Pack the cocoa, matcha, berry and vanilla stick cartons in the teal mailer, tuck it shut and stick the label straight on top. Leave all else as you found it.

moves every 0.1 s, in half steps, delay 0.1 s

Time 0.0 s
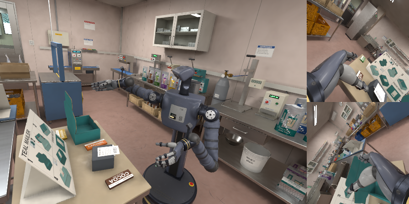C519 R413566499433512427430520568096t515488623i521606624m504606625r487607622l472604602e447583588 L519615403402518503502497600096t515512623i521394624m504394625r487393622l472396602e615668449

hold
R500496500 L500496500
R500488500e500488500 L500488500e500488500
R500478500e499480498 L500476500e501476502
R500466500e499468498 L500466500e503466501
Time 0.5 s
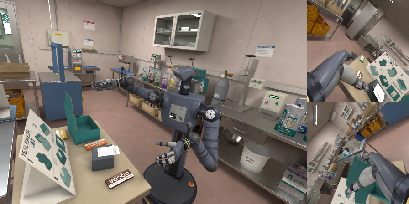C519 R413564499433512427430520568096t515488623i521606624m504606625r487607622l472604602e447580588 L519613403402518503502497600096t515512623i521394624m504394625r487393622l472396602e615665449

R502458499e503454501 L500458500e499460498
R502448499e505442502 L502448499e495456493
R500448500e505444502 L502448499e496456495
R500454500e501454502 L500456500e499458498
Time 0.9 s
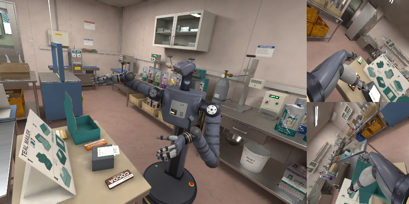C519 R413553499433512427430520568096t515488623i521606624m504606625r487607622l472604602e447569588 L519602403402518503502497600096t515512623i521394624m504394625r487393622l472396602e614656448

R500458500e500460500 L500460500e501460502
R500460500e500458500 L500458500e500460500
R500460500e500460500 L500460500e501460502
R502458499e500460500 L501460502e501458502
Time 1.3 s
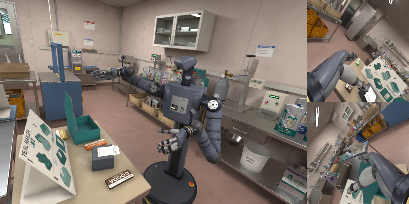C519 R413544499433512427430520568096t515488623i521606624m504606625r487607622l472604602e447560589 L519594403402518503502497600096t515512623i521394624m504394625r487393622l472396602e614647448

R502458499e500458500 L501458502e500458500
R500460500e500460500 L500458500e500458500
R500460500e500460500 L500460500e501458502
R500458500e500460500 L500460500e501458502
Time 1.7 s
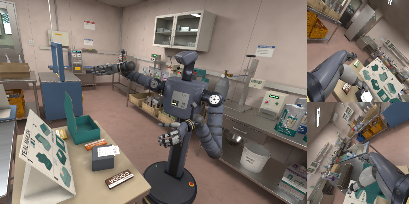C519 R413536499433512427430520568096t515488623i521606624m504606625r487607622l472604602e447551589 L519585403402518503502497600096t515512623i521394624m504394625r487393622l472396602e615638448

R502456499e500456500 L500456500e499458498
R502458499e500458500 L502456499e499458498
R500458500e500458500 L502458499e500458500
R500458500e500460500 L500460500e501458502
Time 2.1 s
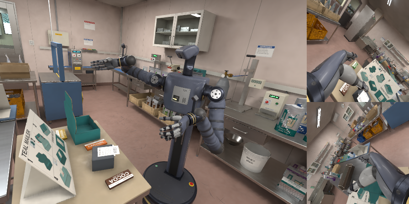C519 R413528499433512427430520568096t515488623i521606624m504606625r487607622l472604602e447544588 L519577403402518503502497600096t515512623i521394624m504394625r487393622l472396602e614631448

R500458500e500460500 L500460500e501458502
R500462500e498464501 L500462500e503460503
R500468500e495474498 L500468500e505462507
R500478500e495486498 L500478500e506470508
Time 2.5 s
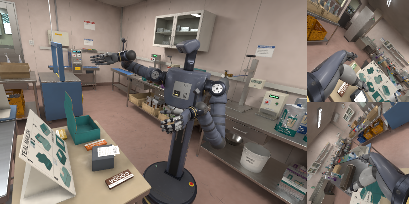C519 R413519499433512427430520568096t515488623i521606624m504606625r487607622l472604602e447536588 L519568403402518503502497600096t515512623i521394624m504394625r487393622l472396602e615623448

hold
hold
hold
hold
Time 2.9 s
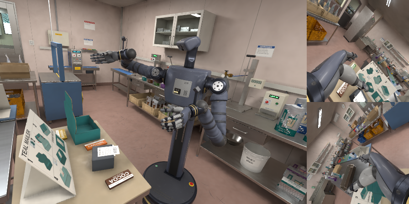C519 R413518499433512427430520568096t515488623i521606624m504606625r487607622l472604602e446534588 L519567403402518503502497600096t515512623i521394624m504394625r487393622l472396602e616619450

hold
B503500501
B512500503
R499500498 B527500506
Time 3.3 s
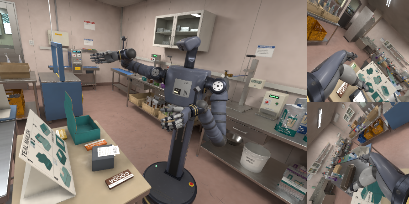C519 R413517499433512427430521568096t515488623i521606624m504606625r487607622l472604602e446534588 L519566403402518502502497600096t515512623i521394624m504394625r487393622l472396602e615619449

B541500509
B551501512
B558501514
B561501514
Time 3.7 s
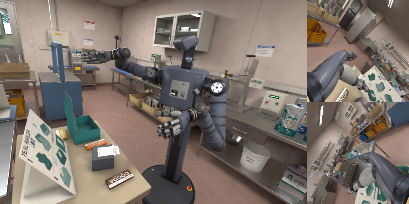C519 R403518473436512424427521565096t515488623i521606624m504606625r487607622l472604602e433534564 L513567382402518499498497600096t515512623i521394624m504394625r487393622l472396602e607619432

B559501512
B553501512
B543500509
B530500506
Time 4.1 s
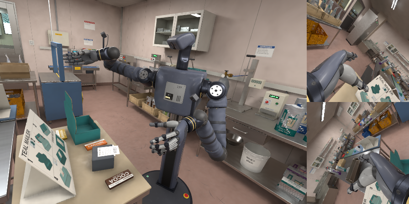C519 R394518450438512422425520563096t515488623i521606624m504606625r487607622l472604602e423534544 L507567362402518496495497600096t515512623i521394624m504394625r487393622l472396602e601619417

B515500504
hold
hold
hold
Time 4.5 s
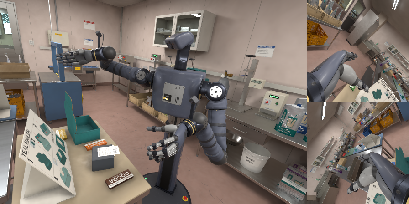C519 R392517444439512422425520562096t515488623i521606624m504606625r487607622l472604602e419534535 L506566357402518495494497600096t515512623i521394624m504394625r487393622l472396602e598619410

hold
hold
hold
hold
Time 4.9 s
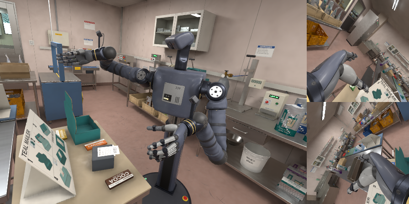C519 R392518444439512422425520562096t515488623i521606624m504606625r487607622l472604602e419534535 L506567356402518495494497600096t515512623i521394624m504394625r487393622l472396602e598619411

hold
B506500500
B516500500
B524500500
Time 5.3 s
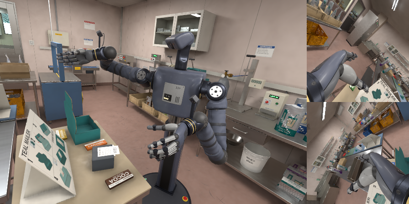C519 R392517444439511422425521562096t515488623i521606624m504606625r487607622l472604602e419534535 L506566356402518495494497600096t515512623i521394624m504394625r487393622l472396602e598619410

B523500500
hold
hold
hold
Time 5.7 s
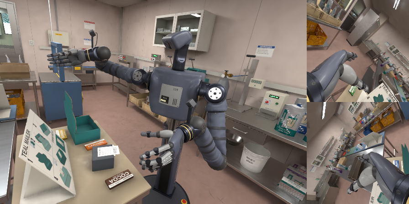C519 R387519434439513422425520562096t515488623i521606624m504606625r487607622l472604602e415534527 L501568347402518495494496600096t515512623i521394624m504394625r487393622l472396602e594619403

hold
hold
hold
hold
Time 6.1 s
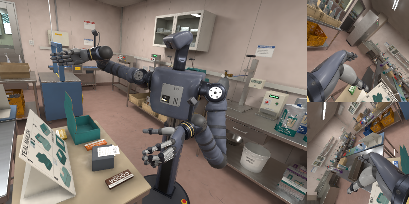C519 R389517436439512422425520562096t515488623i521606624m504606625r487607622l472604602e415534528 L502567349402518495494497600096t515512623i521394624m504394625r487393622l472396602e594619403

hold
hold
hold
R498506494501498497500t500501500i500499500m500499500r500499500
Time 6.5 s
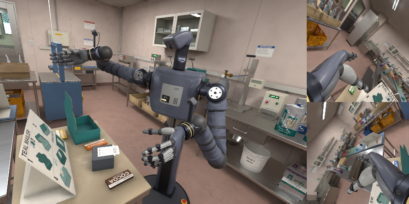C519 R389517437439512422425520562096t515488623i521606624m504606625r487607622l472604602e415534528 L502566349402518495494497600096t515512623i521394624m504394625r487393622l472396602e594619403

R492526482512490487500t500509501i500491501m500491500r500491500l500493504e507484508
R489550468524480473500t500511501i500487501m500488500r500488500l500491505e516458517
R497576460529470460500t500508501i500493501m500488500r500489500l501491504e513468516
R506594456527464450500t500506500i500495500m500495500r500495500l501496502
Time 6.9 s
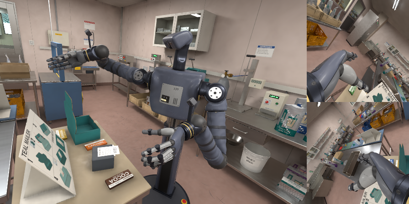C519 R388528430453533418421526555082t515498624i521594625m504595625r488595622l472596607e417529530 L502566349402518495494497600096t515512623i521394624m504394625r487393622l472396602e594619403

R519600456520462444500t500504500i500498500m501500500r500497500l500498501
R530602457512464441500t500512501i500493500m500499500r500499500
R546598459505466438500t500501500i500499500
R559590460498470436500i500501500
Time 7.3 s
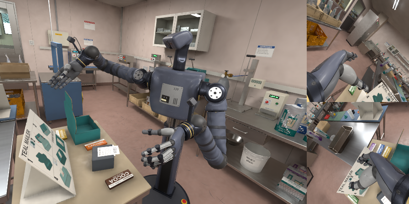C519 R394548422489552415424551541072t515505625i521590626m504594625r488593622l472594607e415535528 L502567349402518495494497600096t515512623i521394624m504394625r487393622l472396602e594619403

R570582460490474435500
R574578459485478433500
R578574457479484429500t500499500
R580568458478490425500t500499500
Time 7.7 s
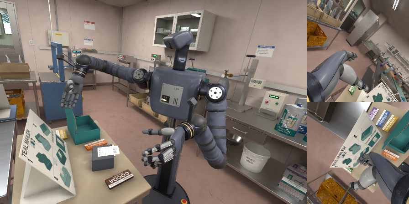C519 R410565413528540413452585523075t515502624i521592626m504592625r488593622l472594608e415537528 L502567349402518495494497600096t515512623i521394624m504394625r487393622l472396602e594619403

R580558458475498424500
R577552460475506424500
R568548461480514424500
R560546462482518425500
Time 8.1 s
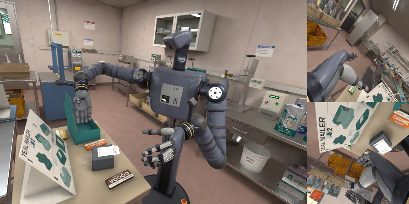C519 R429576403538499408512599503076t515501624i521592626m504592625r488593622l472594608e413542525 L502567349402518495494497600096t515512623i521394624m504394625r487393622l472396602e594619403

R554546463485524426500
R546546466489530427500
R539548469496532426500
R536552472501534428500
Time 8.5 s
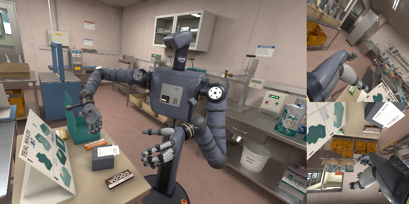C519 R437584396515477404555583489076t515501624i521592626m504592625r488593622l472594608e412550522 L502567349402518495494497600096t515512623i521394624m504394625r487393622l472396602e594619403

R531558474508538430500
R528562478512538430500
R528564480517538430500
R529568482520538433500
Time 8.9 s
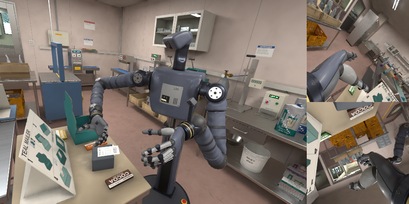C519 R442599390474489404586541471076t515501624i521592626m504592625r488593622l472594608e416574518 L502567349402518495494497600096t515512623i521394624m504394625r487393622l472396602e594619403

R534570484525538436500
R540574486529536434500
R546574490534532436500
R549576493539530437500
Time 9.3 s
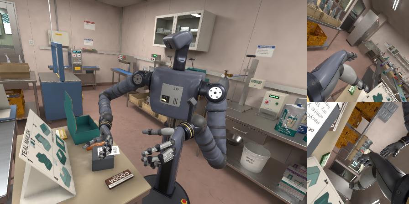C519 R449616387452527416588507452076t515501624i521592626m504592625r488593622l472594608e425594513 L502567349402518495494497600096t515512623i521394624m504394625r487393622l472396602e594619403

R555572497544528439500
R561568501547526442500
R568560507551524445500
R571552510554522448500e536544444
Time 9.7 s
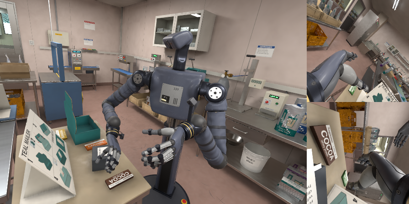C519 R462633388460571443575490435076t515501624i521592626m504592625r488593622l472594608e433605504 L502567349402518495494497600096t515512623i521394624m504394625r487393622l472396602e594619403

R567538516554516452500
R560528519552512459500
R544516517544510471500
R529506514533506480500
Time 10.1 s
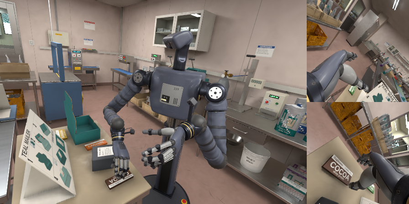C519 R475640393479594474566494425076t515501624i521592626m504592625r488593622l472594608e437610495 L502567349402518495494497600096t515512623i521394624m504394625r487393622l472396602e594619403

R516502508517502489500
R506500504507502495500
hold
R500500500500500500500
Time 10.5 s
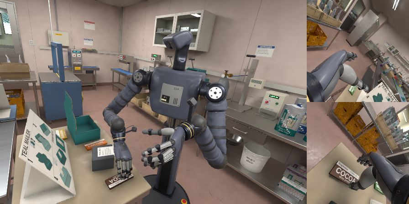C519 R478640395485598486564499423076t515501624i521592626m504592625r488593622l472594608e438611489 L502567349402518495494497600096t515512623i521394624m504394625r487393622l472396602e594619403

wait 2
R496538502
R493572503500502500500
R493572503
R496548502
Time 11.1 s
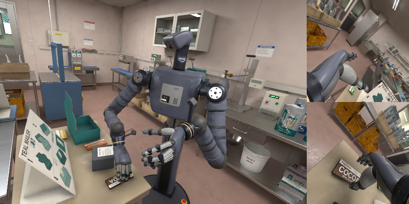C519 R477648395485598486564499423076t515501624i521592626m504592625r488593622l472594608e439612492 L502567349402518495494497600096t515512623i521394624m504394625r487393622l472396602e594619403

R500524500
hold
hold
hold
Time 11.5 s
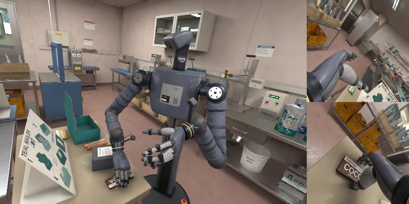C519 R477654395485598486564498423076t515501624i521592626m504592625r488593622l472594608e440613493 L502566349402518495494497600096t515512623i521394624m504394625r487393622l472396602e594619403

Rt500505500i500497500m500496500r500496500l500496501
Rt500512500i500489500m500488500r500488500l500489502
Rt500512500m500488500r500488500l500489501
Rt501512500i500488500m500488500r500488500l500494500
R498504501t501510500i500490500m500495500r500495500l500496500
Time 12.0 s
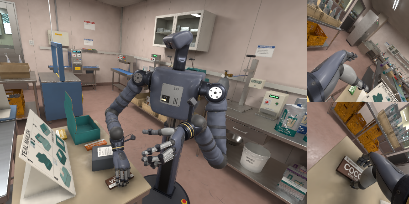C519 R477654395485598486564498423058t514510624i521584625m504581625r488582622l472583609e440613493 L502567349402518495494497600096t515512623i521394624m504394625r487393622l472396602e594619403

Rt501503500i501495500m500499500r500495500l500496500
Rt501498500i501495500
Rt501503500i500498500m500498500r500496500l500496500
Rt501512499i500494499m500495499
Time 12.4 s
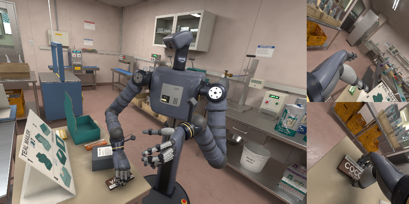C519 R477654395485598485564498423053t515511624i521579626m504579626r488575622l472577609e440613493 L502567349402518495494497600096t515512623i521394624m504394625r487393622l472396602e594619403

Rt501522497i500490499m500493499
R498500501502500499500t501523496i500489498
R490474497504504494500t501523496i500488498m500492498r500497500l500497500
R479440496507508486500i500487498m500491498r500496500
R467406503511508478500m500490498r500497499
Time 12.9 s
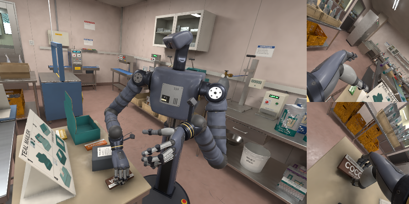C519 R475648395490599488561497421049t515514624i521579625m504579626r487574622l472574609e438611492 L502567349402518495494497600096t515512623i521394624m504394625r487393622l472396602e594619403

R459390517514508475500r500496499e456464494
R452388535514504475500e453458511
R450396553512502476500
R446410570509500479500
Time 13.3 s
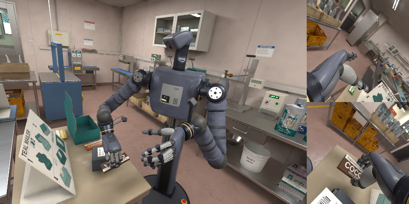C519 R467628400505600496558494419049t515514624i521578625m504578626r487573622l472574609e431605492 L502567349402518495494497600096t515512623i521394624m504394625r487393622l472396602e594619403

R444424584508500484500
R442438595506500489500
R442450602506498493500e475418608
R450464599507498497500e489420604
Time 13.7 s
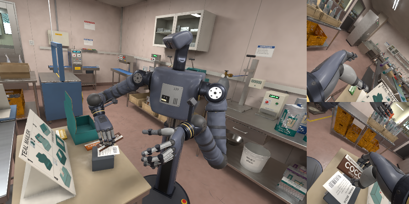C519 R454612421516599501557492418049t515514624i521578625m504578626r487573622l472574609e420586514 L502567349402518495494497600096t515512623i521394624m504394625r487393622l472396602e594619403

R456474594506498500500e506438595
R458480593505498502500e530474585
R456484598506498504500e553512576
R450486605507498506500
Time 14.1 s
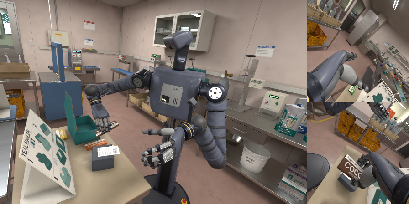C519 R446607438515599504558494419049t515514624i521578625m504578626r487573622l472574609e423579529 L502567349402518495494497600096t515512623i521394624m504394625r487393622l472396602e594619403

R449488612506498508500
R446492615506496510500t499522496m501492498r501497499
R442494612505496513500
R434500607501494513500e553492550
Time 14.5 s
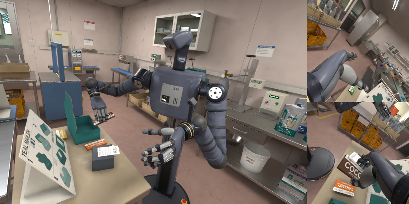C519 R434605461509599506559500419049t515514624i521578625m504578626r488573622l472574609e438586542 L502567349402518495494497600096t515512623i521394624m504394625r487393622l472396602e594619403

R421510597495494513500e542484545
R406524582490494513500r500498500e532498526
R396546558485496515500e519514503
R395568539483498516500e510518494
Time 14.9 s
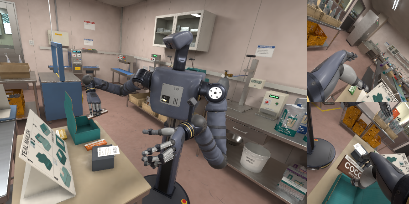C519 R417608480500600499562499421049t515514624i521578625m504578626r488574622l472574609e448586550 L502566349402518495494497600096t515512623i521394624m504394625r487393622l472396602e594619403

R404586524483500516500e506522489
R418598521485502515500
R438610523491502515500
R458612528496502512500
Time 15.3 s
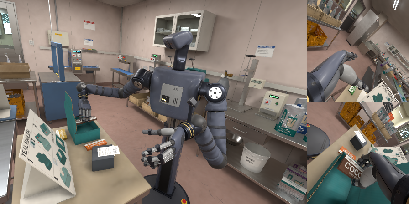C519 R397626484490599487562496421049t514514624i521578625m504578626r488574622l472574609e449591547 L502567349402518495494497600096t515512623i521394624m504394625r487393622l472396602e594619403

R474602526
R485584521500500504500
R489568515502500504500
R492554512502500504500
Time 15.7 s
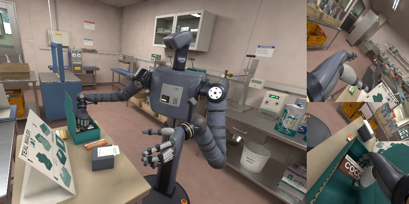C519 R391648489486598486562498421026t514529622i521569624m505572624r488572622l472574609e451597544 L502567349402518495494497600096t515512623i521394624m504394625r487393622l472396602e594619403

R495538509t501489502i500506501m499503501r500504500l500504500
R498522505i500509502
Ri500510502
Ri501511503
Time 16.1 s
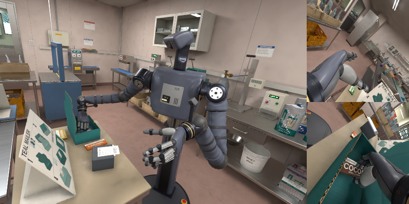C519 R391651490485598485562498421036t515520624i520567623m504574625r488576622l472577609e451597543 L503566349402517495494497600096t515512623i521394624m504394625r487393622l472396602e594619403

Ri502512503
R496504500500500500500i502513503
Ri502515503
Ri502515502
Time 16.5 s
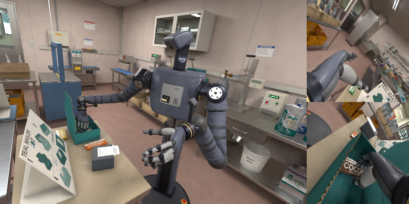C519 R390650490485598484562497422041t515518624i521573625m504575625r488576622l472578609e451597543 L502567349402518495494497600096t515512623i521394624m504394625r487393622l472396602e594619403

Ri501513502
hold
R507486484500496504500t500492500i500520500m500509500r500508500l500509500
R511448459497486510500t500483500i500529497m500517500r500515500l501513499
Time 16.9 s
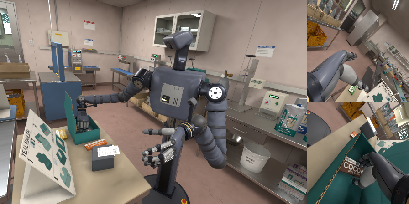C519 R390650490485598484562497422045t515518624i522580626m504575625r488576622l472578609e451597543 L502566349402518495494497600096t515512623i521394624m504394625r487393622l472396602e594619403

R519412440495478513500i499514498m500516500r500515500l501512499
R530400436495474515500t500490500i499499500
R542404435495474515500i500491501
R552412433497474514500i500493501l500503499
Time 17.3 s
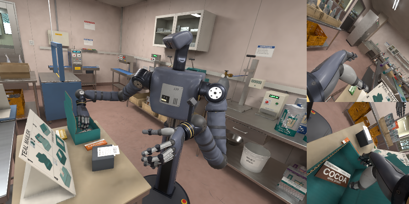C519 R395632478478595478574501433078t515502624i521597625m504592625r488592622l473592608e450595544 L502567349402518495494497600096t515512623i521394624m504394625r487393622l472396602e594619403

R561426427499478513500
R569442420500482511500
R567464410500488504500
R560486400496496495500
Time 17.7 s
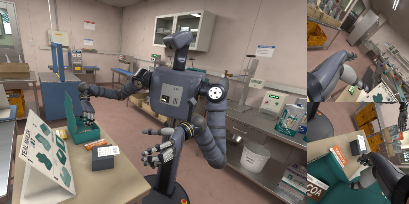C519 R408617461473593474583509445076t515501624i521592625m504592625r488592622l473594607e446593543 L502567349402518495494497600096t515512623i521394624m504394625r487393622l472396602e594619403

R550506391495502489500
R540520386496506484500
R533526385495508483500
R530528384496508480500
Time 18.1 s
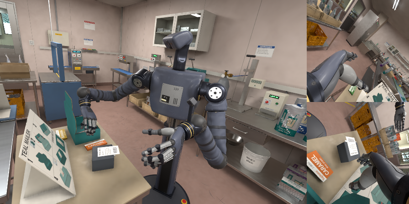C519 R420620435481594473582500442076t515501624i521592626m504592625r488592622l473594607e434594530 L502567349402518495494497600096t515512623i521394624m504394625r487393622l472396602e594619403

R529528382497508482500
R529528382499506481500
R531528381499504483500
R533528380501504487500
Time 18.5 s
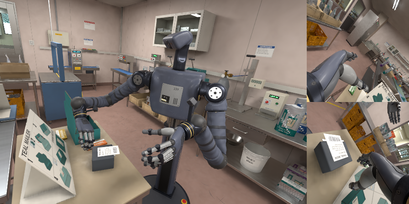C519 R427626411493596474579489439076t515501624i521592626m504592625r488592622l473594607e428599509 L502567349402518495494497600096t515512623i521394624m504394625r487393622l472396602e594619403

R536528382504504488500
R538528383505504491500
R538528383504504494500
R538530383505504496500
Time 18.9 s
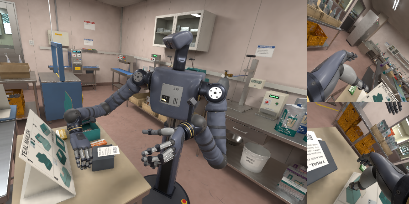C519 R435632386499597478576487437076t515501624i521592626m504592625r488592622l473594607e431605484 L502567349402518495494497600096t515512623i521394624m504394625r487393622l472396602e594619403

R536530382508504499500
R533532380508504503500
R524532380507508508500
R509532380507512512500
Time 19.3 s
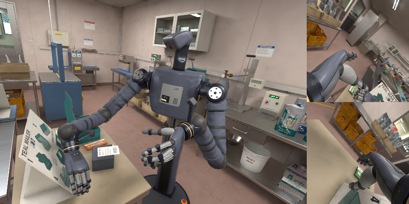C519 R441638361497599484574491433076t515501624i521592626m504592625r488592622l473594607e437603459 L502567349402518495494497600096t515512623i521394624m504394625r487393622l472396602e594619403

R491526389505514513500
R473520407501516513500
R470514437500514511500
R481508469
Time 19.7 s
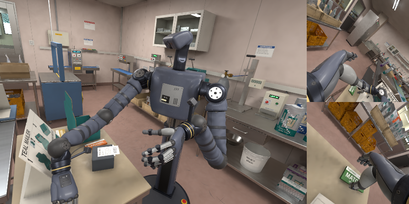C519 R438642343488599487568499426076t515501624i521592626m504592625r488592622l473594607e443595443 L502567349402518495494497600096t515512623i521394624m504394625r487393622l472396602e594619403

hold
hold
R500500500498500501500
hold
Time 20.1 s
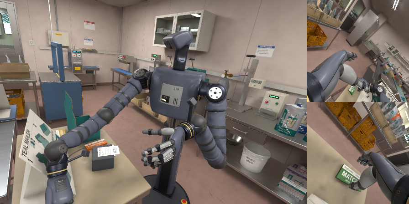C519 R436643341487598487567499425076t515501624i521592626m504592625r488592622l473594607e444593439 L502567349402518495494497600096t515512623i521394624m504394625r487393622l472396602e594619403

hold
R493532505
R489560509498502501500
R492560507
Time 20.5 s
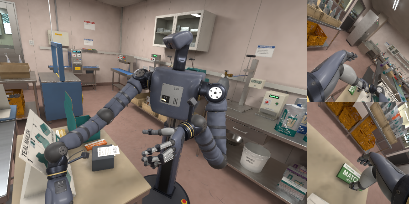C519 R435649342486598487566499425076t515501624i521592626m504592625r488592622l473594607e445594439 L502567349402518495494497600096t515512623i521394624m504394625r487393622l472396602e594619403

R499540503
R500520500
hold
R500502500500500500500
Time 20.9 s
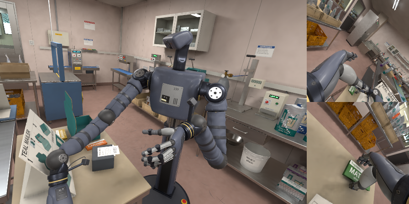C519 R435654342486598486566499425076t515501624i521593625m504592625r488592622l473594607e447594438 L502567349402518495494497600096t515512623i521394624m504394625r487393622l472396602e594619403

hold
Rt500505500i500496500m500496500r500496500l500496501
Rt500513500i500488500m500488500r500488500l500489502
Ri500501500m500488500
Rt501513500i500501500m500488500r500488500l500493501
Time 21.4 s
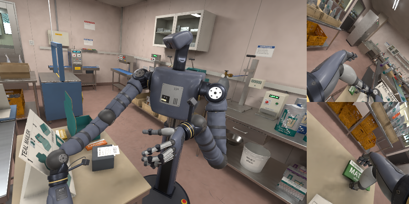C519 R435654342486598486566499425067t514506624i521591625m504585625r488585622l473587609e447594438 L502567349402518495494497600096t515512623i521394624m504394625r487393622l472396602e594619403

Rt501510500m500495500r500495500l500495500
Rt501504500m500496500r500496500l500496500
Ri500497500m500499500r500503500l500501500
Rt502511499i500492501m501496499
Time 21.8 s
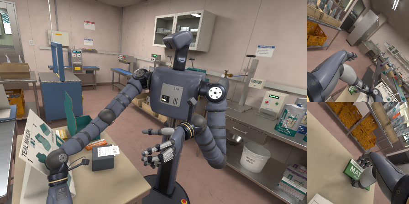C519 R435654342486598486566499425059t514512624i521593625m504579625r488577622l473580609e447594438 L502567349402518495494497600096t515512623i521394624m504394625r487393622l472396602e594619403

Rt502520498i500488501m501494499l500502500
Rt502521497
R499502503t500520497i500490500m500487498r500498500l500497500
R500490506i500493499m500482496r500496500l500496500
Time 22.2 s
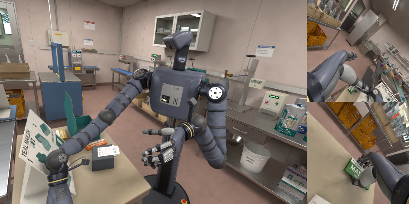C519 R435654342486598486566498425050t516519624i521585626m504583626r488580622l473582609e447594438 L502567349402518495494497600096t515512623i521394624m504394625r487393622l472396602e594619403

R504476509
R507458517500494494500t499518496
R511446528498490486500t499519496i500496500
R515442537497488482500
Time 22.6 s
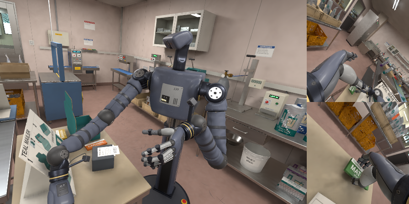C519 R436648345490598486568496427049t516517624i521583625m503581626r488577622l473579609e443596443 L502567349402518495494497600096t515512623i521394624m504394625r487393622l472396602e594619403

R516448539498490484500
R511468528500494489500
R505486511t498519496m501484496
hold
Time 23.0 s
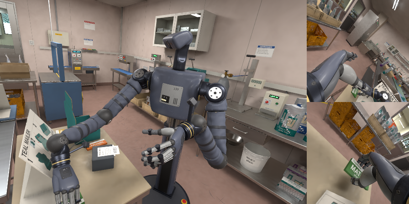C519 R439639351499599484571489431049t516518624i521583626m503581626r488577622l473579609e441598448 L502566349402518495494497600096t515512623i521394624m504394625r487393622l472396602e594619403

hold
R502500499500498500500
hold
hold
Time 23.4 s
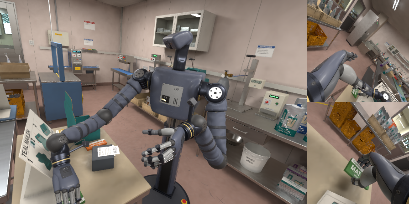C519 R439639351500599484572489431049t515518624i521583626m503581626r488577622l473579609e441598448 L502567349402518495494497600096t515512623i521394624m504394625r487393622l472396602e594619403

R517480536497488493500t497519496i501496500
R532460573495478487500
R530452598490476487500
R523454607488478487500
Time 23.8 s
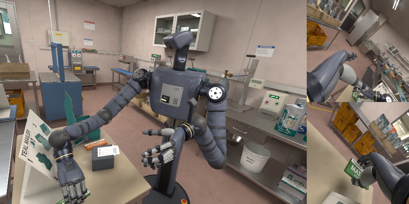C519 R444634360507598482577483439049t513517624i521583626m504581626r488577622l473579609e438603459 L502567349402518495494497600096t515512623i521394624m504394625r487393622l472396602e594619403

R511460612488482487500
R501464614491488489500
R494470617493492492500
R488476619492496497500
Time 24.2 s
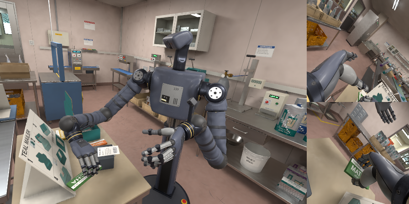C519 R446626381516596475582473449049t513517624i522583626m504581626r488577622l473579609e435606475 L502567349402518495494497600096t515512623i521394624m504394625r487393622l472396602e594619403

R485482621493500499500t500520496
R483486622496502500500e504494621
R482490620498504501500e513488620
R480494619500506504500e518480618
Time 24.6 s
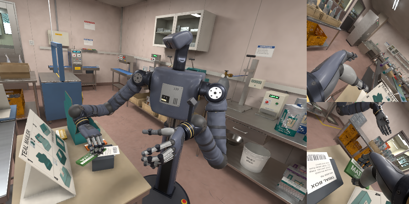C519 R443622406517594470582469451049t513517624i522583626m504581626r488577622l473579609e433606501 L502567349402518495494497600096t515512623i521394624m504394625r487393622l472396602e594619403

R477496618502508506500e526474615
R474496616503508507500e533474607
R470498616506508510500e542476597
R467500615508510510500
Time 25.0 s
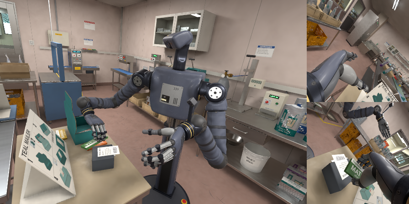C519 R438620431512594469580472447049t513517624i522583626m504581626r488577622l473579609e439602525 L502567349402518495494497600096t515512623i521394624m504394625r487393622l472396602e594619403

R461500611508510510500t501519496
R454500610509510511500
R446500604511510511500
R438500601511512511500
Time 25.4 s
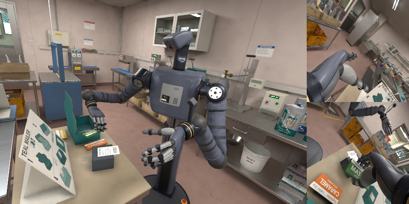C519 R428620457502596474577482439049t514517624i522583626m504581626r488577622l473579609e452597544 L502567349402518495494497600096t515512623i521394624m504394625r487393622l472396602e594619403

R429498596509512511500
R425498591508512510500
R427500580506510510500
R431500569504508509500
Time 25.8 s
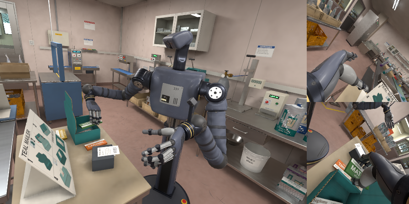C519 R413620477493598479573491432049t514517624i522583626m504581626r488577622l473579609e455593549 L502567349402518495494497600096t515512623i521394624m504394625r487393622l472396602e594619403

R433504564504508509500
R438510560503508507500
R450528547503508507500
R465548530
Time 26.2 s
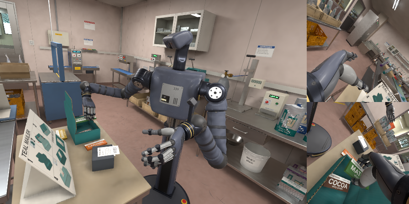C519 R401621489487597481570495428049t514517624i522583626m504581626r488577622l473579609e454592549 L502567349402518495494497600096t515512623i521394624m504394625r487393622l472396602e594619403

R480564515
R491568504501502502500
R497568499
R499564498
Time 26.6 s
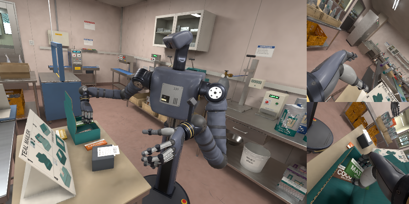C519 R396633493485597482568497427049t514517624i522583626m504581626r488577622l473579609e454594548 L502567349402518495494497600096t515512623i521394624m504394625r487393622l472396602e594619403

R499558498
R500552500
R502540499
R502528499
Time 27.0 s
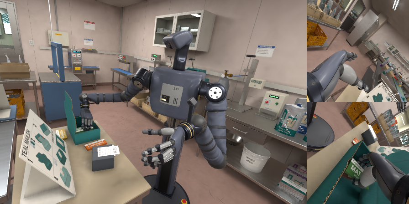C519 R396647493484597482568497426049t514517624i522583626m504581626r488577622l473579609e456598545 L502567349402518495494497600096t515512623i521394624m504394625r487393622l472396602e594619403

R502514499
R501504502
hold
hold
R500500500t500515498i499498500m501487497
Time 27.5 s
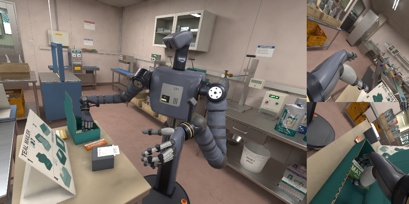C519 R396650493484597482568498426051t514516624i521583626m504581626r488577622l473579609e456598545 L502567349402518495494497600096t515512623i521394624m504394625r487393622l472396602e594619403

Rt500505499i500499500m500496499
Rt500499500i500501500m500501500r500501500l500501500
Rt500498500i501502500m500502500r500503500l500503500
Rt500497500i500504500m500503500r500504500l500504500
Rt500496500i500505500m500504500r500505500l500505500
Rt500490500i500506500m500507500r500510500l501506500
Rt501492500i500503500m500505499
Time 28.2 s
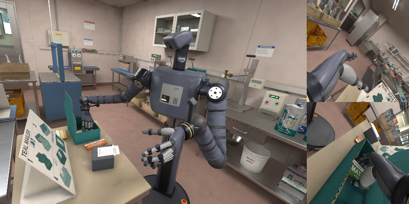C519 R396650493484597482568498426059t514512624i521588626m504585626r488581622l472584609e456598545 L502567349402518495494497600096t515512623i521394624m504394625r487393622l472396602e594619403

Ri500499500m500502499
Rl500501500
R500492500l499502500
R498458501
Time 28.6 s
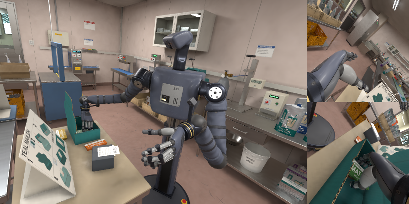C519 R396650493484597482568498426068t515506624i521588626m504589625r488589622l473588609e456598545 L502567349402518495494497600096t515512623i521394624m504394625r487393622l472396602e594619403

R498418501498502501500l499502499e493474520
R496394502497504503500
R495386504495504504500
R495384504493504505500l500503499
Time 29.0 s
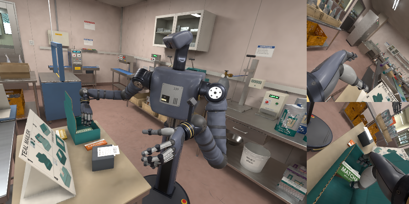C519 R395632493482597481566498425068t515505624i521588626m504589625r488589622l473587610e455594548 L502567349402518495494497600096t515512623i521394624m504394625r487393622l472396602e594619403

R494386502493506505500
R492386501494506507500
R491384499494506507500
R489386494496506506500
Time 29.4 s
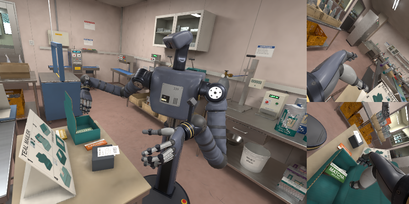C519 R393608493477595477563497423068t515505624i521588626m504589625r488589622l473589609e453590550 L502567349402518495494497600096t515512623i521394624m504394625r487393622l472396602e594619403

R481388486496506506500e455462497
R470392475499506507500
R462398466502508506500
R451406455506508504500
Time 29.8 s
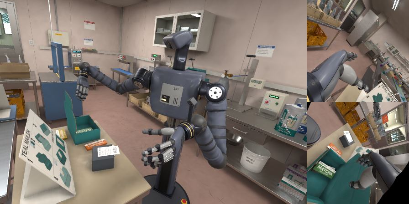C519 R388584490471593477560499420068t515505624i521588626m504589625r488589622l473589609e443582549 L502566349402518495494497600096t515512623i521394624m504394625r487393622l472396602e594619403

R441416446510508503500
R432428439512510502500
R426440435514512503500
R427452437512512504500
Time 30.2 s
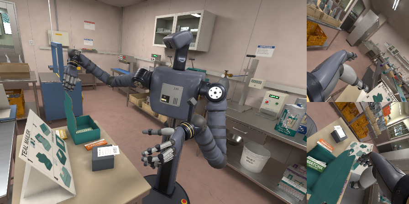C519 R373566477469594488553507416068t515505624i521588626m504589625r488589622l473589609e423562539 L502567349402518495494497600096t515512623i521394624m504394625r487393622l472396602e594619403

R437462446510510504500
R463478468506506504500
R487492488
hold
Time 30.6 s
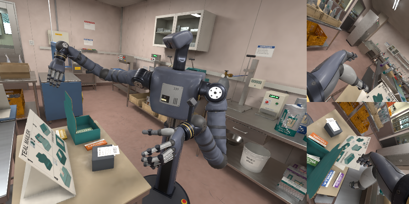C519 R364560469467594494549512414068t515505624i521588626m504589625r488589622l473589609e417553532 L502567349402518495494497600096t515512623i521394624m504394625r487393622l472396602e594619403

hold
hold
hold
R500500500 B499500502
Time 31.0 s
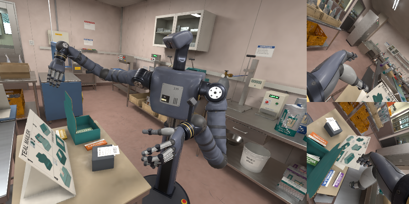C519 R364560469466594494549512414068t515505624i521588626m504589625r488589622l473589609e417553532 L502567349402518495494497600096t515512623i521394624m504394625r487393622l472396602e594619403

B497500510
B495500521
R502498499 B492500533
R503498497 L504500498 B489500543
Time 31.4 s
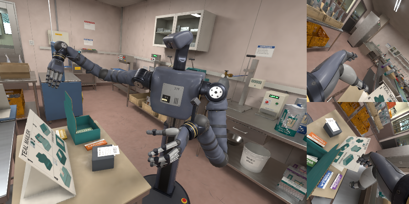C519 R366561461467594492554512416068t515505624i521588626m504589625r488589622l473589609e415553527 L510567349402518490489497599096t515512623i521394624m504394625r487393622l472396602e599619408

B486499553
L504500500 B484499561
R502500499 B482499567
B481499572
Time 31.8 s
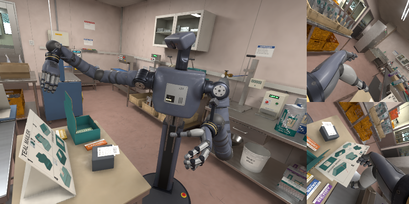C519 R373560439468594487566512425068t515505624i521588626m504589625r488589622l473589609e412553514 L533567350405518475474497597096t515512623i521394624m504394625r487393622l472396602e610619419

R502500499 B480499578
L503500501 B479498581
B479498581
B479498579
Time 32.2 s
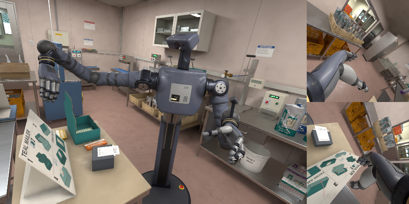C519 R394561405473594479583512445068t515505624i521588626m504589625r488589622l473589609e412553485 L571567360415518451450497587096t515512623i521394624m504394625r487393622l472396602e629619450

B480498576
R498500501 B481499572
B482499567
L497500499 B484499561
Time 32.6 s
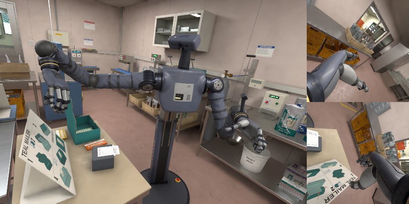C519 R413560384477594475592512462068t515505624i521588626m504589625r488589622l473589609e415553468 L596567374425518436434497575096t515512623i521394624m504394625r487393622l472396602e635619470

B486499554
B489499543
R498500501 L499500498 B492499533
B494499522
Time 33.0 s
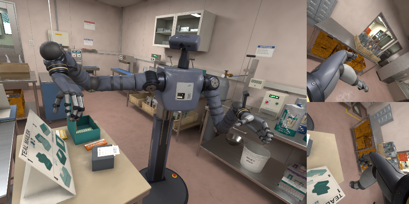C519 R433560370481594471597512477068t515505624i521588626m504589625r488589622l473589609e422553451 L615567389437518425423497564096t515512623i521394624m504394625r487393622l472396602e638619493

R496502500 L497500497 B497500511
R496500502
hold
R500500500
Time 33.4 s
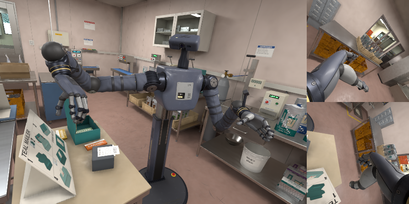C519 R435560369482594471597512479068t515505624i521588626m504589625r488589622l473589609e423553450 L616567391438518424422497563096t515512623i521394624m504394625r487393622l472396602e638619495

hold
hold
hold
hold
hold
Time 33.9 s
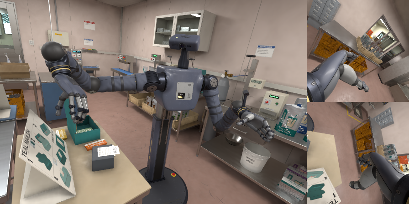C519 R435560369482594471597512479068t515505624i521588626m504589625r488589622l473589609e423553450 L616567391438518424422497563096t515512623i521394624m504394625r487393622l472396602e638619495

B497500502
B492500505
B487500509
B483500513
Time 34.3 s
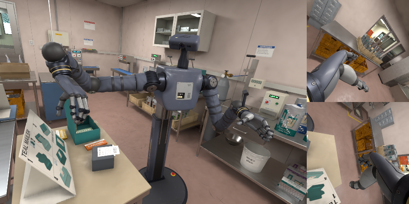C519 R436561369482594471597512480068t515505624i521588626m504589625r488589622l473589609e423553451 L617567394439518423421497561096t515512623i521394624m504394625r487393622l472396602e637619499

B478500516
B473500519
B469499522
R501498502 L500498504 B465499526
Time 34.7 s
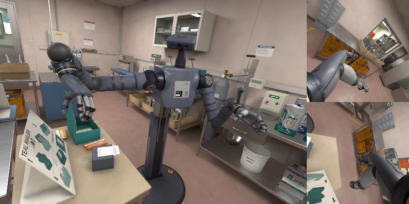C519 R439561373484594470598512485068t515505624i521588626m504589625r488589622l473589609e423553453 L619567406443518420418497558096t515512623i521394624m504394625r487393622l472396602e634619510

B461499528
B456499531
B452499535
B448498538
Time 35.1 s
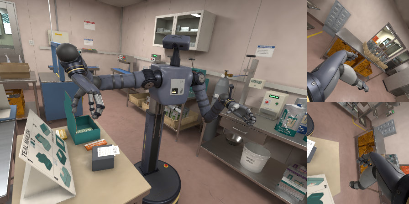C519 R446560380487594468599512495068t515505624i521588626m504589625r488589622l473589609e421553459 L621567432451518414413497549096t515512623i521394624m504394625r487393622l472396602e625619539

B445498541
L501500502 B442498543
B439497544
B436497547
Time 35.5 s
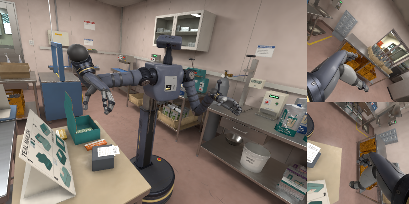C519 R452560390490594467599512506068t515505624i521588626m504589625r488589622l473589609e419553464 L621567460461518410408497539096t515512623i521394624m504394625r487393622l472396602e615619563

B433497548
B431497549
R498500501 B429496552
R500500500 B428496554
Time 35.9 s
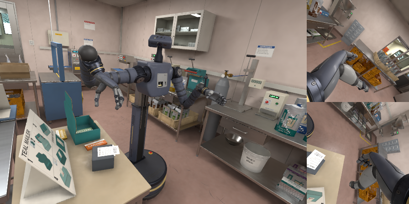C519 R460560405496594466597512522068t515505624i521588626m504589625r488589622l473589609e414553473 L614567503477518404403497523096t515512623i521394624m504394625r487393622l472396602e588619607

B426496554
B425496553
L498498501 B424496555
B424496556
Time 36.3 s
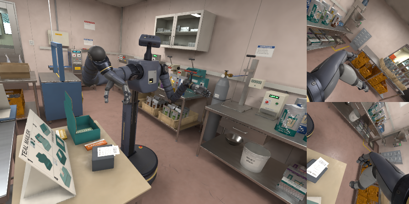C519 R465560420502594466592512538068t515505624i521588626m504589625r488589622l473589609e408553480 L601567543493518402400497507096t515512623i521394624m504394625r487393622l472396602e558619641

B423496556
B423496555
B424496555
B425496555
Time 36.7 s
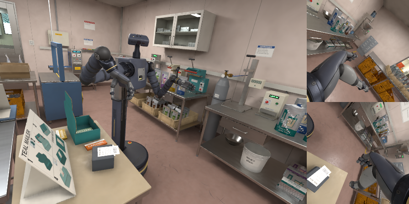C519 R466560435507594466585512551068t515505624i521588626m504589625r488589622l473589609e403553485 L583567576507518402400497492096t515512623i521394624m504394625r487393622l472396602e532619664

B425496555
B426496554
B428496552
B430496550
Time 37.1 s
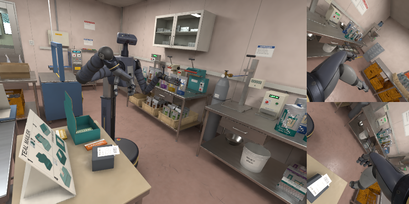C519 R466560452512594468576512564068t515505624i521588626m504589625r488589622l473589609e395553491 L558567610523518404403497476096t515512623i521394624m504394625r487393622l472396602e493619688

B432496548
B435496547
B438497544
L501500497 B440497541
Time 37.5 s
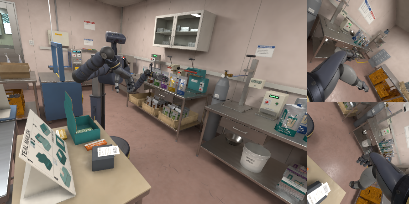C519 R463560468517594470564512576068t515505624i521588626m504589625r488589622l473589609e386553495 L528567639539518410408497460096t515512623i521394624m504394625r487393622l472396602e445619707

B443497539
B447497538
B451498533
R502502499 B455498529
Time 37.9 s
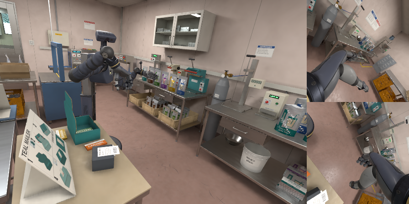C519 R460560478521594473555512582068t515505624i521588626m504589625r488589622l473589609e381553497 L506566655548518414413497450096t515512623i521394624m504394625r487393622l472396602e420619713

B458498527
B462499524
B467499519
B472499517
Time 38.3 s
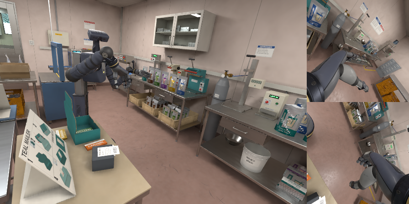C519 R456560487523594475547512587068t515505624i521588626m504589625r488589622l473589609e375553498 L484566668556518419418497442096t515512623i521394624m504394625r487393622l472396602e390619717

R501500497 L504502498 B476499514
B480500510
B485500507
B490500506
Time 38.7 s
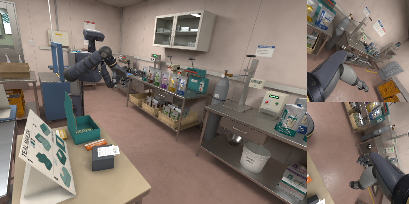C519 R453560490524594476544512589068t515505624i521588626m504589625r488589622l473589609e372553498 L475567672559518422421497439096t515512623i521394624m504394625r487393622l472396602e380619717

B495500504
hold
hold
hold
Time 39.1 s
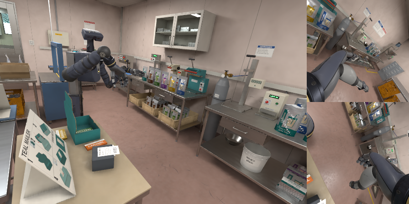C519 R452560490524594476543512589068t515505624i521588626m504589625r488589622l473589609e370553498 L473567672560518422421497439096t515512623i521394624m504394625r487393622l472396602e376619717

hold
hold
hold
R501500502
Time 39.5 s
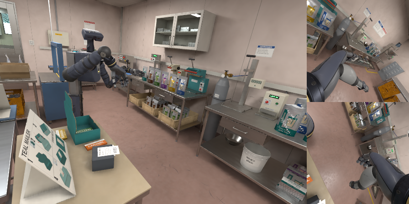C519 R452560490524594476543512589068t515505624i521588626m504589625r488589622l473589609e371553498 L473567672560518422421497439096t515512623i521394624m504394625r487393622l472396602e376619717

hold
L500500500
hold
B500500499
B500500490
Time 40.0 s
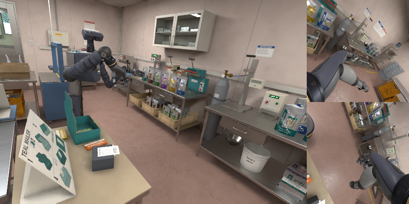C519 R452560491524594476543512589068t515505624i521588626m504589625r488589622l473589609e371553498 L473567672560518422421497438096t515512623i521394624m504394625r487393622l472396602e376619717

B499500475
R497500499 B498500457
R494500496 L498498494 B497500443
R493500494 B497500434
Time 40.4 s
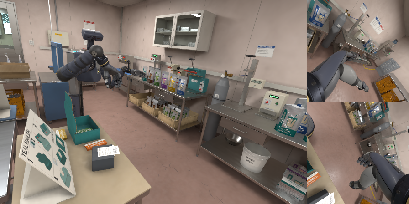C519 R439560482522594474551512585068t515505624i521588626m504589625r488589622l473589609e362553496 L476567661553518417416497446096t515512623i521394624m504394625r487393622l472396602e381619715

B497500432
B498500436
B498500445
B498500459
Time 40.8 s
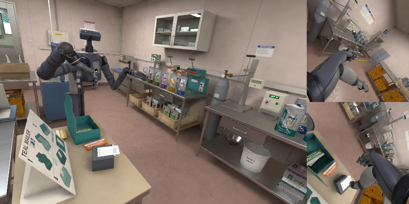C519 R406560465517594470566512574068t515505624i521588626m504589625r488589622l473589609e334553495 L477567633536518409407497463096t515512623i521394624m504394625r487393622l472396602e395619705

R503498503 B498500476
L500500504
R506500504
hold
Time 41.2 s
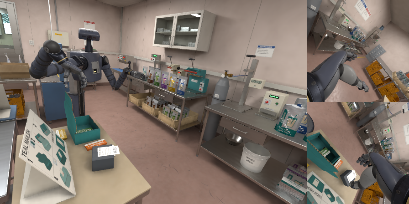C519 R395560461515594469571512570068t515505624i521588626m504589625r488589622l473589609e322553496 L476566625531518406405497469096t515512623i521394624m504394625r487393622l472396602e400619700

hold
hold
hold
R459510484512506487500t500496500i500504500m500504500r500504500l499505498
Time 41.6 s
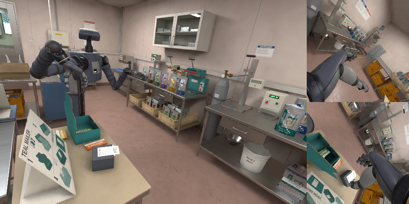C519 R396560461515594469570512570068t515505624i521588626m504589625r488589622l473589609e322553496 L476567626531518406405497468096t515512623i521394624m504394625r487393622l472396602e400619700

R419522471522510474500
R392544469526510470500
R391560476524508473500e451574538
R400578487519508479500e449570545
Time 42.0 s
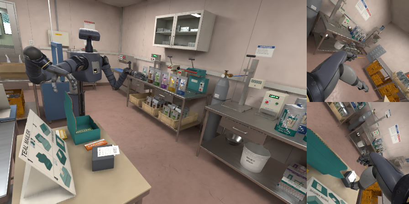C519 R380567457530594482575489566075t515502624i522592626m504592625r488593622l473591609e315564500 L476567626531518406405497468096t515512623i521394624m504394625r487393622l472396602e400619701

R409586500515508485500e443556550
R419592507513506488500e445548551
R421598509510506494500e456546551
R428604510507506497500e468546548
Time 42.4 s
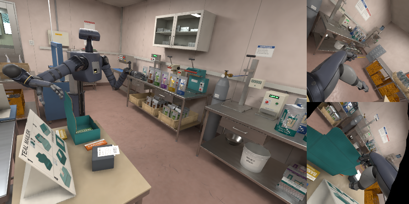C519 R362586457540591490576473560075t515502624i522592626m504592625r488593622l473591609e304576510 L476567626531518406405497468096t515512623i521394624m504394625r487393622l472396602e400619701

R435606511505504502500e473540546
R439606510503504507500e477530538
R439606510502504510500
R438606506500502515500
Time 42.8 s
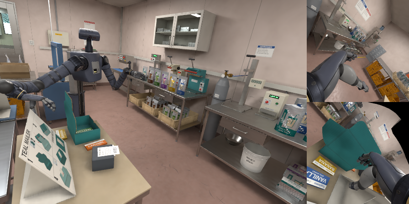C519 R347608459538592492578473556075t515502624i522592626m504592625r488593622l473591609e298585519 L476567626531518407405497468096t515512623i521394624m504394625r487393622l472396602e400619701

R434604501499500520500
R428598497497500525500
R427590495497500529500
R432572493496498528500
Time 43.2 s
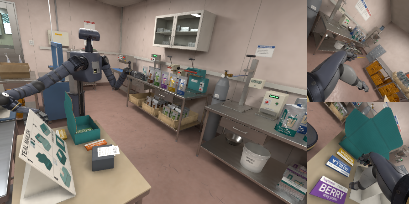C519 R332630459523597491582486556075t515502624i522592626m504592625r488593622l473591609e295587523 L476567626531518407405497468096t515512623i521394624m504394625r487393622l472396602e400619701

R441554492496498523500
R463530494498500516500
R486512497
hold
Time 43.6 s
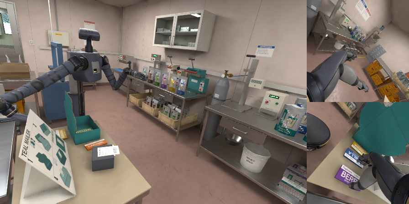C519 R321640457509599490583498556075t515502624i522592626m504592625r488593622l473591609e294585522 L476567626531518407405497468096t515512623i521394624m504394625r487393622l472396602e400619701

hold
hold
hold
R500536494
R497570488
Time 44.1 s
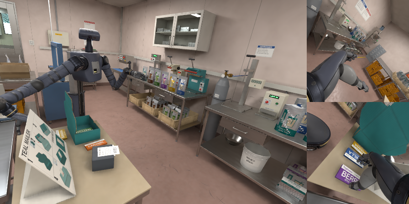C519 R321641457509599489583498556075t515502624i522592626m504592625r488593622l473591609e294585522 L476567626531518406405497468096t515512623i521394624m504394625r487393622l472396602e400619701

R498568490
R500546496
R500522500
hold
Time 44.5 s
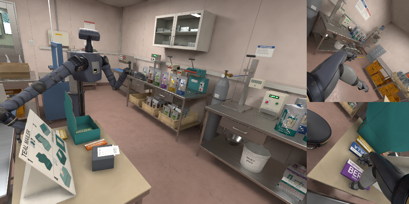C519 R321654456509599490583498556076t515502624i522592626m504592625r488593622l473591609e300588519 L476567626531518407405497468096t515512623i521394624m504394625r487393622l472396602e400619701

hold
R500502500
hold
hold
Rt500509500i499493500m500491500r500492500l500492501
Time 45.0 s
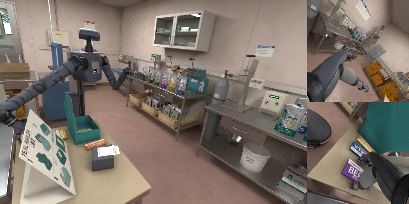C519 R321654456509599489583498556076t515501624i521592626m504592625r488593622l473591609e301588519 L476567626531518406405497468096t515512623i521394624m504394625r487393622l472396602e400619701

Rt500513500i500490500m500488500r500488500l500488501
Rt500513500i500490500m500488500r500488500
Rt500512500i500490500m500490500r500490500
Rt500504500i500495500m500495500r500495500l499502499
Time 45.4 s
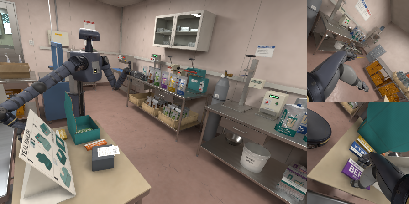C519 R321654456509599489583498556054t515513624i521583626m504580625r488580622l473578610e301588519 L476567626531518406405497468096t515512623i521394624m504394625r487393622l472396602e400619701

Rt500498500i500496500m501500500r500496500l500499499
Ri500495500
Rm500501500r500499500
hold
Rt501509499i500496499m500497499r500499500l500499500
Rt501518498i500492499m500495499r500498499
Rt502524497i500489498m500494499r500497499
R498486501i500488498r500496499
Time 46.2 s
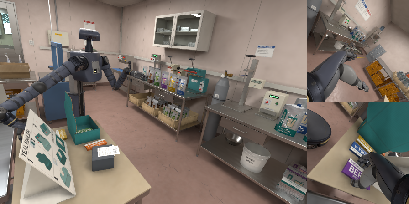C519 R321654456510599489583498556051t515513624i521579625m504579625r488576621l473577609e301588519 L476567626531518407405497468096t515512623i521394624m504394625r487393622l472396602e400619701

R498458505498502501500t501522497i500486498m500492499r500497500l500498500
R502424510495506498500e451488533
R505398517493510494500m500491498r500498500
R511382521491510489500
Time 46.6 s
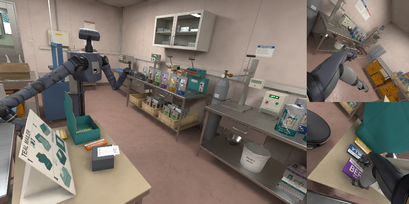C519 R321643457510599487584499554049t515514624i521579625m504579626r488574621l473575609e292586525 L476567625531518407405497468096t515512623i521394624m504394625r487393622l472396602e400619700

R516380524488510487500
R525382524487512484500
R531384524488512481500
R537388526486510477500
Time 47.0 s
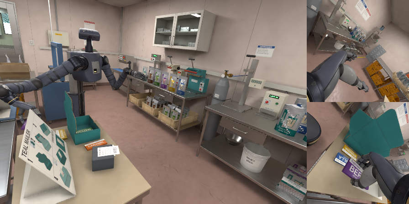C519 R326617461518596477588495547049t515514624i521578625m504578625r488573621l473575609e285586534 L476567626531518407405497468096t515512623i521394624m504394625r487393622l472396602e400619700

R544390527486508476500
R554394526487508473500e500514515
R560398525486508471500e505516511
R567404526485508469500
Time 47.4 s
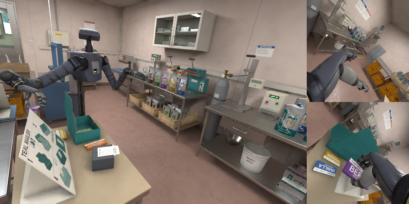C519 R336594467532588466589484542049t515514624i521578625m504578625r488573621l473575609e285589537 L476567626531518407405497468096t515512623i521394624m504394625r487393622l472396602e400619701

R574410528484508467500
R582420527486506465500
R589428528487506464500
R596438528490508465500
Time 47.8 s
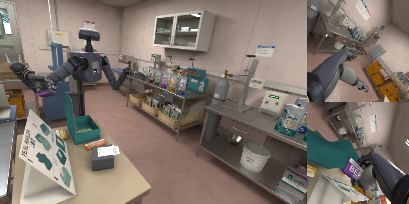C519 R353575472549574455586468540049t515514624i521578625m504578625r488573621l473575609e291596537 L476567626531518407405497468096t515512623i521394624m504394625r487393622l472396602e400619700

R603448529492508464500t500522496
R608462531496508463500e546544507
R612476532501510465500
R614498531510514468500
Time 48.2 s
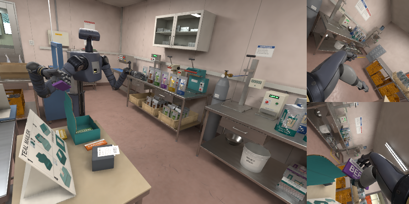C519 R373565477561560448579451537049t515514624i521578625m504578625r488573621l473575609e298603538 L476567626531518407405497468096t515512623i521394624m504394625r487393622l472396602e400619700

R612520532519518473500
R602544534531522481500
R586562532541526490500e545542536
R565574527545528499500e553542539
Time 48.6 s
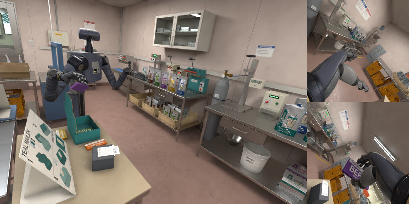C519 R399570485565556449571431514049t515514624i521578625m504578625r488573621l473575609e309614544 L476567626531518407405497468096t515512623i521394624m504394625r487393622l472396602e400619700

R544578523546530507500e555538538
R525580518545532516500e552532533
R511580515543534521500e548526523
R501578513542534524500e544520517
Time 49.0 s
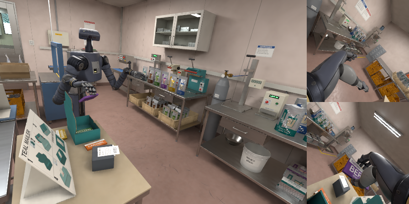C519 R406585489552573456574436480049t515514624i521578625m504578625r488573621l473575609e318619550 L476567626531518407405497468096t515512623i521394624m504394625r487393622l472396602e400619700

R493578509539534527500e541514509
R486576508536534530500
R481576506533534534500
R478578505530534535500
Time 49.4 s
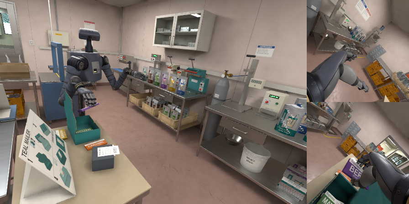C519 R404604492523593473574465442049t515514624i521578625m504578625r488573621l473575609e329623552 L476567626531518407405497468096t515512623i521394624m504394625r487393622l472396602e400619700

R476578504526532537500
R476574504520526533500
R479566502514518524500t499521496i499487498m501492498
R487548501508512514500
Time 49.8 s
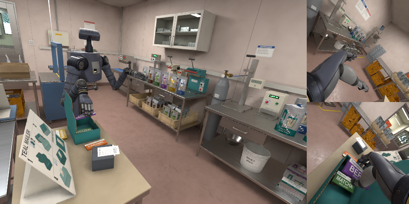C519 R398621494495599488564494424049t515514624i521578625m504578625r488573621l473575609e331623553 L476567626531518407405497468096t515512623i521394624m504394625r487393622l472396602e400619701

R494522500503504507500
R498506501
R500500500500500500500
Rt501522496
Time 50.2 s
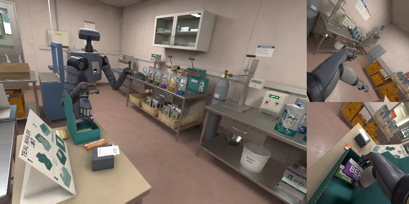C519 R396626494490599490561499421049t513514624i521578625m504578625r488574621l473575609e331624553 L476567626531518407405497468096t515512623i521394624m504394625r487393622l472396602e400619701

hold
hold
R497522497493498505500
R494544496487498510500
R494558496488498507500
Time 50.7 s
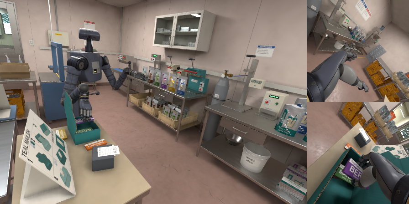C519 R396629493488598487562498422049t514514624i521578625m504578625r488574621l473575609e330624554 L476567626531518407405497468096t515512623i521394624m504394625r487393622l472396602e400619701

R499560498494500502500e468498517
R500560500e462492503
R500556500e469494504
R500544500t502522496r500499500
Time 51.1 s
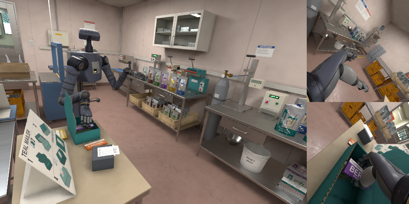C519 R395643493485598483562496422049t514514624i521578625m504578625r488574621l473575609e322623558 L476567626531518407405497468096t515512623i521394624m504394625r487393622l472396602e400619701

R500530500
R500514500
hold
hold
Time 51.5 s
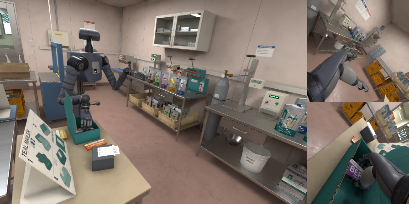C519 R395647493486598483562496422050t514514624i521578625m504579625r488574621l473575609e321623559 L476567626531518407405497468096t515512623i521394624m504394625r487393622l472396602e400619700

Rt502521496
Rt501510499i500494499m500496499
Rt500499500i500501500m500501500r500501500
Rt500498500i500502500m500502500r500502500l500502500
Rt500498500i500503500m500503500r500504500l500504500
Rt500497500i500503500m500504500r500505500l500505500
Rt500493500i500507500m500507500r500512500l500512500
Rt501494500l500511500
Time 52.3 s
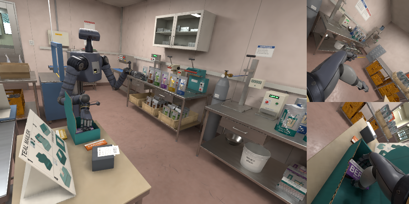C519 R395647493486598483562496422056t514511624i521582625m504582626r488577621l473578609e321623559 L476567626531518407405497468096t515512623i521394624m504394625r487393622l472396602e400619700

Rt501497500i500504500
hold
Rl500501500
R500472500499498498500
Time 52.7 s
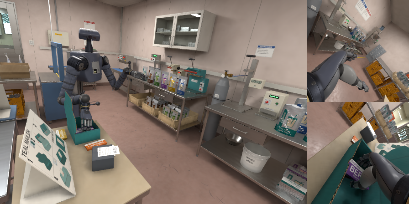C519 R395647493486598483562496422066t515506624i521587625m504587626r488587621l473590609e321623559 L476567626531518407405497468096t515512623i521394624m504394625r487393622l472396602e400619700

R503428501497494493500
R506396500492486486500
R507384497488478481500
R508380493484472476500
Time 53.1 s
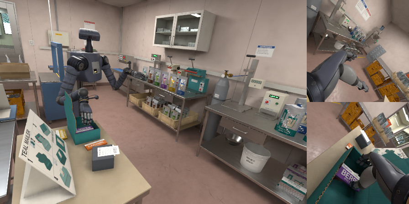C519 R396631492494598479567488427066t515506624i521587625m504587626r488587621l473590609e320622556 L476567626531518406405497468096t515512623i521394624m504394625r487393622l472396602e400619700

R510380487479468474500
R508382484476464473500
R507384480472462473500
R502386473468460474500
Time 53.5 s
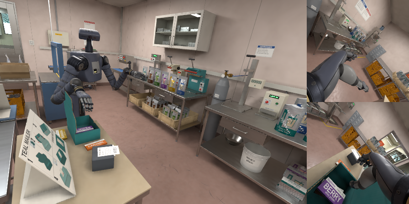C519 R400602488523590463579461453066t515506624i521587625m504587626r488587621l473590609e313616545 L476567626531518406405497468096t515512623i521394624m504394625r487393622l472396602e400619700

R498388468467460477500
R490390461466460481500
R481394454466458486500
R463404446467456494500e465440447
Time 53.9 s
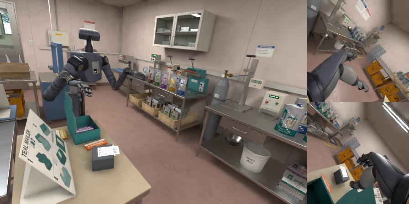C519 R399581482544577454581444485066t515506624i521587625m504587626r488587621l473590609e306608538 L476567626531518406405497468096t515512623i521394624m504394625r487393622l472396602e400619701

R443414441471456503500e481444447
R422442441479454513500
R403478449490454523500
R395516461499458529500
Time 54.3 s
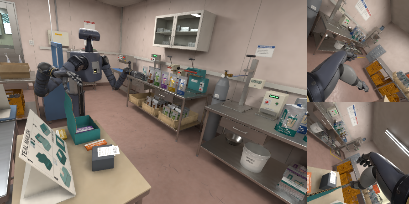C519 R383565468556572459583451526066t515506624i521587625m504587626r488587621l473590609e299593524 L476567626531518406405497468096t515512623i521394624m504394625r487393622l472396602e400619701

R398544473505464533500
R404568483509470533500
R412582491513474531500
R419592497514478529500
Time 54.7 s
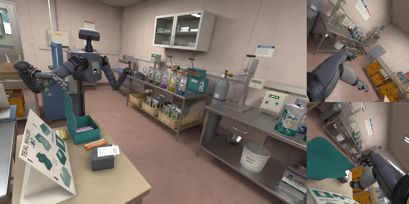C519 R365575465548583473584465543066t515506624i521587625m504587626r488587621l473590609e297588522 L476567626531518406405497468096t515512623i521394624m504394625r487393622l472396602e400619701

R426600500512480525500
R434606503512480523500e481494512
R441606505510482520500e483494511
R447608507508484518500
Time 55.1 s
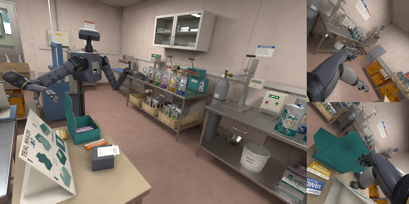C519 R349597465537592487581475553066t515506624i521587625m504587626r488587621l473590609e293586524 L476567626531518407405497468096t515512623i521394624m504394625r487393622l472396602e400619701

R454612508506486515500
R462616507505488511500
R472618505503492507500
R481612506500494506500
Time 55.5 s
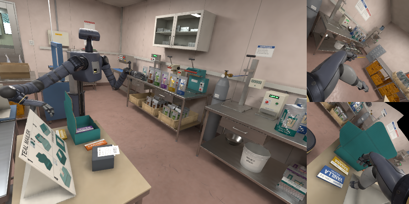C519 R339624467529596495577480560066t515506624i521587625m504587626r488587621l473590609e293589527 L476567626531518407405497468096t515512623i521394624m504394625r487393622l472396602e400619701

R489602505500496504500
R494574502
R498536501
hold
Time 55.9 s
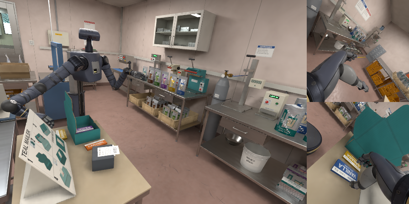C519 R338640467527596495577481561066t515506624i521587625m504587626r488587621l473590609e295593528 L476567626531518407405497468096t515512623i521394624m504394625r487393622l472396602e400619701

R498500501
hold
hold
R503504501499500503500
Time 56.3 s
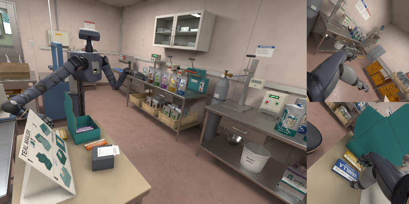C519 R337640467527596495577482561066t515506624i521587625m504587626r488587621l473590609e295593528 L476567626531518407405497468096t515512623i521394624m504394625r487393622l472396602e400619701

R507528508494500507500
R512552513490500513500
R512554513490500513500
R511542511491500510500e497510514
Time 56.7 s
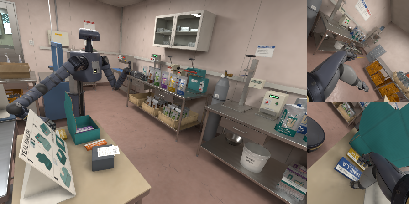C519 R339649469520597490578491562066t515506624i521587625m504587626r488587621l473590609e295596531 L476567626531518407405497468096t515512623i521394624m504394625r487393622l472396602e400619701

R509530507491500510500e494504511
R506522504492500507500
R501512502495500504500
hold
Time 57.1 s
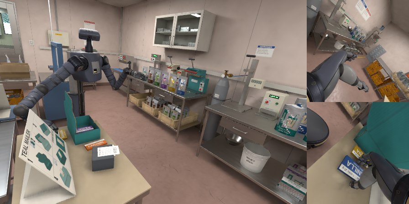C519 R340654470514598484578498562066t515506624i521587625m504587626r488587621l473590609e295596533 L476567626531518407405497468096t515512623i521394624m504394625r487393622l472396602e400619700

hold
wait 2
Rt500509500i500492500m500492500r500491500l500492500
R500500500t500512500i500488500m500488500r500488500l500488500
Rt500501500i500499500m500499500r500495500l500495500
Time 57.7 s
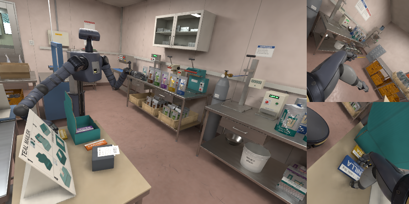C519 R340654470514598485578498562060t515509624i521584625m504584626r488583621l473585610e295596533 L476567626531518406405497468096t515512623i521394624m504394625r487393622l472396602e400619700

Rt501509499i500496499m500499499r500497500l500497500
Rt501517498i500494500m500497499
Rt502523497i500488499m500493499r500498500l500497500
hold
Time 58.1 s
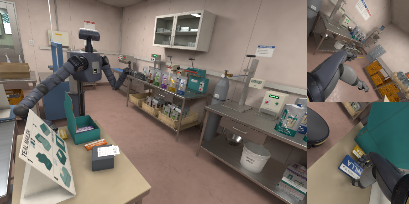C519 R340654470514598485578498562051t515516624i521581625m504581625r488578621l473580609e295596533 L476567626531518407405497468096t515512623i521394624m504394625r487393622l472396602e400619700

Rt501520496i500486498m500491498r500497500l500497500
Rt501520496r500497500
R500496500r500497500
R494470496
R487436490
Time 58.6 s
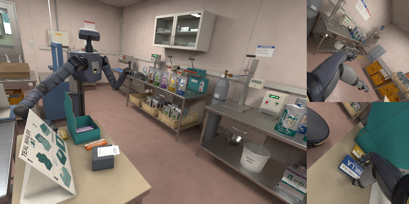C519 R340653470514598485578498562049t515516624i521580625m504581625r488576622l473577609e295596533 L476567626531518407405497468096t515512623i521394624m504394625r487393622l472396602e400619700

R484406487498500496500
R485388489499500492500
R490378491497500486500
R496376491494502485500
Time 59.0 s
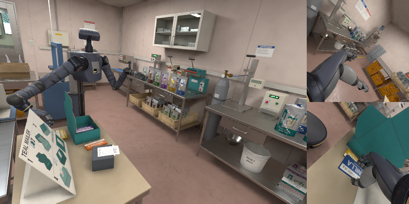C519 R337632467518597483578496562049t515516624i521580625m504580625r488576622l473576609e291591531 L476567626531518406405497468096t515512623i521394624m504394625r487393622l472396602e400619700

R504378494491502482500
R512378497487500479500
R520378502486500476500e495490498
R528380506483502475500e497492497
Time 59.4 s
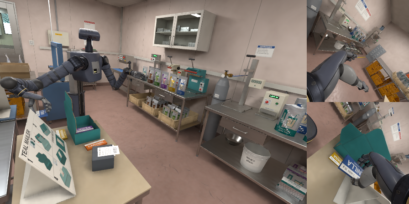C519 R340603466534591474577489563049t515516624i521580625m504580625r488576622l473576609e288587530 L476567626531518407405497468096t515512623i521394624m504394625r487393622l472396602e400619700

R539386510480504473500
R548390513480504472500
R560396514477504471500
R571404516476506469500
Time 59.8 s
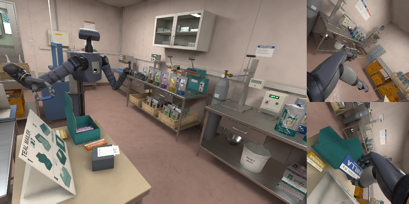C519 R348581468547580462576484562049t515516624i521580625m504580625r488576622l473576609e289587530 L476567626531518407405497468096t515512623i521394624m504394625r487393622l472396602e400619700

R582416520477508466500
R590426526477510466500e530532500
R601442530483514468500e530536505
R609460533487516469500t500521496m500492499r500497499e534540510
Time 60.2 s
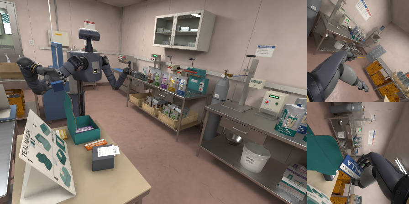C519 R367563472560559447576477560049t515516624i521580625m504580625r488576622l473576609e295593528 L476567626531518407405497468096t515512623i521394624m504394625r487393622l472396602e400619700

R613486533496520469500e534546519
R614512535508526471500
R606542537521530478500
R591564536532532483500
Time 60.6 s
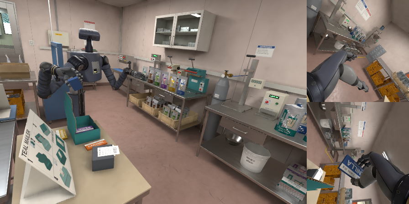C519 R390562479561548437579460546049t515516624i521580625m504580625r487575621l473576609e301601532 L476567626531518407405497468096t515512623i521394624m504394625r487393622l472396602e400619700

R567580531541534490500e533548543
R547586524545534494500e542552545
R532586519548536500500e549550545
R520586518545536505500e552546543
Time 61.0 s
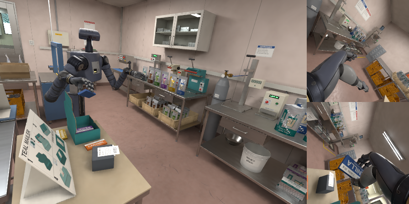C519 R404581485546566441584446506049t515516624i521580625m504580625r487575621l473576609e311613542 L476567626531518407405497468096t515512623i521394624m504394625r487393622l472396602e400619700

R509584516544538508500
R501582513543540510500
R496580510540540514500
R490580508539540516500t499521496r500498500
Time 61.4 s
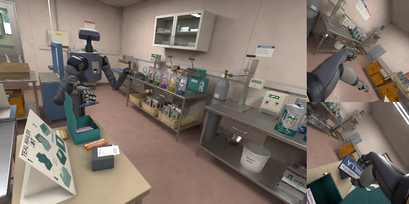C519 R404600488526585455584457466049t515516624i521580625m504580625r487575621l473576609e322621550 L476567626531518407405497468096t515512623i521394624m504394625r487393622l472396602e400619700

R485578506537540522500
R480576504533542523500
R477576503530540525500
R476572504528538525500
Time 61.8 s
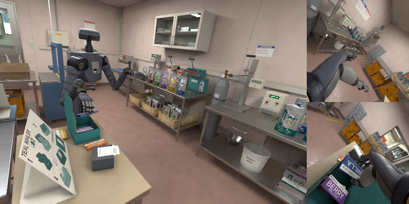C519 R399617490500597474573482434049t514516624i521580625m504580625r487576622l473576609e330624554 L476567626531518407405497468096t515512623i521394624m504394625r487393622l472396602e400619700

R480560504520530522500
R486548503513520516500
R492528501506510508500
R496510500
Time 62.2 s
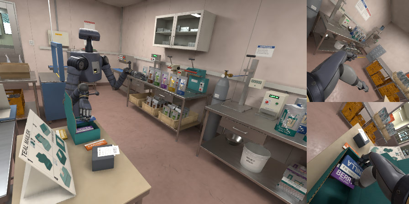C519 R395627491486598486563498422049t514516624i521580625m504580625r487576622l473576609e334625555 L476567626531518407405497468096t515512623i521394624m504394625r487393622l472396602e400619700

R498502501501500502500
hold
hold
R487522499501500497500e474500511
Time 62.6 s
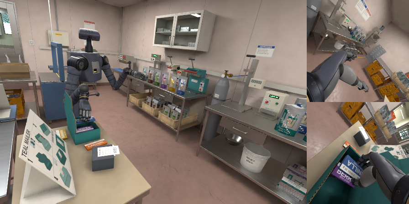C519 R395628491484598486562499422049t514516624i521580625m504580625r487576622l473576609e334625555 L476567626531518407405497468096t515512623i521394624m504394625r487393622l472396602e400619701

R475548497505500496500e443494515
R479562496e438490512
R490562497501500497500e444486501
R498550501e462492503
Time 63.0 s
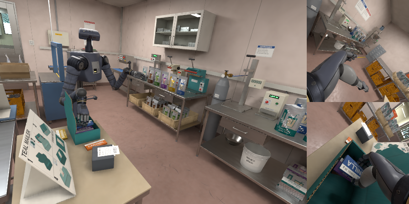C519 R391638490486598488562500422049t514516624i521580625m504580625r487576622l473576609e325623557 L476566626531518406405497468096t515512623i521394624m504394625r487393622l472396602e400619701

R500534500
R500516500
hold
hold
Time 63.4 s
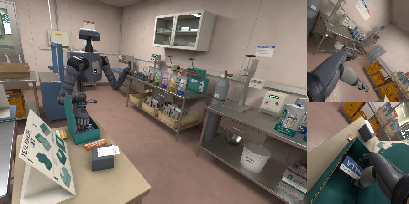C519 R391644491487598488562499422049t514516624i521580625m504580625r487576621l473576609e320622558 L476567626531518406405497468096t515512623i521394624m504394625r487393622l472396602e400619701

hold
Rt501516497i500490499m500494499r500498500 Lt500496501i500504501m500504500r500504500l500503502
Rt500506500i500497500m500498500r500499500 Lt500489501i500512501m500512500r500512500l500509505
Rt500499500i500501500m500501500r500501500l500501500 Li500512501m500512500r500512500
Rt500498500i500502500m500502500r500503500l500503500 Lt500487500i500512500m500512500r500512500l501509504
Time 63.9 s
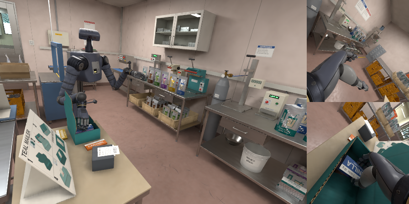C519 R391644491487598488562499422051t514515625i521580625m504581626r487576621l473576609e320623558 L476567626531518406405497468087t515505624i521403626m504401625r488401622l472401605e400619700

Rt500497500i500503500m500503500r500504500l500504500 Lt500488500i500511500m500512500r500512500l501510503
Rt500496500i500504500m500504500r500505500l500505500 Lt500487500i500511500m500512500r500512500l501509502
Rt500491500i500508500m500508500r500510501l500509500 Lt500486500i500511500m500512500r500512500l500513501
Rt500493500i500505500m500505500r500512500 Lt500494500l500508500
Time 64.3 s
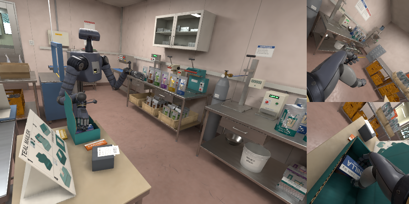C519 R391644491487598488562499422058t514511625i521584625m504585626r487580621l473581610e320623558 L476567626531518407405497468058t515490624i521417626m504416625r488416622l473413609e400619700

Rr500508500 Lt500493500i500503500m500502500r500505500l500506500
Rt501499500r500503500l500502500 Lt500499500i500503500m500503500r500503500
Rl500503499 Lt500497500i500504500m500504500r500504500l500503500
Rr500499500 Lt500496500m500502500r500503500
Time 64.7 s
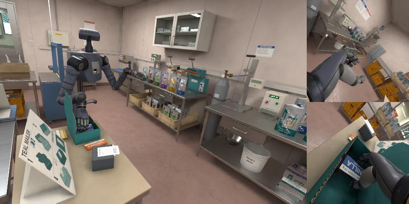C519 R391644491487598488562499422069t514505625i521589625m504589626r487590621l472589609e320623558 L476567626531518406405497468046t515483624i521422626m504421625r488422622l473421609e400619700

Lt501483497i500510498m500505499
Lt500497500i500503500m500502500
Lt500503500i500499500m500501500
Li500495501
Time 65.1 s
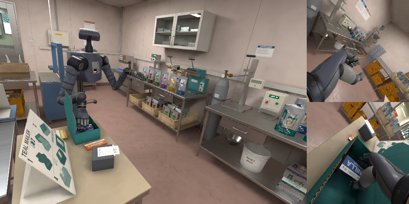C519 R391644491487598488562499422068t515505625i521589625m504589626r487589621l473589609e320623558 L476567626531518407405497468029t516473623i521430625m504426625r488425622l473423609e400619700

hold
L500500500502500499500
L502502499504500500500
L504504498509498501500
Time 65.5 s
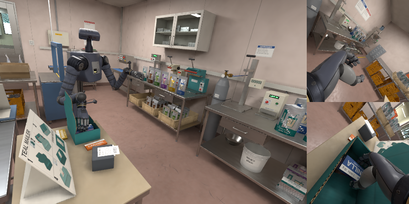C519 R391644491487598488562499422068t515505625i521589625m504589626r487589621l473589609e320623558 L476567626531519407405498468040t515481624i521426626m504426625r488425622l473423609e400619701

R503494501 L504506498513498501500
R513462510497502499500 L505508496516498502500
R526428522495504498500 L507510495520498502500
R546418539491508495500 L509510496525498503500
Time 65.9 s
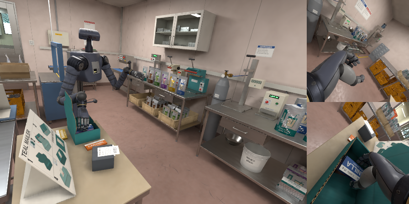C519 R392641491487598488562498421068t515505625i521589625m504589626r487589621l473589609e321623558 L477568625532526409406499467040t515481624i521426626m504426625r488425622l473423609e403617701

R563426554492510490500 L509512496530500505500
R573440563492508486500e554508495 L512512497535502505500
R578454568492504482500e539502490 L513512499537504506500
R579468571495500478500e532504504 L514512503538508508500
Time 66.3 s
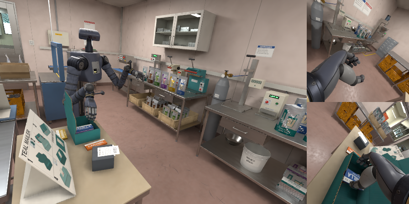C519 R407624503495598481556487418068t515505625i521589625m504589626r487589621l473589609e335625556 L480572625530549418406504467040t515481624i521426626m504426625r488425622l473423609e414610701

R579480576500494474500e523504504 L516510507536512509500
R578490580503488471500e507504508 L520512511535518507500
R575498582504484468500e491500499 L522516512533522506500
R570506586509476468500e481500506 L523518514528524504500
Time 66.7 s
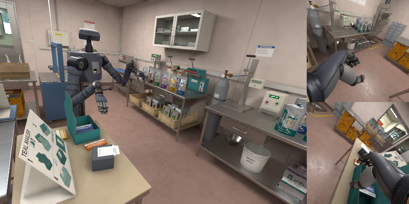C519 R424620520515597481557476421068t515505625i521589625m504589626r487589621l473589609e337625557 L483576627519571432402506479040t515481624i521426626m504426625r488425622l473423609e423601704

R564512588509468470500e476500516 L522522512525524503500
R561510590512460471500e476500514 L522522511522522500500
R554508590516456476500e480498498 L521522509519520499500
R548500586519452483500 L516518507514516498500
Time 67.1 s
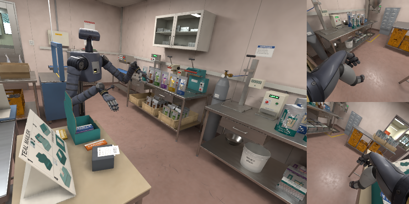C519 R439622539538593495569468434068t515505625i521589625m504589626r487589621l473589609e333625558 L487581630508582443400507497040t515481624i521426626m504426625r488425622l473423609e426596708

R544490581520450490500 L510514504510510498500
R541478569519452499500 L507512501506506498500
R535472559520458507500 L504508500504504498500
R528470542516468508500 L504506500
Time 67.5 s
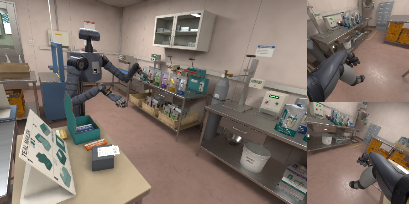C519 R447620555540590518584471454068t515505625i521589625m504589626r487589621l473589609e338624552 L489584631505585448400508504040t515481624i521426626m504426625r488425622l473423609e427596710

R519476525512478508500 L503504501502502499500
R509486511507488506500
hold
hold
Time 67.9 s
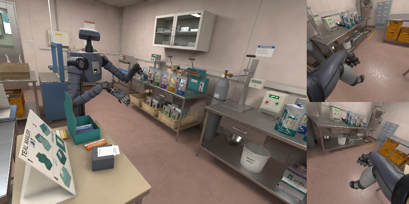C519 R451615562531590532592480467068t515505625i521589625m504589626r487589621l473589609e348622545 L490585631504586449401508506040t515481624i521426626m504426625r488425622l473423609e427595710

hold
hold
B507500506
B519500518
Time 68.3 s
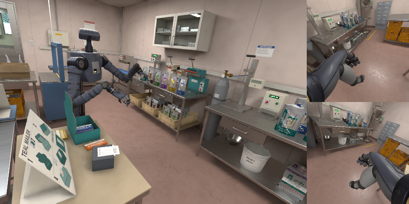C519 R451615562531590532592480467068t515505625i521589625m504589626r487589621l473589609e348622545 L490585631504586449401509506040t515481624i521426626m504426625r488425622l473423609e427595710

B532501533
R512504502 L512508502 B544502545
L510506504 B553503554
B560503559
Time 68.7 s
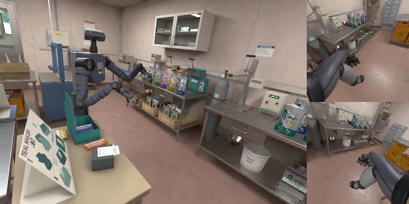C519 R477615574527589536596480479068t515505625i521589625m504589626r487589621l473589609e377622545 L507585647511586450401509494040t515481624i521426626m504426625r488425622l473423609e434595718

R502500504500498500500 L502500504 B563504562
B564504563
B562504560
L499500503 B557503553
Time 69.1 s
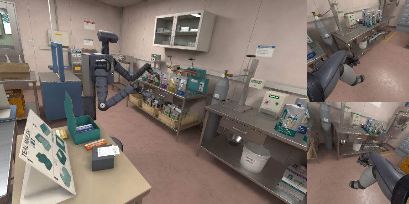C519 R509615595520589540598480496068t515505625i521589625m504589626r487589621l473589609e409622548 L526585672519586453403509478040t515481624i521426626m504426625r488425622l473423609e442595728

B548502545
R495498498 B537502535
B524501524
R491496495 L494494496 B511501510
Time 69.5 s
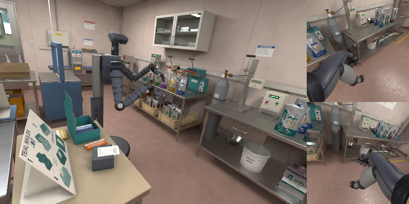C519 R533615616514590542598481509068t515505625i521589625m504589626r487589621l473589609e445622557 L539585695524586455407508465040t515481624i521426626m504426625r488425622l473423609e449595740

R493496494 L495496493 B505501497
B507500488
R499500498500502500500 B513500480
B520500472
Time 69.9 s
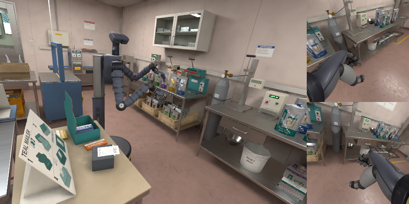C519 R533614613516589542598480507068t515505625i521589625m504589626r487589621l473589609e446622557 L541584692524586455406509467040t515481624i521426626m504426625r488425622l473423609e452595740

R506504500 L507504501 B526500463
L504502498 B532499453
B537499446
B542498440
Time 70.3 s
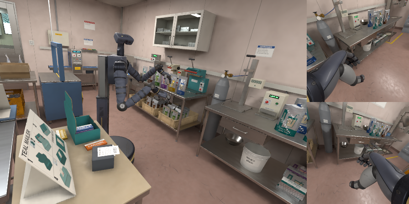C519 R543614598521590539598480493068t515505625i521589625m504589626r487589621l473589609e449622554 L562585675518586452403509479040t515481624i521426626m504426625r488425622l473423609e481595734

L503500497 B546497434
B550497428
R501500497 B554496425
L501500497 B557496421
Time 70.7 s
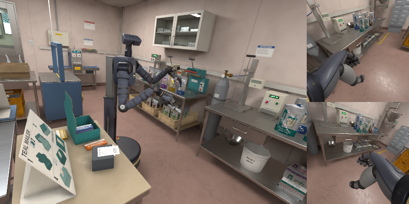C519 R554615572528590534594480473068t515505625i521589625m504589626r487589621l473589609e452622548 L588585644508586450400509499040t515481624i521426626m504426625r488425622l473423609e520595718

B558495418
B560495416
B561495415
B561495416
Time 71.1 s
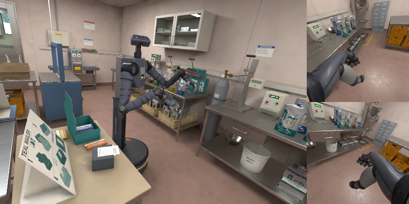C519 R559614539536590526585480451068t515505625i521589625m504589626r487589621l473589609e455622540 L610585599495586449403508524040t515481624i521426626m504426625r488425622l473423609e562595688

B561495416
R497500499 B560495418
B558495421
B555495424
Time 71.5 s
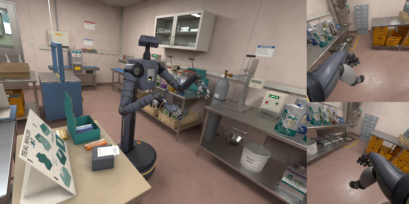C519 R556615505541590517570480432068t515505625i521589625m504589626r487589621l473589609e455622532 L620585551483586452412508547040t515481624i521426626m504426625r488425622l473423609e596595649

B553496429
B549496435
B545497440
B541497445
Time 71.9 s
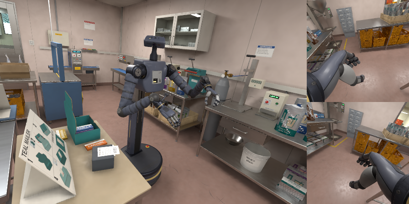C519 R548615478544590508555480419068t515505625i521589625m504589626r487589621l473589609e454622526 L620585510473586457424508564040t515481624i521426626m504426625r488425622l473423609e616595611

L497498503 B536497452
B530498459
R501498502 B525498469
R502498504 L500498506 B519499476
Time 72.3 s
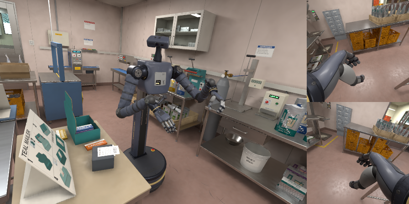C519 R540615463544590503545481413068t515505625i521589625m504589626r487589621l473589609e453622522 L616585487469586460432508572040t515481624i521426626m504426625r488425622l473423609e623595590

B513499484
R502498504 L502498506 B506499491
B501499494
B499499490
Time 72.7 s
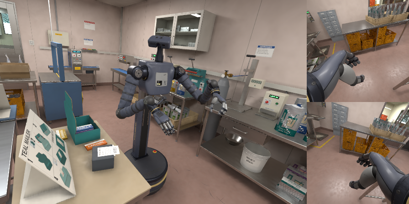C519 R539615458544590501542481411068t515505625i521589625m504589626r487589621l473589609e453622520 L615585479467586462434508575040t515481624i521426626m504426625r488425622l473423609e626595579

B500499481
R497502499 L498500496 B500499472
L498502494 B500499465
B500499458
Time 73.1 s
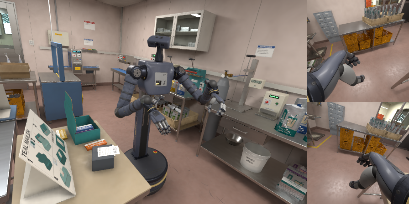C519 R529615456544590498535480408068t515505625i521589625m504589626r487589621l473589609e448622524 L606585472464586464440508580040t515481624i521426626m504426625r488425622l473423609e625595571

R498498501 L496498502 B500499451
R498498501 B500499445
B499499439
B499499434
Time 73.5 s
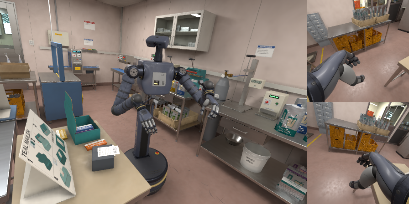C519 R507615455544590491520480404068t515505625i521589625m504589626r487589621l473589609e439622534 L586585458459586470453509588040t515481624i521426626m504426625r488425622l473423609e621595553

R498500501 L497500499 B500499428
B500499424
R498500501 B499499421
B499499419
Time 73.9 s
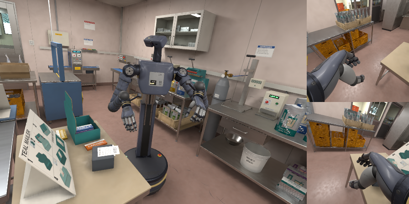C519 R482615458541590483501480402068t515505625i521589625m504589626r487589621l473589609e431622547 L559585445454586478471508595040t515481624i521426626m504426625r488425622l473423609e613595535

B499499416
B499499415
B499499414
B499499415
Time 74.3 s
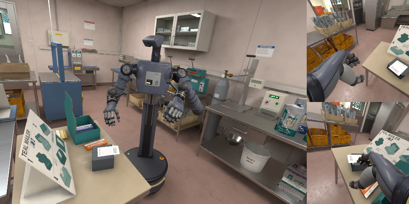C519 R446615471535590472474480405068t515505625i521589625m504589626r487589621l473589609e421622573 L517585437450586492499508600040t515481624i521426626m504426625r488425622l473423609e591595506

B499499418
B499499420
B499498423
B499498426
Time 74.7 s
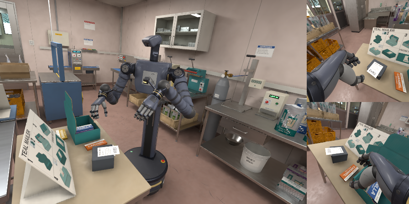C519 R420615489527590464452480414068t515505625i521589625m504589626r487589621l473589609e420622594 L481585439449586504522508597040t515481624i521426626m504426625r488425622l473423609e569595488

B499498431
B499498437
B499498443
B499498449
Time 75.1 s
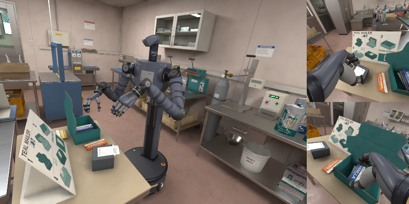C519 R404615506521589460438480424068t515505625i521589625m504589626r487589621l473589609e422622607 L456585446451586513539509592040t515481624i521426626m504426625r488425622l473423609e553595480

L502500499 B498498456
R501500497 B498498464
L504500498 B498498471
B499498479
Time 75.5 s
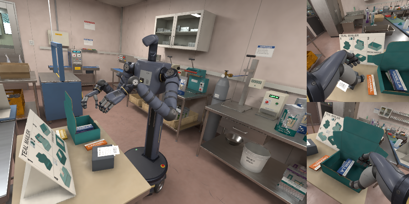C519 R394615520515589458429480433068t515505625i521589625m504589626r487589621l473589609e425622620 L437585455453586519550509586040t515481624i521426626m504426625r488425622l473423609e536595475

B499498488
R501500497 L504500498
hold
hold
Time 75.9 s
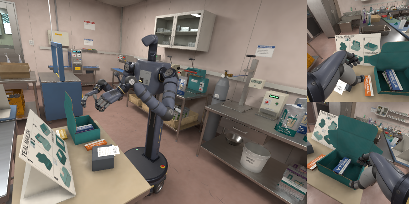C519 R392615522514589458427480434068t515505625i521589625m504589626r487589621l473589609e426622622 L435585456453586520552509585040t515481624i521426626m504426625r488425622l473423609e534595474

hold
hold
R464500508483500505500i500498500m500498500r500498500l500501500 L470522480492510497500t500498500i500502500m500502500r500502500l500502500 B500500500
R426498515466498507500t500509500i500490500m500490500r500490500l500492500 L439546458487518495500t500496500m500501500r500503500l500503500
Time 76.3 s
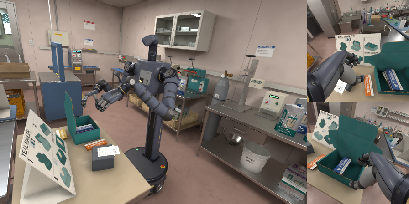C519 R390614522513588454428476435068t515505625i521588625m504588626r487589621l473589609e427622624 L433586454455587519555510583040t515481624i521426626m504426625r488425622l473424609e533595474

R398498525459498506500t500511500i500488500m500488500r500488500l500490500 L422562446494524500500t501488498i500507499m500503499
R386494532460500501500t500510500i500488500m500488500r500488500l499490499 L417566441505526507500t500497500i500502500m500501500
R383488535466500490500t500510500i500495500m500494500r500495500l499493499 L423564443519528514500t500490498i500506498m500504499
R386482532476500479500t500508500i500495500m500494500r500495500 L429556449527526519500t499505501i500498500m500501500
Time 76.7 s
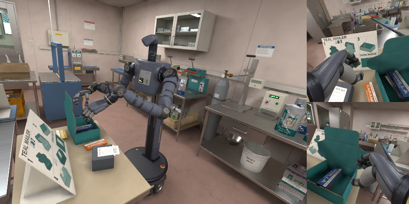C519 R370613527513574434429460442045t515516625i521576625m504576626r487576622l473578609e424619633 L419598444457586527567510573029t516473623i521430625m504428625r488428622l473426609e526594475

R389474520491498467500t500503500i500496500l500497500 L443544461535522518500
R398472503504496457500i500499500m500499500r500497500 L458532476537518517500m500499501
R417476482514496455500t500505498i500497499m500498499 L469518493531512513500
R442486463520496459500t500502500i500499500m500499500 L478512505521506509500
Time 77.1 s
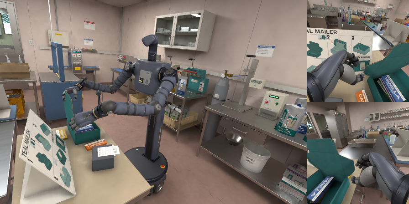C519 R346607529535565433421481441036t515521624i521572625m504572626r487572621l472574609e402606630 L407606439454568557578501562034t515477624i521429625m504429625r488428622l473426609e510587476

R471494451518496469500m500499500 L489502505511502506500
R492500449512498482500 L497502503
R501502465505498491500
R501500487
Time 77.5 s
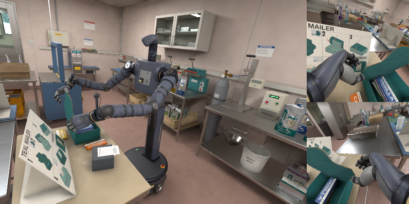C519 R343607519547564440421500438034t515522625i521571625m504571625r487572621l472574609e394600618 L405607439453564560579500562034t515478624i521429625m504429625r488428622l473426609e508586477

L500498500
hold
R500500500
hold
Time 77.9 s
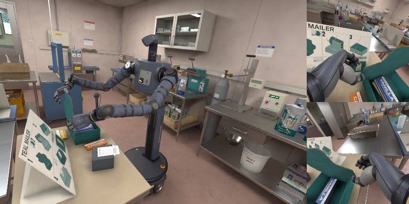C519 R343607519547564440421500438034t515522625i521571625m504571625r487572621l472574609e394600617 L405607440453564560579500562034t515478624i521429625m504429625r488428622l473426609e507586477

hold
hold
R520500475t500506500i500495500m500495500r500495500l500494500 L478500526t500495500i500504500m500505500r500505500l500505500
R537500452 L460500549
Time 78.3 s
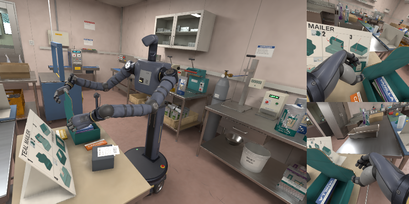C519 R344607517547564440421500438032t515523625i521570625m504570626r487571622l472573609e394601617 L404607441453564560579500562032t515477624i521429625m504429625r488429622l473427609e507587477

R535498453t500506500i500495500m500494500r500495500 L461500548m500505500r500505500l500505500
R523498471500502500500t500505500i500495500m500494500r500495500l500495500 L475500530t500496500i500504500m500505500r500505500l500505500
R514500486t500505500i500495500m500494500r500495500l500495500 L489498515t500497500i500504500m500505500r500505500l500505500
R505500496t500505500i500495500m500494500r500495500l500495500 Lt500497500m500505500r500505500l500505500
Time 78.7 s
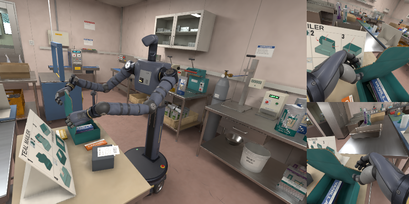C519 R350607510547564439421500439019t515530625i521564626m504563626r487565622l472566609e395602613 L398607448453564560579500562022t515472624i521434625m504435626r488435622l473433609e505588480

Rt500505500i500495500m500494500r500495500l500495500 Lt500497500i500504500m500505500r500505500l500505500
Rt500505500i500495500m500494500r500495500l500495500 L500502500t500496500i500504500m500505500r500505500l500505500
Rt500505500i500494500m500494500r500495500l500495500 Lt500496500i500504500m500506500r500505500l500505500
Rt499506500i500494500m500494500r500495500l500495500 Lt500496500i500504500m500506500r500505500l500505500
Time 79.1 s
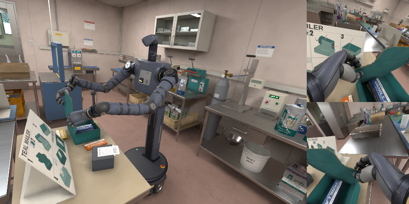C519 R350607510547564439421500439005t516536625i521557626m504555626r487558622l472559609e395602613 L398607449453564560579500562011t515467624i521440625m504443626r488442622l472440609e504589480

Rt499506500i500494500r500495500l500495500 Lt500496500i500504500m500506499r500505500l500505500
Rt500504498i500498499m500498499r500492500l500493500 Lt500496500i500504500m500505499r500505500l500505500
R505500502503510501500t501512495i500495497m500496497 L506500504499490498500t500496500i500504500m500501499r500504500l500504500
R511500506503522501500t502520491i499492495m500494496r501495499l501496500 L509500507497480499500t500496500i500504500
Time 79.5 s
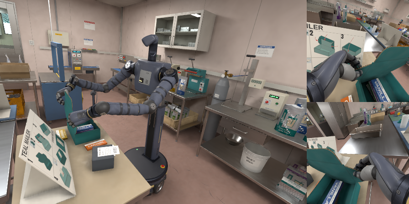C519 R350607510545565439419500441000t515538625i521553625m504553626r487552622l472552609e396603614 L398607449451565559577500564003t515463624i521444625m504447625r488448622l472446609e506590480

R519500509503534501500t502523490i499491496r501496498 L515500515497466497500t500501500i500505500m500499500
R524500512503544501500m501494497r501495498e540536514 L515498522498456496500t500499500i500502500l500502500
R530498509505550502500t502521491r501495498e551544498 L515500526498450496500t500491497i500503498m500503499r500503499
R532500504505554502500 L512500530498446496500t502482494i499506497m500505498r501504498e527538524
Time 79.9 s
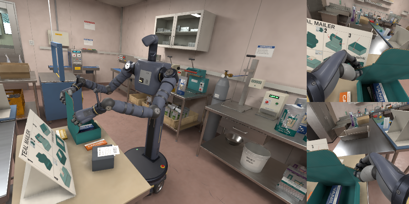C519 R353607512528566431407500463000t515540624i520552624m504553625r487553623l473550609e401607617 L400607451440567544559500581002t515464625i521448625m504446625r487447623l472448609e513597482

R535500496504556500500r501494497 L508500536498444494500t503477491i499508496m500506497r501506497e511530526
R537500491506556500500 L503500538498444494500t503480492e493520525
R539500489506550500500 L497500540498450496500i500510496m501507497l500501500e480506519
R539502484504544500500 L493502540498456496500r501504498e470502521
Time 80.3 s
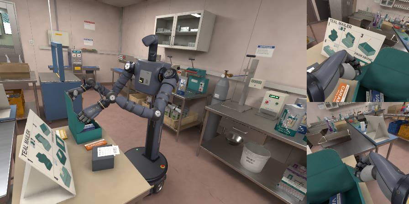C519 R358607513498570428400499502000t515541624i520554625m504553625r487551622l473550609e413616610 L402607457430570515522501598000t515460624i520447625m503447625r487448622l472449609e516604487

R538504482504534500500t502519493i500489496r501497499 L491504541498466496500i499512495e465508530
R538506482503526501500 L491506542497474499500r500501500e467514535
R537510485499516503500e521508483 L493510540496482502500e481516532
R539514489498508505500t499518492e516506502 L496514538495490504500t501482492i500512495m500503498
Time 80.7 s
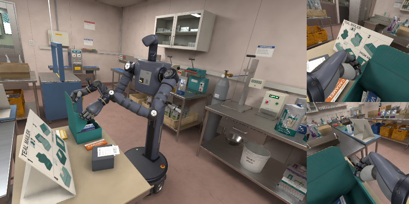C519 R364607511479570432404497527000t518541624i521556626m504552625r488547620l473550609e422620600 L402607463429570496498503600000t516460624i520445625m504449624r488451621l472450609e511606493

R536518494497502508500e521510515 L503518533493496505500t500481492r500501500
R536522494495498509500e526514522 L507522532494502507500
R534524494494496507500e526512526 L505524528494504507500t498482493
R531528492494494507500t496517492m500494497 L501526528494504507500
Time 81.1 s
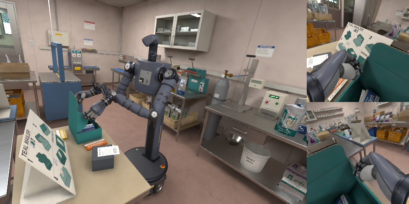C519 R370609513469565430406491533000t519542624i521559627m504553626r488547620l473550609e427623604 L405609468425565488492510599000t518460624i520442626m504448624r488451621l472450609e514611498

R531532492494492507500 L501530530495506509500
R534538494492492507500t499519492 L504538531495506509500t496483493r500501500
R533544497490492508500 L507544527494506511500t500481492m500505498
R532548498491492510500 L509548527492506512500
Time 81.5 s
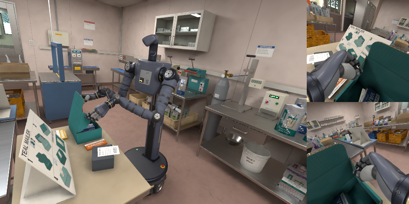C519 R375613515463556426407484534000t520543624i521562627m504553626r488547620l473550609e434625612 L409612472419557483490516598000t518459624i520440626m504447625r488452621l472450609e521616502

R530552499491492510500 L508552525492506512500
R528554499491492510500e529504544 L507554523491506510500
R524552501491494510500e526502541 L507552521492506512500
R522550502491494510500 L508550518492506512500
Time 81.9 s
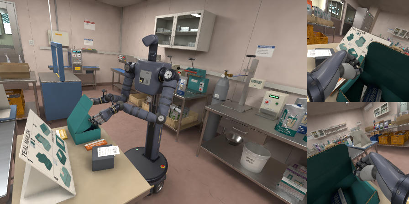C519 R379620517459548422409478535000t520543623i521562627m504553626r488547620l473550609e440626619 L412620475415548479489522597000t519458624i521439627m503447625r488452621l472450609e527619506

R518546501491494510500 L506546515491506510500t497483493m501506497r500501500e524508512
R514540498495494509500 L503540512494506507500
R511530495497494503500 L497530508497506503500
R508520493 L494520507
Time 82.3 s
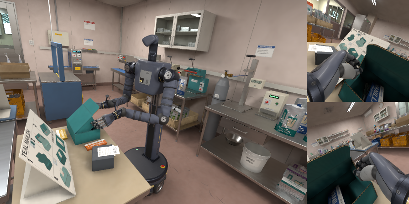C519 R382626520455539419411472536000t520543624i521562627m504553625r488547620l473550609e446626626 L415626477411538477487528595000t519458624i521439627m504447625r488453621l472450609e534622510

R505514491501494497500 L493514505
L493510505501504497500
hold
L491508504
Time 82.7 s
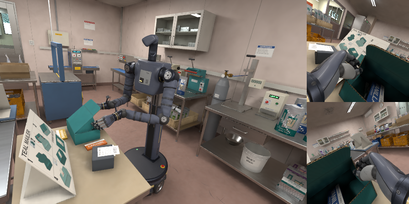C519 R382627520456538419411473536000t520543624i521562627m504553625r488547620l473550609e446626626 L415627477410538477487528595000t519458624i521439627m504447625r488453621l472450609e534622510

Rt499513494i499485495m501496498 Lt498487495i500514496m500505498
R501506491t499505498i500495498m500499499 L493506503t499496498i500505499m500502499
R500506494t500499500i500501500m500501500r500501500l500501500 L494506500t500501500i500499500m500499500r500499500l500499500
R498502496t500498500i500502500m500502500r500503500l500503500 L497504497t500502500i499498500m500497500r500497500l500497500
R498502501t500497500i500503500m500504500r500504500l500504500 L500502494t499503500i500497499m500496500r500496500l500496500
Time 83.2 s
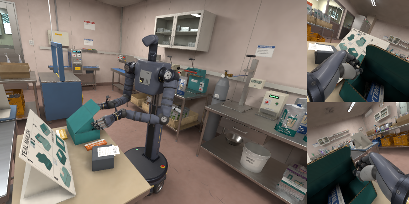C519 R382627520456538419410473535002t520542624i521565627m504554625r488548620l473551609e445626627 L415627477410538478488528595003t519459624i521437627m504446625r488453621l472449609e534622510

R497500503t499496500i500503500m500504500r500505500l500505500 L501500493t499504500i500497499m500495500r500495500l500495500
R498500505t497487500i500507498m500515500r500515501l500514500 L504498494t498513500i500492498m500489499r500485501l500485500
R509498511t496479501i500514497m500519499r500525501l499520501 L515498505t497520501i500486498m501477499r500475501l500477500
R523498519t496478501i499517497m501522499r500521501l500523500 L526496515t497526501i500479499m501476500r500473501l501473500
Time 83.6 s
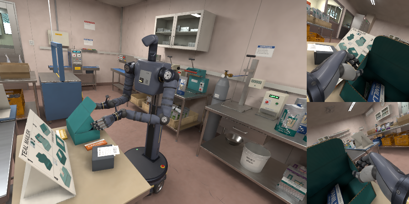C519 R381627521458539418410473534019t519534624i521571627m504564626r488558621l473561609e445625629 L415627477410539479489527596018t518467624i521430626m504437625r488442621l472439609e536622509

R530494525i500509499m500513500l500515500 L531496524t498528501i500477500m500476501r500473501l499476499
R529494529i500501500m500505500r499508500l500509499 L533494523t499529500i500476500m500476501r500471500l499476495e532502504
R517492536i500496501 L539492510t500522499m500478500l500481493e537498496
R505490543m500499500l500502500 L544490493t500515497m500484499r500486499l501487494e545494488
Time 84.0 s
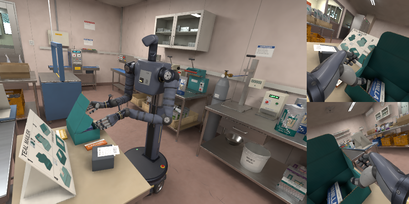C519 R386626525458539418410473534051t516516625i521582625m504581625r488576622l472580609e449625633 L421626481410539479489528596075t515497626i521404626m504409626r488411623l471410608e541622510

R493488551r500501500 L548488480t500507498i500496499r500491499l501493497e548490485
R484490550502498504500 L544484475499500498500e545486477
R472494527512492513500 L524462479498506486500
R461500501524486521500e436482522 L499438487496512469500
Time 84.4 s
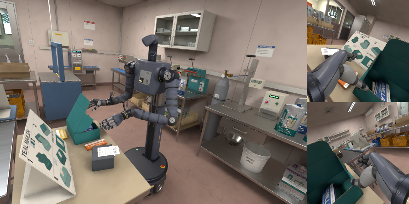C519 R386624535458539418410472533050t515515625i521579626m504580625r487580622l472582609e448621643 L431623478411540479490528596096t515512623i521396625m504394625r488394622l472396602e551620507

R452500479530478526500 L474426495493516457500
R452500468534474531500 L462424503494520453500e429456423
R455496464533470534500 L455424512495526450500e414446423
R461496462533470532500 L456426514497528450500e406438428
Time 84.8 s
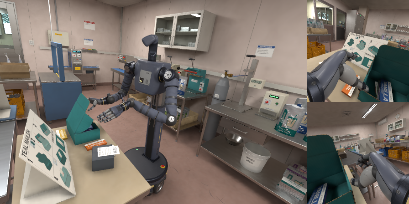C519 R376624531462550422415448508050t515515625i521579626m504580625r487580622l472582609e428615646 L427608477425565487511531594096t515512623i521395625m504394625r488393622l472396602e538610489

R462494460533468532500 L455432516500530452500e400434441
R461494458531466533500 L454436519501532454500e400428452
R461494458531466533500 L453442522501534456500e403424464
R465496456530464531500 L454444525504534457500e405420474
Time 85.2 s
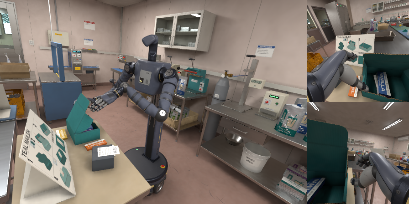C519 R367623523467559426432431475050t515515625i521579626m504580625r487580622l472582609e410606643 L418595481451587501542523588096t515512623i521395625m504394625r488393622l472396602e518596479

R467496455527462530500 L456450531507536458500e412416480
R468496453527462530500 L459456536509538459500e423402480
R471498451527460530500 L460462540512538461500e432394482
R473500450527460528500 L464466543513538464500e438396491
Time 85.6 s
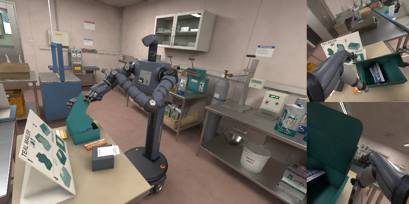C519 R360623513472567431460427445050t515515625i521579626m504580625r487580622l472582609e395596637 L410585488482597515568502574096t515512623i521395625m504394625r488393622l472396602e500575475

R478504451526458526500 L466474549517536467500e442414506
R479504450524456527500 L467478552516532472500e447428518
R483510449523456525500 L470486549513524479500e456442520
R487516447525456524500 L475492540510514487500e463462522
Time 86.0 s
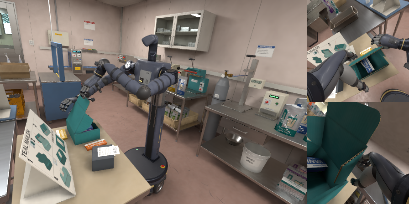C519 R356624504477573436490433427050t515515625i521579626m504580625r487580622l472582609e386588628 L404580498507596526580479555096t515512623i521395625m504394625r488393622l472396602e491562476

R492518445523454525500 L488496522507506495500
R498524442522454523500 L497498508502502499500
R506536441522454521500
R515542442521454519500 L500500500500500500500
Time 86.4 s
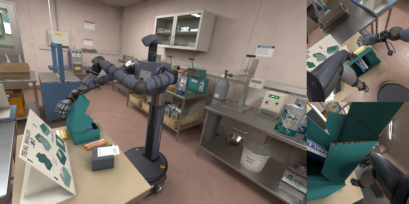C519 R354628493484580442527448419050t515515625i521579626m504580625r487580622l472582609e382585610 L401579504515594530583472549096t515512623i521395625m504394625r488393622l472396602e486557479

R525552444519454516500
R533558448516460513500
R542554455513470510500 L502500499
R542544465509482507500
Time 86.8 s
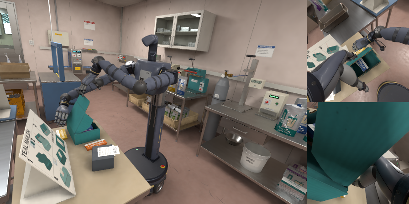C519 R360641480492586450561464429050t515515625i521579626m504580625r487580622l472582609e389584579 L401579504515594530583472549096t515512623i521395625m504394625r488393622l472396602e486557479

R527526480505492502500
R508510494
R500502500500500500500
Rt499499500
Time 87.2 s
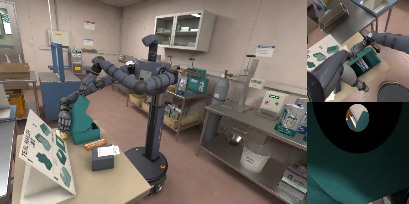C519 R365645476494588452566468432050t515515625i521579626m504580625r487580622l472582609e393583573 L401579504515594530583472549096t515512623i521395625m504394625r488393622l472396602e486557479

hold
hold
Rt500500499
hold
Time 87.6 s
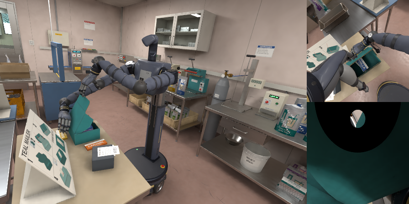C519 R365645476494588453566468432050t515514624i521579626m504580625r487580622l472582609e393583573 L401579504515594530583472549096t515512623i521395625m504394625r488393622l472396602e486557479

hold
hold
hold
hold
Rt501500501
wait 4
R502500499 L503540501
R503500501 L505580502
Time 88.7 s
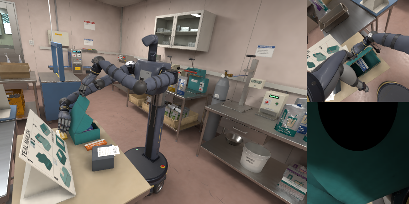C519 R365645476494588453566468432050t515514625i521579626m504580625r487580622l472582609e393583573 L401579504515594529583472549096t515512623i521395625m504394625r488393622l472396602e486557479

R504500500 L506592504
R503500501 L505582502
R503500501 L504570505
R503500501t500499500 L504562505
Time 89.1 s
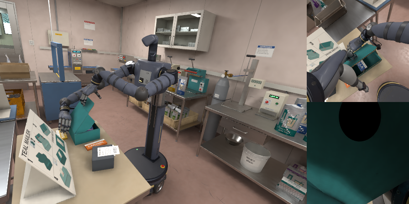C519 R365646476494588453566468432050t515514625i521579626m504580625r487580622l472582609e392584574 L402598504515594530583472549096t515512623i521395624m504393625r488393622l472396602e489567479

L503558503
L505558502i501498499
L505558502m500501501
Rt500501500 L503554501
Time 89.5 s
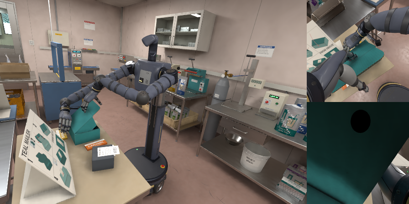C519 R366646476494588452566468432051t515514625i521579626m504580625r487580622l472582609e392584574 L403611505515594529583472549096t515512623i521396625m504393625r488393622l472396602e493576480

L497538497500500500500
L491520493497500503500e500500500
R500500500500498500500 L490514491491500510500i500497499m499500500
L493516492484500519500t500497501
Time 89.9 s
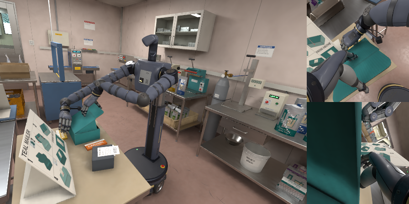C519 R366646477494588452566468432050t515514625i521579626m504580625r487580622l472582609e392584574 L402616504513595527583475549096t515515622i521397625m504394626r488393622l472396602e493578481

L497518497482500525500
R502500499 L499516498480498525500t499492503
Ri501500500 L498516496480498525500t499489504
L495516493480500525500t499486505
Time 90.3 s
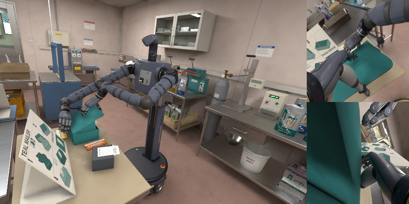C519 R365645477494588452566468432050t514515625i520579625m504580625r487580622l472582609e392584573 L401620504494599513586498551096t516522619i521395625m503394626r488393622l472396602e500583479

Rt501499500 L489514489485500521500t499483506
L486512486487500516500t499480507
Ri502502499 L482514483487500516500t498476508
Ri503502499 L482516482485498517500t498473509
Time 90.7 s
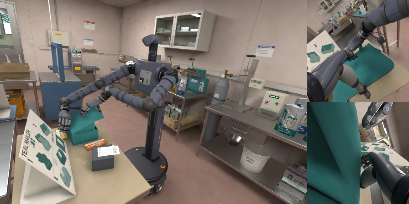C519 R365645476494588452566468432050t513514624i519578625m504580625r487580622l472582609e392583573 L400622503484599505586512550096t517526617i521395625m503394626r488393622l472396602e502585479

Ri503503500 L480518478486498519500t497469510
Rt504500499 L480518478486500519500t497467510
Ri503503501 L482518482488500513500t498475506m501501500
L481518480494498507500e495502504
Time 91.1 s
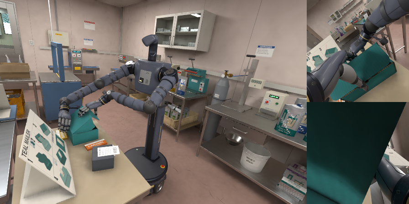C519 R365644476494588453566468432049t514515624i520579625m504580625r487580622l472582609e392583573 L396624500471596495583528548096t515507624i522392623m504391625r488393622l472396602e505589480

Ri503503500 L479522481504498494500t499487502i499503501
L480516482511500485500t499492501i499504501m500504501
Rt502499501 L489488489t499496500
L501460497t500499500i500506502m500506502r500501500
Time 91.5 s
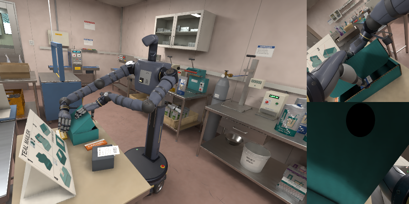C519 R365645476494588453566468432051t516514624i522580625m504580625r487580622l472582609e392583573 L392626497474596497584524549093t514500626i521393623m504392625r488393621l472396602e502587481

L511444506t500501500
Rt500500501i500500501 L519434514503500497500t500503500m500501501e497470482
Rt499500500i499499500 L525440520507500491500t500503499m500498499
Rt499501500i499498500 L527452524513500484500t500503499i500498499
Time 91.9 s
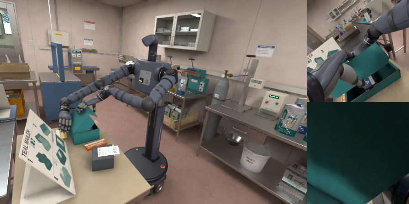C519 R365645477494588453566468432052t517513625i523582626m504580625r487580622l472582609e392584574 L396615499476597498584522550092t514505625i521399626m504395626r488393621l472396602e502584478

Rt499504500i498498500m500499500 L526478522519500477500t501504499i500496499
Rt499508499i499497500m500498500 L524502521523500471500t501506498i501494498
Rt499500500i499499500m500500501 L513522512524500469500t501505499i501494498
Rm500501500 L504530505523502471500
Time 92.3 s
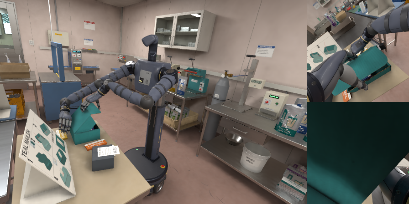C519 R366646477494588452566468432045t516518624i521579625m504578625r487580622l472582609e392584574 L401612504493599512586500552096t515509624i521396625m504394625r488393621l472396602e499580477

Rm500501500 L500522500515500483500i500497499
L500510500506500493500t500501500
Li500499500
Lm499501501
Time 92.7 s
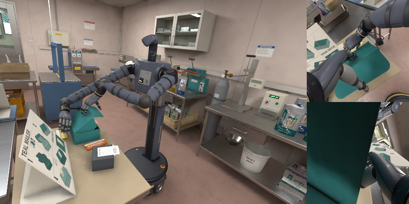C519 R366646477494588452566468432049t515515625i521579625m504579625r487580622l472582609e392584574 L402616504504598521585486551096t515512623i521393624m504393625r488393621l472396602e497579479

Li500501500
hold
L496504495t500496501i500508501m500506500r500505500l500502501
L472518475498500501500t500488501i500510501m500513500r500512500l500508504
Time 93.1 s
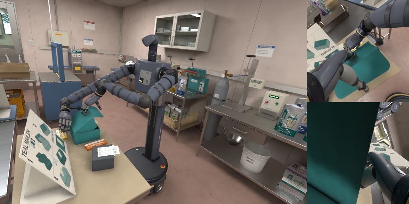C519 R366646477494588452566468432049t515515625i521579625m504579625r487580622l472582609e392584574 L402616504504598521585486550096t515512623i521395624m504393625r488393621l472396602e497579479

L450532458497500503500t500491501e476492514
L458530465493500509500t500494500i500505500m500506500r500505500
L480520482487500516500t500494501i500504500r500506500l501505503
L495516493486500519500t500490502i500505501
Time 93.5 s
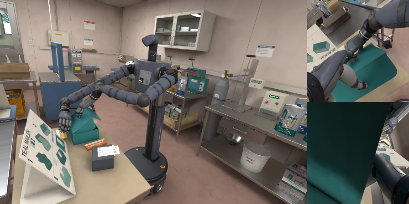C519 R365646477494588452566468432050t515515625i521579625m504579625r487580622l472582609e392584574 L394621497498599516586494551085t516505624i521406625m504404625r488405621l472404607e494579481

L496514495487498516500t499488502i500506501m500502501r500505500l500504502
L493514492490500513500t499496500i500498500m500501500r500497500l500498499
L490514491493500509500t498497500m500501500
L487512488
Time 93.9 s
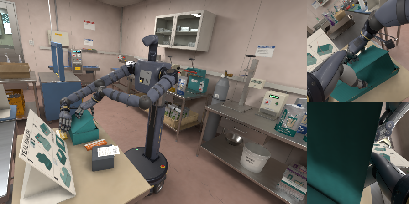C519 R366645477494588452566468432049t515515625i521579625m504579625r487580622l472582609e392584574 L392624496489599509586505551083t516504624i521407625m504406625r488406621l472406607e496582481

L487512488
L495516493497500503500t498493501
L504520500493500509500t498491501
L508522503490500513500t497490501
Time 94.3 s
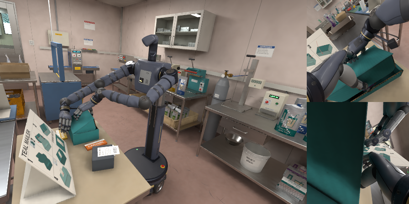C519 R366645477494588452566468432049t515515625i521579625m504579625r487580622l472582609e392584574 L391627495486599506586509551085t516505624i521406625m504406625r488405621l472404607e497584482

L508520503490500513500t497490501
Ri501501500 L507518501492500512500t497490501
L508518503493500509500t498490501
L509516507500500500500
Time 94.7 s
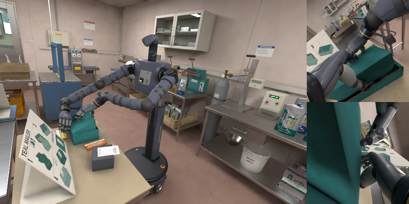C519 R366645477494588452566468432050t515515625i521579625m504579625r487580622l472582609e392584574 L392630496479598500585518550082t515501624i521405625m504404625r488405621l472404607e501588482

L510514509509500490500
L512512508515500483500m500504501
L512512508516500481500i500503501e488484496
L510494509511500485500i500504501m500509502
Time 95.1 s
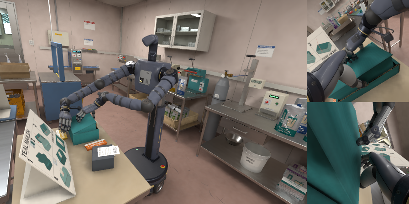C519 R366645477494588452566468432050t515515625i521579625m504579625r487580622l472582609e392584574 L394631497485599506585510551084t514500624i521403625m504398624r488404621l472404607e500588482

L510470509t500494501m500512502r500502501
L507444508m500511501r500501500
L503430503t501503500i500499500m500502500
L500448500t501506499m500497499
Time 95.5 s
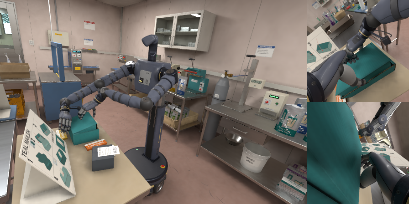C519 R366645477494588452566468432050t515515625i521580625m504579625r487580622l472582609e392584574 L396623499490599509586504551070t514494625i521407626m504410626r488406622l472404607e499584480

Ri501499500 L500480500t501506499
hold
Ri500499500 Lt501502500m500499500
R500498500t500502500i500498500m500498500r500498500l500499500 L502500499t501498500m500502500r500502500l500505502
R497472499t500510500i499490500m500490500r500490500l500491500 L526500479496500510500t500489500i500509500m500510500r500511500l500517503
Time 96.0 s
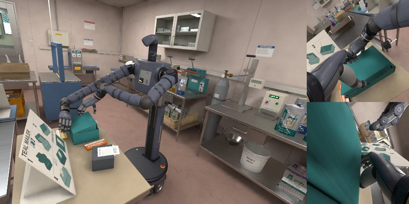C519 R366645476494588452566468432050t515515625i522579625m504579625r487580622l472582609e392584574 L396619499490599509586504551079t515500624i521406626m504406625r488406621l472405607e498581479

R495436498t500512500i500488500m500488500r500488500l500489500 L559500450488502524500t500488500i500511500m500512500r500513500l500518502
R503412501504502500500t500512500i500488500m500488500r500488500l500489500 L590506430483502533500t500488500i500510500m500512500r500512500l500514500
R521408509512506497500t500503499i500498499m500499499r500494500 L604516427483502537500t500489500i500510500m500512500r500512500l500510500
R537424522522512495500i500499500m500499500r500499500l500499500 L609524427481504538500t500490500i500511500m500512500r500512500l500505500e667532479
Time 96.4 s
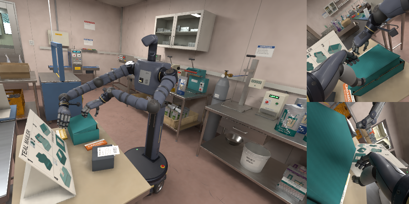C519 R365635476494588454566469432027t515526625i521568625m504568625r487568622l472571609e387580580 L406619490476597502585520549057t515489624i521416626m504418625r488418621l473423609e515586473

R550450533527514493500t500502499i500498500m500499500r500499500l500498500 L607526430481504538500t500491500i500511500m500512500r500512500l500505500e665526497
R560470540531516492500t501511498i500493499m500495500 L604528431481504538500t500491500i500513500m500505500r500505500l500504500e661524518
R562476541533518491500t502519495i499489497m500494498 L603530430480502536500t500492500i500507500m500506500r500505500l500504500
R559478538531516492500t500500501i500499500m500499500 L600530433481502534500t500497500i500506500
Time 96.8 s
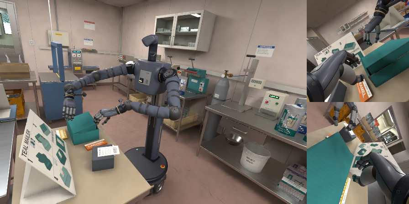C519 R376622484494596474556482419017t515532623i521563625m504565625r487565622l472568610e377565592 L430624472447584489574552542030t515476624i521431626m504431626r488431621l472430609e557593474

R556482536529514492500t500498501i500500501m500499500 L592528440482502531500m500501500
R548484532527514493500t499490503i500505502m500502501 L580526448484502528500t500495499i500505499m500502499
R539486527524514495500 L569526452486502523500t500498500i500500499m500501500
R534488525520512496500 L562526455489502520500m500501500
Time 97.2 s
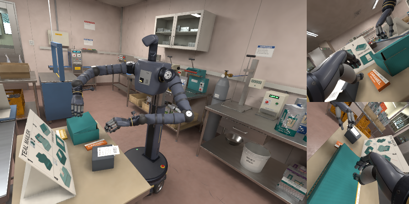C519 R388619493496600495546497411017t515532624i521563625m504564625r487565622l472567610e375557593 L447628460430569480562572533021t515472624i521436625m504434625r488434621l472432609e575606494

R533488523520510496500 L561526458489500520500i500498500
R536502524520508496500 L572530449486498523500e466572627
R541522526521510493500 L588534436481498532500e443558599
R533544521516508496500 L591536428477500540500e429540553
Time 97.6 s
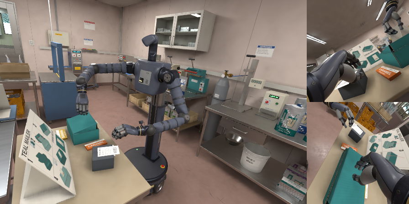C519 R395618499499600510540509409020t515529624i521564625m504565625r487565622l472567610e375554592 L461633449420554475549584524022t515472624i521435625m504435625r488434621l472432609e569620519

R517558510508504499500 L584538426476500542500e425522501
R508558503 L556528436478500537500e430508466
R503548503 L521516452485498526500e439500456
R502540504i500502500 L499506472491498515500
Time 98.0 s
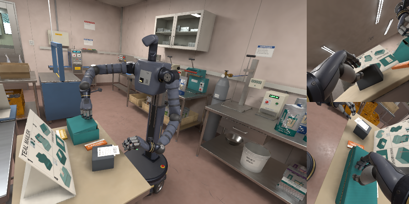C519 R399628501501599516537514408019t515529624i521563625m504565625r487565622l472567610e376557590 L476638437409528469526596511022t515472624i521435625m504435625r488434621l472432609e557623518

R502536504 L495502489496500506500
R501526502 L498500496
hold
R501494502
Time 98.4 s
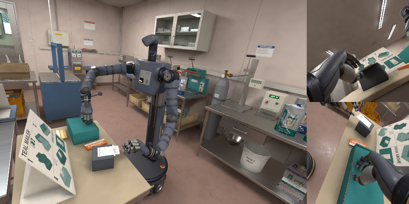C519 R400634501501599515537514408019t515529624i521564625m504563624r487565622l472567610e377561590 L476639433408521467519598507022t515472624i521435625m504435625r488434621l472432609e552623514

R499470503m500502502
R481454506497496497500
R455454512493492494500
R430468520491490493500m500499499
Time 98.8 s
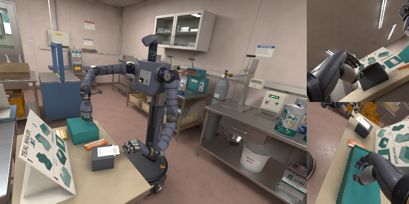C519 R398629502501599515538513408021t515529624i521565625m504565626r487565622l472567610e376559592 L476639433408521467520598507022t515472624i521435625m504435625r488434621l472432609e552623514

R416482522488486492500m500499499
R408490523487486490500
R408492523487486488500
R408492523487484490500
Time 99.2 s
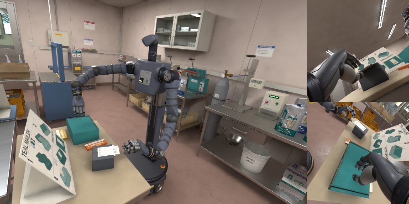C519 R379624506508600506548501412020t515529624i521565625m504564625r487565622l472567610e375562600 L476639433408521467520598507022t515472624i521435625m504435625r488434621l472432609e552623514

R412494523488484492500
R435496516491490493500
R468498507
R492500501500498500500
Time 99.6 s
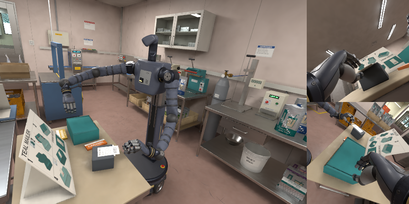C519 R364623510514599498555491417020t515529624i521565625m504564625r487565622l472567610e376564598 L476639433408521467520598507022t515472624i521435625m504435625r488434621l472432609e552623514

hold
hold
hold
L497500499t500499500m500501500l500501500
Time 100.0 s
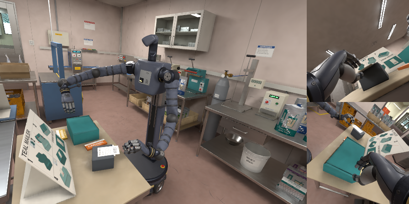C519 R363623510514599499556491417020t515529624i521565625m504564625r487565622l472567610e376564597 L476639433408521467520598507022t515472624i521435625m504435625r488434621l472432609e552623514

L483498496t500497500r500503500l500503500
L468498491t500495499i500501500
L465498488t500499500i499500500
L470500491t500496499i500502500m500502500
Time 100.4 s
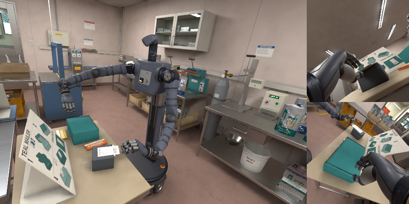C519 R363623510513599499556492417020t515529624i521565625m504564625r487565622l472567610e376564597 L472639431408521467520598507018t515469624i521435625m504436625r488436621l472435609e548622511

L475500491t500501500i500502500
L478500494t500498500i500501500
L488498496t500501501i500501500
L496500500t500497500i500501500m500501500
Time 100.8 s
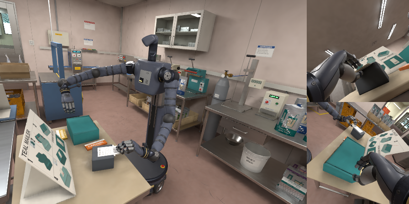C519 R363623510513599499556492417020t515529624i521565625m504564625r487565622l472567610e376564597 L466639430408521467520598507016t515468624i521437625m504437625r488437621l472435609e545622509

Lt500501500m500501500
Lm500500499
Lt500497500i500503500m500504500r500504500l500504500
Li500504500m500505500l500505500
Li500504500r500505500l500505500
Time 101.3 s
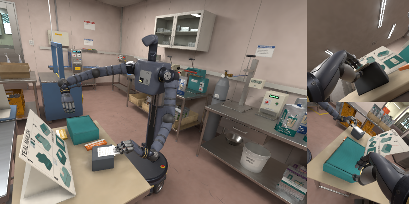C519 R363623510513599499556492417020t515529624i521565625m504564625r487565622l472567610e376564597 L466639430408521467520598507012t515466624i521439625m504440625r488439621l472437609e545622509

Lt500496500i500504500m500505500r500505500l500505500
Lt500496500i500504500m500505500r500505500l500505500
Lt500496500i500505500m500505500r500505500l500505500
Lt500496500i500505500m500500499r500505500l500504500
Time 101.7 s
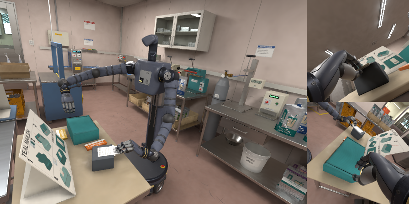C519 R363623510513599499556492417020t515529624i521565625m504564625r487565622l472567610e376564597 L466639430408521467520598507003t515462624i521443625m504445626r488444622l472443609e545622509

Lt500496500i500505500m500499499
Lt500498499i500501499m500502499r500501500l501504500
Lt500497499i500501499m500503500r500502499
hold
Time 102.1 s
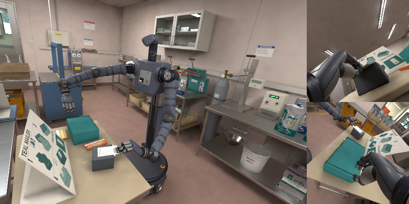C519 R363623510513599499556492417020t515529624i521565625m504564625r487565622l472567610e376564597 L466639430408521467520598507000t515460624i521446626m504446625r487447622l472448609e545622509

Lt500496499i500504499m500504500l500502500
hold
Li500503499m500503499
L499502498e513496490
Le527492480
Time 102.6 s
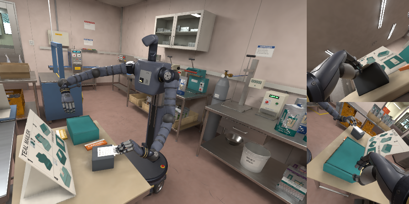C519 R363623510513599499556492417020t515529624i521565625m504564625r487565622l472567610e376564597 L466639430408521467520598507000t515460625i521447625m504447626r487447622l472450609e546621509

Le531488476
Le531486474
Le528484473
Le527482472
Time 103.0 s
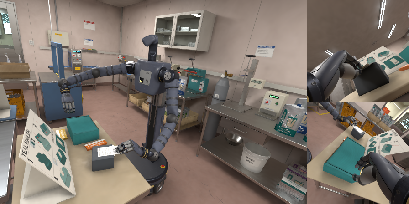C519 R363623510513599499556492417020t515529624i521565625m504564625r487565622l472567610e376564597 L466639430408521467520598507000t515460624i521446625m504447626r487447622l472451609e552619504

Le525482470
Le521480472
Le518480471
Le516478470
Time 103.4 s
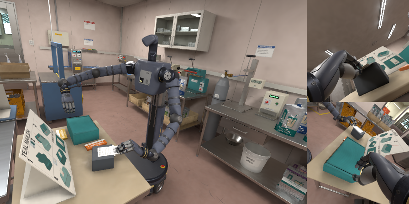C519 R363623510513599499556492417020t515529624i521565625m504564625r487565622l472567610e376564597 L466639430408521467520598507000t515460624i521446625m504447626r487447622l472451609e557614498

Le513478469
Le511476469
Lm501504498e509476468
Le507476469
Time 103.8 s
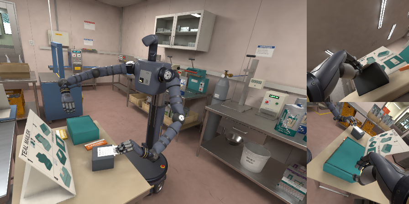C519 R363623510513599499556492417020t515529624i521565625m504564625r487565622l472567610e376564597 L466639430408521467519598507000t515460624i521446625m504447626r487447622l472451609e559611493

R500500500 Le505476470
Le500474470
Le499474470
Le497474471
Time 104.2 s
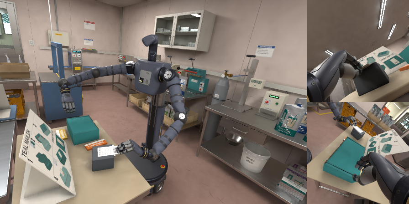C519 R363623510513599499556492417020t515529624i521565625m504564625r487565622l472567610e376564597 L466639430408521467519598507000t515460624i521447625m504447626r487447622l472451609e560604485

Le495476472
L500496500e500478478
L503486501e512482487
L505478502
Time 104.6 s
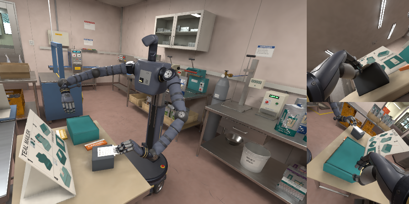C519 R363623510513599499556492417020t515529624i521565625m504564625r487565622l472567610e376564597 L466637430408521467520598507000t515460625i521447625m504447625r487448622l472451609e561600481

L508476503
L510476503
L508474503
L491464515
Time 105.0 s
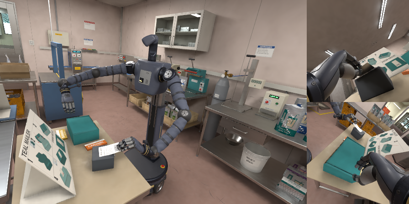C519 R363623510513599499556492417020t515529624i521565625m504564625r487565622l472567610e376564597 L468632430408521467520598507000t515460625i521447625m504448625r487449621l472451609e566597480

L468450533500496500500
L447448554500494500500
L432458571500492500500e505512511
L422468579500492500500
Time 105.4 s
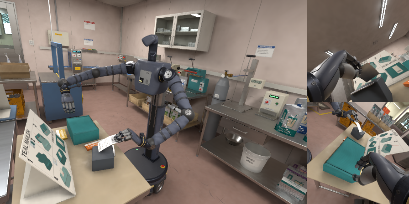C519 R363623510513599499556492417020t515529624i521565625m504564625r487565622l472567610e376564597 L458623440409521463520598508000t515460625i521447625m504448625r487449621l472451609e570596481

L417478582499492498500
L419480581500490500500
L419482581500490500500
L419484581500492500500e444550542
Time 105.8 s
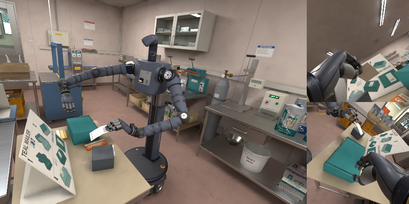C519 R363623510513599499556492417020t515529624i521565625m504564625r487565622l472567610e376564597 L443619455412522458520598510000t515460625i521447625m504448625r487449621l472451609e565604486

L417486582500492500500e437548546
L418490584500490500500e430550555
L418492584500490500500e426548561
L419494581501492502500e420540563
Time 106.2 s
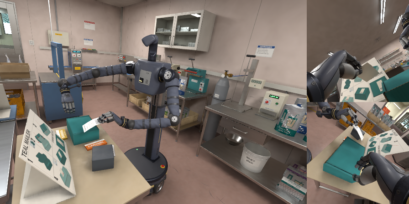C519 R363623510513599499556492417020t515529624i521565625m504564625r487565622l472567610e376564597 L423616474416522451519598511000t515460625i521447625m504448625r487449621l472451609e547617500

L419496583501492502500e416532565
L419500583500490500500t501495499m500501500e413524566
L418504584500490500500
L423510575498492501500e412502555
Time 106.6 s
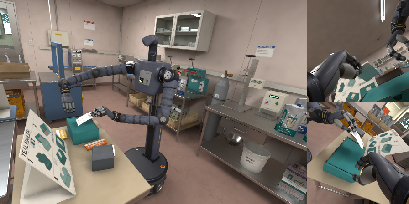C519 R363623510513599499556492417020t515529624i521565625m504564625r487565622l472567610e376564597 L405616492419521445517598513000t516459625i521447625m504448626r487449621l472451609e528623514

L432516567498492501500e420492537
L455516544e442488517
L479508522e470492501
Le491494493
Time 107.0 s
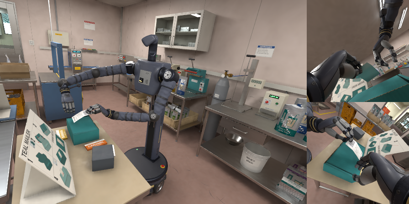C519 R363623510513599499556492417020t515529624i521565625m504564625r487565622l472567610e376564597 L395619502421520442516598512000t516459625i521446625m504448626r487449621l472451609e517621519

hold
hold
L500502500499500498500
hold
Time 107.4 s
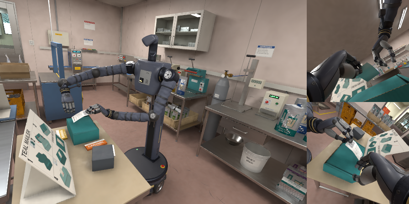C519 R363623510513599499556492417020t515529624i521565625m504564625r487565622l472567610e376564597 L395619502421521442517598512000t516459625i521446625m504448626r487449621l472451609e516621518

hold
R514502486506498504500 L499510498497500497500
R535506464515498511500 L496526495490500491500
R552508446521498515500 L496534495489500489500
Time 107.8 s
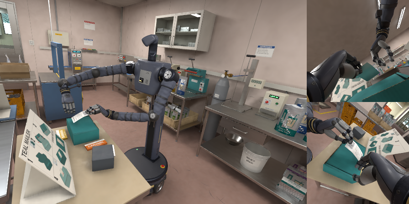C519 R365624508512599502556495417020t515529624i521565625m504564625r487565622l472567610e376564596 L395620502422521442519598510000t516459625i521446625m504448626r487449621l472451609e516620518

R556508442524498516500 L499532498496500491500
R551512451519498516500 L503528501503500492500
R543518463513498512500 L504526505508500493500
R534524477509500507500 L504522505513500490500
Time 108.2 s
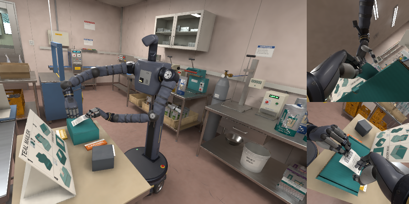C519 R377627497500598518557515419020t515529624i521565625m504564625r487565622l472567610e380560581 L395628501423526441526596509000t516459625i521446625m504448626r487449621l472451609e516621519

R525526488503500503500 L504518505518500486500
R517520495 L505512502515498489500
hold
L500500500502500499500
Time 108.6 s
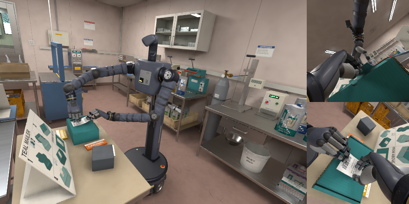C519 R380631496499598520557517420020t515529624i521565625m504564625r487565622l472567610e381562578 L396631502426537444532593519000t516459625i521446625m504448626r487449621l472451609e518622522

hold
R500500500 Lt501496498i500502500m500502499
R500508500 Lt501498499i500501500m500501499
R501520502 L500500500501500497500t500501500i500500499m500499500
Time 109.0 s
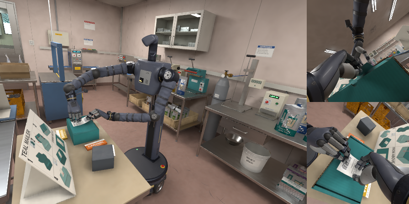C519 R380631496498598520557517419020t515529624i521565625m504564625r487565622l472567610e381562578 L396631502426537444532593519000t516459624i522446626m504448625r487449621l472451609e518622522

R499522503 L500500500504498494500t500502500i500498499m500498500r500498500l500498500e501500497
R499516503 L500498500507498491500t500503500i500497500m500496500r500496500l500496500
Rm500501501 L497496499511500485500t500503500i500495501m500496500r500495500l500495500e506502498
L497496497515500479500t499507499i500492500m500491500r500492500l499488500e504502498
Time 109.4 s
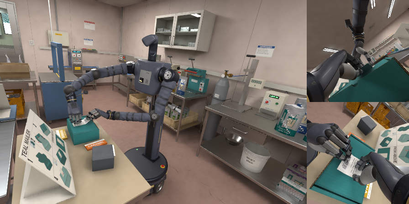C519 R380634495499598519557517419019t515529624i521564625m504563624r487564621l472567610e381563578 L396631502428543445537590523004t516463625i521444625m504445625r488446621l473448609e518622522

Ri500501501 L494494496516498476500t499507499i500494500m500493500r500492500l500489500e500498494
Rm500502502 L495496498517498478500t499507499
L495498498514500481500t498504499l501496500e494498496
R497510503i501502501m500503502 L497500497511500485500l500498500
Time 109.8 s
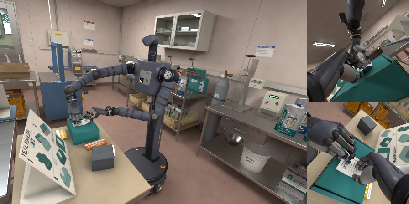C519 R381633495499598519557516419019t515529624i521563625m504563625r487565622l472567610e381564578 L395631501438562452552579534019t516471624i521438625m504438625r487438621l473436609e518622521

L497498499508500488500e493494483
Rm500504502 L497496499505500491500t498499500
L500498500504500494500e496494484
L500500500504500494500t499498501
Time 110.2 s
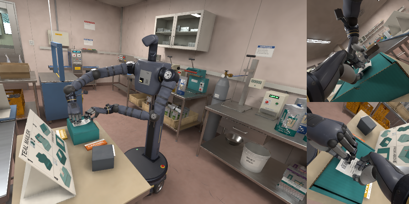C519 R380633495499598519557516419019t515529624i521563625m504563625r487565622l472567610e381564578 L394631501442567454557574537019t515471624i521438625m504437625r487438621l472435609e516621519

Ri500503500m499505502
L502500499503498497500t500498501
L502500499503498497500
L503500501
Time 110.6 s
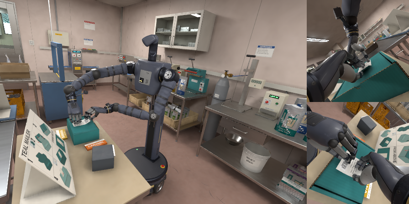C519 R380633496499598519557516419020t515529624i521564625m504563624r487565622l472567610e381564578 L395631501445570456559571539016t515469625i521438625m504437625r487438621l472435609e516621518

Rm500505503 L505500502
L509502507499500503500
Rm500506503 L515500511496500506500t500500499
Ri499502501 L521500515494502507500
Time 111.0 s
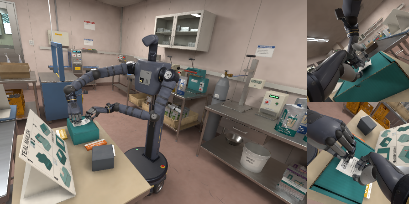C519 R380633495498598519557516419020t515529624i521565625m504563625r487565622l472567610e381564578 L397631503443569455557572538016t515468625i521438625m504437625r487438621l472435609e518622519

L533500523494502507500
Ri499501501 L546500533493500509500
Rm499507503 L553504541494500511500
L553508541492500512500
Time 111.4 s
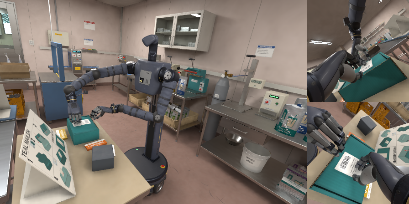C519 R380633496499598519557516419020t515529624i521565626m504563625r487565622l472567610e381564578 L405631509439564452553577535016t515468624i521438625m504437625r487438621l472435609e525624521

Ri500501500 L542524528493500514500
L521544513492500516500
Ri501500500 L503560503492500518500
Rm500507503 L495564498494500518500
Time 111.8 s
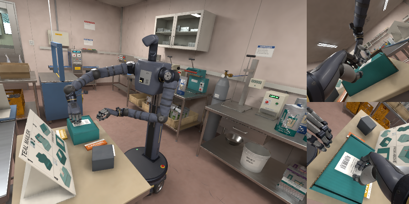C519 R380633496499598519557516419020t515529624i520565626m504563625r487565622l472567610e381564578 L412638514432552448543586529016t515468624i521438625m504437625r487438621l472435609e533626523

L494546496496500512500
Rm500508503 L495520498
L497506497501500502500
L499502498
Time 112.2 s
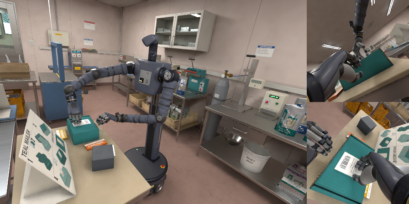C519 R380633496498598519557516419020t515529624i521565626m504564625r487565622l472567610e381564578 L411644513429547448538588528016t515468624i521438625m504437625r487438621l472435609e530625523

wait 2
Ri500500499m499509503
hold
L497504497
hold
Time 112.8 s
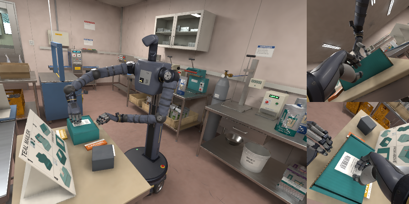C519 R380633496498598519557516419020t515529624i521565625m504564625r487565622l472567610e381564578 L411644513429547448538588528016t515468624i521438625m504437625r487438621l472435609e530625523

hold
Ri500500501
hold
Rm500509504 L496502495
L481502486e483496490
R502512504m500510504 L469500478e471492488
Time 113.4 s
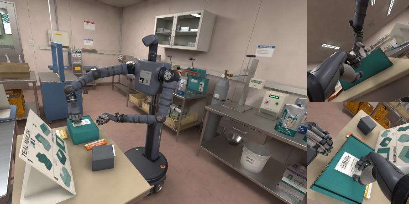C519 R380633496498598519557516419020t515529624i521565626m504564625r487565622l472567610e381564578 L411644513429547448538588528016t515468624i521438625m504437625r487438621l472435609e530625523

R516512513 L473500481e475494493
R530512525i500499499 L485500489e486496497
R536512530 L494500496
R538512530
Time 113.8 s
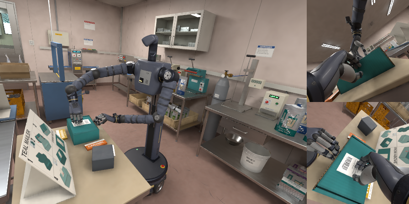C519 R383633497498598518556516419020t515529624i521564625m504565625r487565622l472567610e380563581 L406644510429547448538588528014t515468624i521439625m504439625r487438621l472435609e525624521

R538514530i500501500m500508503 Li499497501
R536512530m500507503 Lm499498501
R536512530 Lm499497501
R533512528 Li500496501
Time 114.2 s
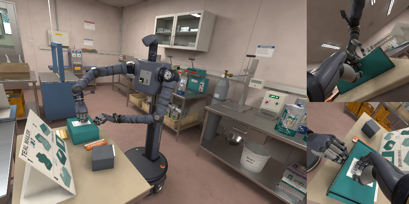C519 R390633503498598518556516419021t515529624i521564625m504566626r487565622l472567610e377562588 L406644510429547448537588528014t515468624i521440625m504439624r487438621l472435609e525624521

R520512518m500506502 Li500495501
R510512509m500505502 Li501495502m500497502
Lm500496502
Rm501505502 Li501495502
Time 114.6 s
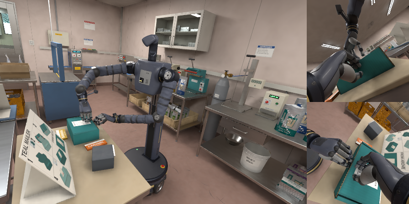C519 R395633506498598518556516419021t515529624i521564625m504566626r487565622l472567610e377562591 L406644510429547448538588528014t515468624i520440625m504439625r487438621l472435609e525624521

Rm501505502 Li501494501
R500500504t500493500i500507500m501512501r500507500l500506500 L506496500t500506501i500488501m500490501r500494500l500494500
R500468506t500485500i500515500m501520501r500510500l500514500 L533484512t500515500i500481500m500480500r500486500l500488500
R497438510498500496500t500478500i500522500m501527499r500517500l500519500 L558470515t500522500i500473499m500476499r500480501l498479500
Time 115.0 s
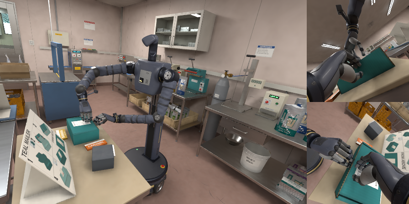C519 R395632507498598520557517419035t515523624i521571625m505576627r487570622l472573610e376560591 L408643511429547448538588528030t515474625i521429626m504429626r487432621l472430610e528624521

R486422523491500493500m500516498l501514500 L570460497t500518500i500481499m500485499r500484501l500485500
R474430541484500487500i500509500m499504499r500513500 L569456474i500493500r500489500l501492500e571496469
R459448553477500481500m499497500l501503499 L563458459m501500500l502496499e568490461
R451466559474500478500l500502499 L559458454i500504500m500501500e566486462
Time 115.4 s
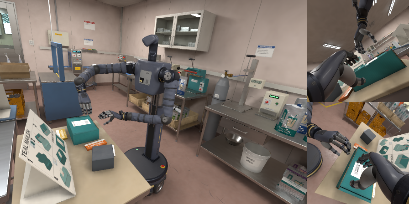C519 R391618512505599511557506418067t515507624i521587625m504590625r487585622l473588610e374557600 L421635508429547448538588528063t515491625i521412626m504414625r487415622l472414610e540625518

R449472560474500478500m500498500 L561458453e566482462
R459476552478500483500 L555462460
R478486531487500490500 L533478476
R494496511
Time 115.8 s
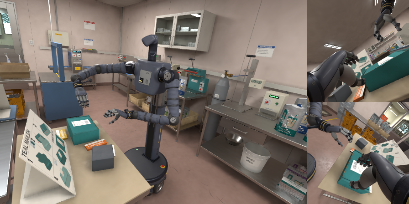C519 R382612523518598492557483419066t515506624i521587625m504588625r487588622l473590609e374559620 L434627499429547448538588528062t515492625i521415625m504415625r487414622l473412609e555621510

R498502501499500498500
R497502499
hold
hold
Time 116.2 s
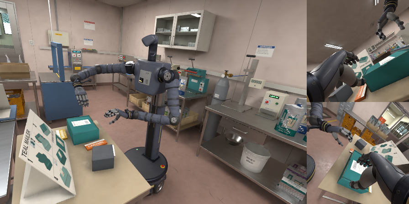C519 R382612524519598492557482419066t515506624i521587625m504588625r487588622l473590609e374559621 L433627499429547448538588528062t515492625i521415625m504415625r487414622l473412609e555621510

hold
hold
L500500500
L501498502
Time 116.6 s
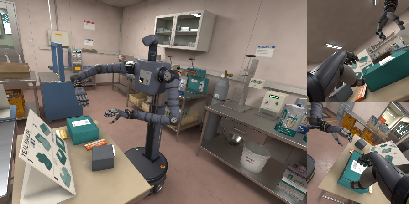C519 R382612523519598492557482419066t515506624i521587625m504588625r487588622l473590609e374559621 L433627499429547448538588528062t515492625i521415625m504415625r487414622l473412609e555621510

hold
hold
hold
hold
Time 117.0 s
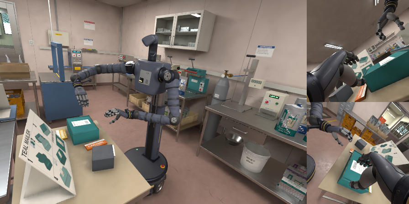C519 R382612523519598492557482419066t515506624i521587625m504588625r487588622l473590609e374559621 L433627499429547448538588528062t515492625i521415625m504415625r487414622l473412609e555621510

hold
hold
hold
hold
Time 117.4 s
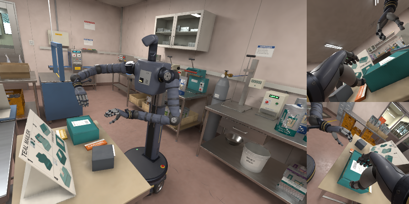C519 R382612523519598492557482419066t515506624i521587625m504588625r487588622l473590609e374559621 L433627499429547448538588528062t515492625i521415625m504415625r487414622l473412609e555621510

hold
hold
hold
hold
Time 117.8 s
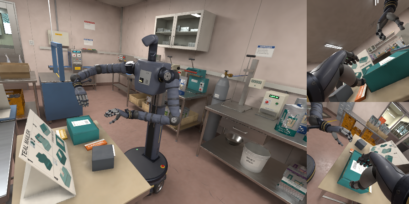C519 R382612523519598492557482419066t515506624i521587625m504588625r487588622l473590609e374559621 L433627499429547448538588528062t515492625i521415625m504415625r487414622l473412609e555621510

done
